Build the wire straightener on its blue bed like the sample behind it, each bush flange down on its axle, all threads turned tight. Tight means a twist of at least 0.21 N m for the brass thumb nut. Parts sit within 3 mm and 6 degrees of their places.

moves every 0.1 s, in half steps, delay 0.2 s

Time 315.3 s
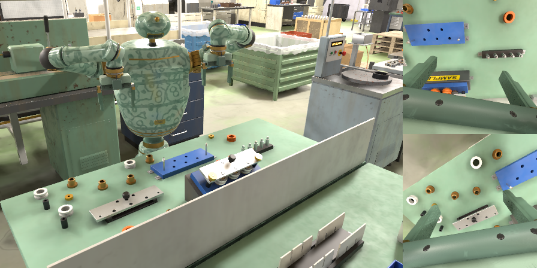C525 R419616562500600500592500539110e351574586 L518602601500600501592500538110e554561662

hold
L499500502 B501496505
B506486517
R498500499 L498498499 B511473533
B516461548
B521453559
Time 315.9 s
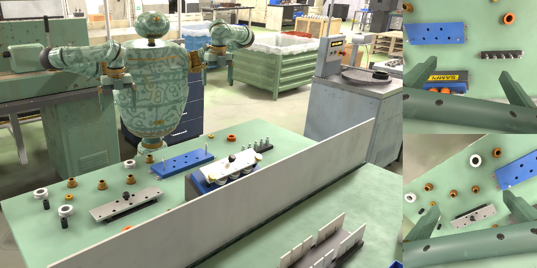C525 R421616560500600500591500542110e352574582 L518602602500600500591500542110e552562662

B524448565
B523448565
B522450563
B519456555
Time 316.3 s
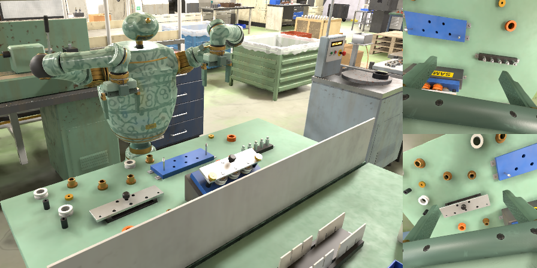C525 R429616542500600500582500558110e357574554 L517602600500600501582500557110e541561667

B515466542
B509478527
hold
hold
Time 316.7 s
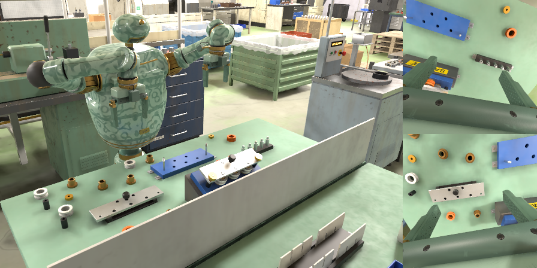C525 R438616528500600501572500569110e366574527 L517602599500600501572499569110e529561670

R499496507
hold
hold
L499500499
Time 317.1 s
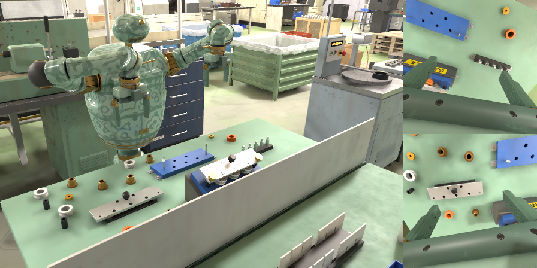C525 R439616529500600500571500570110e368574525 L517602601500600500572500570110e528561670

hold
hold
hold
hold
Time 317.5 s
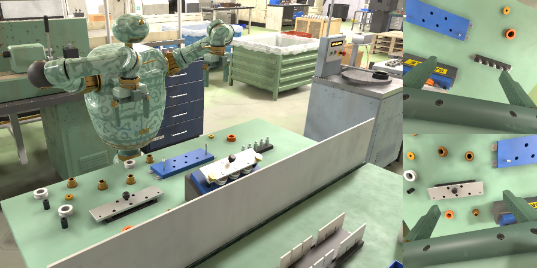C525 R439616528500600500571500570110e368574525 L517602600500600501572500570110e528561670

R491506498500508500500 L506508500500506500500
R478514494500516500500 L514520502500514500500
R460528485500524500500 L528542501500520500500
R444540479500530500500 L540560501500526500460
R431552472500534500500 L551572500500530500460
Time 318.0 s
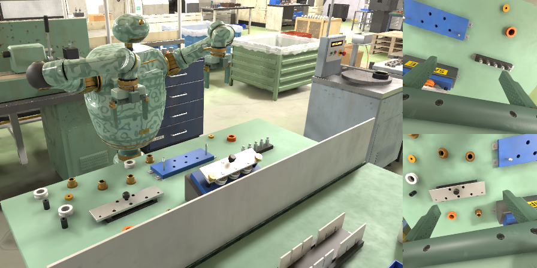C525 R437618527500600500575500566110e365575524 L518605600500600501575500566110e529564670

R425556470500534500460 L557578500499530499460
R422556470500534500460 L557582503499528499462
R421558471500534500460 L557584503499528499500
R422558470500534500463 L555584502500528500500
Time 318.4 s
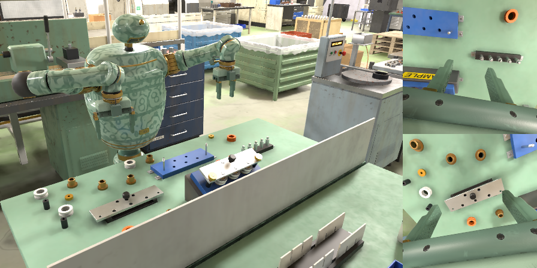C525 R423628521500600500589500545093e351584525 L529620600500600501587500549056e534576671

R425558470499534501500 L555582502500528500500
R422558470500534503500 L557584500499530499500
R424558471501534501500 L557584500499530499500
R424558471500534500500 L555584502499528499500
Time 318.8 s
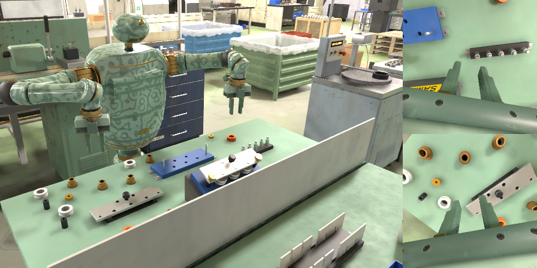C525 R406641514501600500598499521033e335593531 L541639601499600501596500528031e538591672

R422558470499534501500 L551582500499528499500
R424558471499534501500 L547576499499524499500
R425560470499532501500 L541570499499516499500
R425562470499532501500 L527552500
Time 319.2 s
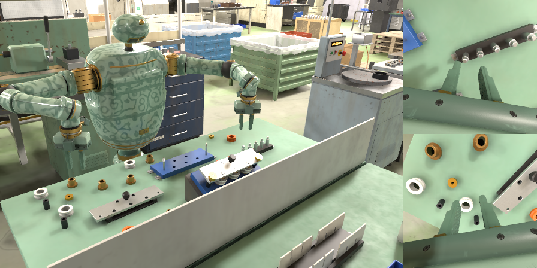C525 R390655507500600501600500494033e323599538 L553657601499600501600501506031e538604671

R428560472499534499500 L513530498499502499500
R432558474499534499500 L504512498
R441552479499534501500
R461538486499528501500
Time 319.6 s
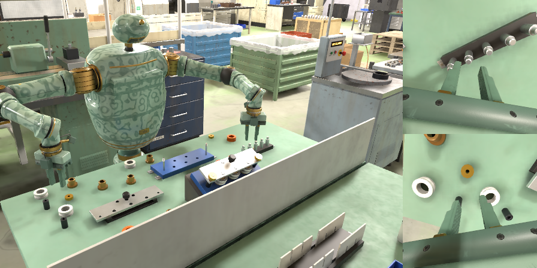C525 R374668501500600500595500469033e317602545 L560669601499600500600501499031e537611669

R480524492500518500500
R491512498500510500500e500506503
Re500508503
hold
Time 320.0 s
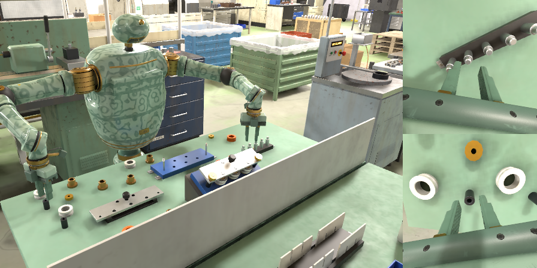C525 R364677497500600501587500450033e315603547 L560670601500600500600500499031e537611669

R500498500
L499502501
L496512504
L493526507
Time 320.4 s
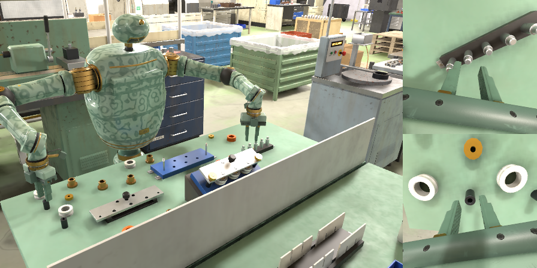C525 R364678497500600500586500449033e315604547 L560670601500600500600500499031e537611669

L495544506
L497556503
L499544501
L500524500
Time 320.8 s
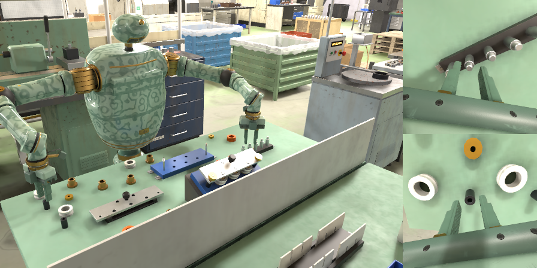C525 R364678497500600500586500449033e315604547 L559675602500600500600500498031e536614670

hold
hold
L500498500500500500476
hold
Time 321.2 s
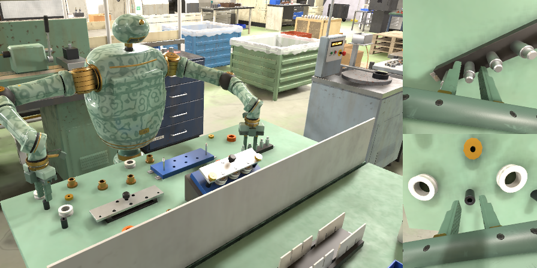C525 R364678497500600500586500449033e315604547 L559682602500600500600500498031e536617670

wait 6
L499498501
hold
L499498501
hold
hold
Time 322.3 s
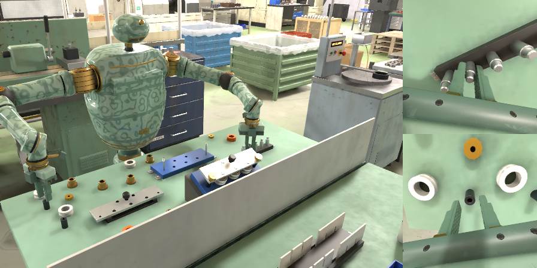C525 R364678497500600500586500449033e315604547 L559682602500600500600500498017e536617670

L500486500
L499472501
L494448500
L484428497500502500500
L464422492500504500500
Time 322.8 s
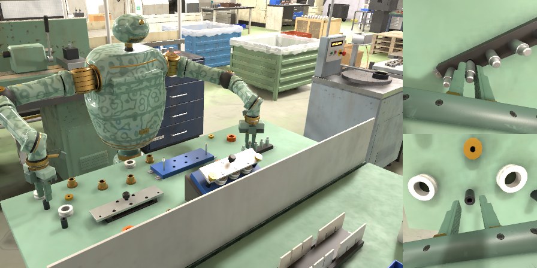C525 R364678497500600500586500449033e315604547 L559678602500600500600500499017e536616670

L446424486
L430436482501504499500
L417450479
L407466475501504501500
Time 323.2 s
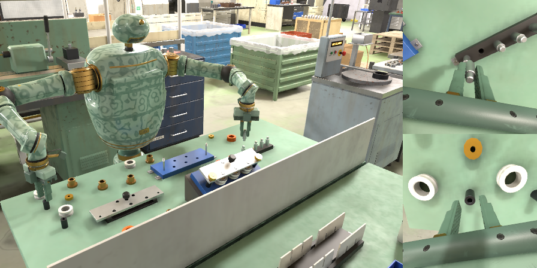C525 R364678497500600500586500449033e315604547 L550661599501600500600499497017e537608671

L402480474500504503500
L400492474500504503500
L401502475501504501500
L402512474500504500500
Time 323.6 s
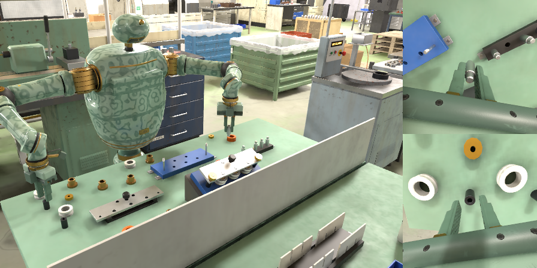C525 R364678497500600500586500449033e315604547 L530655594501600500600499494017e537603667

L407522475499504501500
L411534476499504501500
L420546478500504500500
L438560485500504500500
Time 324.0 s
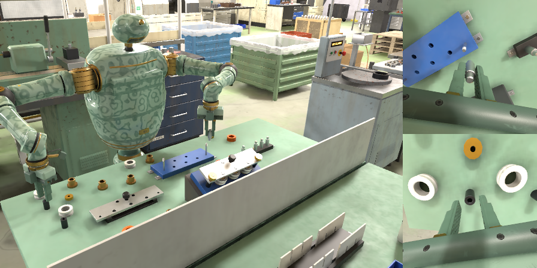C525 R364678497500600500586500449033e315604547 L509659588500600500600500491017e534603657

L463564490
L484552497e490544493
L494532500
L499514501
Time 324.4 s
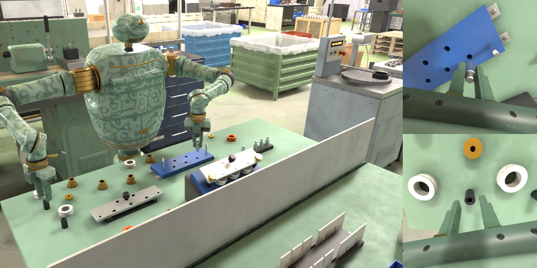C525 R364678497500600500586500449033e315604547 L497672585500600501599500489017e530610649

hold
hold
hold
R500506500 L503508500
R499514499 L503518500
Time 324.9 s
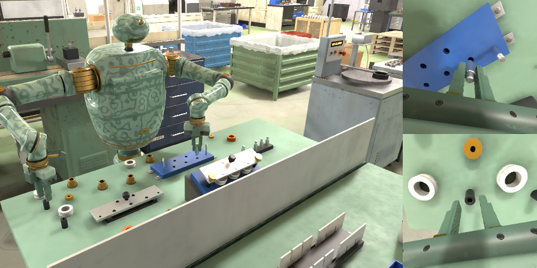C525 R364678497500600500586500449033e315603547 L497675585500600500599500489017e530614649

R499524499 L501520501
R500530500 L500518500
R499526501 L500516500
R499518501499498499475 L500514500
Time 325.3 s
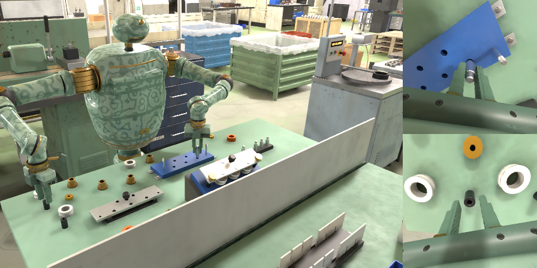C525 R364681496500600500586500449033e316603546 L498678585500600500599500488017e529616649

R499510501 L500510500
L499504501
L499502501
hold
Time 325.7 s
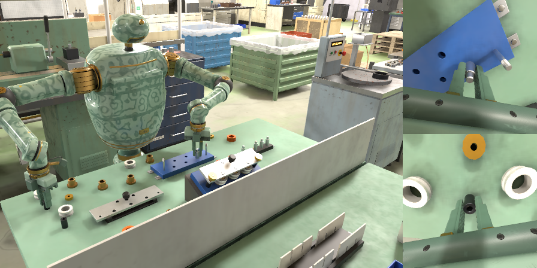C525 R364685496500600500586500450019e316603545 L498681585500600500599500488017e529618649

hold
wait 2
R500488500 L500502500500500500510
R503474503 L500498500
R522458515500502500500 L501488501
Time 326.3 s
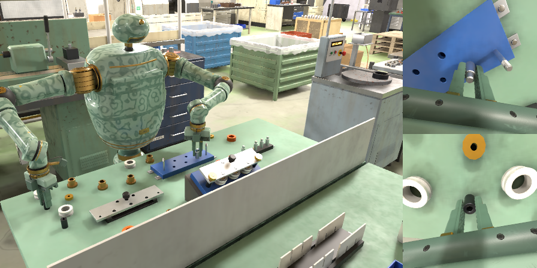C525 R364685497500600500586500450019e317603545 L497681585500600500599500488017e529618649

R545450528 L500474503
R569456541500502500500 L503450503
R586464548 L511432502
R590472552500502500500 L539436508
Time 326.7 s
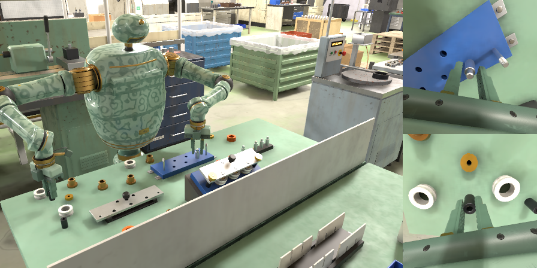C525 R371676501500600499586499449019e316603546 L498678585500600500599500488027e529616649

R590478555500504500500 L570454515
R592480554501504499500 L589472518
R593482555 L597484521500500500504
R593484555501502499500e567480453 L597494521
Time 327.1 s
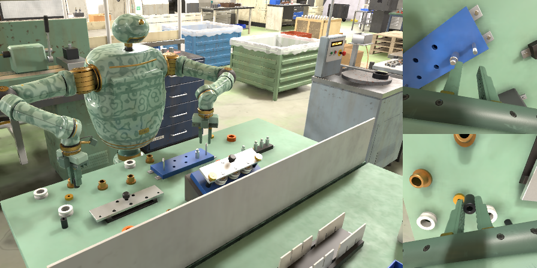C525 R390671512500600499585500447019e322601539 L509665587500600500599500488027e533608654

R592484554 L596500519
R592484554500502500500 L597504521
R593486555501504499500 L596508519500500500500
R593488555 L589514518
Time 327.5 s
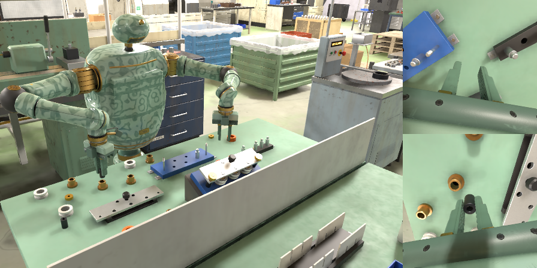C525 R411667524500600499584500446019e337597529 L530664591500600500599500488031e536608663

R592488554501502499500 L576518515
R592488554 L550518510
R593490555501504499500e607490489 L527516506
R592490554
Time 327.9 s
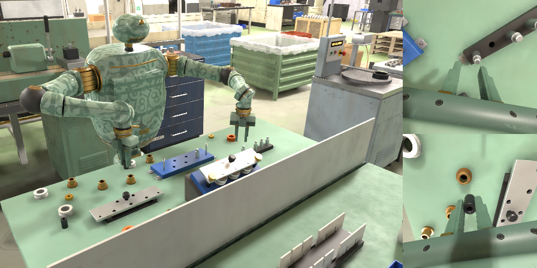C525 R431665536499600500583500444019e359595522 L548668595499600500599501488031e536610666

R590488552499502499500
R587490550499502499500 L499498501
R577492543500504497500
R555494531
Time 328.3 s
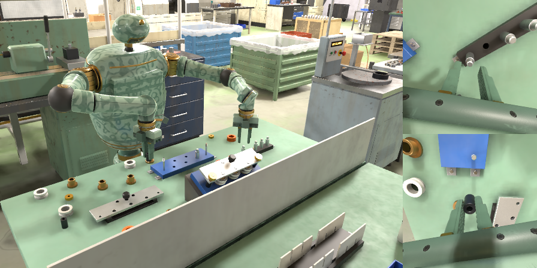C525 R451663548499600499581500442019e383593521 L551669595500600500599500488031e536611666

R532496518
R513498506
R503498503500500500500
hold
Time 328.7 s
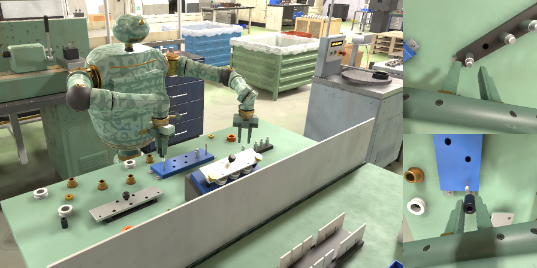C525 R462662554500600500580500441019e396593524 L551669595500600500599500488031e536611666

hold
R503500508 L499512499
R506504517 L499528499
R504508514 L500546500
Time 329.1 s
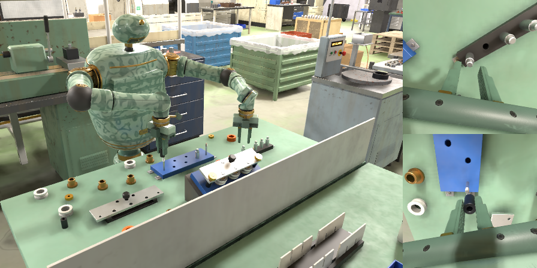C525 R462662555500600500580500441019e397593524 L551670595500600500599500488031e536611666

R500510506 L500556500
R499514501 L500544500
R499518501 L500522500499500499476
R499526501 L499508501
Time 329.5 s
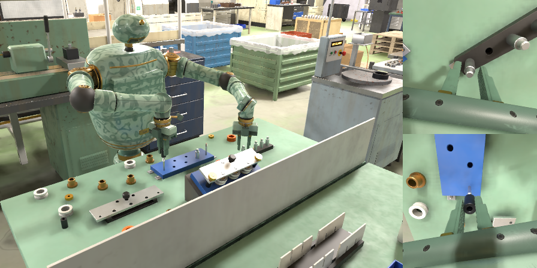C525 R463664557500600500580500441019e399595525 L551680595500600500599500488031e535616665

R500536500
R499542499
R497542500
R499536501
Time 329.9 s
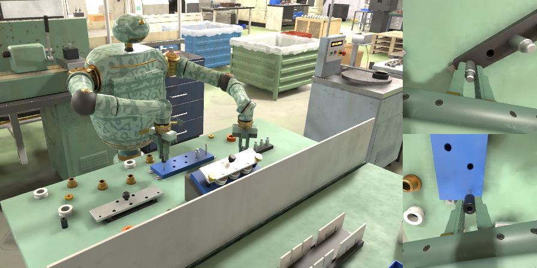C525 R463671557500600500580500441019e400598525 L551682595500600500599500488017e535618665

R500530500
R499522501
R499514501
hold
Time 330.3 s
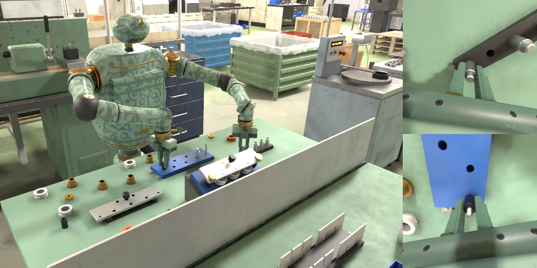C525 R463679557500600500580500441019e400603525 L551682595500600500599500488017e535618665

hold
R497500500500500500510 L500488500
R497498500 L497472500
R500488500 L484450497
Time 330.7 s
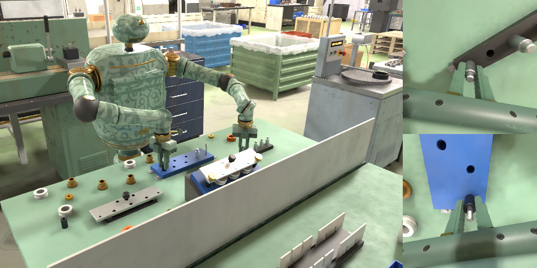C525 R463680557500600500580500441019e401604525 L551682595500600500599500488017e535618665

R500472500 L467434492
R497448500 L441438482
R491428498 L417454476
R471422487 L404466472
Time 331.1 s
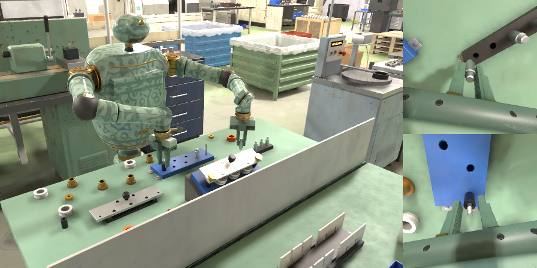C525 R462676557500600500580500440029e400602525 L546671594501600499599499489017e536613666

R451428477501500501512 L398476470501500501500
R429464468 L397482468
R416504462 L397488468
R413534459500500500500 L397494468
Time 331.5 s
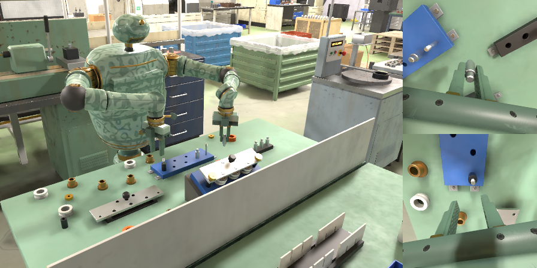C525 R455660553500600500580500441041e392593523 L525664587501600500599499489017e535608660

R419550461 L397502468
R431556469 L399510471
R444554476 L402520471
R464542486 L418534474e466528451
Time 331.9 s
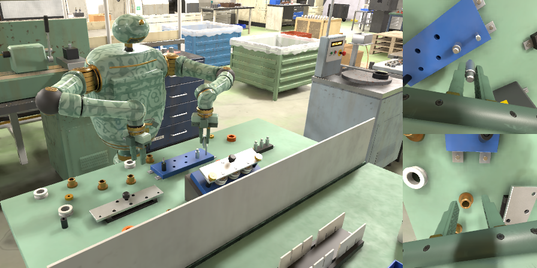C525 R437669544500600500580500441041e372595520 L502664580500600500599500489017e531606649

R481528494 L435546482
R493514499 L463542490
L484530497
L497514500
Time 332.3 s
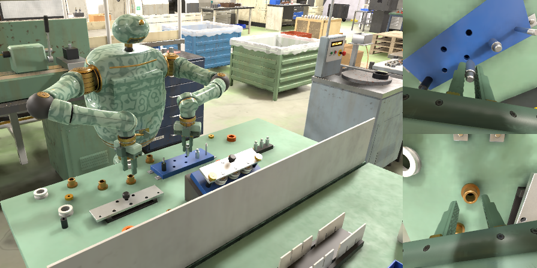C525 R430677541500600500580500441041e364600521 L486672575500600500599500488017e523611637

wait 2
L499498501
R500500500 L499500501
R503512500 L500508500
R503526500 L499516499
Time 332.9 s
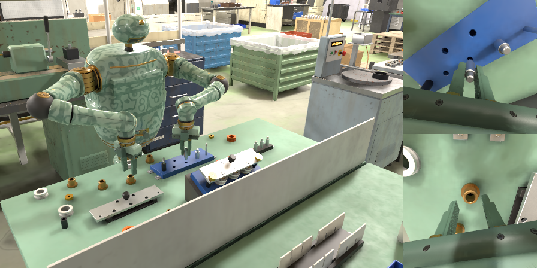C525 R430677541500600500580500441041e364600521 L485675575500600500599500488017e522614637

R500532500 L499518499
R499530501 L500516500
R499524501 L501514501
R500516500500500500473 L499514501
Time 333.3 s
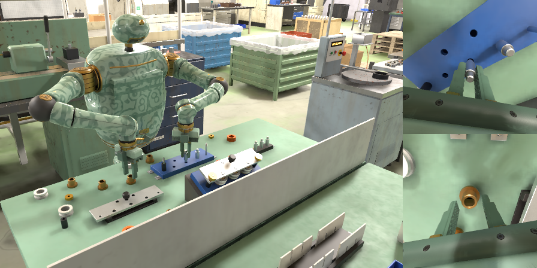C525 R431682541500600500580500441041e365602521 L485678574500600500599500488017e522616636

R500508500 L500510500
L500506500
hold
hold
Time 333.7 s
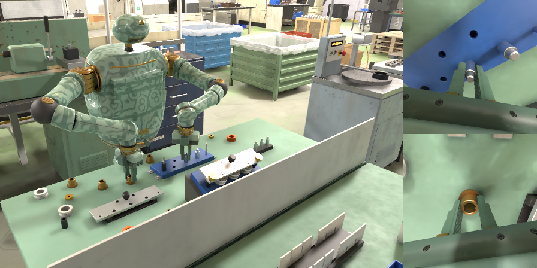C525 R431686541500600500580500440027e366604521 L485681574500600500599500488017e521618637

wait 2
R500488503 L499502501500500500510
R500474503 L499500501
R509448505 L499490501
R519428512 L500472503
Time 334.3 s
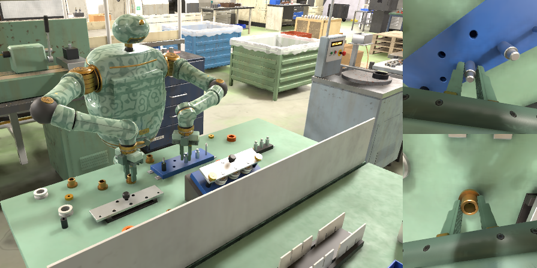C525 R431684541500600500580500441027e366604521 L485682575500600500599500488027e521618637

R538420524 L504448504
R555426534 L513432506
R569440541 L542440516
R577454546 L571458529
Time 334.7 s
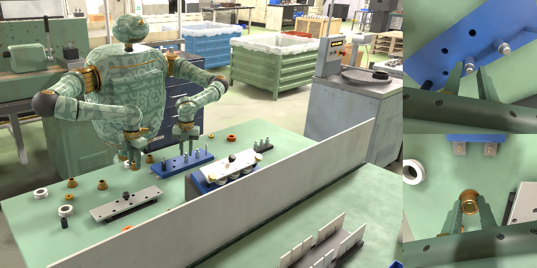C525 R437669545500600500580500441027e369598520 L486673575500600500599500488027e522614637

R583466551 L588474537
R586476554 L591484539
R586484554 L592488538
R585492553 L592492538501500499504e521506557
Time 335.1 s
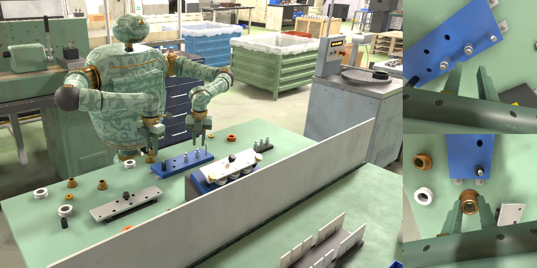C525 R454660555499600500580501441027e388593522 L502665581500600500599500488027e529607646

R586502554 L591496539
R585510553 L593500541
R576520547 L592500538
R564526539 L592502538
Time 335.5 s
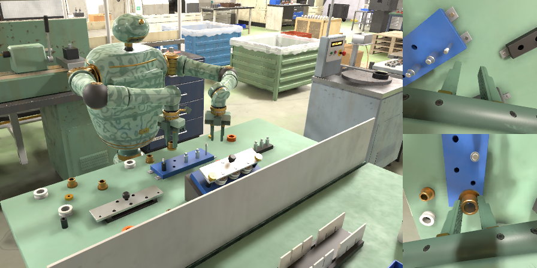C525 R473659567499600500580501441027e409593529 L522664590500600500599500488031e535608659

R542526525 L592504538
R520522510 L592504538
R506514503 L590506538
L588508537
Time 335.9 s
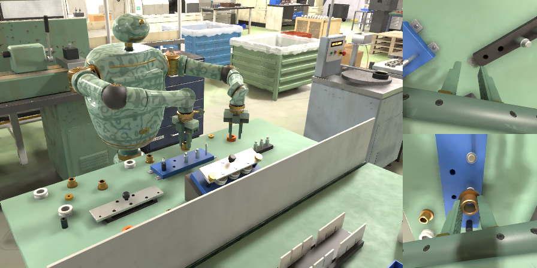C525 R485665575499600500580501441027e423597538 L543665598500600500599500488031e537609669

L582512534
R499498499 L572514530
L551514522
L526512510
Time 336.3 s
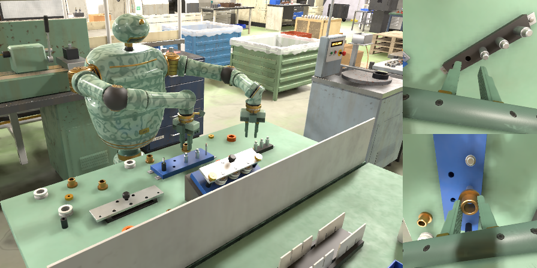C525 R485666575500600500580500441027e424598538 L562667606500600500599500488031e537610674

L510506504
hold
hold
hold
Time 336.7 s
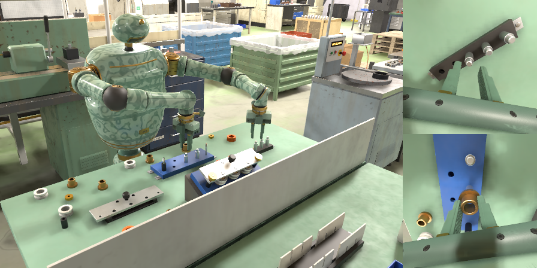C525 R485666575500600500580501441027e423598538 L567669608500600500599500488031e537612674

hold
R499508501 L497512500
R497518500499502499500 L497528500
R497522500 L497546500
R500520500500500500500 L499556501
R499518501 L499542501
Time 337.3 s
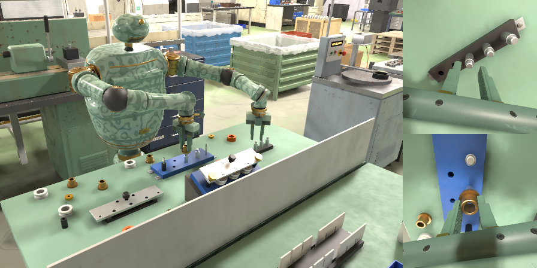C525 R485668575500600500580500440027e424599538 L567673608500600500599500488031e537613674

R499520501 L499522499500500500476
R499524501
R500526500 L499500501
R500524500
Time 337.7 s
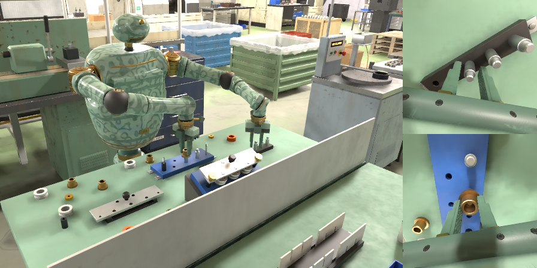C525 R485673575500600500580500440027e424602539 L567682608500600501599500488029e536618673

R499522501
R499516501
R499512501
hold
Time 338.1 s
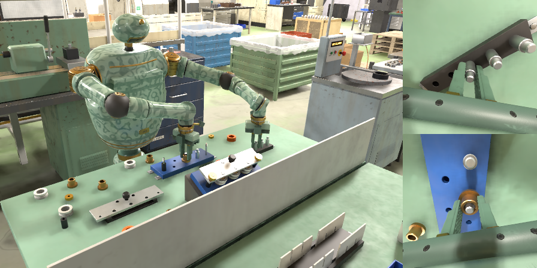C525 R485679575500600500580500440027e424606539 L567682608500600501599500488017e536618673

hold
R497500500500500500510 L500486500
R497498500 L497472500
R500486500 L489446498
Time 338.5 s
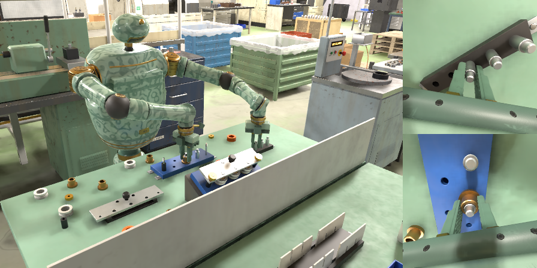C525 R485680575500600500580500440027e424607539 L567682608500600501599500488017e536618673

R499470499 L476428494
R491446495 L453424487
R481428488 L430432479
R455430472 L414446473
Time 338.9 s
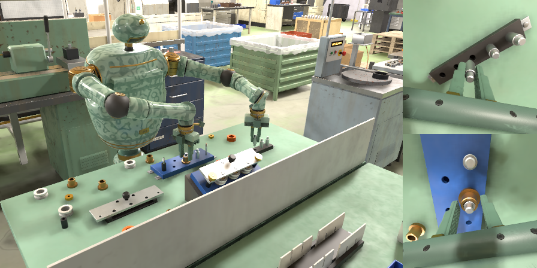C525 R485677575500600500580500440037e424605539 L565672607500600500599500488017e537613674

R430442455 L404460469
R415460447 L398474470
R408476446 L395480467
R403488447 L395488467
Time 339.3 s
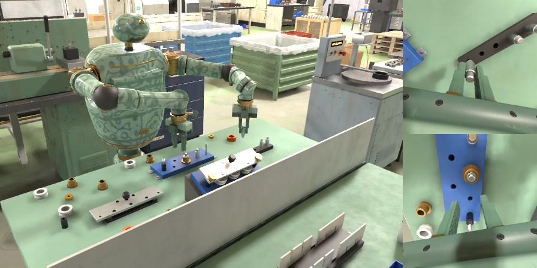C525 R476663569500600500580500440037e414595532 L548660602501600500599499489017e538607673

R400494450500500500504 L395492467
R400502452 L397498468
R399506454500500503500 L397502468
R396508457 L397508468
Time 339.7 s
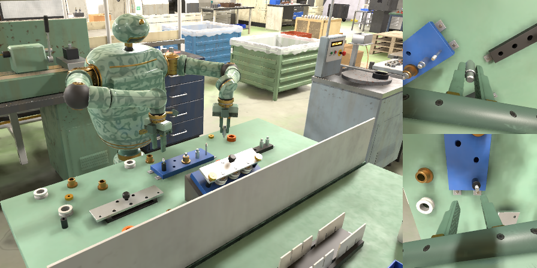C525 R455660557501600500580499440040e392592523 L525657595501600501599499489017e537604666

R395512458 L398512470
R393516463 L398516470
R394518466 L399522471
R395518470 L404528472
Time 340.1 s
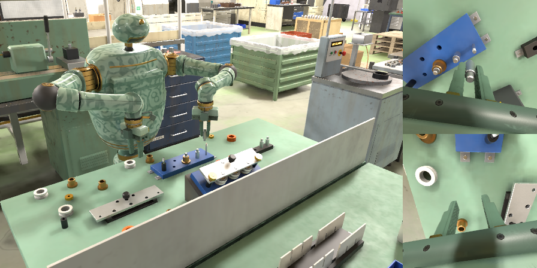C525 R433661547500600500580500440041e367592521 L503659588501600501599500489017e533603653

R394520471 L408536473
R391524474 L420544476
R391526477 L435550479e464542459
R393526481 L463542488
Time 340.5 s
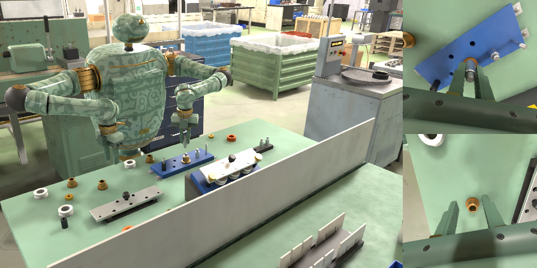C525 R411665540501600500580500440041e340596528 L482665581501600501599500488017e525606638

R396528484 L486528498
R402530486 L496514502
R415530490
R436526493e463510556
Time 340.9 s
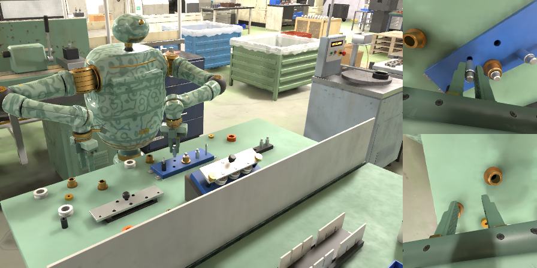C525 R388671535501600500580499440041e316603545 L472675578500600501599500488017e519613633

R464518497e482506529
R484508499e495504512
Re497500503
R500500500
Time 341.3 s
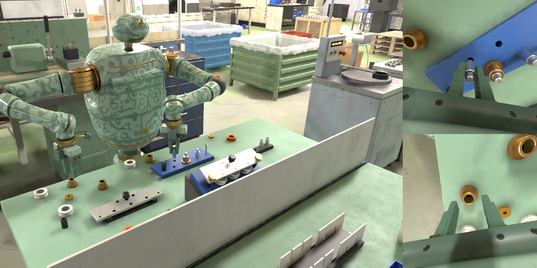C525 R374677534501600500580500440041e307605557 L472675578500600500599500488017e519613633

hold
R500502500 L500500500
R500514500 L500508500
R500526500499498501500 L499516499
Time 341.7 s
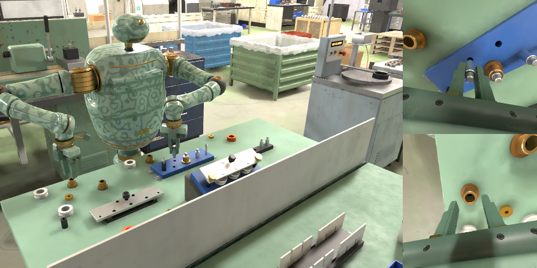C525 R374677534500600500580500440041e307605558 L472675578500600500599500488017e519613633

R499532501 L501518499
R500530500500500500500 L501516499
R500524500 L500514500
R499516501500500500473 L499514501
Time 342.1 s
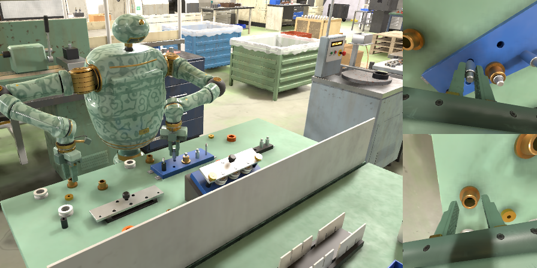C525 R374682533499600500580500441041e308605556 L472678578500600501599500488017e519615632

R499508501 L499510501
L499506501
hold
hold
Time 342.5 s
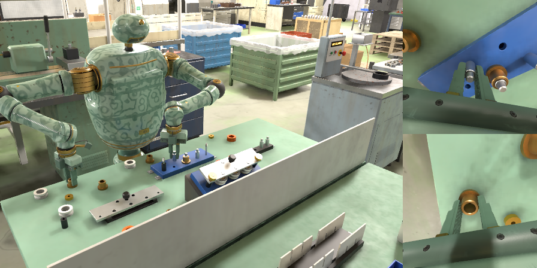C525 R374686533499600500580500441027e309605554 L472681578500600500599500488017e518617633

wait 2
R500488500 L500502500500500500510
R504474501 L500498500
R526460504 L499486501
R549450509 L500470503
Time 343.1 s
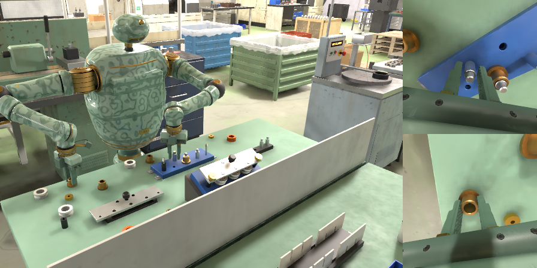C525 R374684533499600500580500440027e309605554 L472682578500600500599500488027e518618633

R574454513 L506446503
R591464518 L514428505
R599472522 L543432518
R600476526 L575448530e545472557
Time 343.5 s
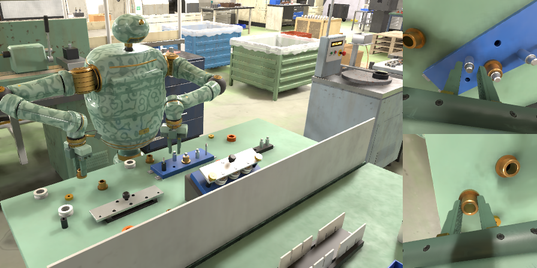C525 R386675536499600500580501441026e315603547 L473673578500600500599500488027e519613633

R601478529 L594466539
R599480531 L598480541
R598484535 L600486539
R598486538 L602490539500500500504
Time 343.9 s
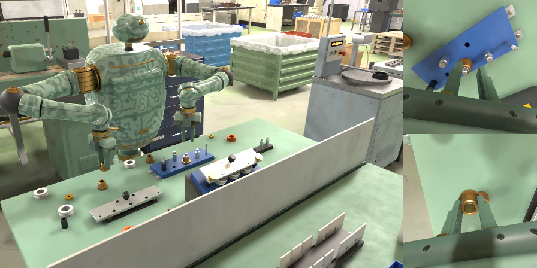C525 R408670542498600499580501441026e336599530 L490663585500600500599500488027e528605643

R597486542e616488473 L601496540
R596486543e617490484 L601498540
R594488545e612496493 L601500540
R593490549e609500502 L601500540
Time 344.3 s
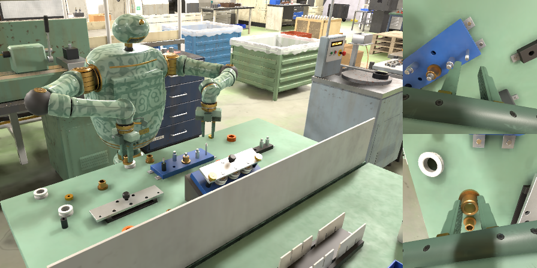C525 R429667550498600499580501441026e362597521 L512661593500600500599500488031e535605660

R590492552e608502512 L601504540
R589492554e606502520 L600504539
R589494557 L601506540
R586496560 L601506540
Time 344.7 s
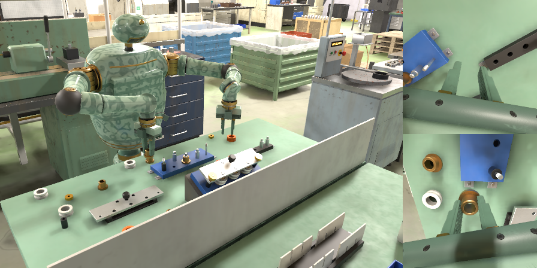C525 R449665562498600500580501441026e388596522 L534662602499600500599501488031e538606673

R578498557 L600508539
R568502551 L600510539
R546506536 L598512538
R525508520 L598514538500500497500
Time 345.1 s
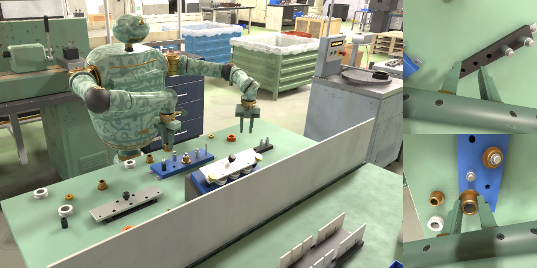C525 R467665575498600500580501441026e410597529 L557663611499600500599501488031e538608680

R510504507 L591516534
L578518530
L553516519
L529512510
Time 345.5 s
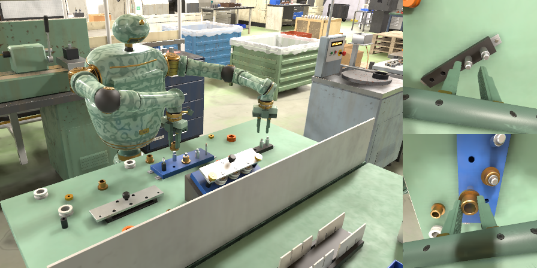C525 R472666579499600500580501441026e417598533 L578667619499600500599501488031e538610680

L511506502
hold
R500500500
hold
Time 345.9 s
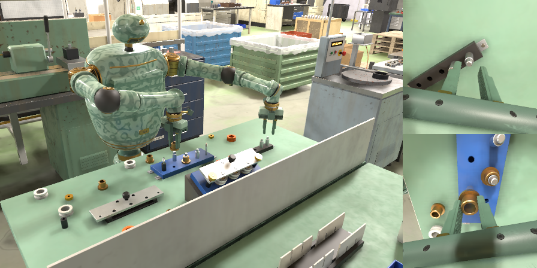C525 R472666579499600500580501441026e417598533 L584670621500600500599500488031e538611677

L499500501
R499506499500500497500 L497512500
R499516499 L497526500
R499522499 L497544500
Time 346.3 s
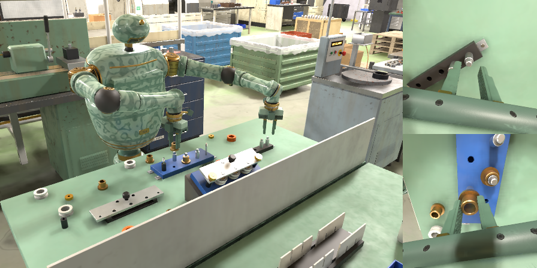C525 R472666578499600500580500441026e417599533 L584670621500600500599500488031e538612677

R499522499 L500554500
R499520501 L499544501
R499518501 L497522500500500500476
R499522501 L497508500
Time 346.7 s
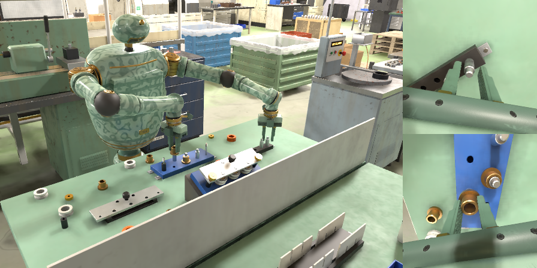C525 R472672578500600500580500441026e417601533 L584680621500600500599500488031e537616676

R500528500
R500528500 L500500500
R499522501
R497514500
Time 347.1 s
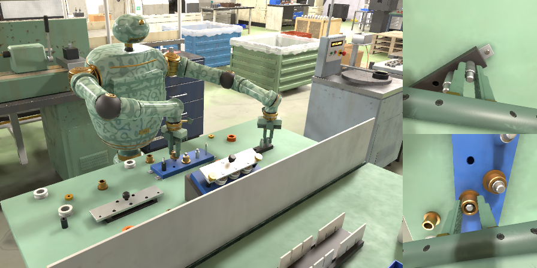C525 R472677578500600500580500441026e417605534 L583682621500600500599500488017e536617675

R500510500
R500506500
hold
hold
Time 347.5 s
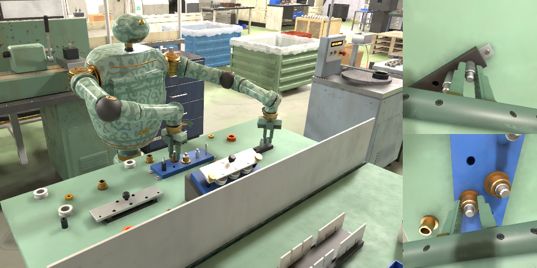C525 R472680578500600500580500441027e417607534 L583682621500600500599500488017e536617675

R500502500500502500510 L500488500
R500500500 L500472500
R499488501 L497446500
R497470500 L490422499
R498446493501508499500 L471412493
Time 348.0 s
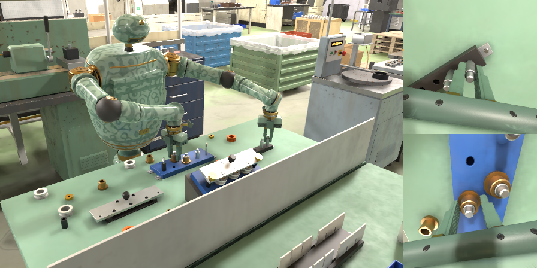C525 R472681578500600500580500440036e417607534 L584679621500600501599500488017e537616676

R499430483503516497500 L450418484
R500442449503526497500 L427436477
R502460415503534497500 L412452472
R502478399504538496500 L405466468
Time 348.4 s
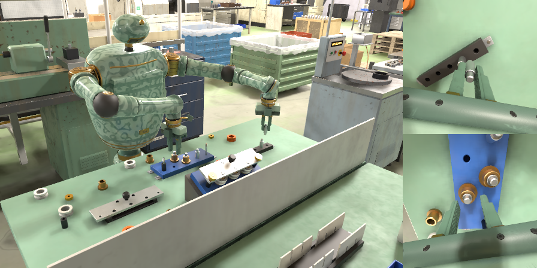C525 R472670576501600501576500435036e415601532 L578662619501600500599499488017e538609680

R502488394504538496504 L401476467
R501496395503538497500 L398488467
R501498395501538496500 L398494467
R502500394500538494500 L398498467
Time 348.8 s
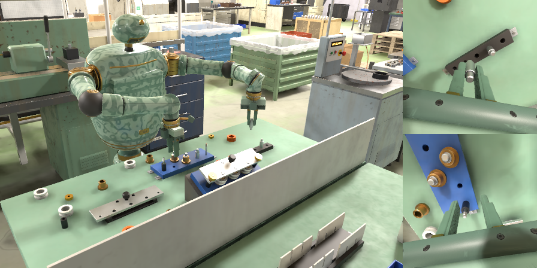C525 R473664556505600503556500417041e404599526 L558654612501600500599499488017e539605682

R502504394501538493500 L398502467
R502508397501536493500 L398508467
R501510395500536494500 L399512468
R502510394500538494500 L401514467
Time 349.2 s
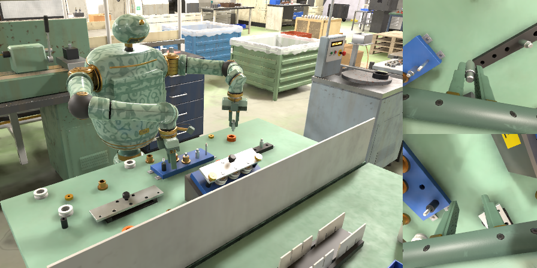C525 R474664532509600503529500404040e397601524 L536654605501600500599499488017e538604677

R503514392500538494500 L401518467
R502520394497538494500 L401524467
R502524397497538494500 L402528468
R503528408497538494500 L405534471
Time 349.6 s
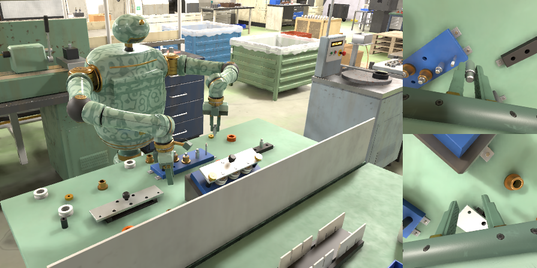C525 R475667509514599501501501400040e396604524 L514657598501600500599500488017e537604666

R503532422495536493500 L411540470
R503532449497530494500 L422546475
R503524476497522497500 L440550480
R503512494 L463542490
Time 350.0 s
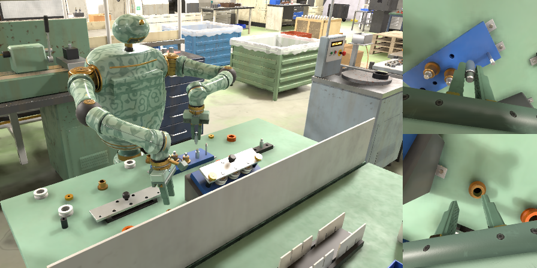C525 R475673488518598496473501404040e403609526 L494665591500600501599500488017e532607652

L484528497
R501500501499500499500 L496514499
hold
hold
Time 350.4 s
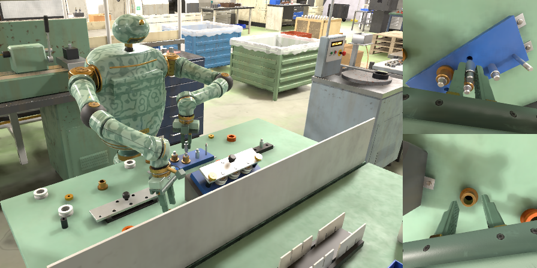C525 R475677485518598493463500407040e405611528 L485674588500600500599500488017e528613645

hold
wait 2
R499498501
hold
R500498503
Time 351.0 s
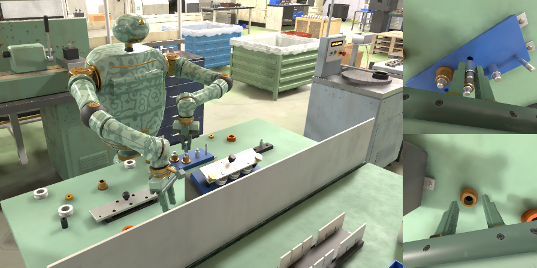C525 R476677485519598493463500407040e405611528 L485675588500600500599500488017e528614645

R500498503
R499498501
R499500501 L499500501
R503510503 L499508501
R506522503 L499516501
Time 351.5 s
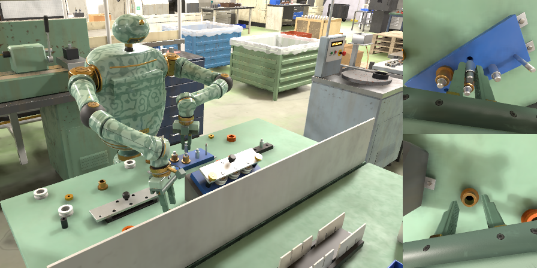C525 R476677485519598493463500407040e405611527 L485675588500600500599500488017e528614645

R506530503 L500520500
R501530501 L500518500
R499524501 L499514501
R499516501500500500473 L499512501
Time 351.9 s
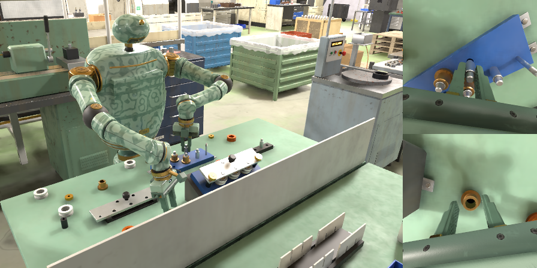C525 R477681485519598493463500407040e407613529 L485678588500600500599500488017e528616646

R500508500 L499510501
L500506500
R499502501 L500502500
hold
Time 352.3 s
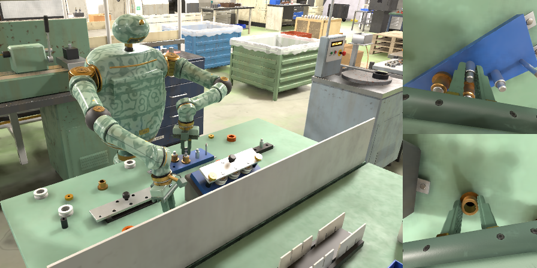C525 R477685485519598493463500407027e408616530 L485681588500600500599500488017e527618646

hold
R500490500 L500502500500500500510
R499478504 L500500500
R494458522500492500500 L499488501
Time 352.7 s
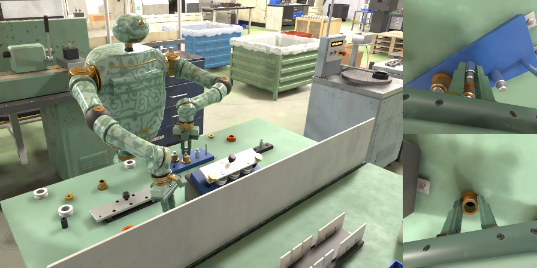C525 R477685485519598493463500407027e408616530 L485681588500600500599500488017e527618646

R490448547500484500500 L497472503
R484452572500476500500 L497450503
R482462591501470501500 L490434502
R486470601503466500500 L457442496497504500500e490466475
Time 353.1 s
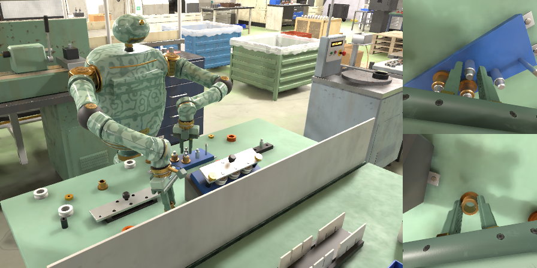C525 R476678490519598493469500405027e401611526 L485679588500600500599500488027e528616646

R491476602503466500500 L425464494494508500514e475486459
R495478604501466501500e480494495 L406490493492512500500
R499480605501466501500 L402508492490516502500
R507482606501464501500 L403520493489516503500
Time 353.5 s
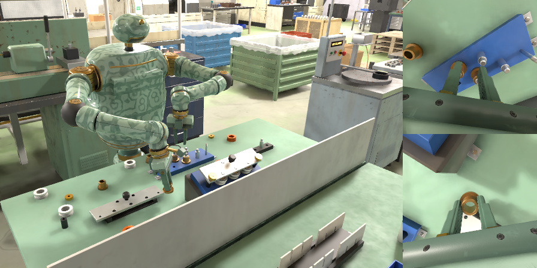C525 R473671511520598498492500400027e390606522 L476667587500600498599500485041e526609641

R514482604501464499500 L406526493487516505500
R518484605503464500500 L412532493487518505500
R523486602501466501500 L426534492487518505500
R529488599500466500500 L453528495489514503500
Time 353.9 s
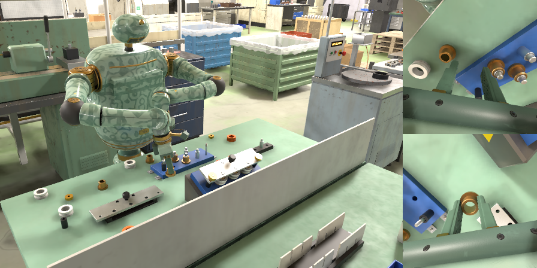C525 R473667533520598503518500402027e391605522 L455671585497599490596500474041e517614630

R535488599500466500500 L477520498492510503500
R542488597500466500500 L489512501
R546492593501466499500
R548494590501466499500
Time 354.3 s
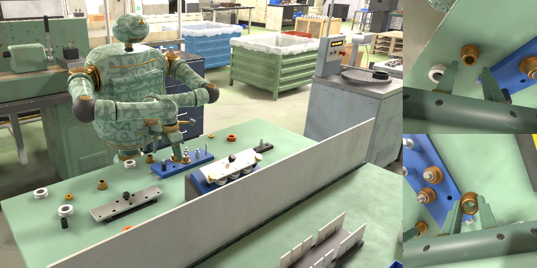C525 R479665555517598508543500410027e402604526 L443677584494598483593500463041e511621627

R552496585501466499500
R553498578500466500500
R549500568500466500500
R533504547501474499500
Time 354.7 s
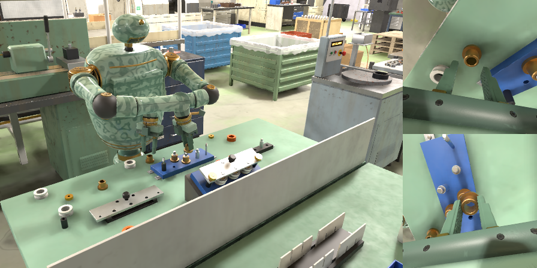C525 R490664575515598513565500424027e418603534 L443678584493598482593500463041e511622627

R518506525501482499500
R508504510
R501500501499498499500
hold
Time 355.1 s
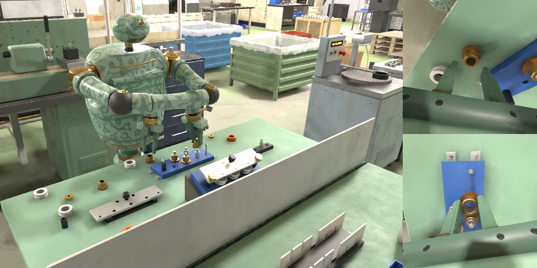C525 R498665586511598516579501439027e428604542 L443678584493598482593500463041e511622627

hold
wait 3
R500500500
hold
hold
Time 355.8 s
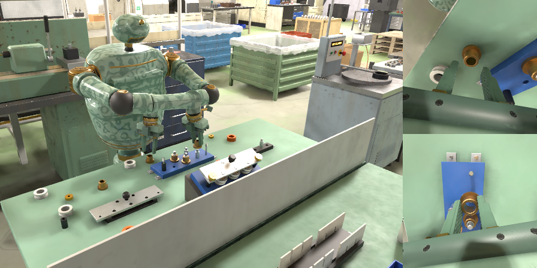C525 R498665586512598516580500440027e428604542 L443678584493598482593500463041e511622627

hold
R497506500500498500500 L500512500
R497514500 L501526499e496528510
R499520501 L501530499
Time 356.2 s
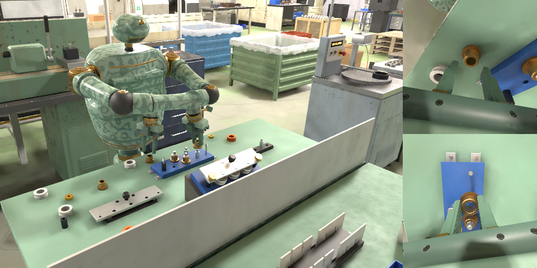C525 R498666586512598516580500440027e428604542 L443678584493598482593500463041e511622627

R499522501 L500530500497500500500
R499520501 L499524501
R500518500 L499516501500500500473
R500522500 L500508500
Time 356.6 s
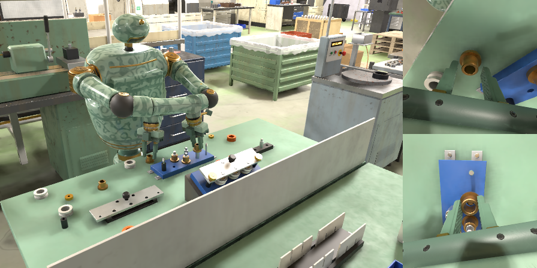C525 R498670586512598516580500441027e428606543 L443685584493598482593500463041e510628629

R499528501
R499526501 L500502500
R499522499
R499516499
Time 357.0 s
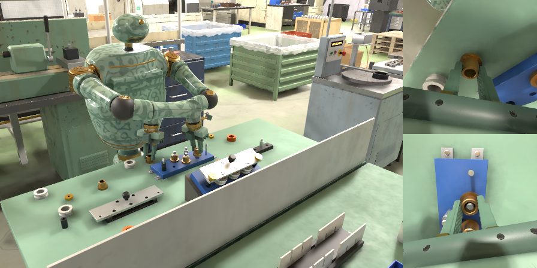C525 R498676586512598516580500440027e428610543 L443686584493598482593500463027e510629630

R500510500
R499506501
hold
hold
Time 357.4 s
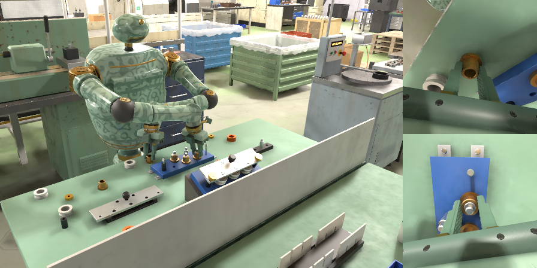C525 R498679586512598516580500440027e428612544 L443686584493598482593500463027e510629630

R500502500501500501510
R500500500
hold
hold
R499496501
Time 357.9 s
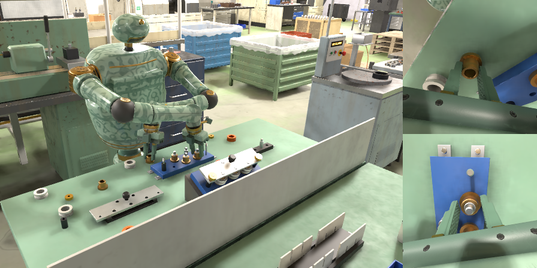C525 R498680586511598516580501440037e428612544 L443686584493598482593500463027e510629630

R499486501
R499472499500502500500
R497452489500508500500
R490440475500518500500
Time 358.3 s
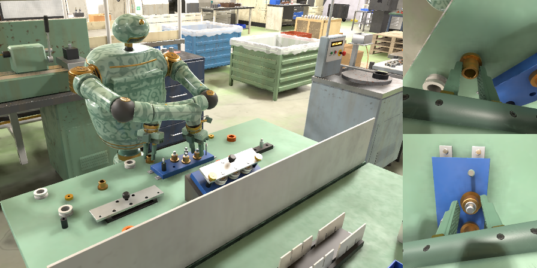C525 R498678586511598516580501440037e428612544 L443686584493598482593500463027e510629630

R476458446500528500500 L500492500
R463480415500536500500 L504478501
R458494403500540500500 L517458502
R457498402500540500500 L534444504
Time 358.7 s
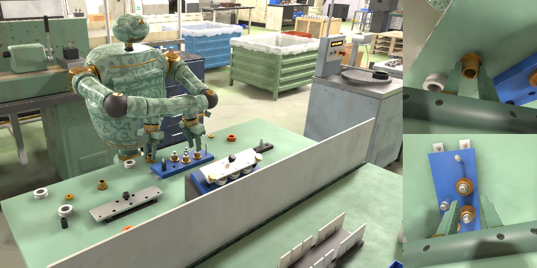C525 R494668577514598514569500428037e423605538 L443685584493598482593500463027e510629630

R458502403499538501500e433508464 L554440506
R458504403499538501524 L570444507
R457504402499540501500 L580450507
R457504402500540500500 L582458507
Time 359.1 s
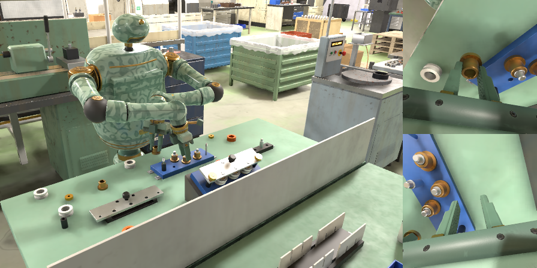C525 R485668555518598509545500411037e408606529 L453674585493598482593500463027e516621632

R456506400500540500500 L585464507
R456506400499540501500 L587472509e537492561
R457506402499540501500 L582486507e530500557
R457506402499540501500 L573500506
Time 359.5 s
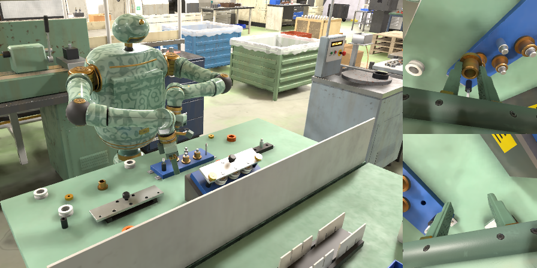C525 R476669533520598504516501401061e395607524 L471665586492598482593500463027e527614644

R454508402500540500500 L547510505
R454508402499540499500 L521514503
R456508403497540500500 L506510500
R456510403499540501500
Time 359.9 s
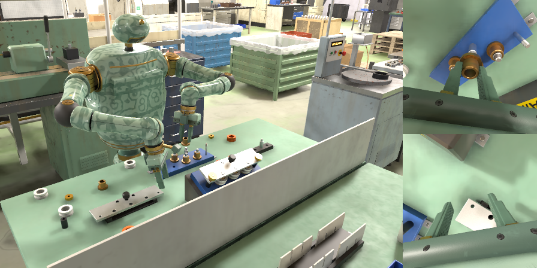C525 R467671511519598498485501401061e385607521 L484666587492598482593500463027e532614654

R456510403499538501500
R456510403499538501500
R456512403499540499500 L499498501
R457512404499540499500
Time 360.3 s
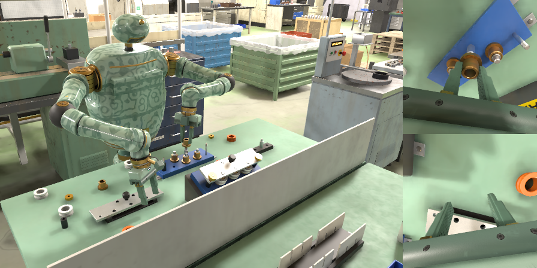C525 R457673489517598492456500410061e381608521 L485667587493598482593500463027e532615655

R462514411497540500500
R467516424497538500500
R476514446499530501500
R487510469499520501500
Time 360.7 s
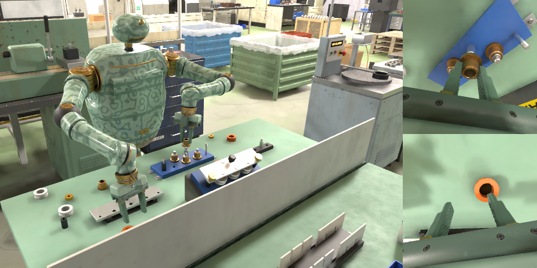C525 R448677469514598487431501428061e384610522 L485667587493598482593500463027e532615655

R495506487497512500500
hold
hold
hold
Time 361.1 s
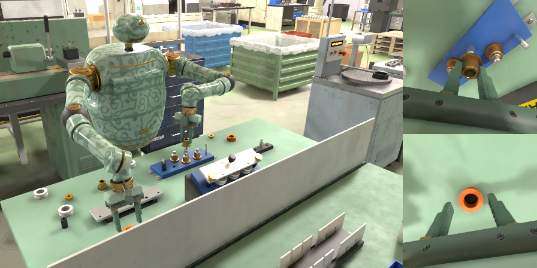C525 R446679463512598485421500438061e390612523 L485667587493598482593500463027e532615655

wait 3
R500498503
hold
hold
R500498500
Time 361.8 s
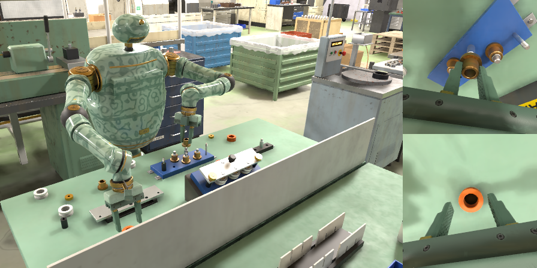C525 R446679463512598485422500438061e389612523 L485667587493598482593500463027e532615655

R500500500 L499500501
R500512500 L499508501
R500526497 L497516500
R500532497 L497520500
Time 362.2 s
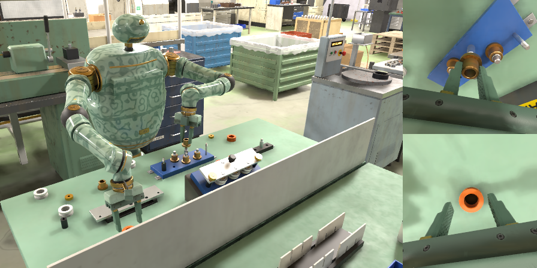C525 R446679463512598485422500438061e390612523 L484667587493598482593500463027e532615655

R500532500 L500520500
R499524501 L500520500
R500516503500500500473 L499520501
R499508501 L499522501
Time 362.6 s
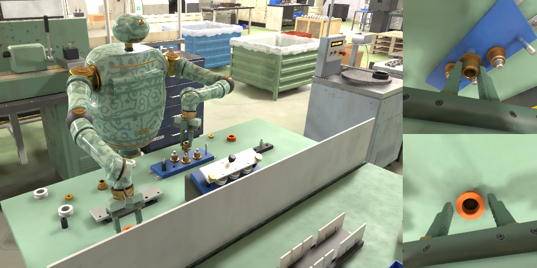C525 R446686462512598485422500438061e393616524 L484672587493598482593500463027e531618655

L500526500
L500526500
L499522501
L499518501
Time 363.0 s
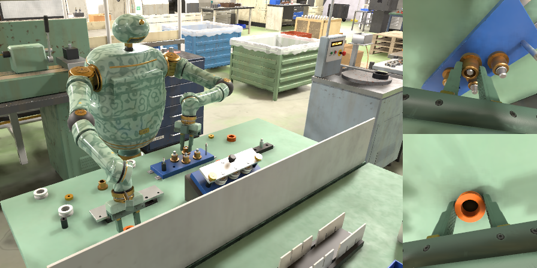C525 R446688462512598485422500438046e394617525 L484678587493598482593500463027e530622656

L500510500
L499504501
hold
hold
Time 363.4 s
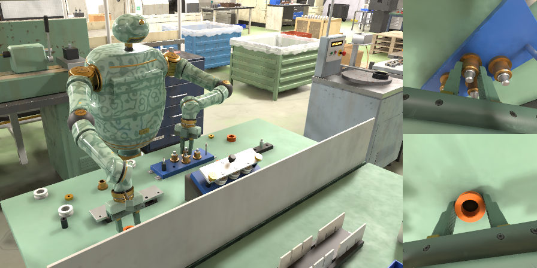C525 R446688462512598485421500438046e394617525 L484681587493598482593500463027e530625656

R500486500 L499502501500500500510
R502474504 L499498501
R508460524 L499488501
R516452547 L500472503
R523456572 L504448504
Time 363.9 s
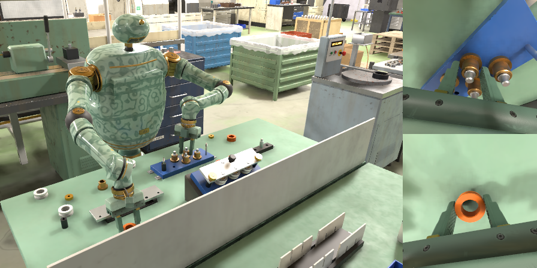C525 R446684463512598485421500438046e392615524 L484681587493598482593500463037e530625656

R528466591 L516430506501500499500
R530474600 L549440515504500498500
R530478600 L582460526506500497500
R533482600 L598476532507500498500e520484559
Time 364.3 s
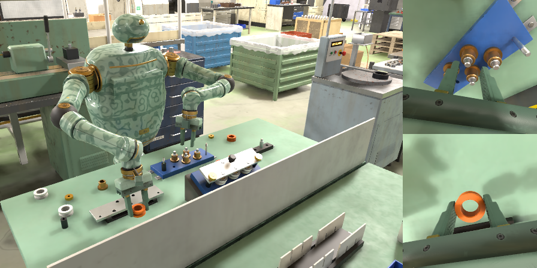C525 R451676479512598484421499438046e382610521 L487669588493598483593500463037e532618656

R533484600 L602484533507500498494
R532484599 L601492532506500497500
R533484600 L602494530506500497500
R533486600501500499500 L602496530506500497500
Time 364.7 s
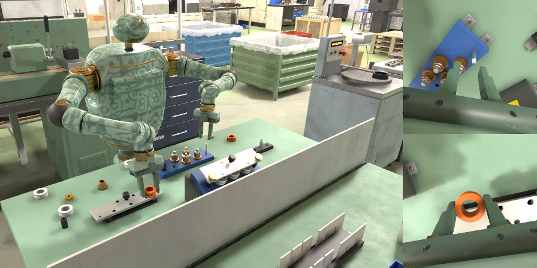C525 R458672501512598484421499438046e380608521 L509664595495599487593500463031e536613668

R533488600 L602498530506498497500
R532490599 L599500531506498497500
R532490599 L599502531506500497500
R532490599 L601504532504500496500
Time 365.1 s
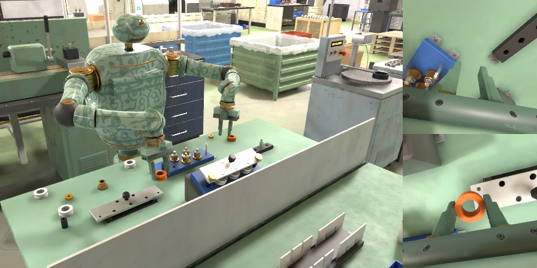C525 R465669523512598484421500438046e385607521 L531664601496600491593501463031e538611677

R530490600 L602506533504500496500
R530492600 L602508533506500497500
R532492599 L599510531506500497500
R533494600 L592512527506500497500
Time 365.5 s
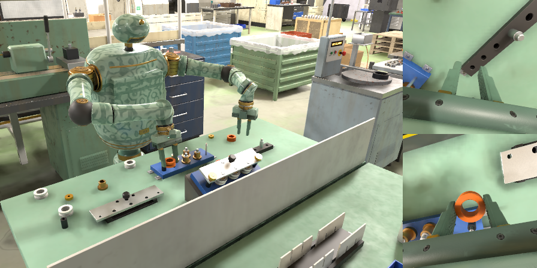C525 R472667544512598484421500438046e397607524 L554665608498600495593500463031e538611681

R532496599 L579516523506500497500
R532496599 L555516517504500496500
R530498595 L529512510
R527500592 L511506502
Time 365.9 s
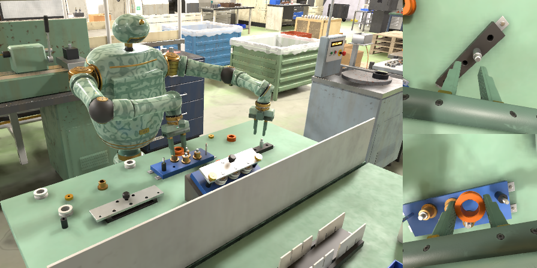C525 R479666566512598484421499438046e412607531 L573668614498600499593501463031e538612678

R524502581 L503502500
R517506556 L499500499501500499500
R509508532
R502504513
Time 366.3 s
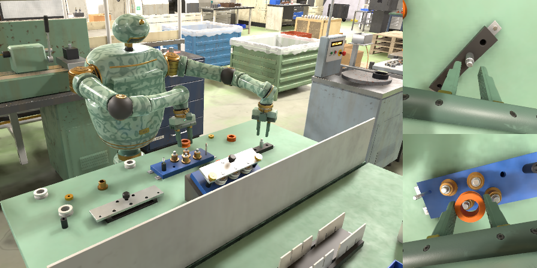C525 R485666585512598484421499438046e426608541 L575670615500600500593500463031e537612677

R500500503
hold
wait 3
R497500500
hold
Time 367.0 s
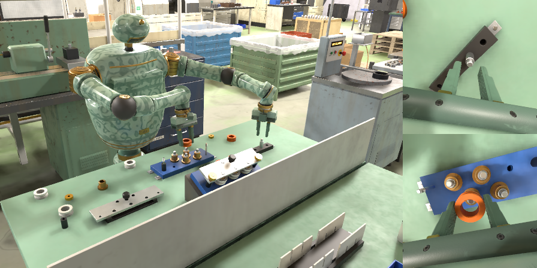C525 R485667588512598484421500438046e429609544 L575670615500600500593500463031e537612677

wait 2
R499512499 L500512500
R499524499 L500526500
R499526499 L500544500500498500500
R500524500501498499500 L500556500
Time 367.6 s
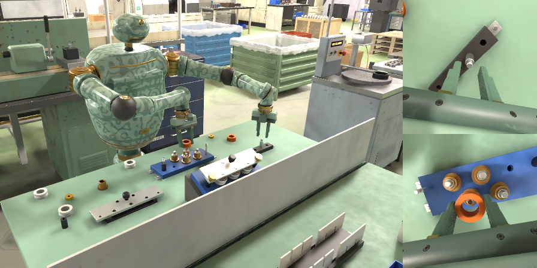C525 R485670587512598484421499438046e428610544 L575672615500600500593500463031e537613676

R499522501 L499542501
R499520501500500500500 L499522501500500500476
R499520501 L499508501
R499524501e500506503
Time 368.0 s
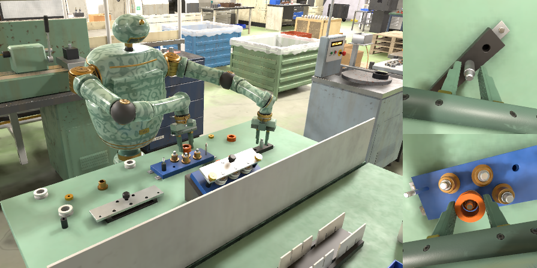C525 R485675587512598485422500438046e428614544 L575681615500600500593500463031e536618675

R500522500e501500501
R500516500e501500501
Re500498500
hold
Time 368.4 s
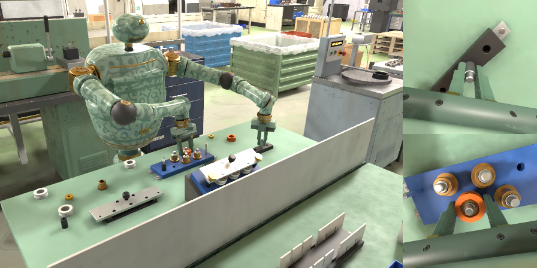C525 R485680587512598485422500438046e428615544 L575682615500600500593500464017e536618675

hold
hold
R497500500500500500510 L500488500
R497498500500500500508 L496474499
R499486501 L484452494
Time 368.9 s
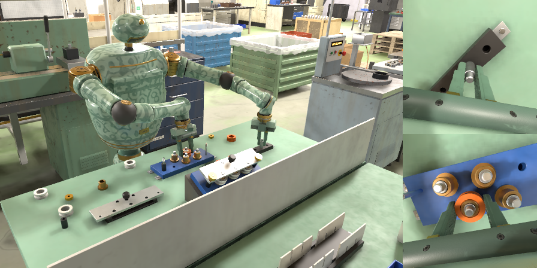C525 R485680587512598485422500438046e428615545 L575682615500600500593500463017e536618675

R499470501 L465438485
R493448496 L441444473
R481432485501500501500 L419458461
R453444465504500504500 L407468456500500500500
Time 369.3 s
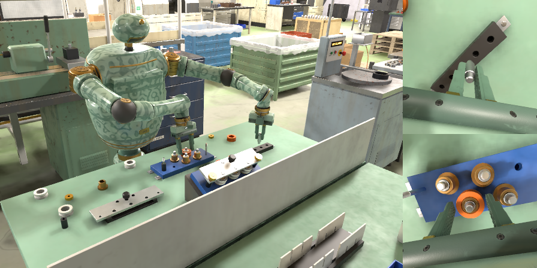C525 R485676587512598485422500438054e428613544 L570671612500600500593500464017e537614677

R425468448504500504500 L404474454
R409486439506500503500 L400478452
R406496437504500504486 L400480450
R406502437505500507500 L403484452
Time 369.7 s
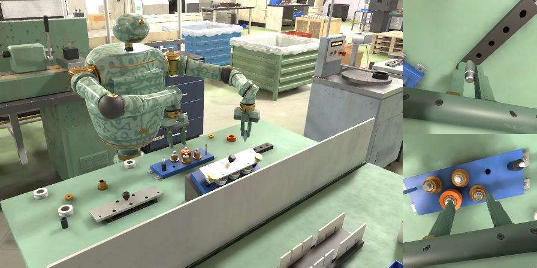C525 R473666579511599488422500438054e419605535 L551665603501600500593499464017e537611675

R408506435506500505500 L401488454
R408508435504500504500 L401490454
R406510437503500506500 L401490454
R406510437503502506500 L401492454
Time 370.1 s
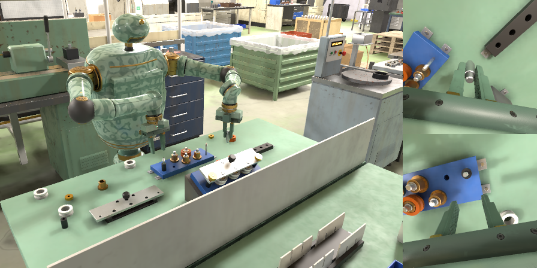C525 R454666565508599492422501437040e396605524 L529662592501600500593499464017e536609666

R409512439504502504500 L406496455
R409514439504500504500 L406498455
R409516439503500506500 L403500455
R411518438503500506500 L401502454
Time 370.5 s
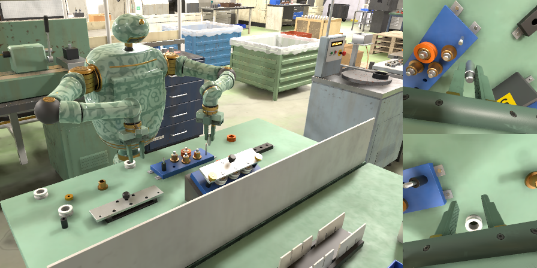C525 R433669551505600495422501438040e370604521 L508661582501600500593499464017e532607652

R412520439504500504500 L404508454
R418520445504500504500 L407516456
R427520453503500506500 L409526458
R450518468502500504500 L427540464
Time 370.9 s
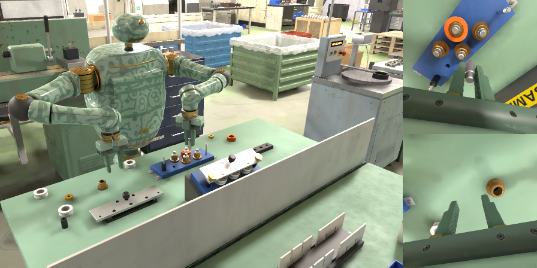C525 R414673537502600498422501438040e345604526 L487663572501600500593499464017e523606637

R472516480503500503500 L449552476
R488510492 L475546488
L494532497
L501516501
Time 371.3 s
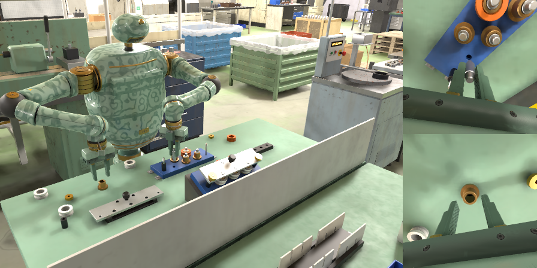C525 R405677530500600501422501438040e334603531 L472672565501600500593500464017e512611625

hold
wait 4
R501498501
hold
hold
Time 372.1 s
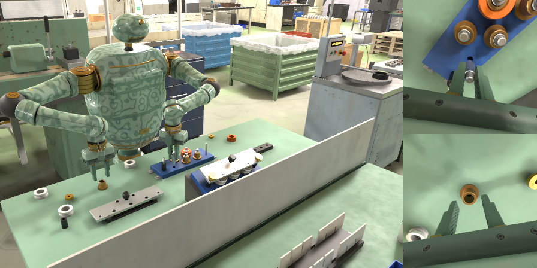C525 R405677530500600501422501438040e334604531 L472675565500600500593499464017e511614625

hold
R500512503 L500508503
R499526504497500500500 L501516501501502501500
R500532503 L501518501
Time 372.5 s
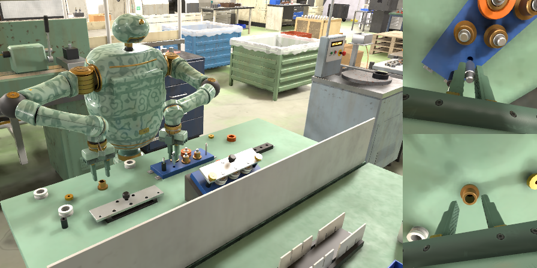C525 R405677530500600501422501438040e334604531 L472675565501600500593499464017e511614625

R500530500500500500500 L500516500500500500500
R499524501 L500516500
R499516501500500500473 L500512500
R499508501 L500508500
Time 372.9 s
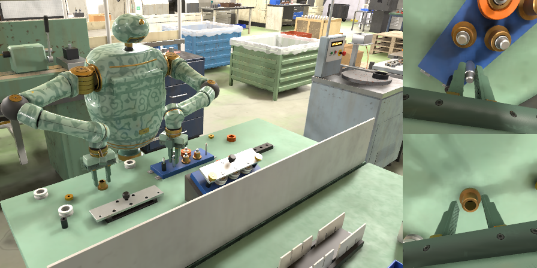C525 R405684531500600500422500438040e336605530 L473680565500600500593500463017e511616625

L500506500
hold
L500504500
hold
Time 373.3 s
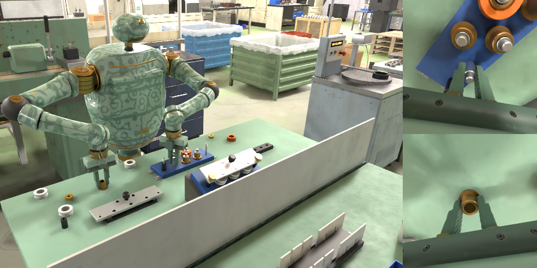C525 R405686531500600500422500438027e337606530 L473681565500600500593500463017e511618625

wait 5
R499502499
hold
hold
R499490499 L500504500500500500510
R503478500 L500500500
R522460509 L500490500
R541448521 L500472503
R559448530e554486473 L506446508500502500500
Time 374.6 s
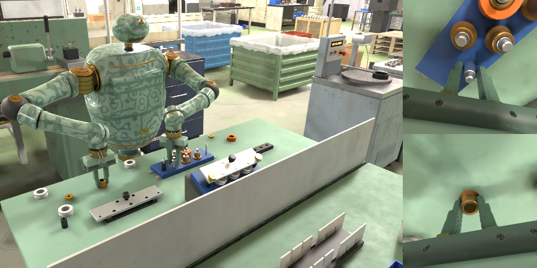C525 R405684531500600500422500438027e336606530 L473681565500600500593500463027e511618626

R574452537 L514428518
R581456541 L532430540500504500500e541458532
R583460543 L553442561500506500500e555468553
R584464544 L566460576501508499500e563478573
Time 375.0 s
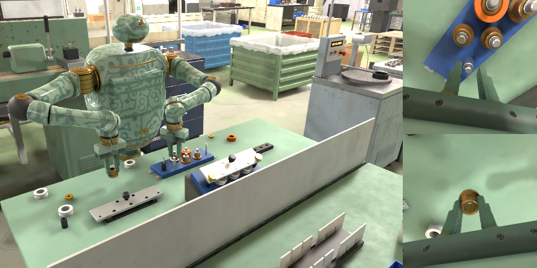C525 R417673537499600500422499438027e347603525 L474671566500600500593500462027e514611627

R583468543 L569480582503508500534
R586470543 L571492583501508501500
R586472543 L572500584500506500500
R586474543 L572506584501506499500
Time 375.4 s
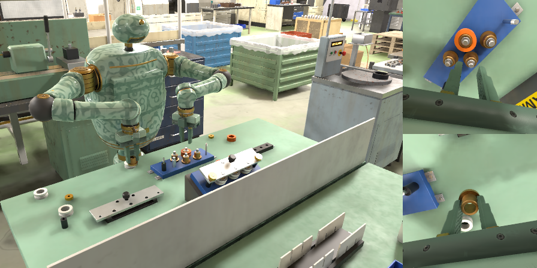C525 R435665546499600500422499438026e368602520 L487662581500600500590500457031e527606642

R587480544 L571512586503506500500
R586488543500500497500 L571516583503508500500
R583496543 L571518583501508499500
R576512539 L571520583500506500500
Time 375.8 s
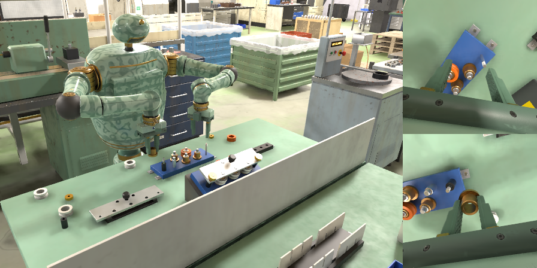C525 R454660556499600500422499438026e390600522 L503663599500600500588500453061e536607663

R562526532 L571524583500506500500
R536530519 L569526582501506499500
R513526506 L568526580501506499500
R500514500 L566528579501508499500
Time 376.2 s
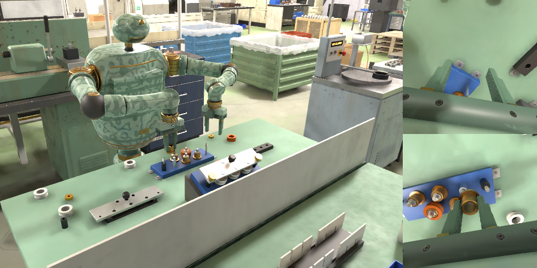C525 R471662564499600500422500438026e408602528 L518667617500600500586500448061e538609687

L565530578500508500500
R499500499 L560532571500506500500
L554532563501506499500
L536526541501506499500
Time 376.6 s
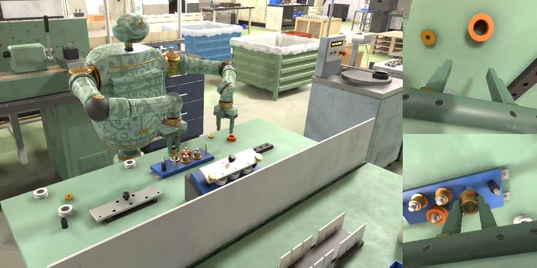C525 R473666565500600500422500438026e409605529 L533674635500600500582500443061e534610706

L520520523
L509510511
hold
hold
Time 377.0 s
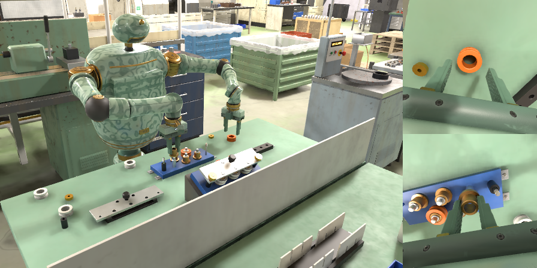C525 R473666565500600500422500438026e409605529 L542680645500600500580500440061e531610714

hold
hold
R499508501 L496514499
R497518503 L494528497
R499522501 L496532499500502500500
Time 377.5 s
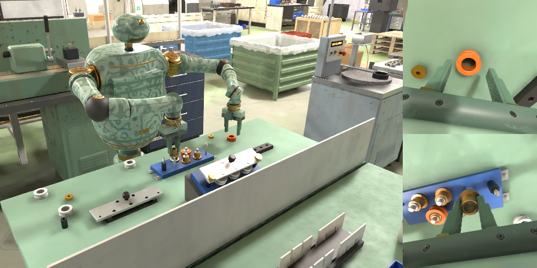C525 R473666565500600500422500438026e409605529 L542681645500600500580500441061e531610715

R500520500 L499530499
R499520501 L499524501
R499520501 L499516501500500500473
R500522500 L500508500
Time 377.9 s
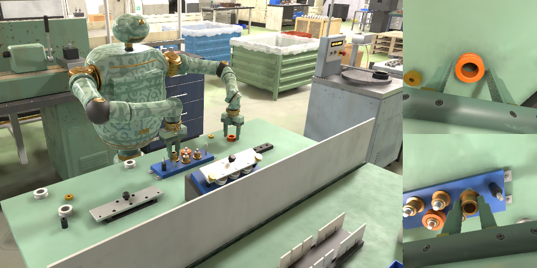C525 R472671565500600500422500438026e409607529 L541688645500600501580500440061e531612713

R500528500
R499526501
R499522501
R499516501
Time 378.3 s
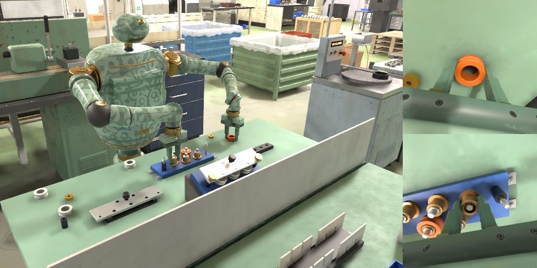C525 R473677565500600500422500438026e410611530 L541689645500600501580500440046e531613713

R500510500
hold
R500502500
hold
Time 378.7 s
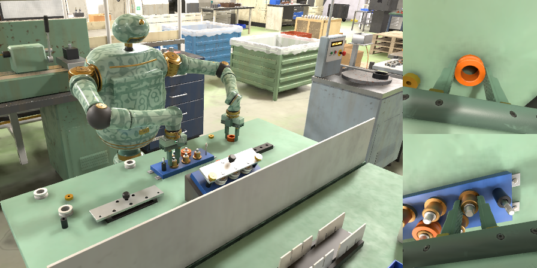C525 R472680565500600501422500438027e410613530 L541689645500600501580500440046e531613713

hold
R500502500500500500510 L499490501
R500500500 L496476499
R500488500 L482458484
R499472499 L467448468500502500500
R499442499 L447452452500506500500
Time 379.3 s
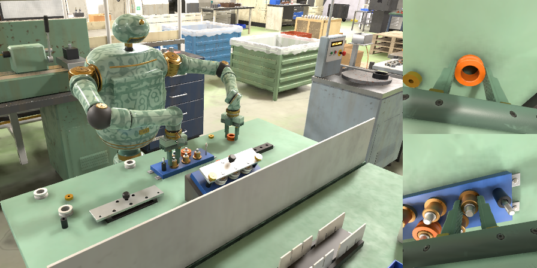C525 R473680565499600501422500438026e410613530 L541687644500600500580500440046e531612713

R493424499 L433462440500508500500
R465434488 L429470433500508500500
R431458472 L427476431500508500500
R409482463 L426480430500508500500
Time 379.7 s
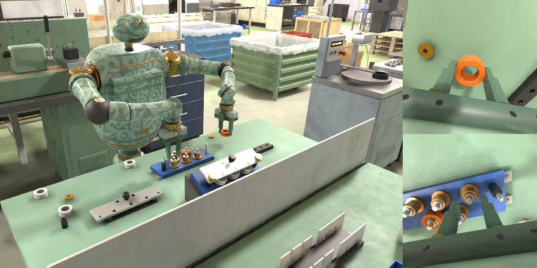C525 R472669565500600500422500438036e409607529 L531677634501600500578500437046e534612706

R399496460 L424480429500508500500
R395504458 L424482429499508501500
R396506460 L426486430499508501500
R393508460 L426488430500508500500
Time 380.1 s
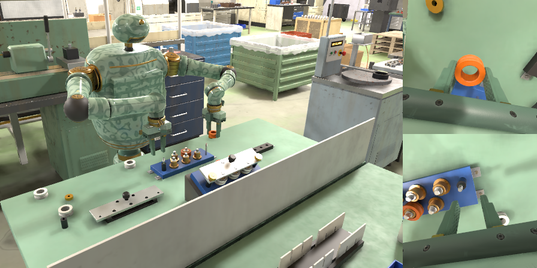C525 R454664558500600500422500438036e390603522 L515672619501600501574500432046e537614687

R395510458499500501524 L426488430500506500500
R395510458 L424488431499506501500
R395510458 L424490431499508501500
R396512460 L426492430499508501500
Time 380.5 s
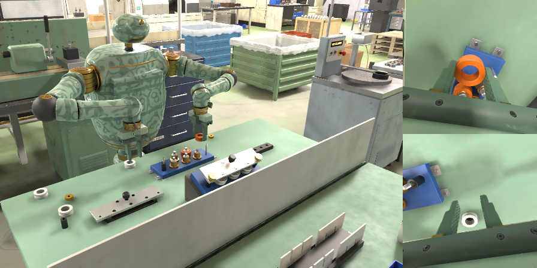C525 R432665548500600500422500438041e364602521 L498670603501600501570500429046e535613665

R396512460 L426494430500508500500e455504410
R393512460 L430498434500508500500
R396514460 L438502444499508501500
R398514461 L459506462497506500500
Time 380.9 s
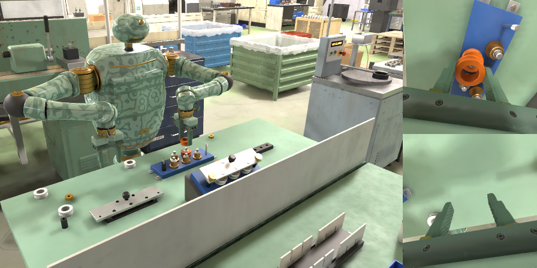C525 R409668539500600500422500438060e338602529 L482668588500600501566501425046e527612644

R398514461 L478510480497504500500
R396514460e428498573 L491506492
R399514460e444500571
R399516460e455496564
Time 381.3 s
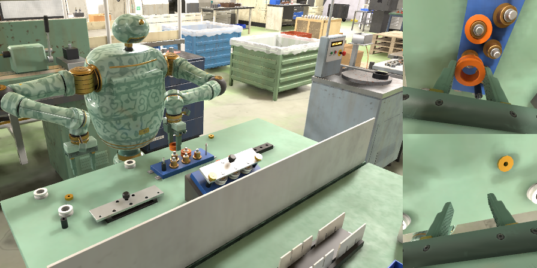C525 R386671530501600500422501438060e316601545 L472669578501600500562500422046e519614633

R400518461500500503500e463494556
R406520463
R418520469
R444516479 L500500500
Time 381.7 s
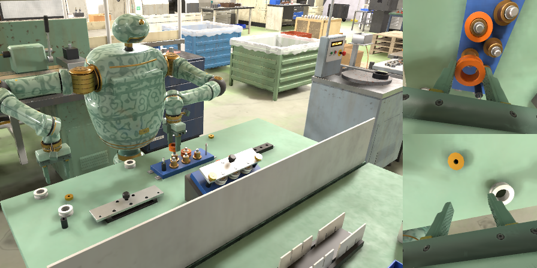C525 R364675521500600501422500438060e306600560 L472670578500600500562500421046e519614633

R470512489
R488508495
R496502499
hold
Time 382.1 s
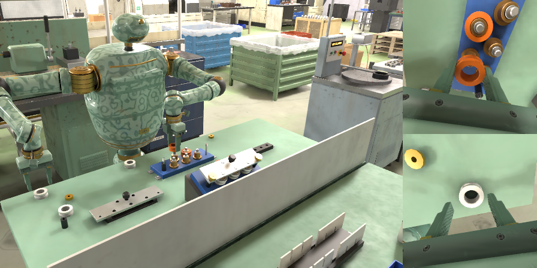C525 R351679516500600501422500438060e303599564 L472670578500600500562500421046e519614633

hold
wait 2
R501498501
R504498501
hold
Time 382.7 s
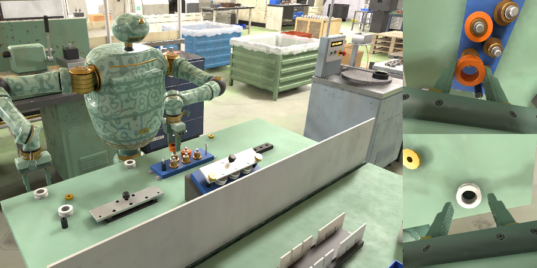C525 R350679515500600500422500438060e303599564 L472670578500600500562500421046e519614633

hold
hold
R499514501 L500510500
R499528501 L500522500
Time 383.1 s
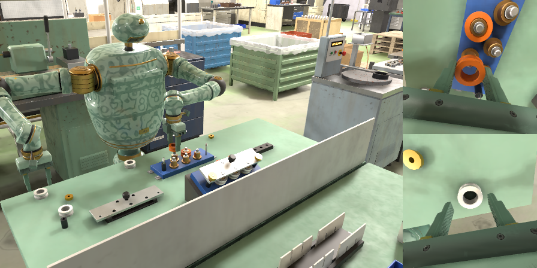C525 R351679515500600500422500438060e303599564 L472670578500600500562500421046e519614633

R500534500 L500524500
R500532500 L499522501
R499524501e503508494 L499520501
R499516501500500500473e501512499 L500520500
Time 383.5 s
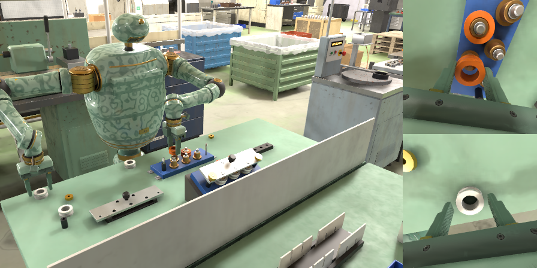C525 R351685515499600501422500438060e304599562 L472674578500600500562500421046e518617633

Re500504500 L500522500
R501502501 L501526501
L500520500
L499516501
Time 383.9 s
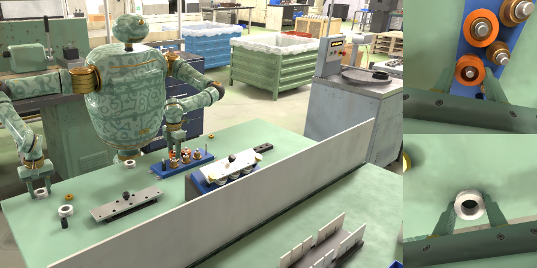C525 R351688515499600500422500438047e305601561 L472679578500600500562500421046e518620634

hold
L500502500
hold
hold
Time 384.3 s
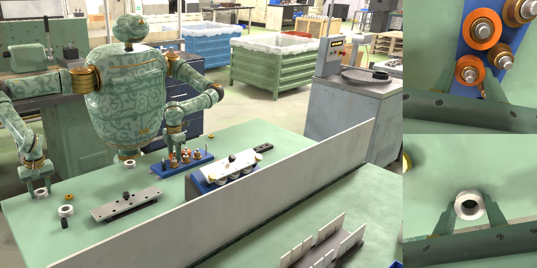C525 R351688515500600500422500438047e305601561 L472682578500600500562500421046e517622634

R500490500 L500502500500500500510
R503476503 L500500500500500500509
R525460512 L500488500
R548452522 L500470503
R572456530 L503448508
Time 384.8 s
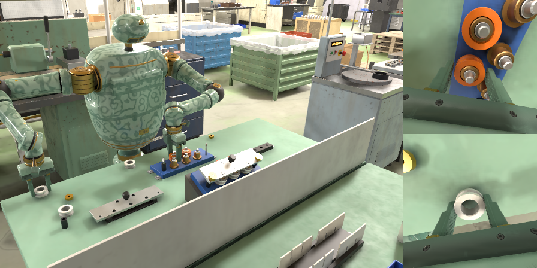C525 R352685516500600500422500438047e304600562 L472682578500600500562500421055e517623634

R588464540 L511434518
R597470542e528510455 L531446547e537464536
R597476542 L546470577e551484568
R598478543 L555490594e554494587
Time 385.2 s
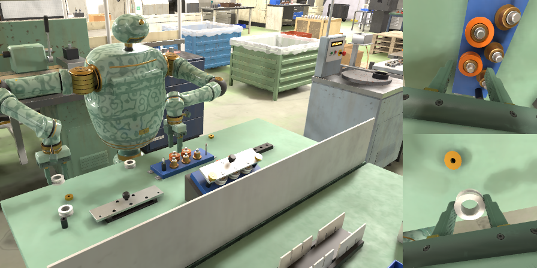C525 R368676523499600500422499438047e307599558 L474670581500600500562500421055e520615635

R598480543500500497500 L557502595503500500487e549500595
R598482543 L557510595
R598482543 L557514595
R596484544 L557516595
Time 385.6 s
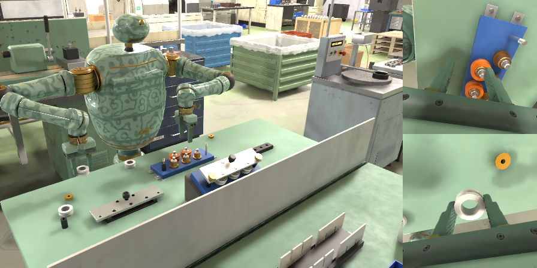C525 R390671533499600500422499438047e317601544 L486668600500600500562500421042e531613652

R598486543 L556518596
R598486543 L554520595
R597486545 L554522592
R596488544e620496466 L555524591
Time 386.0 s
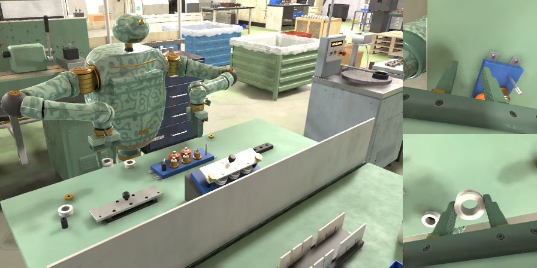C525 R411668542499600500422499438047e338601529 L498672621500600500562500421042e537614678

R598490543 L554526592
R598490543 L549528585
R598490543 L543528572
R597492542 L529522548
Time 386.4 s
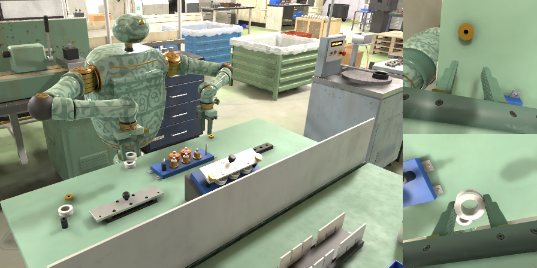C525 R433666552499600500422499438047e365601521 L510677641500600500562501421042e534613705

R598496543 L517518529
R597496542 L508510512
R600498542 L502502504
R600500542
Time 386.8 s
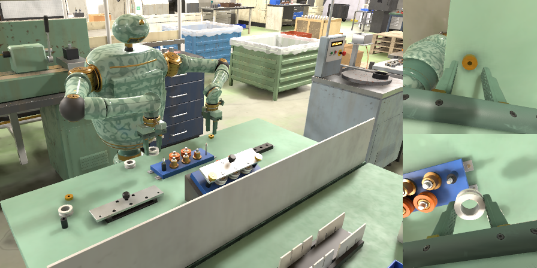C525 R454664562499600500422499438047e390602522 L515682650500600501562501421042e529610718

R595504541
R590510538
R577514532
R550516519
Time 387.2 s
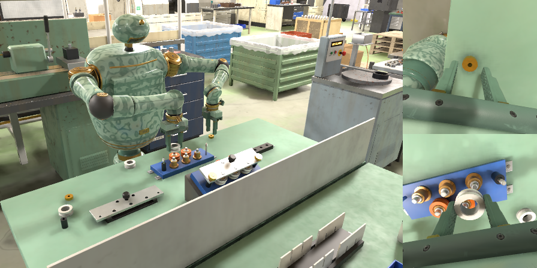C525 R475665571499600500422499438047e413603531 L515682650500600501562501421042e529610719

R524518509
R509512502
hold
hold
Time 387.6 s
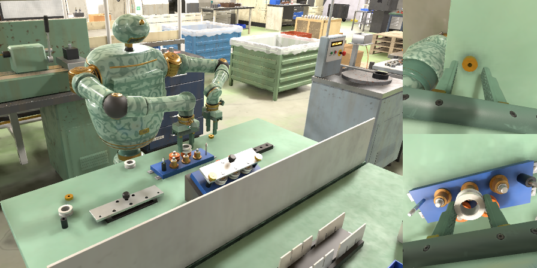C525 R485668576499600500422500438047e423606538 L515682650500600501562501421042e529610719

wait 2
R497500497
hold
R499498499
hold
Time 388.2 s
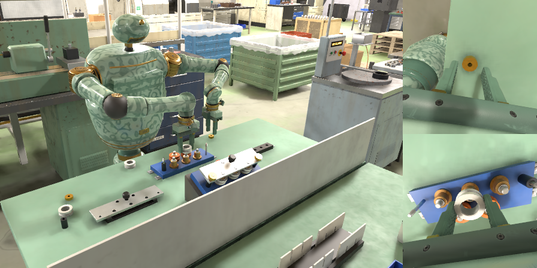C525 R485669575500600500422500438047e423606538 L515682650500600501562501421042e529610719

hold
hold
R499510501
R497520503
R497524503
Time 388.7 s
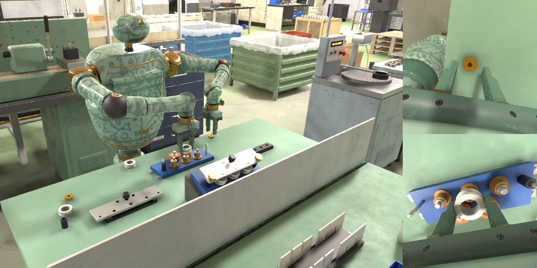C525 R485668575500600500422500438047e423606538 L515682650500600501562501421042e529610719

R497522500
R499520499
R500520500
R500522500
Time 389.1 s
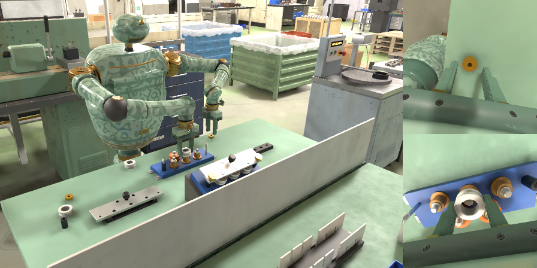C525 R485673575500600500422500438047e423609538 L515682650500600501562501421042e529610719

R497524500
R499522501
R499518501
hold
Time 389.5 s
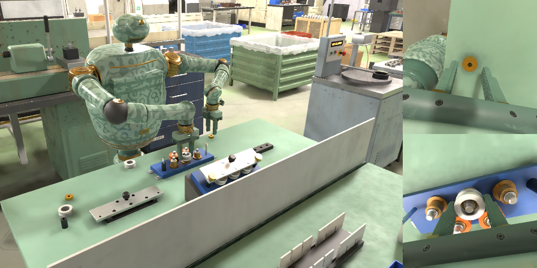C525 R485678575500600500422500438047e423612539 L515682650500600501562501421042e529610719

hold
R500502500500502500510
R500502500500502500508
R500500500500500500500
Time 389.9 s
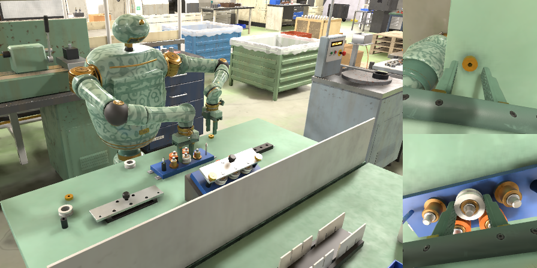C525 R485680575500600500422500438047e423613539 L515682650500600501562501421042e529610719

hold
hold
R497486500
R497472500
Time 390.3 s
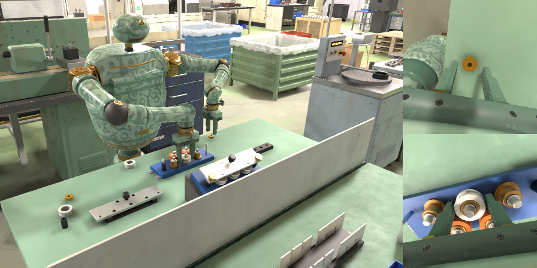C525 R485681575499600500421500438055e423613539 L515682650500600501562501421042e529610719

R486450501501500501500
R470434500503500503500
R438442500506500503500
R406466499507500504506
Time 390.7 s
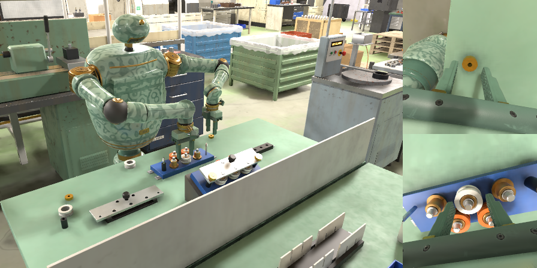C525 R484675575499600500421500438055e422610538 L515682650500600501562501421042e529610719

R392486500507500507500
R390502500507500507500
R390514500507500507500
R387520500509500508500
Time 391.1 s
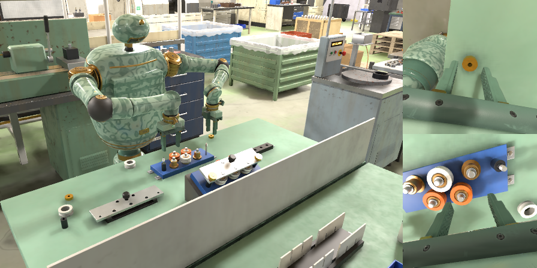C525 R466666575497600505421500438061e409605529 L515682650500600501562501421042e529610719

R390526500509500508500
R392530500506500508500
R402534500506500508500
R415534501507500507500
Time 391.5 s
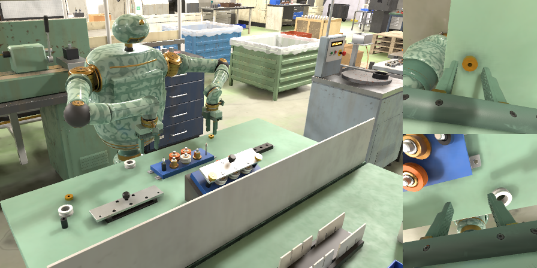C525 R442670574493599510421501438061e390609523 L515682650500600501562501421042e529610719

R441530500506500505500
R466522502504500504500
R487510502
hold
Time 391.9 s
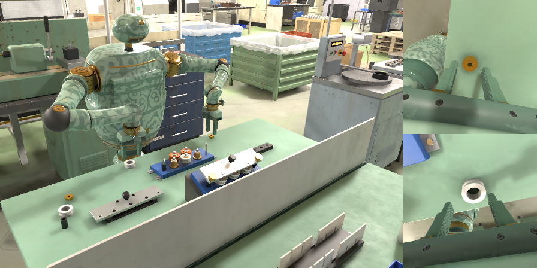C525 R424677574489598515421500438061e374613521 L515682650500600501562501421042e529610719

R500500500
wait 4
R501500501
hold
hold
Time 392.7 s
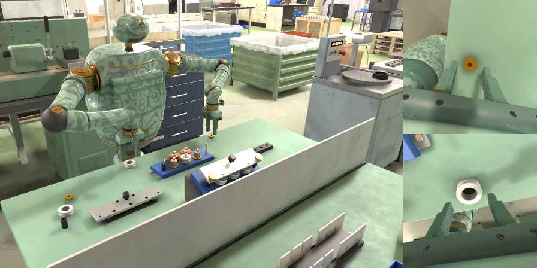C525 R423679574488598516421500438061e373613521 L515682650500600501562501421042e529610719

hold
R497512500
R497526500
R497532500
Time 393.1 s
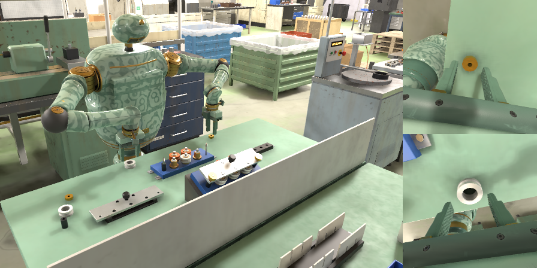C525 R423679574488598516421500438061e373613521 L515682650500600501562501421042e529610719

R497532500
R499526501
R499518501
hold
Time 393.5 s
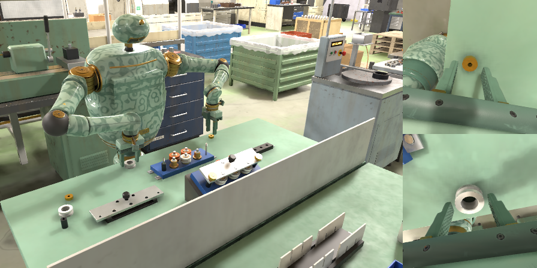C525 R423686574488598516421500438061e373617522 L515682650500600501562501421042e529610719

R500502500
R500500500500500500473
hold
hold
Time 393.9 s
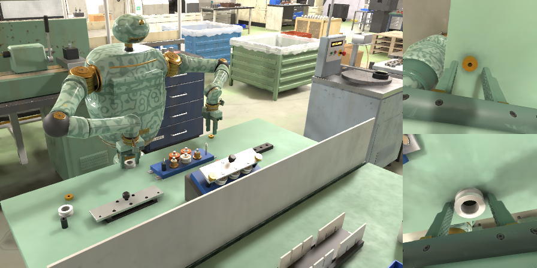C525 R423688574488598516421500438059e373618522 L515682650500600501562501421042e529610719

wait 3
R500486500
R503472500
R522456496500508500500
R546444494500518500500
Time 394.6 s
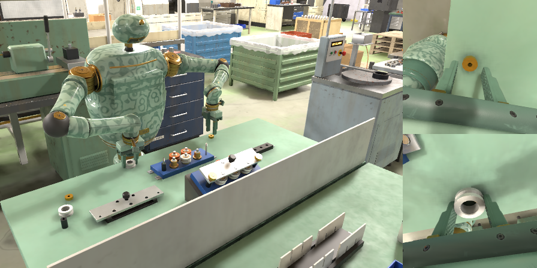C525 R423687574488598516421500438046e373618522 L515682650500600501562501421042e529610719

R570442488500528500500
R589448486500536500500
R597454485500540500500
R598460484500542500500
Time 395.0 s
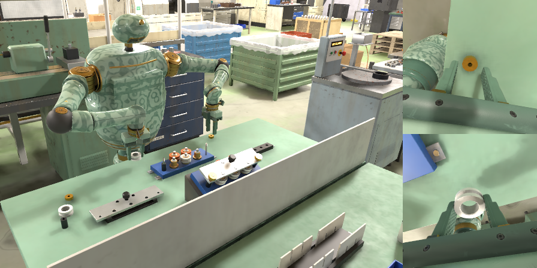C525 R432676573490598517414500449046e379613522 L515682650500600501562501421042e529610719

R603464482500542500500
R601472481499540499500
R596486484499542499500
R584502485499540499500
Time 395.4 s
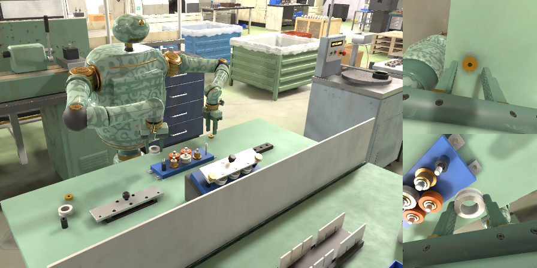C525 R454667569494598520403499478046e393611524 L515682650500600501562501421042e529610719

R553516489499532499500
R524520495499524499500
R507514498500512497500
hold
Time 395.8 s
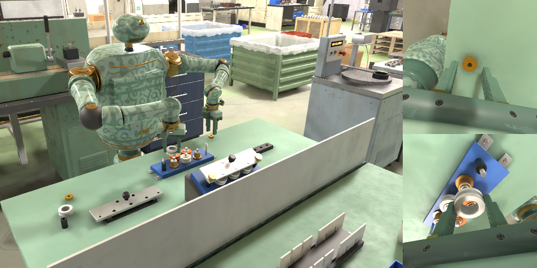C525 R472666566500598520400498506046e404613528 L515682650500600501562501421042e529610719

hold
hold
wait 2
R497500500
hold
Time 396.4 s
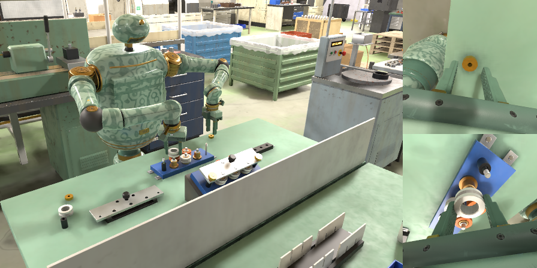C525 R473668566502598520401500511046e404615528 L515682650500600501562501421042e529610719

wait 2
R499510501
R499522501
R500526500
R500524500
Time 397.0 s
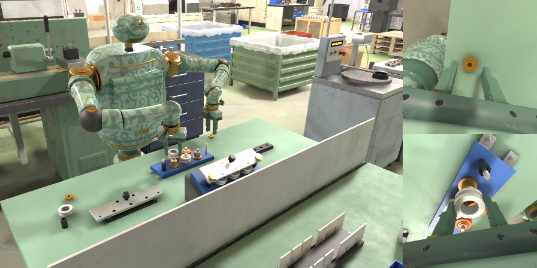C525 R472670566502598520401499511046e404615528 L515682650500600501562501421042e529610719

R499520501
R499518501
R500522500
R500526500499502501500
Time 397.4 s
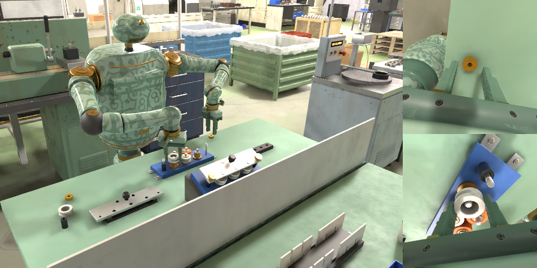C525 R473675566502598520401500511046e403618529 L515682650500600501562501421042e529610719

R499522501
R499516501
hold
R497502500
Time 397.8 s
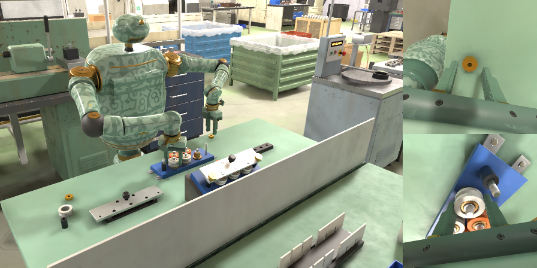C525 R473680566502598520401500512046e404621529 L515682650500600501562501421042e529610719

hold
hold
R499502499500500500510
R499500499500500500509
hold
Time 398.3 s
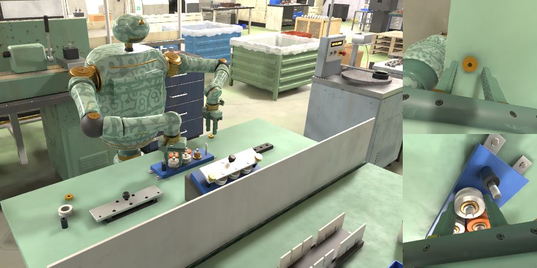C525 R473680566502598520401500512048e403621529 L515682650500600501562501421042e529610719

hold
R499492501
R499482501
R497460497499498501500
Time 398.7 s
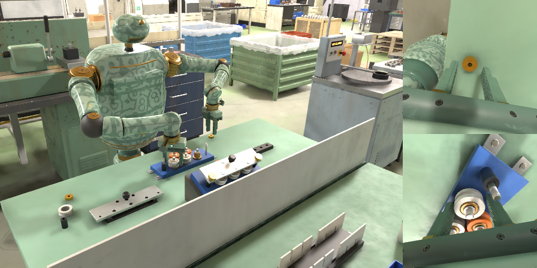C525 R473680566502598520401500512055e403621529 L515682650500600501562501421042e529610719

R491436492
R473428479497496500500
R448436459497494500500
R429452441496494502500
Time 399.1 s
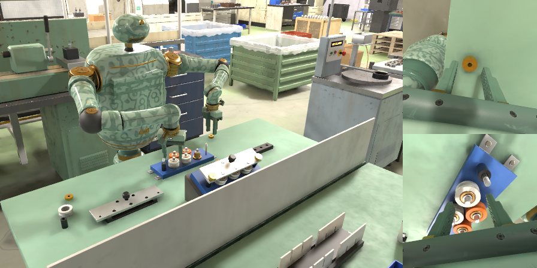C525 R471670565502598519401500511055e403616528 L515682650500600501562501421042e529610719

R420470433496494502500
R419484432496494502500
R417494430494494500500
R415500431494494500506
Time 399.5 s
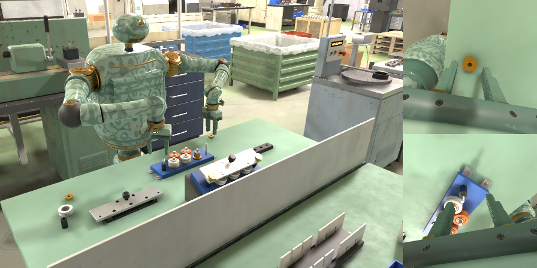C525 R456661552501599516400500506055e388608522 L515682650500600501562501421042e529610719

R413506429496494502500
R415510431496494502500
R419512432496492502500
R419514432494494503500
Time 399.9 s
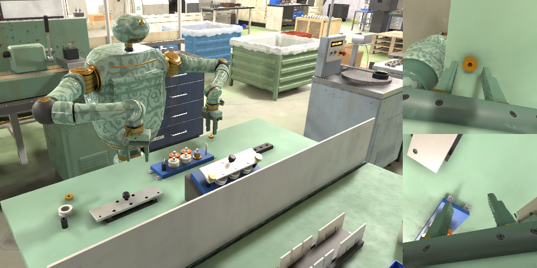C525 R437661536500599512400500502061e367605521 L515682650500600501562501421042e529610719

R417516430493494502500
R417518433494494500500
R417520433494494500500
R417522430494494500500
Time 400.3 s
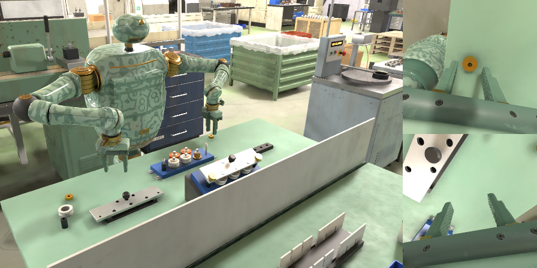C525 R420665521500600509400500497061e350604524 L515682650500600501562501421042e529610719

R419524432494494500500
R420526436494494500500
R420528436494494500500
R423530436494494500500
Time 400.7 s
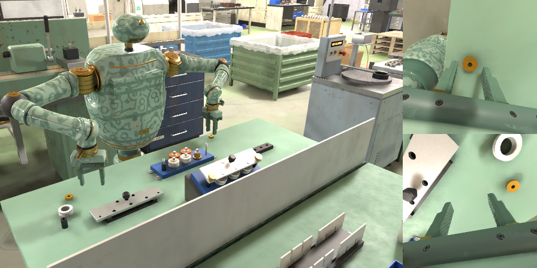C525 R402670506500600505400500492061e337603530 L515682650500600501562501421042e529610719

R431530442494494500500
R445526456494494500500
R468520473496496502500
R485512487
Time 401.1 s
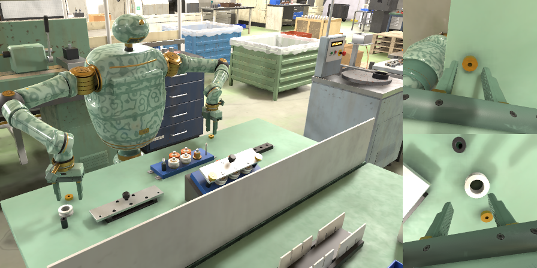C525 R386677493500600502401500487061e330603534 L515682650500600501562501421042e529610719

R494506495
hold
hold
hold
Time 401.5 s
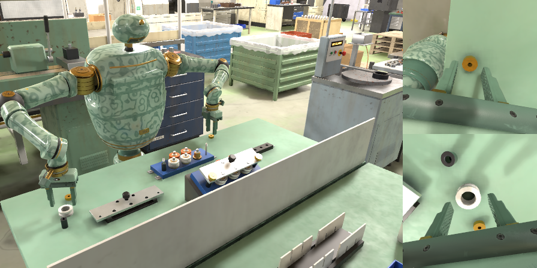C525 R383679490499600501401499486061e329604534 L515682650500600501562501421042e529610719

hold
hold
R501498501
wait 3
R501514501499498499500
R504528501
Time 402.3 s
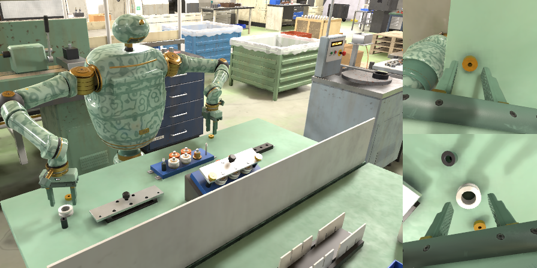C525 R383679490499600500401499486061e329604534 L515682650500600501562501421042e529610719

R504532501
R501532501
R499526501e508500494
R499516501
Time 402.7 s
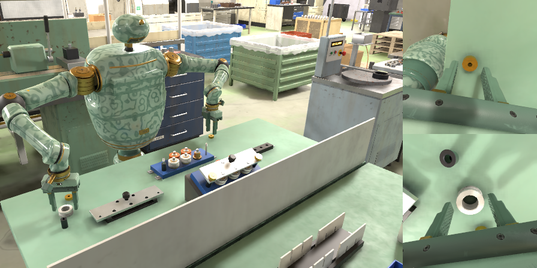C525 R384685490500600500401500485061e330605533 L515682650500600501562501421042e529610719

R500506500
hold
hold
R500498500500500500473
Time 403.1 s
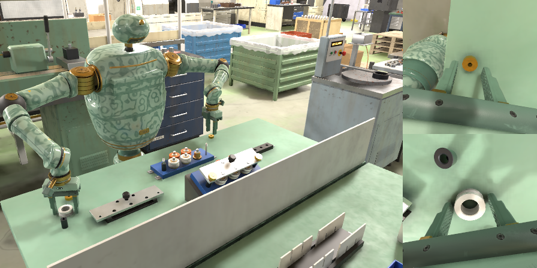C525 R384688490500600500401500485061e332605533 L515682650500600501562501421042e529610719

hold
hold
hold
hold
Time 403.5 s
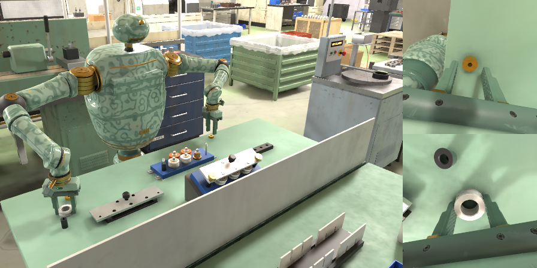C525 R384688490500600500401500485046e332605533 L515682650500600501562501421042e529610719

hold
R500486500
R503472503
R516454515500494500500
R534442531500488500500
R555444547500482500500
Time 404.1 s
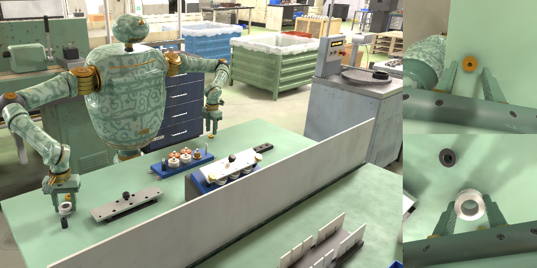C525 R385684491500600500401500485046e331605533 L515682650500600501562501421042e529610719

R571456559501476501500
R581466565501474501500
R583472567501474499500
R583476570501474499500
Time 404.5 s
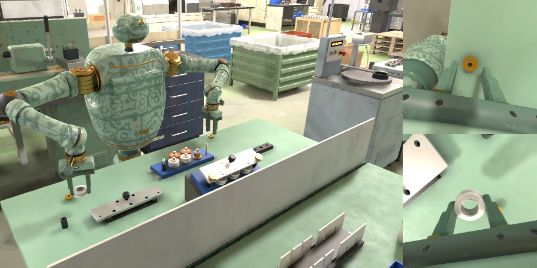C525 R398673502499600499405499470046e332603532 L515682650500600501562501421042e529610719

R583478570501474499500
R583482570503474500500e562494473
R583484570501474499500
R584486571500474500500
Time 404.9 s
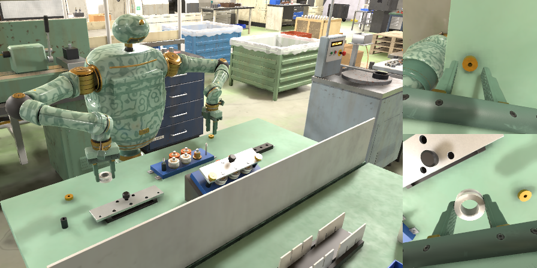C525 R416668517500600500413500451046e342603527 L515682650500600501562501421042e529610719

R583486570500474500500
R584486568501474499500
R583490570501474499500
R584492571500474500500
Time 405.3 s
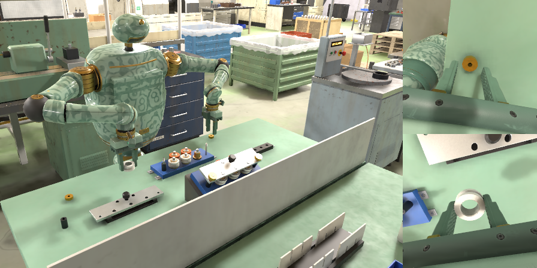C525 R434665532499600499424499435046e360603521 L515682650500600501562501421042e529610719

R583492570500474500500
R583492570501474499500
R584494571501474499500
R583496570501474499500
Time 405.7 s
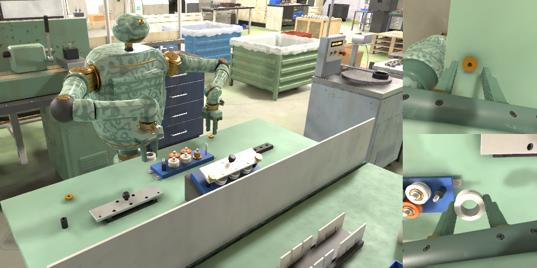C525 R453663548499600500439499421046e383603521 L515682650500600501562501421042e529610719

R585498569500474497500
R584498568500474497500
R584500571501474499500
R583504570500474500500
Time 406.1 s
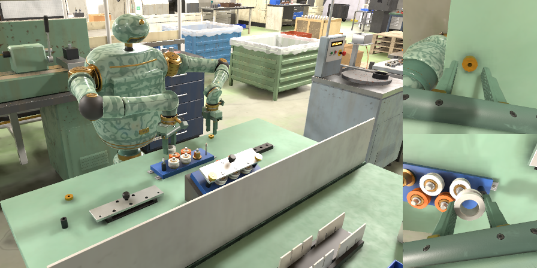C525 R471663563499600500456500410046e405603527 L515682650500600501562501421042e529610719

R583508567499474499500
R578514563500474497500
R565518553500474497500
R541520535500480497500
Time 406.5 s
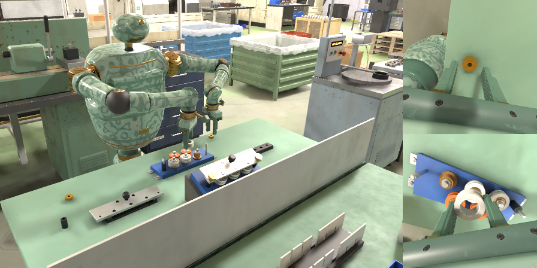C525 R489664579499600500475499403046e425602540 L515682650500600501562501421042e529610719

R522518517501486499500
R509510502501492499500
R501504499
hold
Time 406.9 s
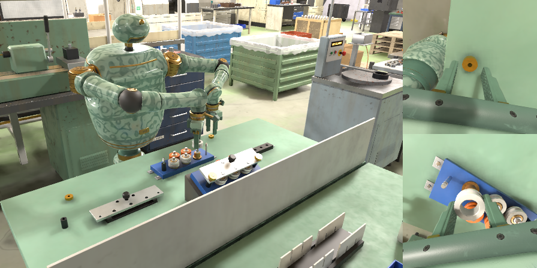C525 R497668586499600500488500401046e435604550 L515682650500600501562501421042e529610719

hold
R497510500
R496522499
R497524497
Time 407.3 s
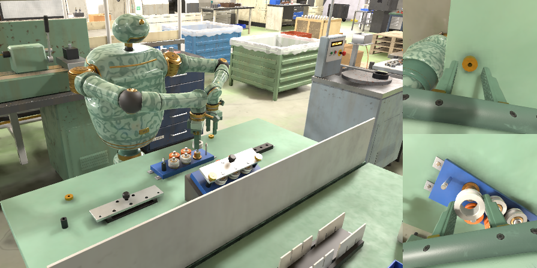C525 R497669586500600500489500401046e435605550 L515682650500600501562501421042e529610719

R499522499
R500520500
R499520501
R499522501
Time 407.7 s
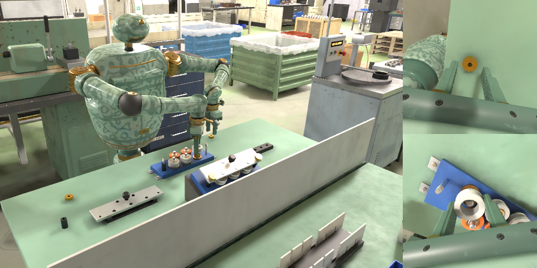C525 R497674585500600500489500401046e434608550 L515682650500600501562501421042e529610719

R499524501
R500522500
R500516500
R499508499
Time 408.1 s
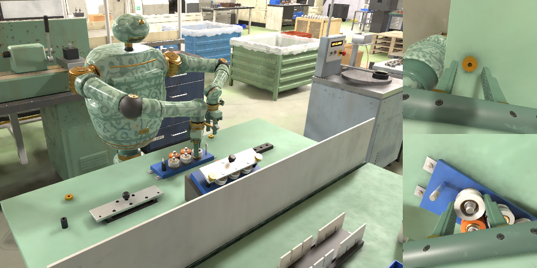C525 R497679585500600500489500401046e434611551 L515682650500600501562501421042e529610719

R497502500
hold
hold
R499500501499500501510
R499500501499500501509
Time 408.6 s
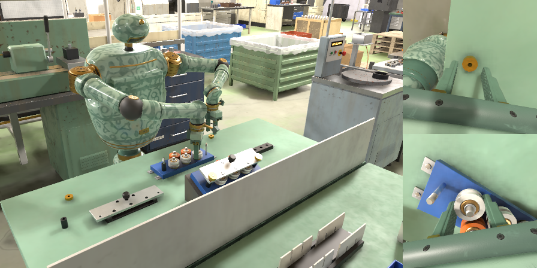C525 R497681585500600500489500401046e434612551 L515682650500600501562501421042e529610719

R500498500
hold
R499492499
R500480500
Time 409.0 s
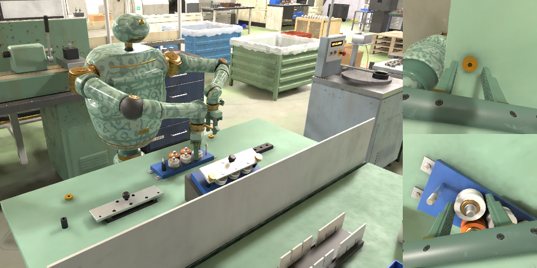C525 R497681586499600499489499401055e435612551 L515682650500600501562501421042e529610719

R496460496
R488436489
R472430472
R451438450
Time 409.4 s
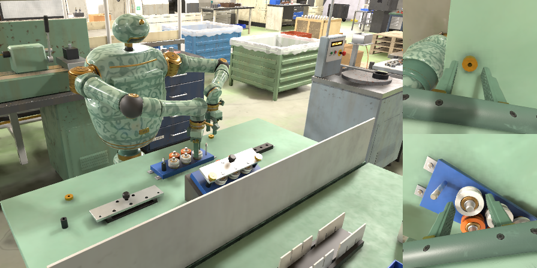C525 R497676585500600499489499401055e434609550 L515682650500600501562501421042e529610719

R433452434
R427468426
R424480423501500501500
R424488423
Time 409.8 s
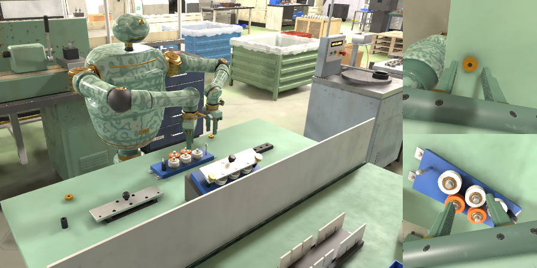C525 R487663575500600499489499401055e425600539 L515682650500600501562501421042e529610719

R421492420
R420496422
R421500420500500500478
R423502422
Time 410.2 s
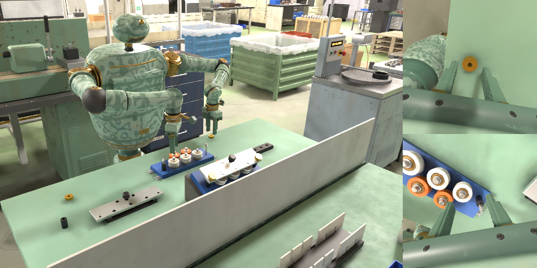C525 R471660558500600500489500401055e405597527 L515682650500600501562501421042e529610719

R421504420500500503500
R421508420
R423508422
R424508423
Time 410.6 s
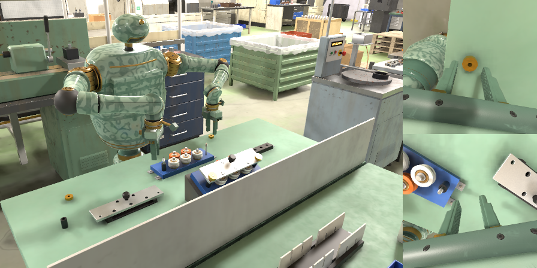C525 R454660541500600500489500401033e384596521 L515682650500600501562501421042e529610719

R423510422
R426512424
R424514423
R424514423
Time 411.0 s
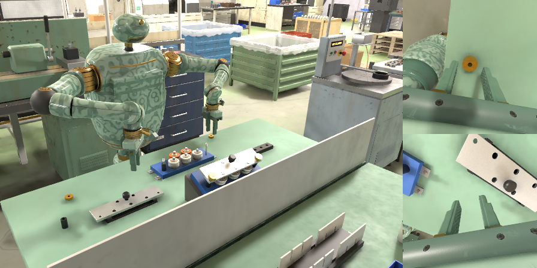C525 R438662523500600500489500401033e366596521 L515682650500600501562501421042e529610719

R424514423
R424516426
R424516423
R424518423
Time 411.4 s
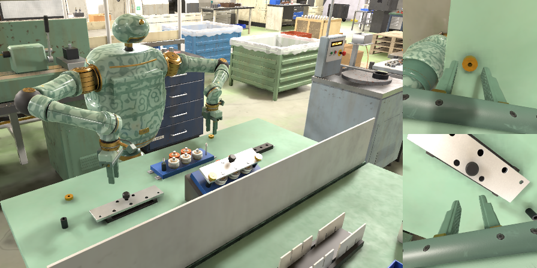C525 R421665506500600500489500401033e352597523 L515682650500600501562501421042e529610719

R426520424
R426520424
R428522427
R436522434
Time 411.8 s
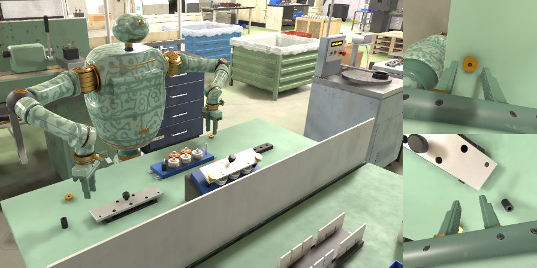C525 R405669489500600501489501401033e344599526 L515682650500600501562501421042e529610719

R449520449
R467516468
R484510485
R497504494499500501500
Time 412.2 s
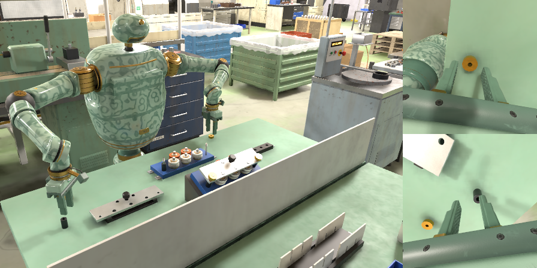C525 R391674475500600501489501401033e343601526 L515682650500600501562501421042e529610719

hold
hold
R499498501
R499506501
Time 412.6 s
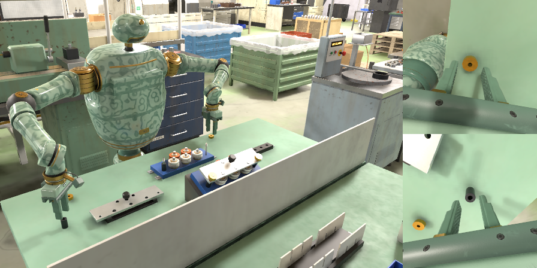C525 R389676473500600500489500401033e344602526 L515682650500600501562501421042e529610719

R500520500
R501530499
R500534500
R499530501
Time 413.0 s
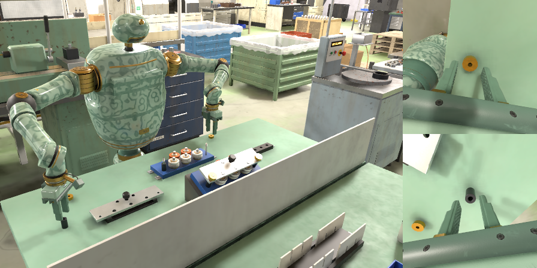C525 R389678473500600500489500401033e344603526 L515682650500600501562501421042e529610719

R500520500
R500512500
hold
hold
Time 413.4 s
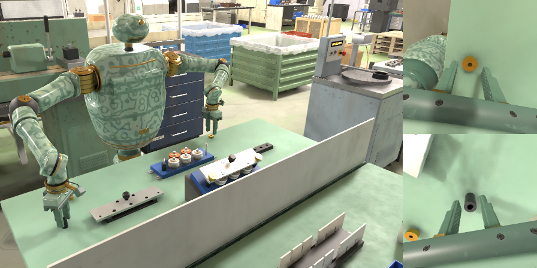C525 R389685472500600500489500401033e346605525 L515682650500600501562501421042e529610719

R499498501499500499475
hold
R500500500
hold
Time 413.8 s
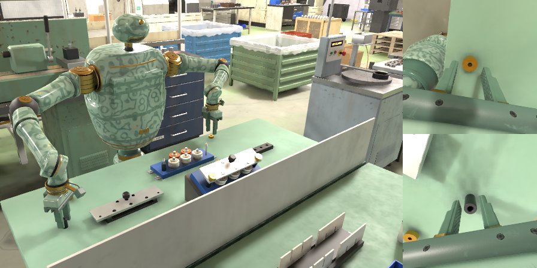C525 R389685473500600500489500401019e346605526 L515682650500600501562501421042e529610719

hold
hold
R499488501
R502474504
R518462519
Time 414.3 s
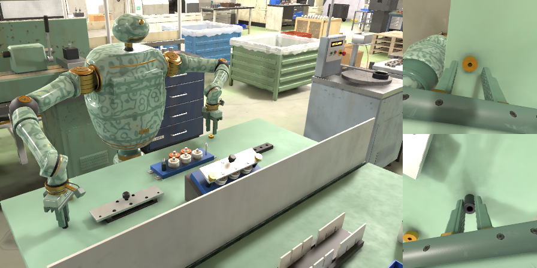C525 R389685472500600500489500401018e346605526 L515682650500600501562501421042e529610719

R539454538
R555456555500498500500
R566466568501496501500
R570474572501494501500e514486494
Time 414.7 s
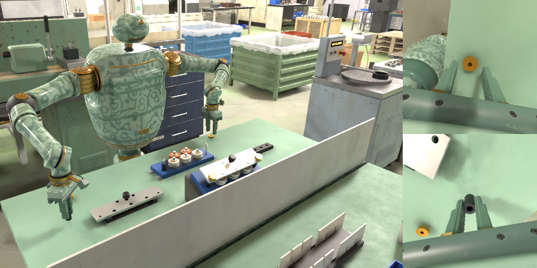C525 R393678477500600499489499401018e343603526 L515682650500600501562501421042e529610719

R571476573e522486490
R574478576501496499500
R574480576501494499500
R572482576
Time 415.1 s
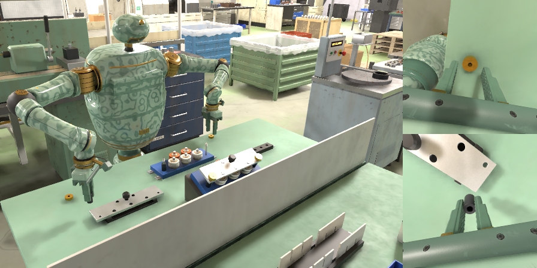C525 R408672492499600499492499400018e346600525 L515682650500600501562501421042e529610719

R572482573501496499500
R573482574501494499500
R573484574
R572486576500496500500
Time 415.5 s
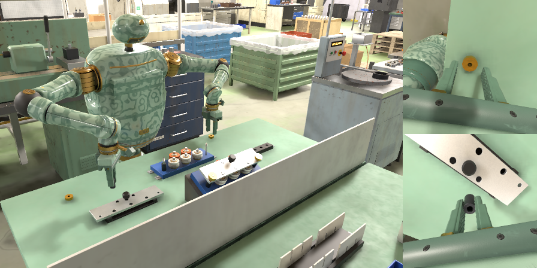C525 R424667508500600499496499400018e354599523 L515682650500600501562501421042e529610719

R573486577500494500500
R573486574
R573488574501496499500e581492500
R573488574501494499500
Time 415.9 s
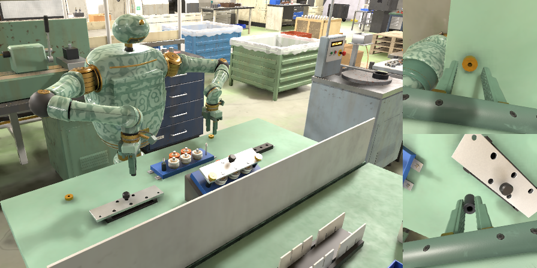C525 R440664525499600499499499400018e368598520 L515682650500600501562501421042e529610719

R573488574
R570490574501496499500
R573490577501494499500
R574490576
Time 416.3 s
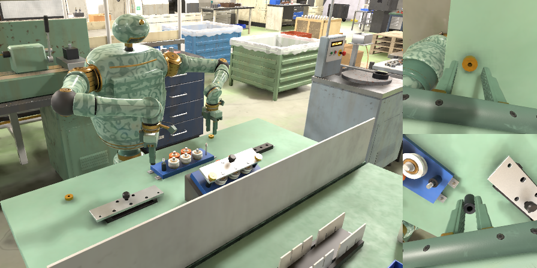C525 R456662541499600499502499400018e387597521 L515682650500600501562501421042e529610719

R573490574500496500500
R573490574499494499500
R574492576
R572494573501496499500
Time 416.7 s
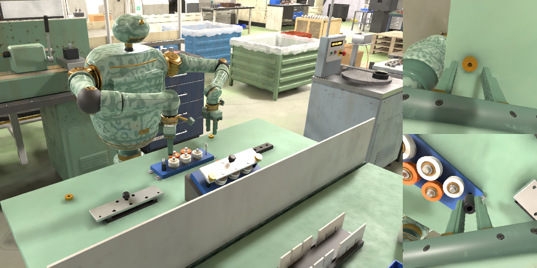C525 R472660558499600500506500400018e407597528 L515682650500600501562501421042e529610719

R570496574501496499500
R572496576500496497500
R572498573500494497500
R567504566
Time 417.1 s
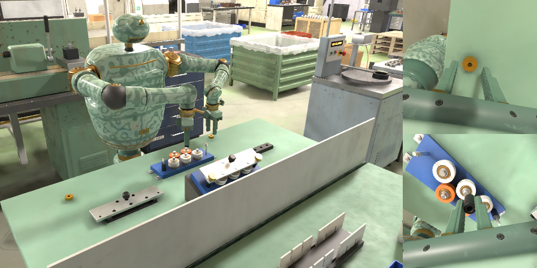C525 R488659575499600500509500400018e425597540 L515682650500600501562501421042e529610719

R558508558499496499500
R540512539499496499500
R521512519
R506508505501498499500
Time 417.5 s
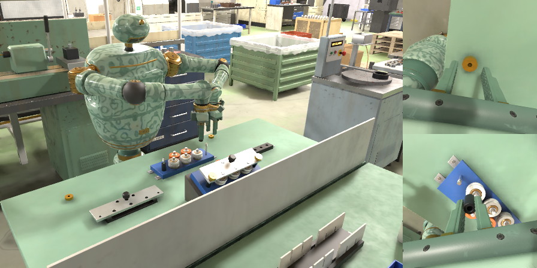C525 R502660590499600500513500401018e439598556 L515682650500600501562501421042e529610719

R500502500
hold
hold
R507500501
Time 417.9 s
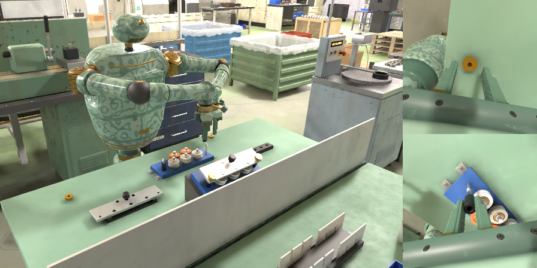C525 R505662593500600500514500401018e441599559 L515682650500600501562501421042e529610719

R514504502
R511508502
R503510500
R500514500
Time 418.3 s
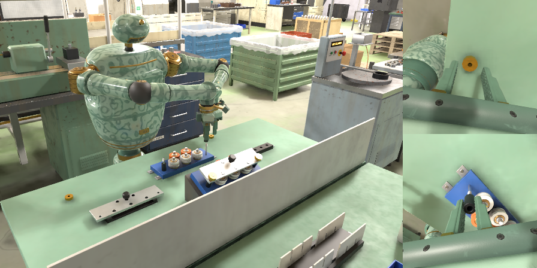C525 R507663593500600500514500401018e442599561 L515682650500600501562501421042e529610719

R499518499
R499526501
R499536501
R500542500
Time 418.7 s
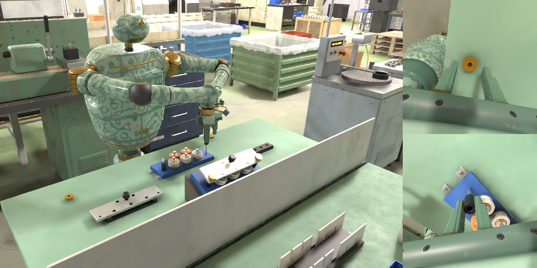C525 R507666593500600500514500401018e443601562 L515682650500600501562501421042e529610719

R499542499
R497536500
R499530501
R500522500
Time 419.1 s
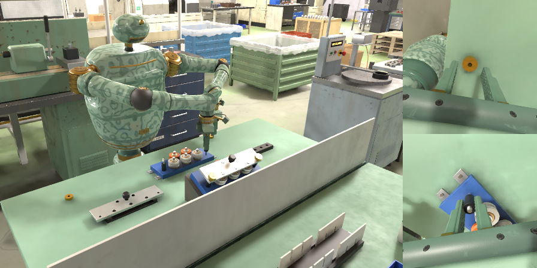C525 R507676593500600500514500401018e443607563 L515682650500600501562501421042e529610719

R500514500
hold
R497502500
hold
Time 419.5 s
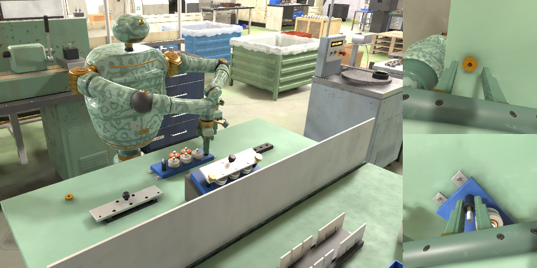C525 R508680593500600500514500401018e443610564 L515682650500600501562501421042e529610719

hold
R499502501499500501511
hold
hold
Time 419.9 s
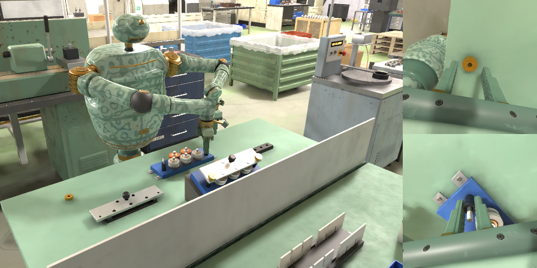C525 R508680593500600500514500401018e443610563 L515682650500600501562501421042e529610719

R499498499
R499490499
R500480500
R500458500
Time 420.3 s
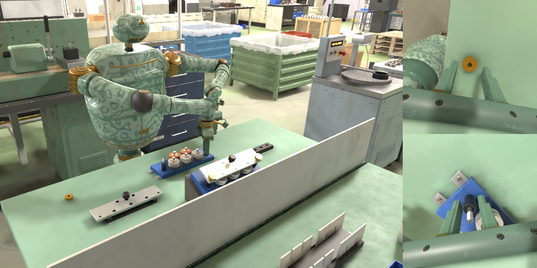C525 R507680593500600499514499401029e443610564 L515682650500600501562501421042e529610719

R499432499e494466486
R485418484500498500500
R467418462500496500500
R450434439501492501500
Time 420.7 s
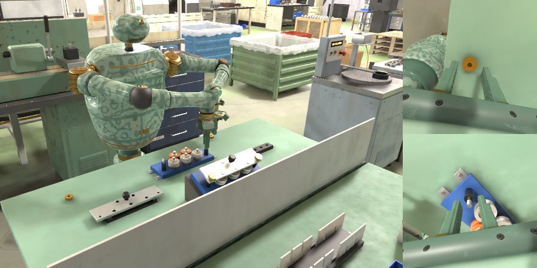C525 R507669593500600499514499401029e443605562 L515682650500600501562501421042e529610719

R438456425501488501500
R431472418500486500500
R429486417501486501500
R426494414500486503510
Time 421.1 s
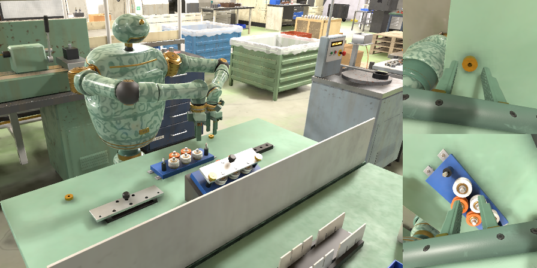C525 R496656579501600499521499402029e433595548 L515682650500600501562501421042e529610719

R429500414500486503500
R429506414500486503500
R428510416500488500500
R428512416500488500500
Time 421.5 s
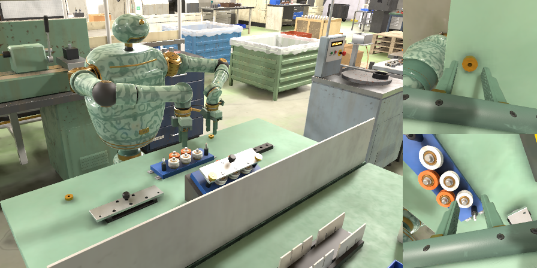C525 R481655560500600500532500405039e416592533 L515682650500600501562501421042e529610719

R426512414499486501500
R429514417499486501500
R429518417500486503500
R431520416500486503500
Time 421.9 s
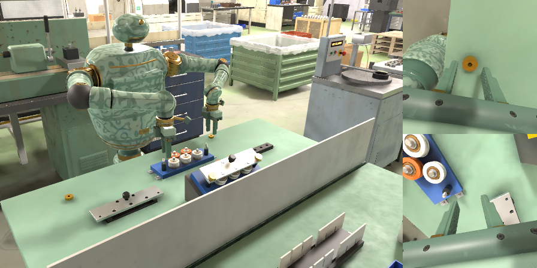C525 R465658541501600500541499409039e397592524 L515682650500600501562501421042e529610719

R431522416500486500500
R431524418500488500500
R431526418499488501500
R434528421499486501500
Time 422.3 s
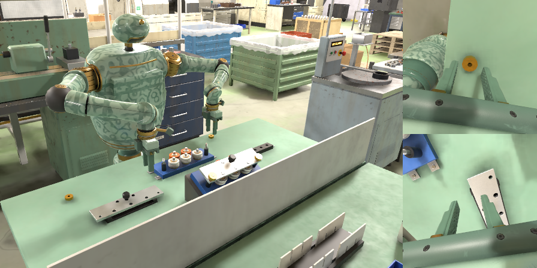C525 R450662523500600500551500414039e381593521 L515682650500600501562501421042e529610719

R441528431499486501500
R455526446499488501500
R471520466500490500500
R485514484
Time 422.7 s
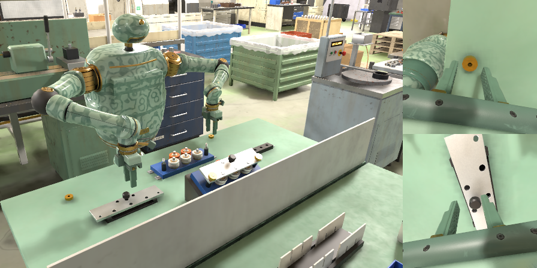C525 R437669506500600500559500419039e369596520 L515682650500600501562501421042e529610719

hold
hold
hold
hold
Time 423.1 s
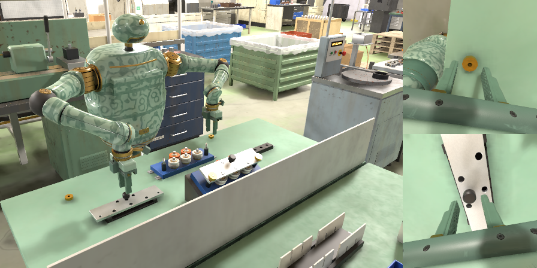C525 R434671503500600500562500421039e366597521 L515682650500600501562501421042e529610719

R499512501499498499500
R499524501
R499532501
R500534500
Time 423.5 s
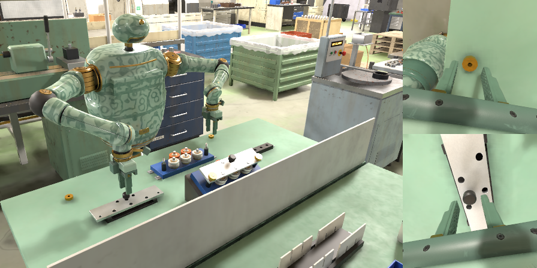C525 R434673503500600500562500422039e366598521 L515682650500600501562501421042e529610719

R500526500
R500518500
hold
R499502501
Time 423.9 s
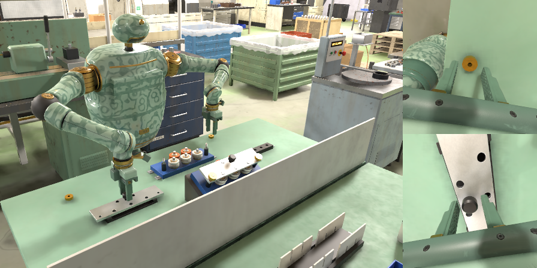C525 R435680503500600500562500422039e367601520 L515682650500600501562501421042e529610719

R499500501500500500473
hold
hold
hold
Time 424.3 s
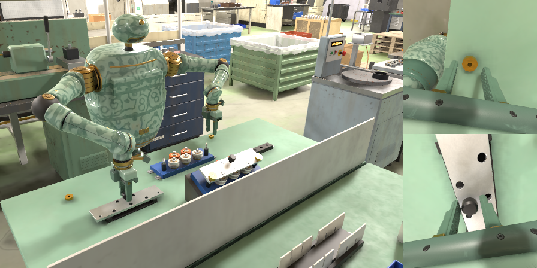C525 R434680503500600500562500422025e368602520 L515682650500600501562501421042e529610719

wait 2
R500488500
R502474504
R510452522
R519436544
R530438565
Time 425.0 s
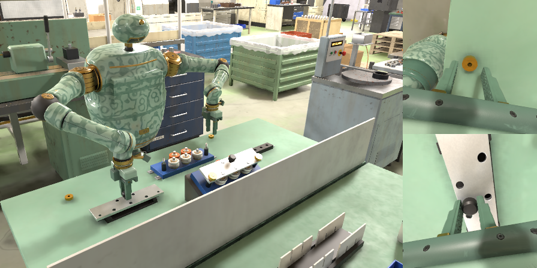C525 R435678503500600500562500422025e367601520 L515682650500600501562501421042e529610719

R539446582
R542458587
R543464590
R541470591
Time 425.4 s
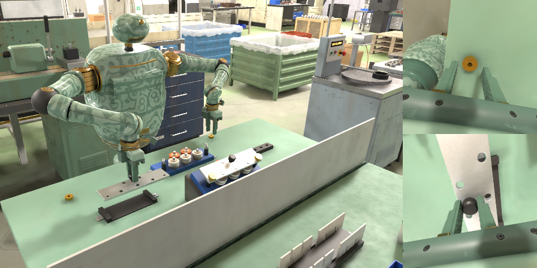C525 R440666516500600499562500422025e369595520 L515682650500600501562501421042e529610719

R543474593
R543478596
R543480596
R543482596
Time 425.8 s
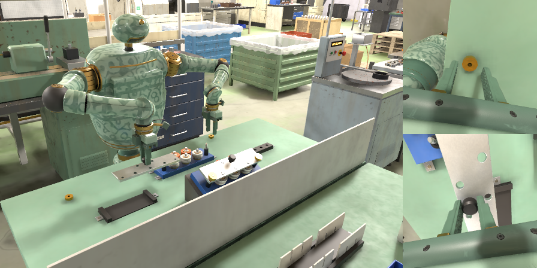C525 R450660536500600499562500422025e380593521 L515682650500600501562501421042e529610719

R543486596
R544488594
R544492594
R544494594
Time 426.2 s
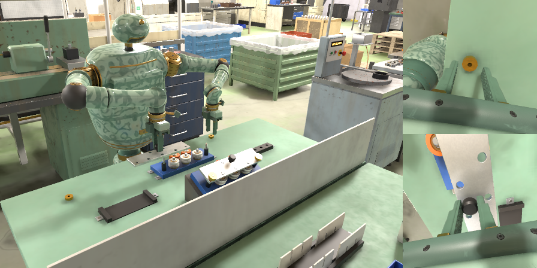C525 R459657557499600499562500422025e395592524 L515682650500600501562501421042e529610719

R543498593
R538504586
R533512576
R522514550
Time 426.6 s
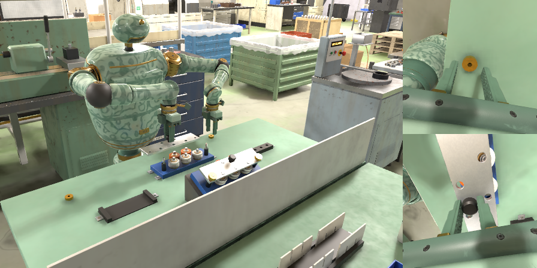C525 R468657578499600499562500422025e413593532 L515682650500600501562501421042e529610719

R511514524
R503508508
hold
hold
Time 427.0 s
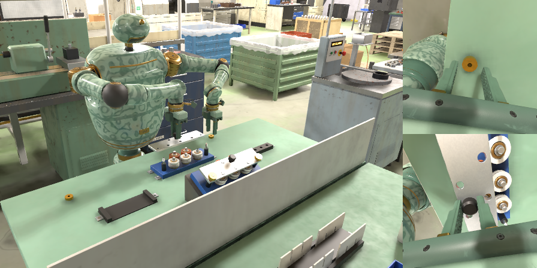C525 R474660590499600499563500422025e423596538 L515682650500600501562501421042e529610719

R513498480 L499514501499510499500
R528502460 L497526500499520499500
R529502459 L499526499500522500500
R521502468 L501518499500520500500
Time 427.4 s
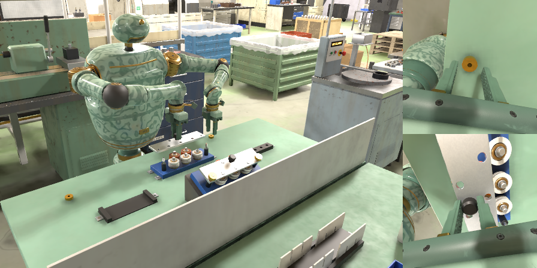C525 R475661588500600499563500422025e423596538 L515683650500600500559500420042e529611719

R510504483 L500514500499512499500
R503506494 L497512500499504499473
R500510500
R499512501
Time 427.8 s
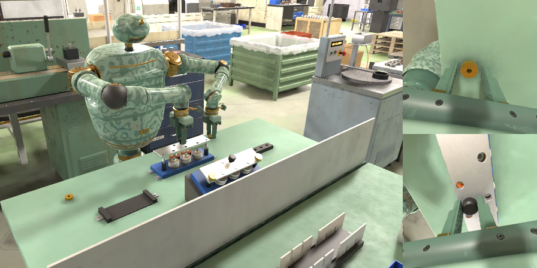C525 R480662581499600500562500422025e423596538 L515688650500600500548500412042e529613718

R499514501 L500500500
R497516500
R499514501
R499512501
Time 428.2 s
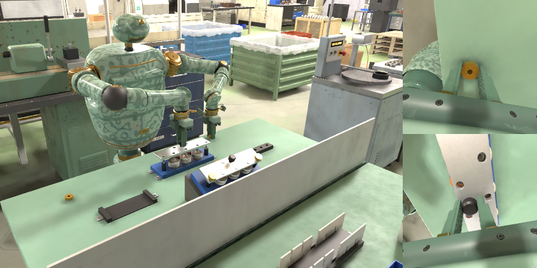C525 R480666581500600500562500422025e423598538 L515689650501600500548500412028e529613718

R500512500
R500510500
R500506500
R499504499
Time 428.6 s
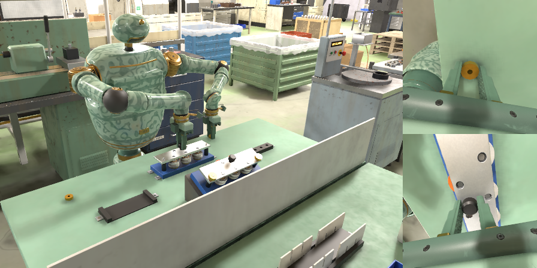C525 R480669581500600500563500422025e423601538 L515689650500600500548500412028e529613718

hold
hold
R499504499500500500510 L499488501
R499500499 L499474499
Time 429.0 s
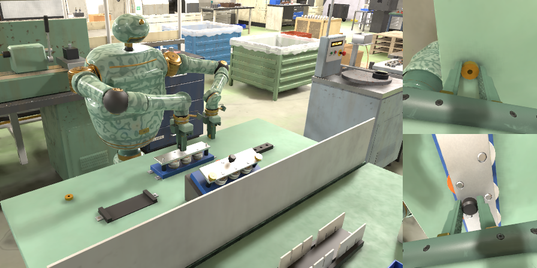C525 R480670581500600499562499422025e423601538 L515689650501600500548499412028e529613718

R499488501 L496456478500498500500
R497472500 L491446454500496500500
R490454493 L485446430500496500500
R475444483 L484450413500494500500
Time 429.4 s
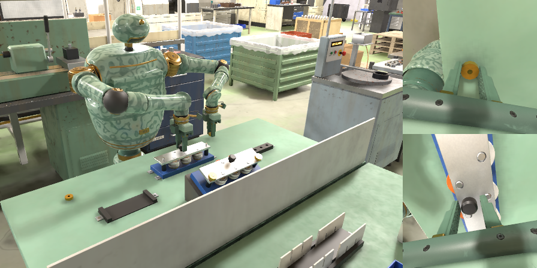C525 R480670581500600499562499422035e423601538 L515684648501600500548499412028e530612717

R447462466 L483454406500492500500
R421490447 L483458406500492500500
R411504438 L481462405500492500500
R409508436 L481466405500494500500
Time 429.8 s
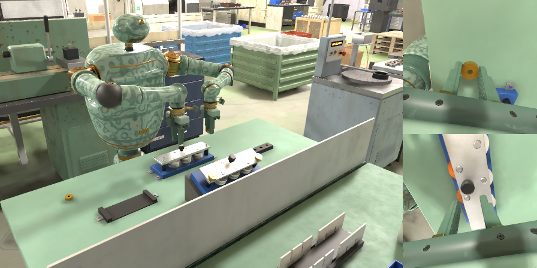C525 R474660577500600499563499422035e417594533 L512673630501600500552500415028e536613698

R408512438e395508461 L483470403499494501500
R406516439500500503507 L481474402497492500500
R408516438 L483482409499492499500
R408516438 L486492420499492499500
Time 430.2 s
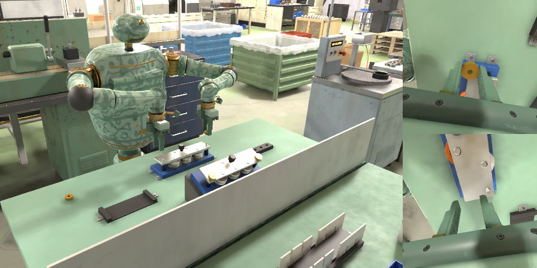C525 R454662563501600499562499422035e395594523 L508665609500600501557501418028e537611674

R409516439 L490506445
R409518439 L494514473497496500500
R408518438 L498512493
R409518439
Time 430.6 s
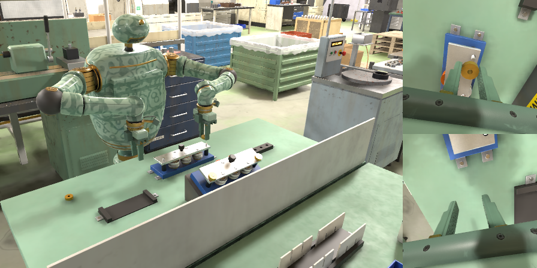C525 R435666549500600499562500422042e370596520 L505664592501600501561500421028e534610658

R409520439 L501500501500500500500
R409520436
R409522436
R409522439
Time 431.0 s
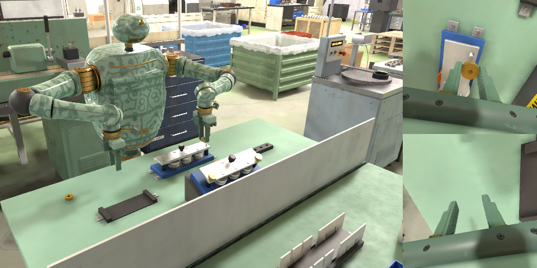C525 R415670536500600500563500422042e345598526 L505665590500600500562499422028e534611657

R409524439
R412524439
R419526443
R430524452
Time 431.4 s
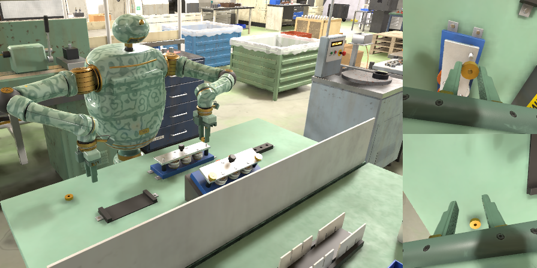C525 R396675522500600500563500422042e326601536 L505665590500600500562500422028e534611657

R449520467
R472514480
R488508492
hold
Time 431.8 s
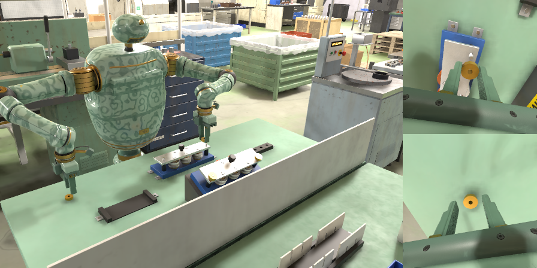C525 R381680512500600500562500422042e319602543 L505665590500600500562500422028e534611657

R500500500
hold
R500502500
R500512503500496500500 L509502508
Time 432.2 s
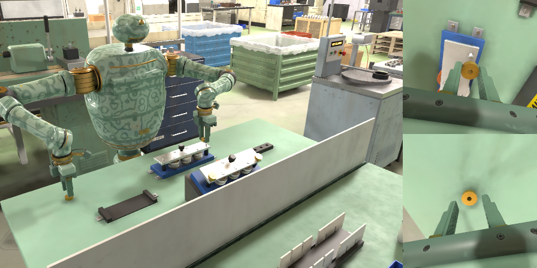C525 R379681510500600500562500422042e318602543 L505665590500600500562500422028e534611657

R500522503501494501500 L516506515
R500522500 L511508512
R499518501 L502510504
R499516501 L500514500
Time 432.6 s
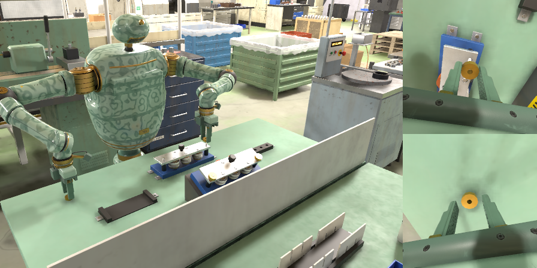C525 R379685511499600500565501424042e319602542 L507666592500600500562499422028e534611659

R500512500499500499473 L500514500
R500506500 L501514501
L499514501
L500512500
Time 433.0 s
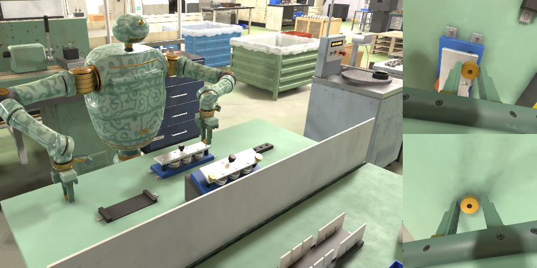C525 R379688511500600500564500424028e320603541 L507669592501600500562500422028e534613659

L500506500
hold
hold
R501488501
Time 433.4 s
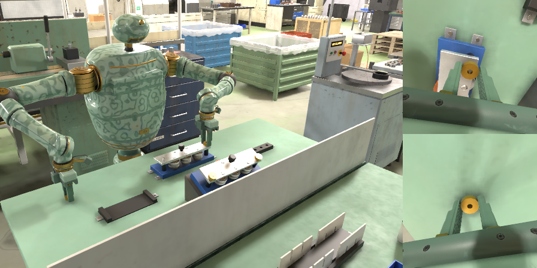C525 R379688511500600500564500424028e320603541 L507671593500600500562500422028e534615660

R506474503500498500500
R522458512500492500500
R541448521501484501500
R561448531501474501500
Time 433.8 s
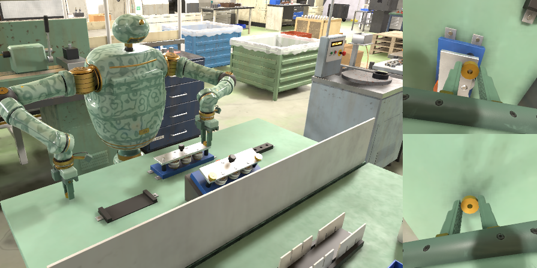C525 R380684511500600500565500424028e320602542 L507671593500600500562500422028e534615660

R578456539501466499500
R586466543501464499500e553486456
R589472545500464500500e567480453
R589476545500464500500e574478454
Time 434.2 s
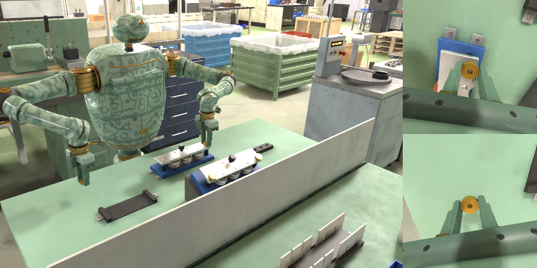C525 R395674519500600500580500440028e325601537 L507671593500600500562500422028e534615660

R589480545501462499500
R589482545501462499500
R589486545501464499500
R591486545501464499500 L499502499
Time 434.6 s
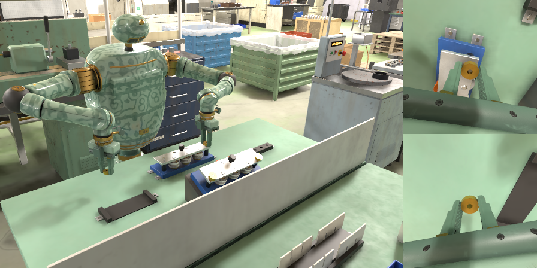C525 R414669528499600500594501465028e341597527 L507671593500600500562500422028e534615660

R591488545501464499500
R590490547501464499500 L499502499500500500500
R591492545501462499500
R591492545499462499500
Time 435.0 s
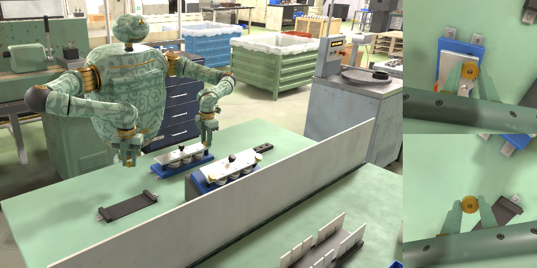C525 R434666539499600500600501492028e363594521 L507671593500600500562500422028e534615660

R589492545499464499500
R583492543501464499500
R573494536501464499500
R554496524501470499500
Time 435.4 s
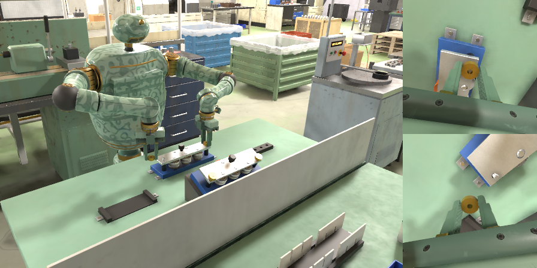C525 R454665549499600500598501520028e386592522 L507671593500600500562500422028e534615660

R532498515501478499500
R513500506
R503500500499498499500
hold
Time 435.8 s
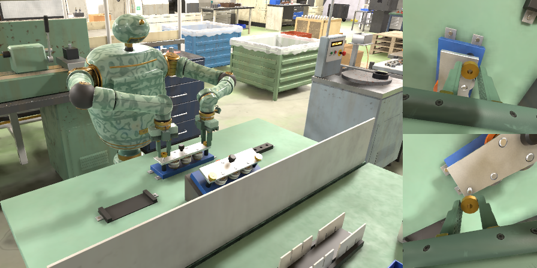C525 R464664554499600500592500540028e399592525 L507671593500600500562500422028e534615659

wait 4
R499498499
hold
hold
hold
R495502512
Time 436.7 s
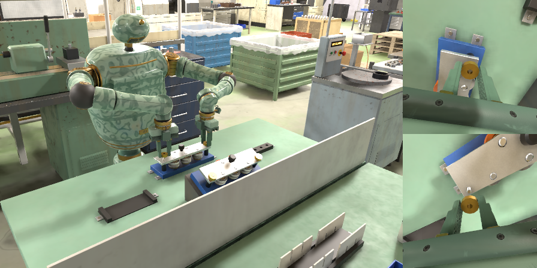C525 R464664554500600500592500540028e399592525 L507671593500600500562500422028e534615660

R493504523
R494508519
R497510506501500501500
R499514499
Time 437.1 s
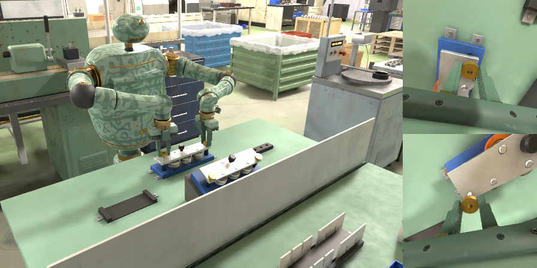C525 R463665557500600499592500540028e400592525 L507671593500600500562500422028e534615660

R500516500
R499514501
R497514500
R499510499
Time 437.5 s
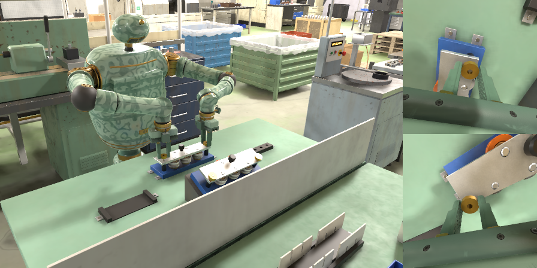C525 R463668557499600500592501539028e400594525 L507671593500600500562500422028e534615660

R500508500
hold
hold
R499502499500544500500 L499502499500544500500
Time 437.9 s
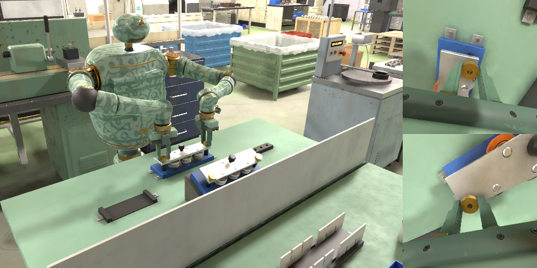C525 R463670557500600500592500539028e400595525 L507671593500600500562500422028e534615659

R499502499500588500500 L499502499500586500500
R499502499500602500500 L499502499500600500500
R499502499500604500500 L499502499500602500500
R499502499499606501500 L499502499500604500500
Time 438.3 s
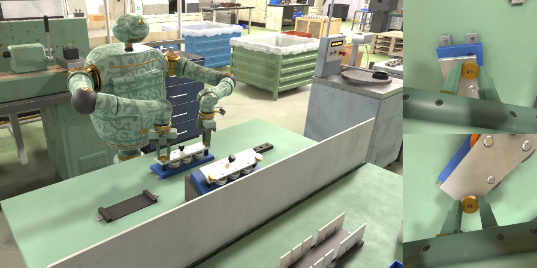C525 R463670557500600500600500499028e400597525 L507671593500600500526500403028e533616660

R499502499499606501500 L499502499501602499500e492528500
R499502499500606500500 L499502499500604497500
R499502499500606500500 L499502499500604500500
R499502499500608500500 L499502499500604500500
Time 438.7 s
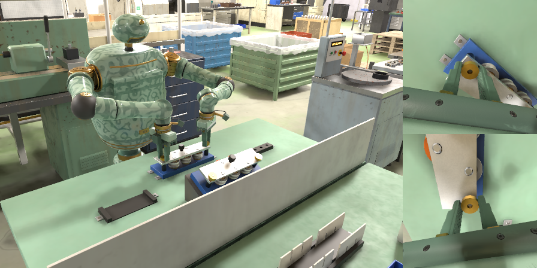C525 R463670557499600500570501429028e399601525 L507671593500600501452501413028e532621660

R499502499500604500500 L499502499500602500500
R499502499499606501500 L499502499500604500500
R499502499499606501500 L499500499500602500500e487530499
R499502499500606500500 L499500499500602500500
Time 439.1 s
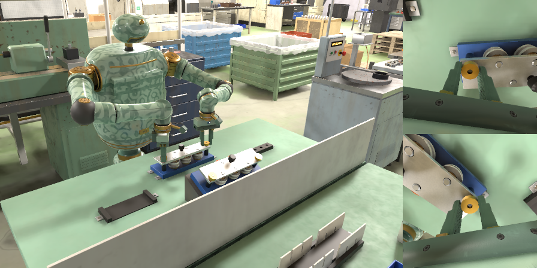C525 R463670557500600500498500400028e398607525 L507672593500600501404500472028e531626660

R497502497499606499500 L497500497499604499500
R497502497497606500500 L497500497499604499500
R499502499499606501500 L497500497500596500500
R499502499500606500500 L499500499500560500500
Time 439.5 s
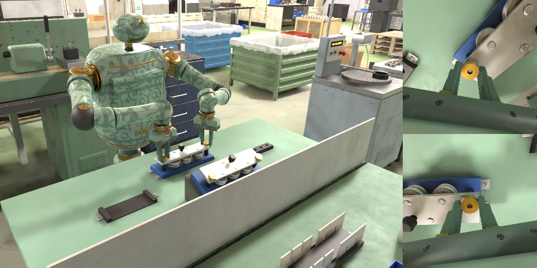C525 R463670557500600500427500431028e397612525 L508672593500600500412500547028e528631660

R499502499500604500500 L499500499500522500500
R499502499499604501500
R499502499499604501500
R499502499500606500500e499518504
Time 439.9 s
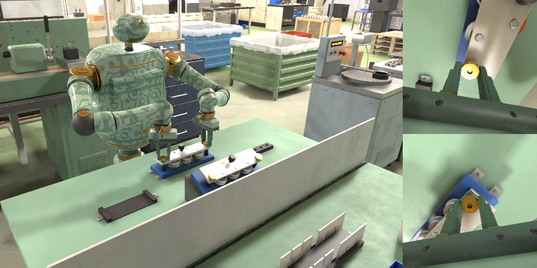C525 R463670557500600500400500503028e397618526 L508672593500600501434500575028e527634660

R499502499500606500500e499506501
R497502497499606501500e500500500
R497502497499598501500
R499502499500562500500
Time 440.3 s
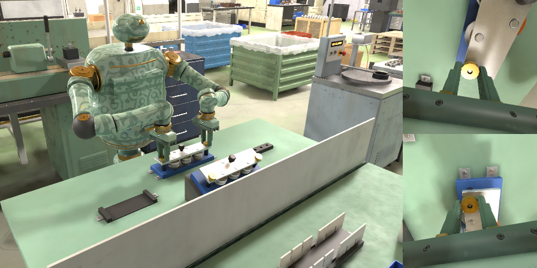C525 R463670557500600500432499574028e397622527 L508672593500600501434500575028e527634660

hold
hold
hold
R497502497500500500510 L497502497500500500510
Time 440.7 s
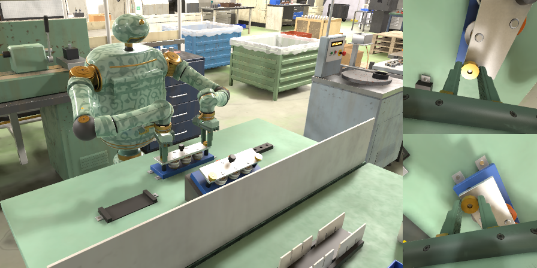C525 R463670557500600501464499593028e397624528 L508672593500600501434500575028e527634660

hold
R499502499
L500498500
R500498503500476500500 L500498503500476500500
R499498501500436500500 L500498503500434500500e506490503
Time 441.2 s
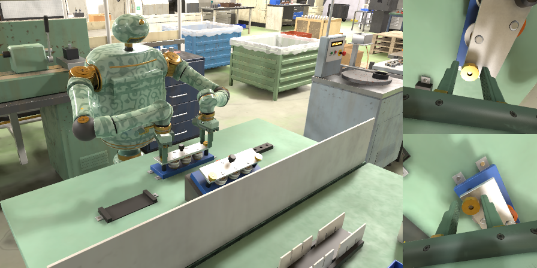C525 R462671557500600501464499593038e396624528 L507672592500600501434500575038e527634659

R500498500500406500500 L500498500499406499500
R500498500500396500500 L500498500499398499500
R499498501500398500500 L499498501499398501500
R499498501500398500500 L499500501499396501500
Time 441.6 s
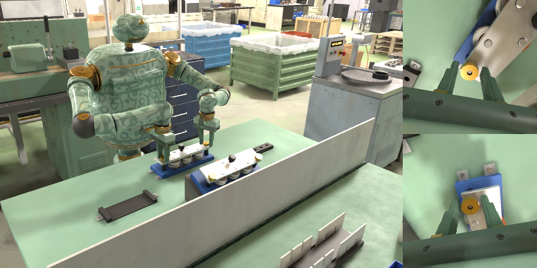C525 R463671557499600500429499570038e397620527 L507672592501600501409500541038e528632659

R500498500500396500500 L500498500500396500500e508480500
R500500500501396499500 L500498500500398500500
R500500500503398500500 L499500501499398501500
R499498501500396500500 L499498501500396500500
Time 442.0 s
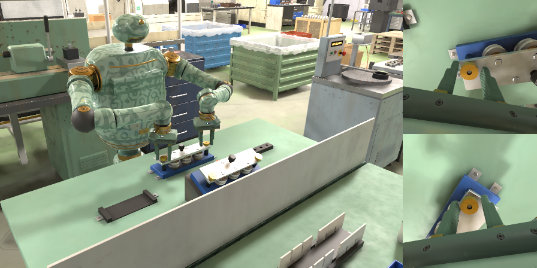C525 R463670557499600500400499499038e397613525 L507672592500600500406501465038e530626660

R500498503500396500500 L499498501500396500500
R500498500500398500500 L500498500500398500500
R500498500500398500500 L500498500500398500500e504484498
R499498501500396500500 L499498501499396501500
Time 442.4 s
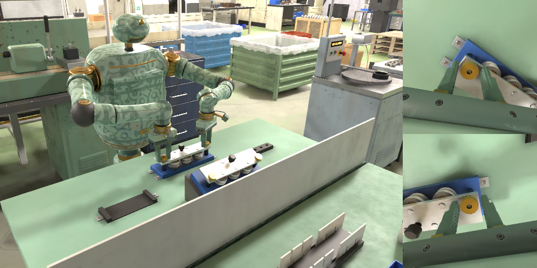C525 R463671557499600500431500428038e398607525 L507672592500600500459500409038e532621660

R499498501500396500500 L499500501499396501500
R500498500500396500500 L500498500500396500500
R500500500501396501500 L500498500500396500500
R500500500501398501500 L499498501500398500500
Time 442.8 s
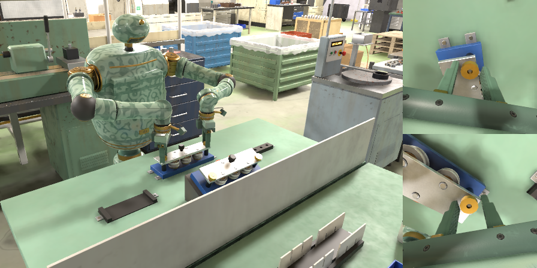C525 R463670557500600500502500400038e399602525 L507672593500600500535500406038e533617660

R501498501501396499500 L499498501500396500500
R499498501501398499500 L499498501499398501500
R499498501500396500500 L499500499499396501500
R499498501500396500500 L500500500499396501500e501486499
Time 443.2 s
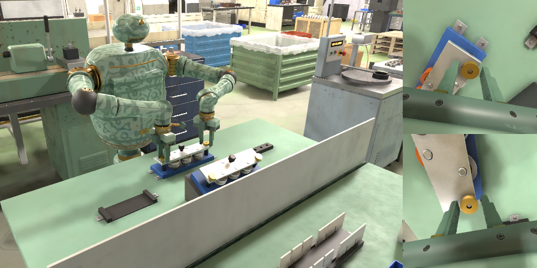C525 R463671557500600500572500431038e400597525 L507672593501600500591499459038e534611659

R500498500500396500500 L499498501500396500500
R500498500500398500500 L499498501500398500500
R499498501500398500500 L500498500499396501500
R500498500500396500500 L499500501499396501500
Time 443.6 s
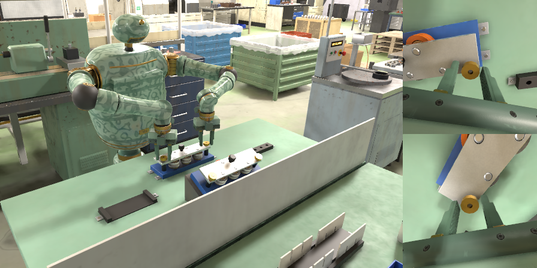C525 R463670557500600500600500503038e401592526 L507672593501600500593499536038e535607658

R499500501500414500500 L499498501500414500500
R500500500500444500500 L500498500500444500500
R499500501500472500500 L500498500500472500500
R499498501500490500500 L499498501500490500500
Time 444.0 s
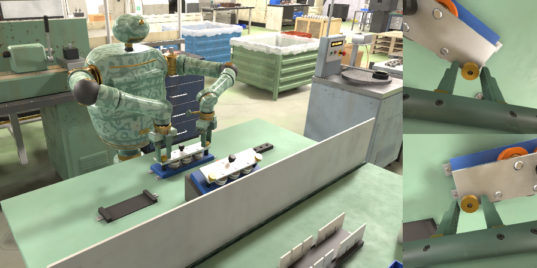C525 R463670557500600500572500569038e402589526 L507672593501600500544499590038e535602658

hold
R500498500
R500500500500500500477 L500500500500500500477
hold
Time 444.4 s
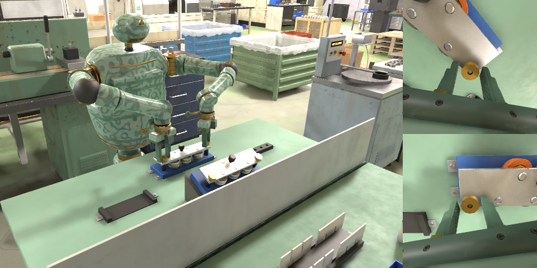C525 R463670557500600500562500578038e402588527 L507671593501600500532499595038e535601657

hold
hold
R499500501500524500500 L499500499500524500500
R499500501500566500500 L499500499500566500500
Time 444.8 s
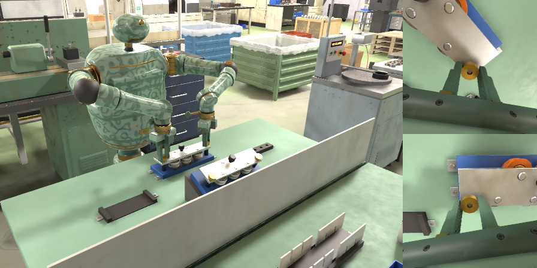C525 R463670557500600500562500578028e402588527 L507671593501600501532499595028e535601657

R499500501500596500500 L499500499500594500500
R499500501500604500500 L499500499500602500500
R499500501500604500500 L499500499500602500500
R499500501500604500500 L499500499500602500500e499528504
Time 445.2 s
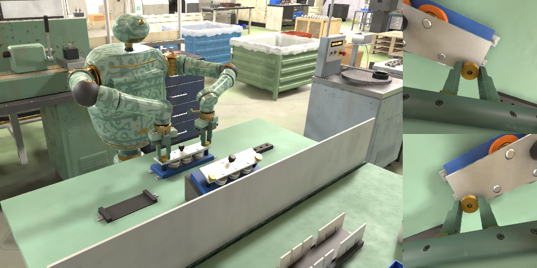C525 R463670557500600500593500536028e402590526 L507671593500600500574499567028e535603658

R500500500500606500500 L499500499500602500500
R500500500500606500500 L497500497500604500500
R500500500500604500500 L497498497500602500500
R500500500500604500500 L497498497500602500500
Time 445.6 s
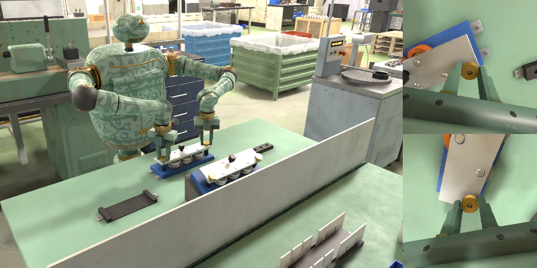C525 R463670557500600500591500458028e401594525 L508672593500600500600500496028e535609659

R500500500500606500500 L497498497500604500500
R500500500500604500500 L497498497500602500500
R500500500500606500500 L496498499500604500500
R500500500500606500500 L496498499500604500500e494528503
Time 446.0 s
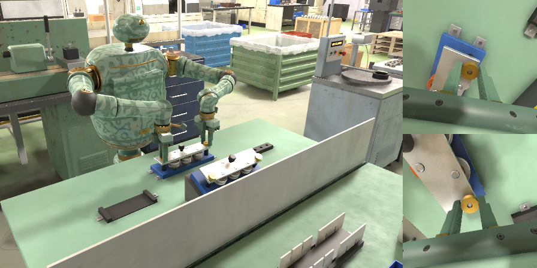C525 R463670557499600500534500406028e400598525 L508672593500600501569500428028e534613660

R500500500499606499500 L496498499500604500500
R501500499499604499500 L496498499500604500500
R501500499500604500500 L496498499500604500500
R501500499499606499500 L496498499500604500500
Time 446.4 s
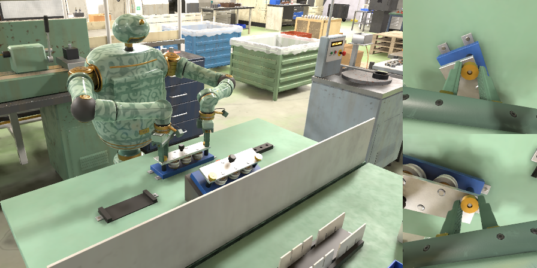C525 R463670557499600500456500410028e399604524 L508672593501600501499501400028e533618660

R500500497499604499500 L497498500500602500500
R500500497499604499500 L496498502500604500500
R500500497497606500500 L496498502500604500500e490528499
R500500497499606501500 L496498502500602500500
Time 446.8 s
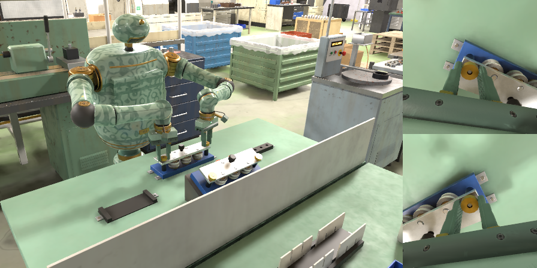C525 R463670557500600501405500468028e398609525 L508672592501600500429500429028e532622660

R500500497500604500500 L496498502500602500500
R499500499497606500500 L499498501501604499500
R499500499497606500500 L499498501501602499500
R499500499500606500500 L499498501501602499500e486528498
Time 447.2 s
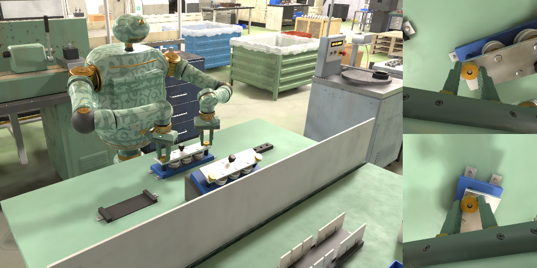C525 R463670557500600501411499546028e397615526 L507672592500600500400500499028e530628660

R499500499500604500500 L499498501501602499500
R499500499499606499500 L499498501500602500500
R497500497499582499500 L499498501500580500500
R499498499500538500500 L499498501500538500500
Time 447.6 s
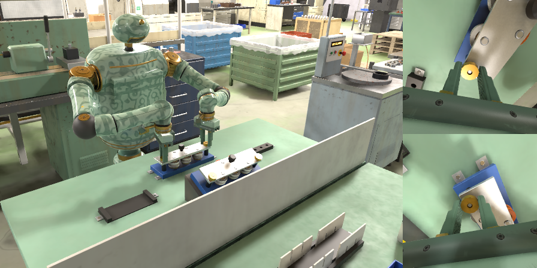C525 R463670557500600501471499596028e397622527 L507672592500600500428500569028e527633660

R499498499499510501500
hold
hold
R499498499500500500510 L500498500500500500510
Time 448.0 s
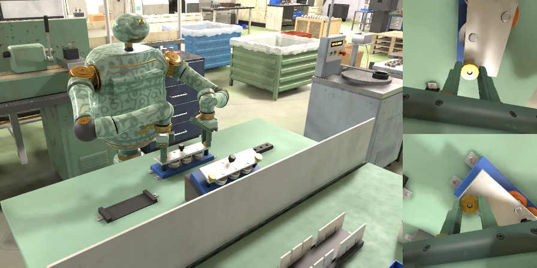C525 R463670557499600501498499600028e397625528 L507672592500600500449500586028e526636659

hold
hold
hold
R499500501500474500500 L499500501500476500500
R499500501500434500500 L499500501500432500500
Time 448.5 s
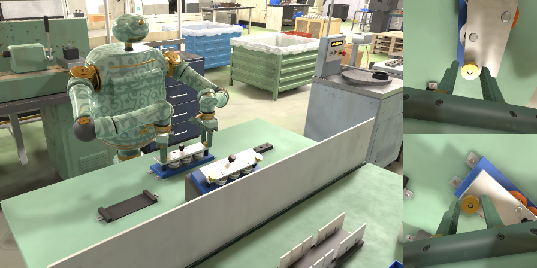C525 R463670557500600501499499600038e397625528 L507671592500600500449500586038e526636659

R499498501500406500500 L499498501500404500500e511480502
R499498501500398500500 L499498501500396500500
R499500501500396500500 L500498500500394500500
R500500500500396500500 L500498500500394500500
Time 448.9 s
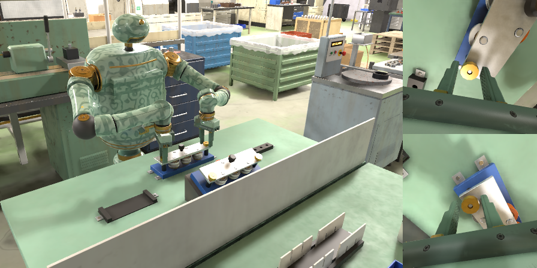C525 R463670557500600500457500590038e397621527 L507672592500600500417500556038e527633660

R500498500500396500500 L499500501500394500500
R500498500500398500500 L499500501500396500500e509482502
R499498501500398500500 L500498500500396500500
R499498501501396501500 L500498500500394500500
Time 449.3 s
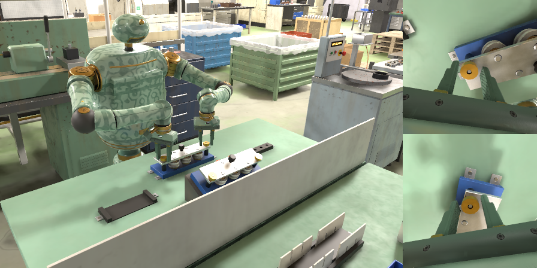C525 R463671557499600500405500533038e397614525 L507672592500600501402500479038e530626660

R500498500501396501500 L500498500499392499500
R500500500501398499500 L499498501497394500500
R499500501501398499500 L499498501499396501500e504484501
R500498500500396500500 L499498501501394501500
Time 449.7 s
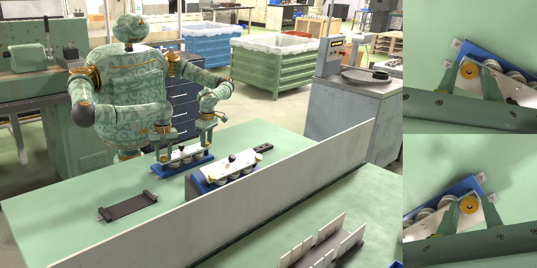C525 R463670557499600500410499456038e398608525 L507672592501600501448501415038e532621660

R501498501500396500500 L499500501500394500500
R500498503500396500500 L500500500500396500500
R499498501500396500500 L500498500499396501500
R499498499500396500500 L500498500499394501500
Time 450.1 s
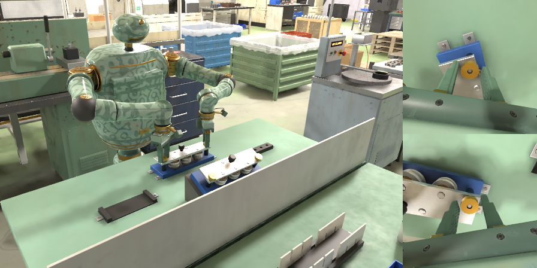C525 R463671557499600500468500405038e399603525 L507672593501600500525500403038e533617660

R500500500503396500500 L499498501500392500500
R499500501503398500500 L499498501500394500500
R499498501500398500500 L497498500500396500500e501486499
R500498500500396500500 L499500501499394501500
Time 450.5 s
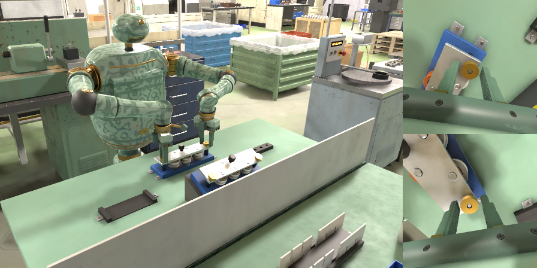C525 R463671557499600500545500411038e400598525 L507672593501600500587500451038e534611659

R500498500500396500500 L499500501499394501500
R499500501500398500500 L500498500500394500500
R500498500500396500500 L500498500500394500500
R499498501500396500500 L499498501499396501500
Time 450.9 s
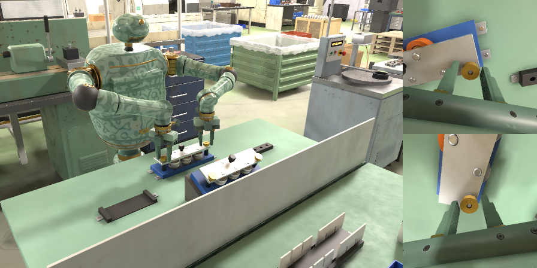C525 R463671557499600500595501468038e401593526 L507672593500600500596500528038e535608659

R500498503500414500500 L499498501499396501500
R499500501500444500500 L500500500500394500500
R500500500500472500500 L499500499500412500500
R500500500500490500500 L499498499500442500500
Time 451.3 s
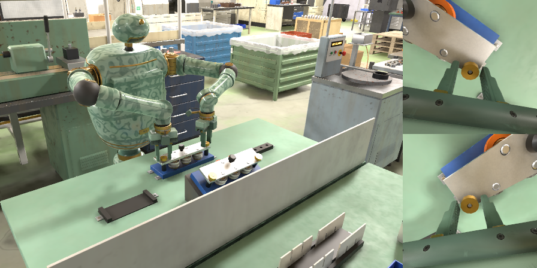C525 R463671557499600500591501541038e403589527 L507672593500600500546500589038e535602658

L499498501500470500500
hold
hold
hold
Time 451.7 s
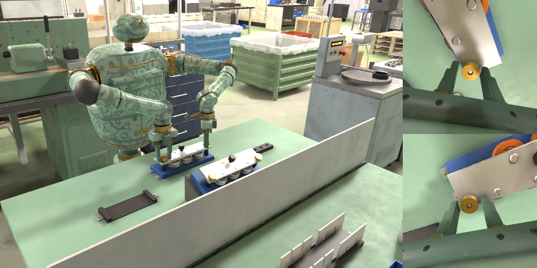C525 R463671557500600500585501552038e403589527 L507672592501600501499499600038e534599657

R499498501500500500477 L500500500500500500477
hold
hold
hold
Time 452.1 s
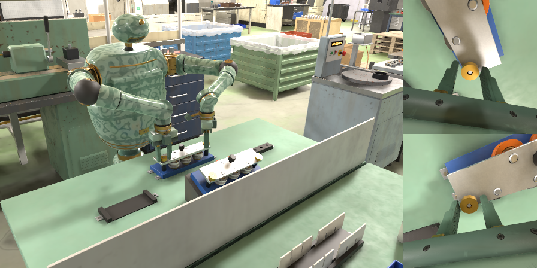C525 R463671557499600500585501552028e403589527 L507672592501600501499499600037e534599657

R500498500500524500500 L500498500499524501500
R500498500500566500500 L500498500499568501500
R500498500500596500500 L500498500499600499500
R500498500500606500500 L499498499499608499500
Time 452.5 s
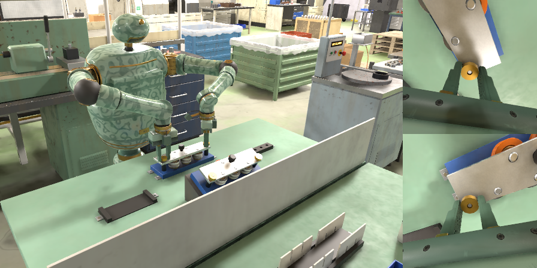C525 R463671557499600500589501546028e403589527 L507672593500600501506499600028e534600657

R500498500500606500500e490526493 L499498499500608500500
R500498500500606500500 L499498499500608500500
R501498501500606500500 L499498499500608500500
R501498501499606499500 L499498499500608500500e499530504
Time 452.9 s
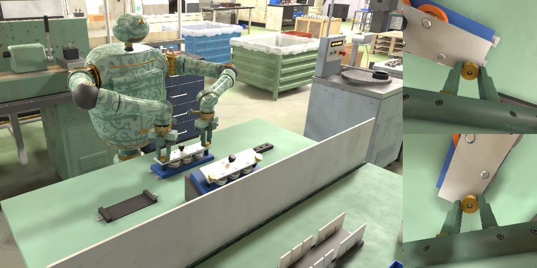C525 R463671557499600500596501472028e401594526 L507672593500600501575500567028e535604658

R501498501499604499500 L499498499500608500500
R501498501500606500500 L497498497499610499500
R500498500499608499500 L497498497499608499500
R500498500499606499500 L497498497500608500500
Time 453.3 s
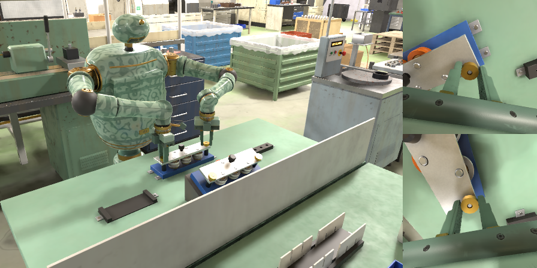C525 R463671557499600500546500411028e400598525 L508672593500600501600500491028e534610659

R500498500499606499500 L497498497500608500500
R501498499499608499500 L496498499500610500500
R501498499499606499500 L496498499500608500500
R501498499499606499500 L496498499500610500500
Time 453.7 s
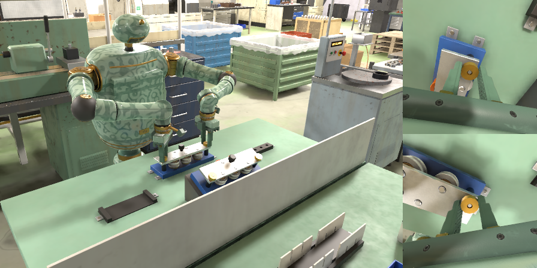C525 R463671557499600500467500406028e399604525 L508672593500600501561500421028e534614660

R501498499499606499500 L496498499500610500500e493528502
R501498499497606500500 L496498499500608500500
R500498497497608500500 L496498502500610500500
R500498497499608499500 L496498502500610500500
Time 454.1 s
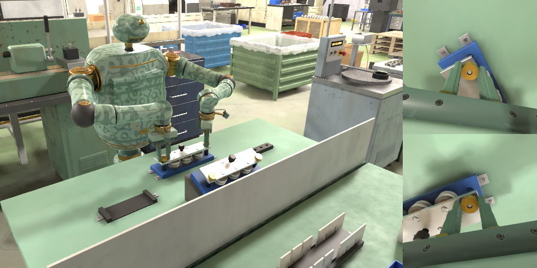C525 R463671557500600501409500458028e398609525 L508672593501600500483501401028e533619660

R499498499499606499500 L496498502500608500500
R499498499499606499500 L496498502500610500500e490528499
R499498499500604500500 L497498503501608499500
R499498499499604501500 L497496503501608499500
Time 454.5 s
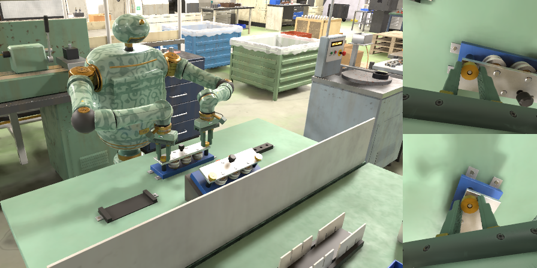C525 R463671557500600500407500538028e397616526 L508672592500600500416500446028e531624660

R499498499499608501500 L497496503501610499500
R499498499499606499500 L499496501500608500500e486528498
R499498499499582499500 L499496501500608500500
R499498499500540500500 L500496503501608499500
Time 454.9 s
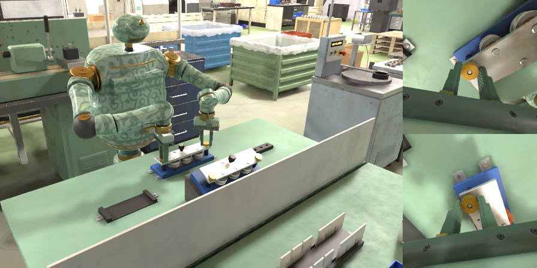C525 R463671557499600500463499593028e397622527 L507672592500600500403500525028e529630660

L500496503501584499500
L500496503500540500500
L500496503500510500500
hold
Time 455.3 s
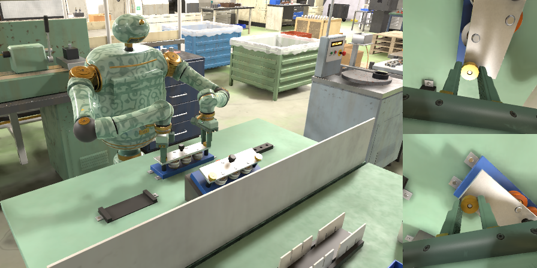C525 R463671557500600501500499600028e397625528 L507672592500600500446500584028e526635659

hold
R499498499500498500510 L501496501500498500510
hold
hold
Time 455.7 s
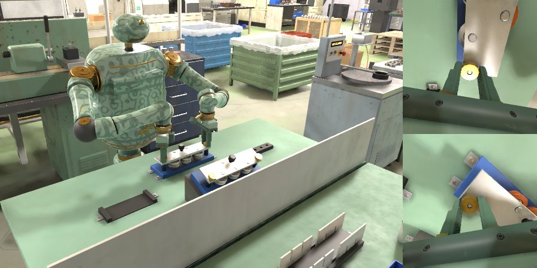C525 R463671557500600501500499600028e397625528 L507672592500600500450500587028e526636660

hold
hold
R499500501 L499500501
R499500501500476500500 L497500500500476500500
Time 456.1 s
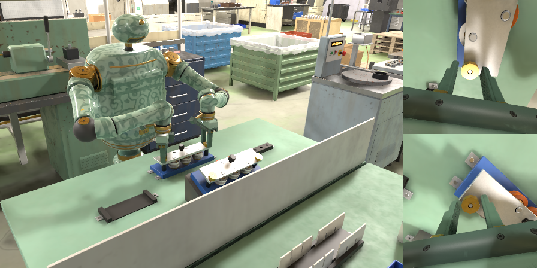C525 R463671557500600501499499600038e397625528 L508672592500600500450500587038e526635660

R499500501500436500500 L497500500500434500500e507488501
R499498501500408500500 L499498501500404500500
R500498500500398500500 L499500501500396500500
R500498500500396500500 L500498500500394500500
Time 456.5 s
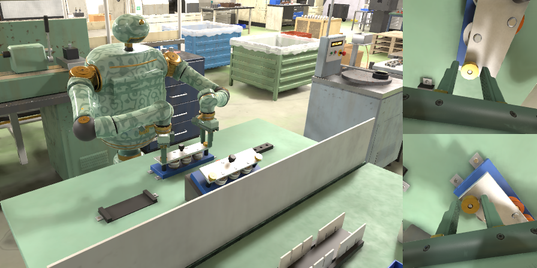C525 R463671557500600500477499597038e397623528 L507672592500600500431500573038e527634660

R499498501500396500500 L500498500500392500500e510478501
R499498501500396500500 L499498501500392500500
R500498500500396500500 L499500501500394500500
R500498500500396500500 L500498500500394500500
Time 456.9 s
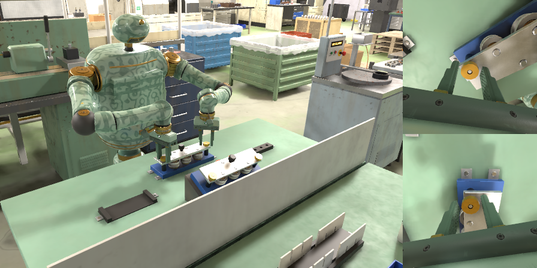C525 R463671557500600500415500553038e397617526 L507672592500600500400500501038e530628660

R500498500500396500500 L500498500499394501500
R499500501501398501500 L499498501499396501500e506486503
R500500503501396501500 L499500501500394500500
R501498501501396499500 L499500501500394500500
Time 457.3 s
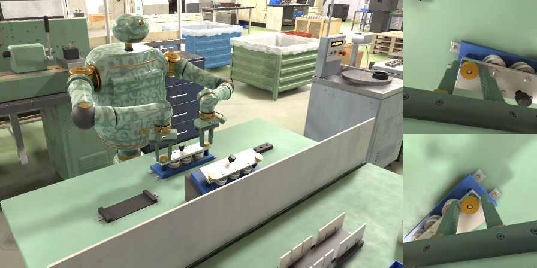C525 R463671557500600500403500476038e398610525 L507672592500600500430500428038e532623660

R500498500501398499500 L500498500500394500500
R499498501500398500500 L499498501500396500500
R499498501500396500500 L499498501500394500500
R500498500500396500500 L500498500500394500500
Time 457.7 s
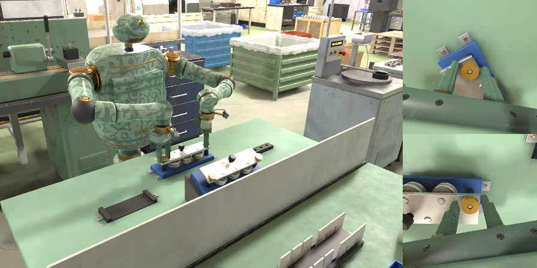C525 R463671557499600500448500415038e399605525 L507672593500600500504500400038e533618660

R500500500500398500500 L500498500499396501500
R500500500500398500500 L500498500499394501500
R499498501501396499500 L499500501500392500500e501484496
R499498501503396500500 L497500500500394500500
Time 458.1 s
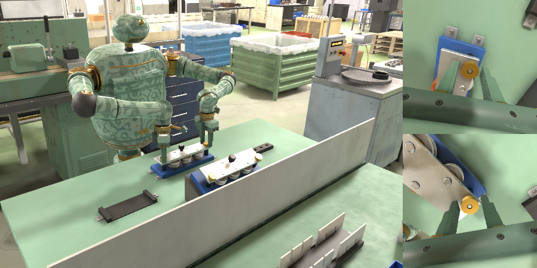C525 R463671557499600500524500403038e400599525 L507672593500600500574500433038e534613660

R500498500500396500500 L497498500499394501500
R500498500500396500500 L500498500499394501500
R499498501500396500500 L501500501500394500500
R500500500500398500500 L499500501500396500500
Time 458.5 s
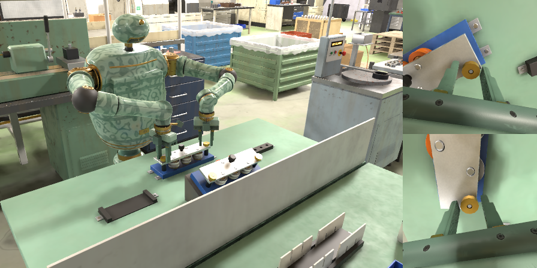C525 R463671557500600500586500449038e401595525 L507672592501600500600499508038e534609659

R499500501500396500500 L497498500499394501500
R500498500500414500500 L499498501499394501500
R499498501500444500500 L499498501500396500500
R499498501500470500500 L500498500500410500500
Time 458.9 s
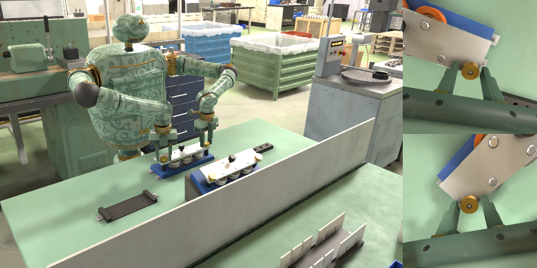C525 R463671557500600500597500525038e402591526 L507672592501600500563500578038e535604658

L500498500499442501500
R500500500 L500500500499470501500
L500500500500490500500
R499500501500500500500
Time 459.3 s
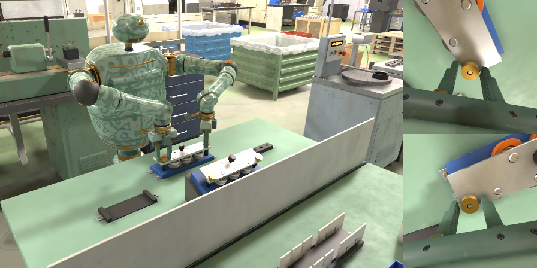C525 R463671557500600500586500551038e402589526 L507672593500600500504500600038e535599657

L499498501
R500498500500500500477 L499498501500500500477
hold
hold
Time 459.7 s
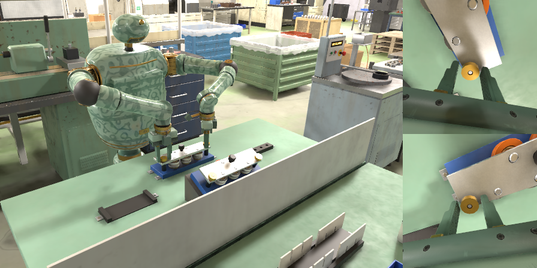C525 R463671557500600500586500551038e403589526 L507672593500600500500500600038e534599657

hold
R501498501500524500500 L500500500500526500500e502514504
R500498500500566500500 L500500500500570500500
R500498500500596500500 L500500500500598500500
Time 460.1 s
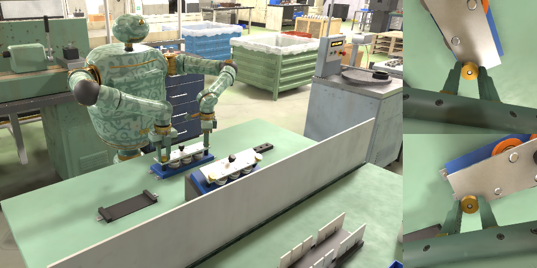C525 R463671557499600500588500548028e403589527 L507672593500600500502500600028e534599657

R500498500500606500500 L500500500500608500500
R501498501500606500500 L499500499500608500500
R501498501500608500500 L499500499500610500500
R501498501500606500500 L499500499500610500500
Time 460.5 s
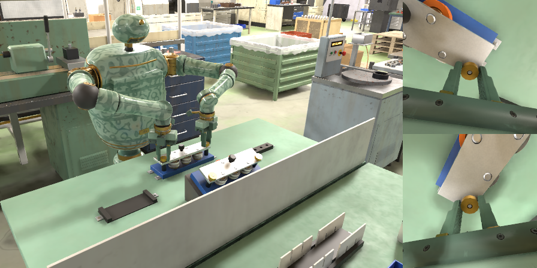C525 R463671557500600500598500480028e402592526 L507672593500600500568500574028e535604658

R501498501500606500500 L499500499499610499500
R501498501500606500500 L499498499499608499500
R501498501500606500500 L499498499500610500500
R500498500500606500500 L497498497500610500500
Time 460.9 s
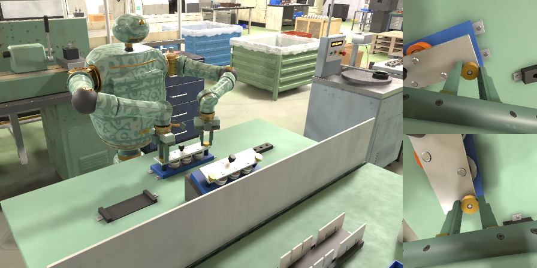C525 R463671557499600500553500415028e400597525 L508672593500600500600500501028e535608659

R500498500500606500500 L497498497500610500500
R500498500499606499500 L497498497499610499500e494530500
R500498500499606499500 L496498499499610499500
R500498500500606500500 L496498499500610500500
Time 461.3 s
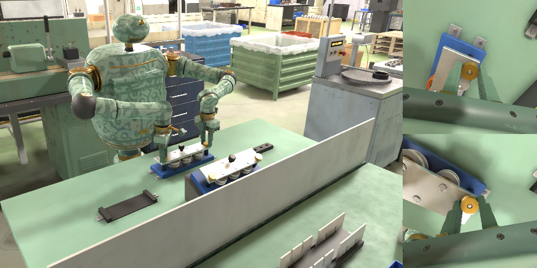C525 R463671557499600500476500403028e399602525 L508672593500600501569500428028e534613660

R500498500500606500500 L496498499500610500500
R501498499497606500500 L496498499500610500500
R501498499497606500500 L497498500500608500500
R500498500500606500500 L496498502500610500500
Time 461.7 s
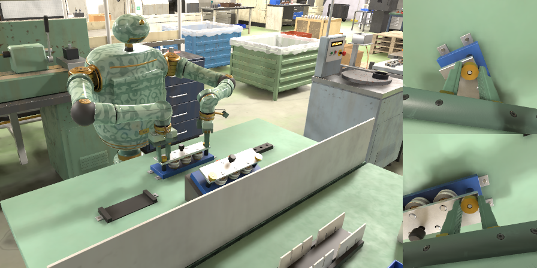C525 R463671557500600501413500450028e398607525 L508672593500600500494501400028e533618660

R500498500500606500500 L496498502500610500500
R499498499499606499500 L496498502500608500500e489530501
R499498499497606500500e496534507 L496498502500610500500
R499498499499606501500 L497498503500610500500
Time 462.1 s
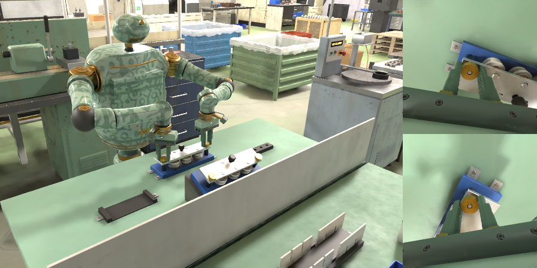C525 R463671557500600501404499528028e397613525 L508672592500600500423500436028e532623660

R499498499500604500500 L497498503500608500500
R499498499499604499500 L497498503501608499500
R499498499499606499500 L497498503501610499500
R499498499499584499500 L500498503501612499500e486530498
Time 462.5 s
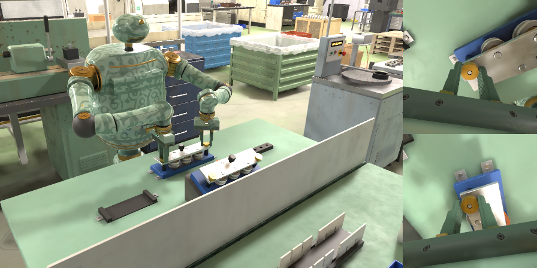C525 R463671557499600500453499588028e397620527 L507672592500600500401500513028e529629660

R499498499500540500500 L500498503500610500500
L500498503500584500500
L500498503500540500500
hold
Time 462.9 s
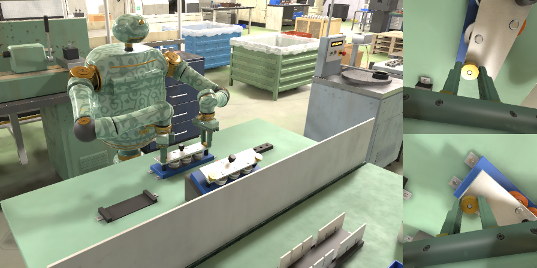C525 R463671557500600501500499600028e397625528 L507672592500600500441500581028e526635660

hold
R499498499500500500510 L500498503500500500510
hold
hold
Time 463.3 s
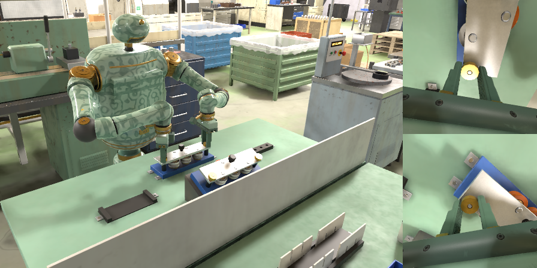C525 R463671557500600501500499600028e397625528 L507672592500600500449500586028e526636660

hold
R499500501500492500500 L500500500500492500500
R499500501500456500500 L500498500500454500500
R499498501500418500500 L500498500500414500500
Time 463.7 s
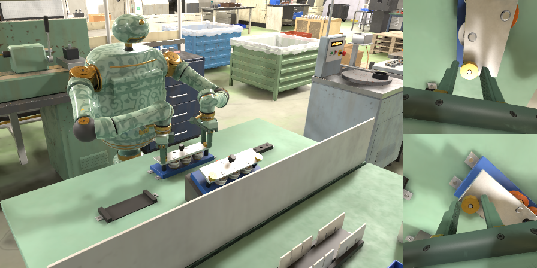C525 R463671557500600501499499600038e396625528 L507672593500600500449500586038e526636660

R501498501500402500500 L500498500500396500500
R501500501500400500500 L499500501500394500500e510480501
R499500501500400500500 L499500501500394500500
R499498501500400500500 L497498500500396500500
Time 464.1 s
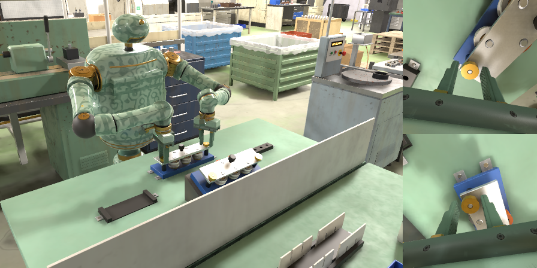C525 R463671557500600500443500582038e397621527 L507672593500600500408500539038e528631660

R499498501500400500500 L499498499500396500500
R499498501500400500500 L500498500500394500500
R500498500501400501500 L500498500500394500500e507482501
R500498500501400501500 L499498501497394500500
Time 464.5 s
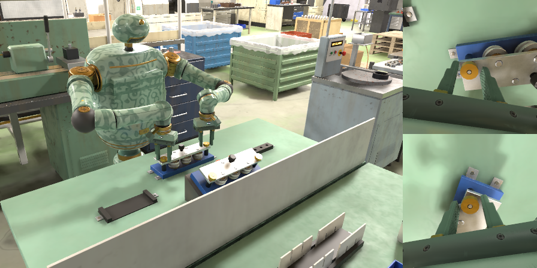C525 R463671557500600500402500520038e397614525 L507672592500600501408500461038e530626660

R499498501500400500500 L499500501499396499500
R499498501501398499500 L499498501500394500500
R499500501501400499500 L500498500499394501500
R500500500500400500500 L500498500499394501500
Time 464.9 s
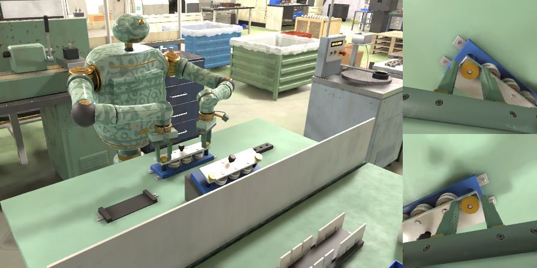C525 R463671557499600500416499446038e398608525 L507672593501600500464501407038e532621660

R500498500500400500500 L499500501500396500500
R500498500500400500500 L499498501500394500500
R499498501500400500500 L500498500499394501500e503484497
R499498501500398500500 L500498500499394501500
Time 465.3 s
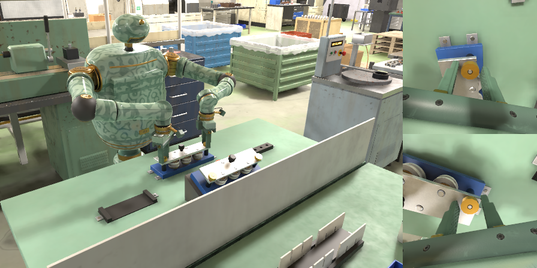C525 R463671557500600500477500403038e399603525 L507672593501600500543500410038e533616660

R500500500500398500500 L500500500501394501500
R500500500500398500500 L499500501501394501500
R499498501501400501500 L499498501499394501500
R499498501501402501500 L499498501499394501500
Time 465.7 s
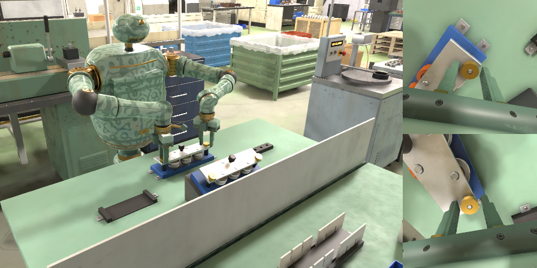C525 R463671557500600500552500414038e400598525 L507672592500600501595500469038e534612659

R500498500500400500500 L499500501500394500500
R500498500501406499500 L499500499500396500500
R500500500501430499500 L499498499500396500500e500484497
R499500501500458500500 L499498501500394500500
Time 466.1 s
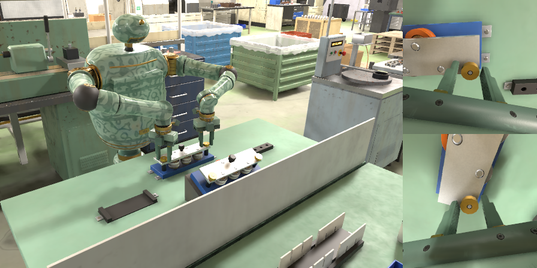C525 R463671557499600500596500473038e402594526 L507673593501600500588499547038e535607658

R499498501500482500500 L499498501499394501500
L499500501499398501500
L500498500500426500500
L500498500500458500500
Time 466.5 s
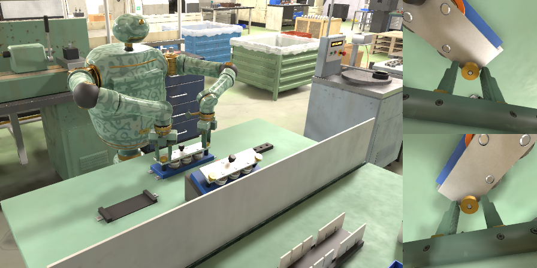C525 R463671557500600500600500501038e402592526 L507672593500600500528500596038e535602658

L499500501500480500500
hold
hold
R500500500500500500477 L500498500500502500477
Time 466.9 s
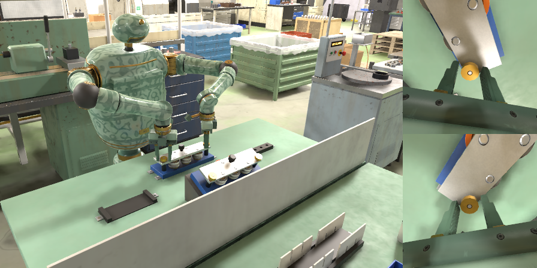C525 R463671557500600500600500500038e402592526 L507673593500600500498500600038e534600657

hold
hold
hold
L500498500500508500500
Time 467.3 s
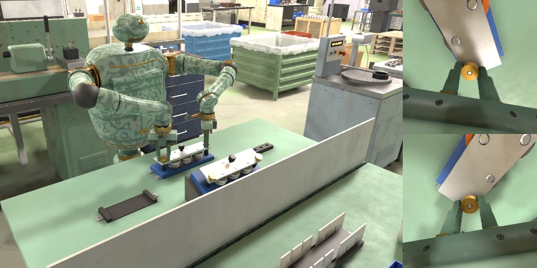C525 R463671557499600500600501500028e402592526 L507673593500600501499499600028e534600657

L500498500500544500500
R500498500500506500500 L500498500500584500500
R500500500500544500500 L500498500500602500500
R500500500500586500500 L499498499500608500500
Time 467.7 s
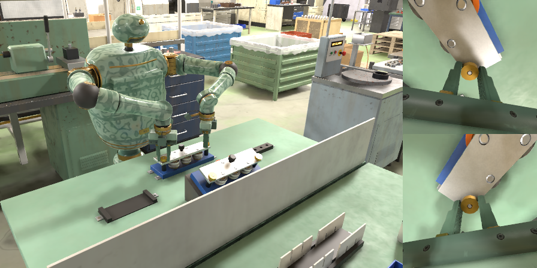C525 R463671557499600500600501500028e402592526 L507673593500600501522499598028e535601657

R500500500500604500500 L499498499500606500500
R501500501500608500500 L499498499500606500500
R501500501499606501500 L499498499500606500500
R501498501499608501500 L499498499500608500500
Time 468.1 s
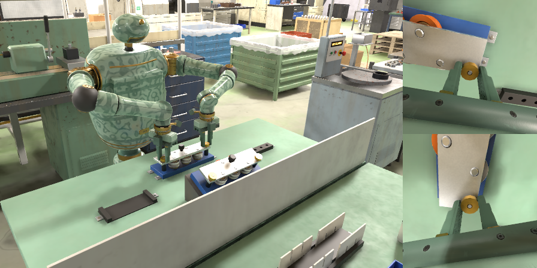C525 R463671557500600500581501441028e401595525 L507673593500600500585500552028e535605658

R501498501500608500500 L499498499500608500500e497528503
R501498501499606499500 L497498497500606500500
R500498500499606499500 L497498497499606499500
R500498500499608499500 L497498497499606499500
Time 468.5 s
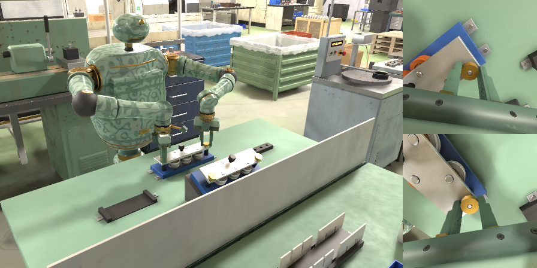C525 R463671557499600500514500401028e400599525 L508673593500600501597500474028e534610659

R501498499499608499500 L497498497500606500500
R501498499499606499500 L497498497500606500500
R501498499499606499500 L496498499500606500500
R501498499499606499500 L496498499500606500500
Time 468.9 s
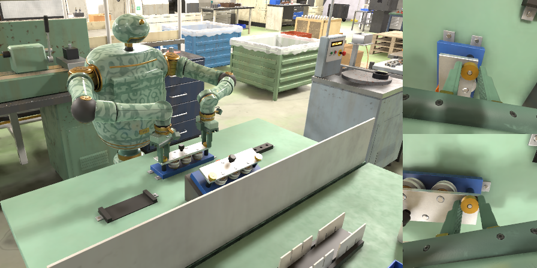C525 R463671557499600501437500422028e399604525 L508673593500600501548500412028e534615660

R501498499497606500500 L496498499500606500500
R501498499497608500500 L497498500500608500500e493530502
R499498499499606499500 L497498500500606500500
R499498499499606499500 L496498502500606500500
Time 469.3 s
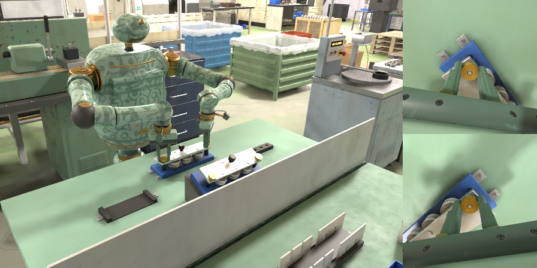C525 R463671557499600500400499492028e398610525 L508673593501600500470500404028e533619660

R499498499499606499500 L496498502500606500500
R499498499499606501500 L496498502500606500500
R499498499499606501500 L497498503500606500500
R499498499499598499500 L499498501500604500500e489526501
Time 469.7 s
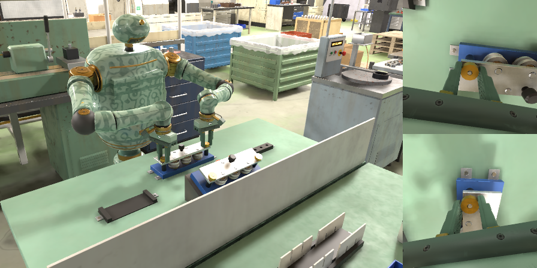C525 R463671557500600500425499566028e397617526 L508673592500600500410500456028e531625660

R499498499499562499500 L499498501501606499500
L499498501501600499500
R500500500500506500500 L499498501500562500500
L499498501500524500500
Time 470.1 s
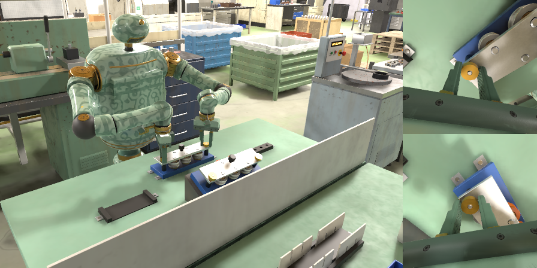C525 R463671557500600500472500596029e397622527 L507673592500600500405500533028e529630660

hold
hold
R500500500500500500512 L499498501500502500512
hold
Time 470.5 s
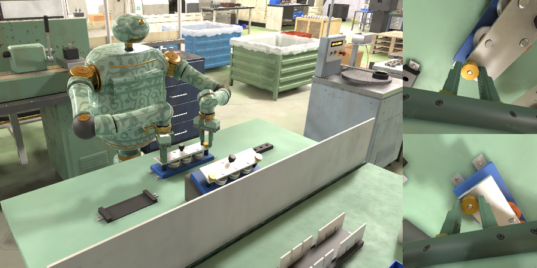C525 R463671557500600500473500596029e397622527 L507673593500600500413500549029e528631660

L500498500500500500500
hold
R499496501
R499486501 L499490501
R497472500 L500476503
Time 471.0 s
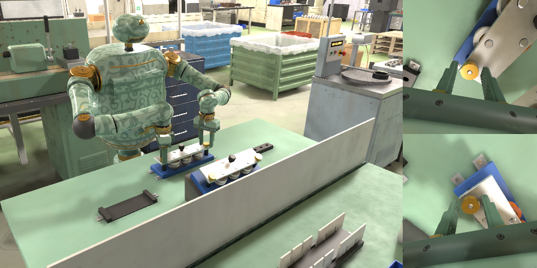C525 R463671557500600500473500596041e397622527 L507672592500600500413500549041e528631660

R483452490 L508458510
R465434479500500500529 L517446520500500500529
R440434467 L529442534
R424442458 L540444545
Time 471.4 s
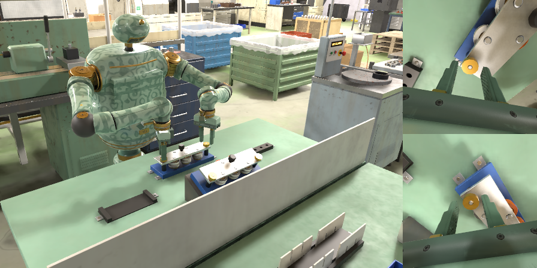C525 R461665556500600500473500596041e395618526 L508667593500600500413500549041e530627660

R422452458 L546452550
R427462461 L549458556500500500500
R448476471 L546464553e511480556
R468486482 L543470547
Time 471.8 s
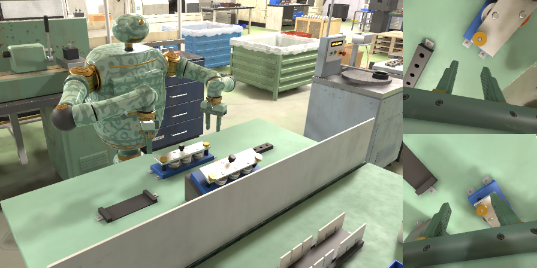C525 R447653548500600500473500596070e380610521 L516656602500600500413500549042e535618670

R484494491 L533480535
L519490520
L509496508
hold
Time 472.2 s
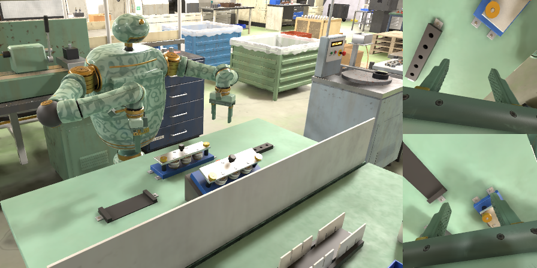C525 R439649543500600500473500596070e371607521 L526649612500600500413500549070e537614680

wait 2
L499498501
hold
R500498503
hold
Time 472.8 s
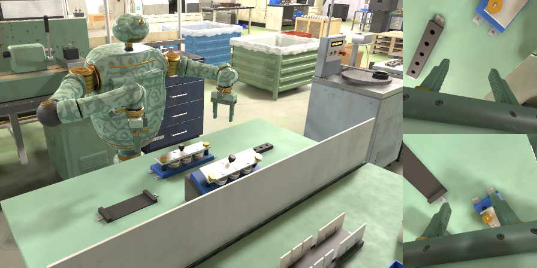C525 R439649543499600500473500596070e371607521 L527649613500600500413500549070e537614682

hold
hold
hold
hold
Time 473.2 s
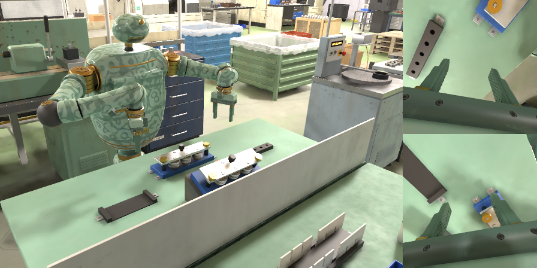C525 R439649543499600500473500596070e371607521 L527649613500600500413500549070e537614682

hold
hold
hold
hold
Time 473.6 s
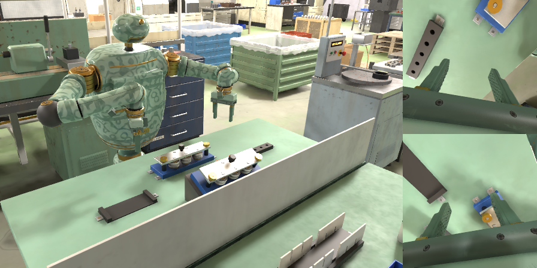C525 R439649543499600500473500596070e371607521 L527649613500600500413500549070e537614682

hold
hold
hold
hold
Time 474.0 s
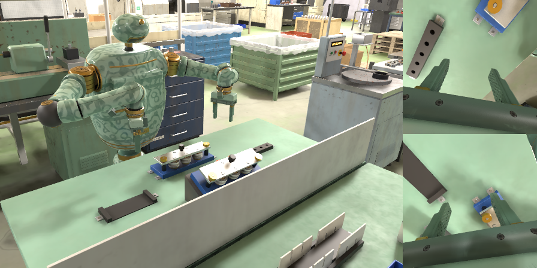C525 R439649543499600500473500596070e371607521 L527649613500600500413500549070e537614682

done
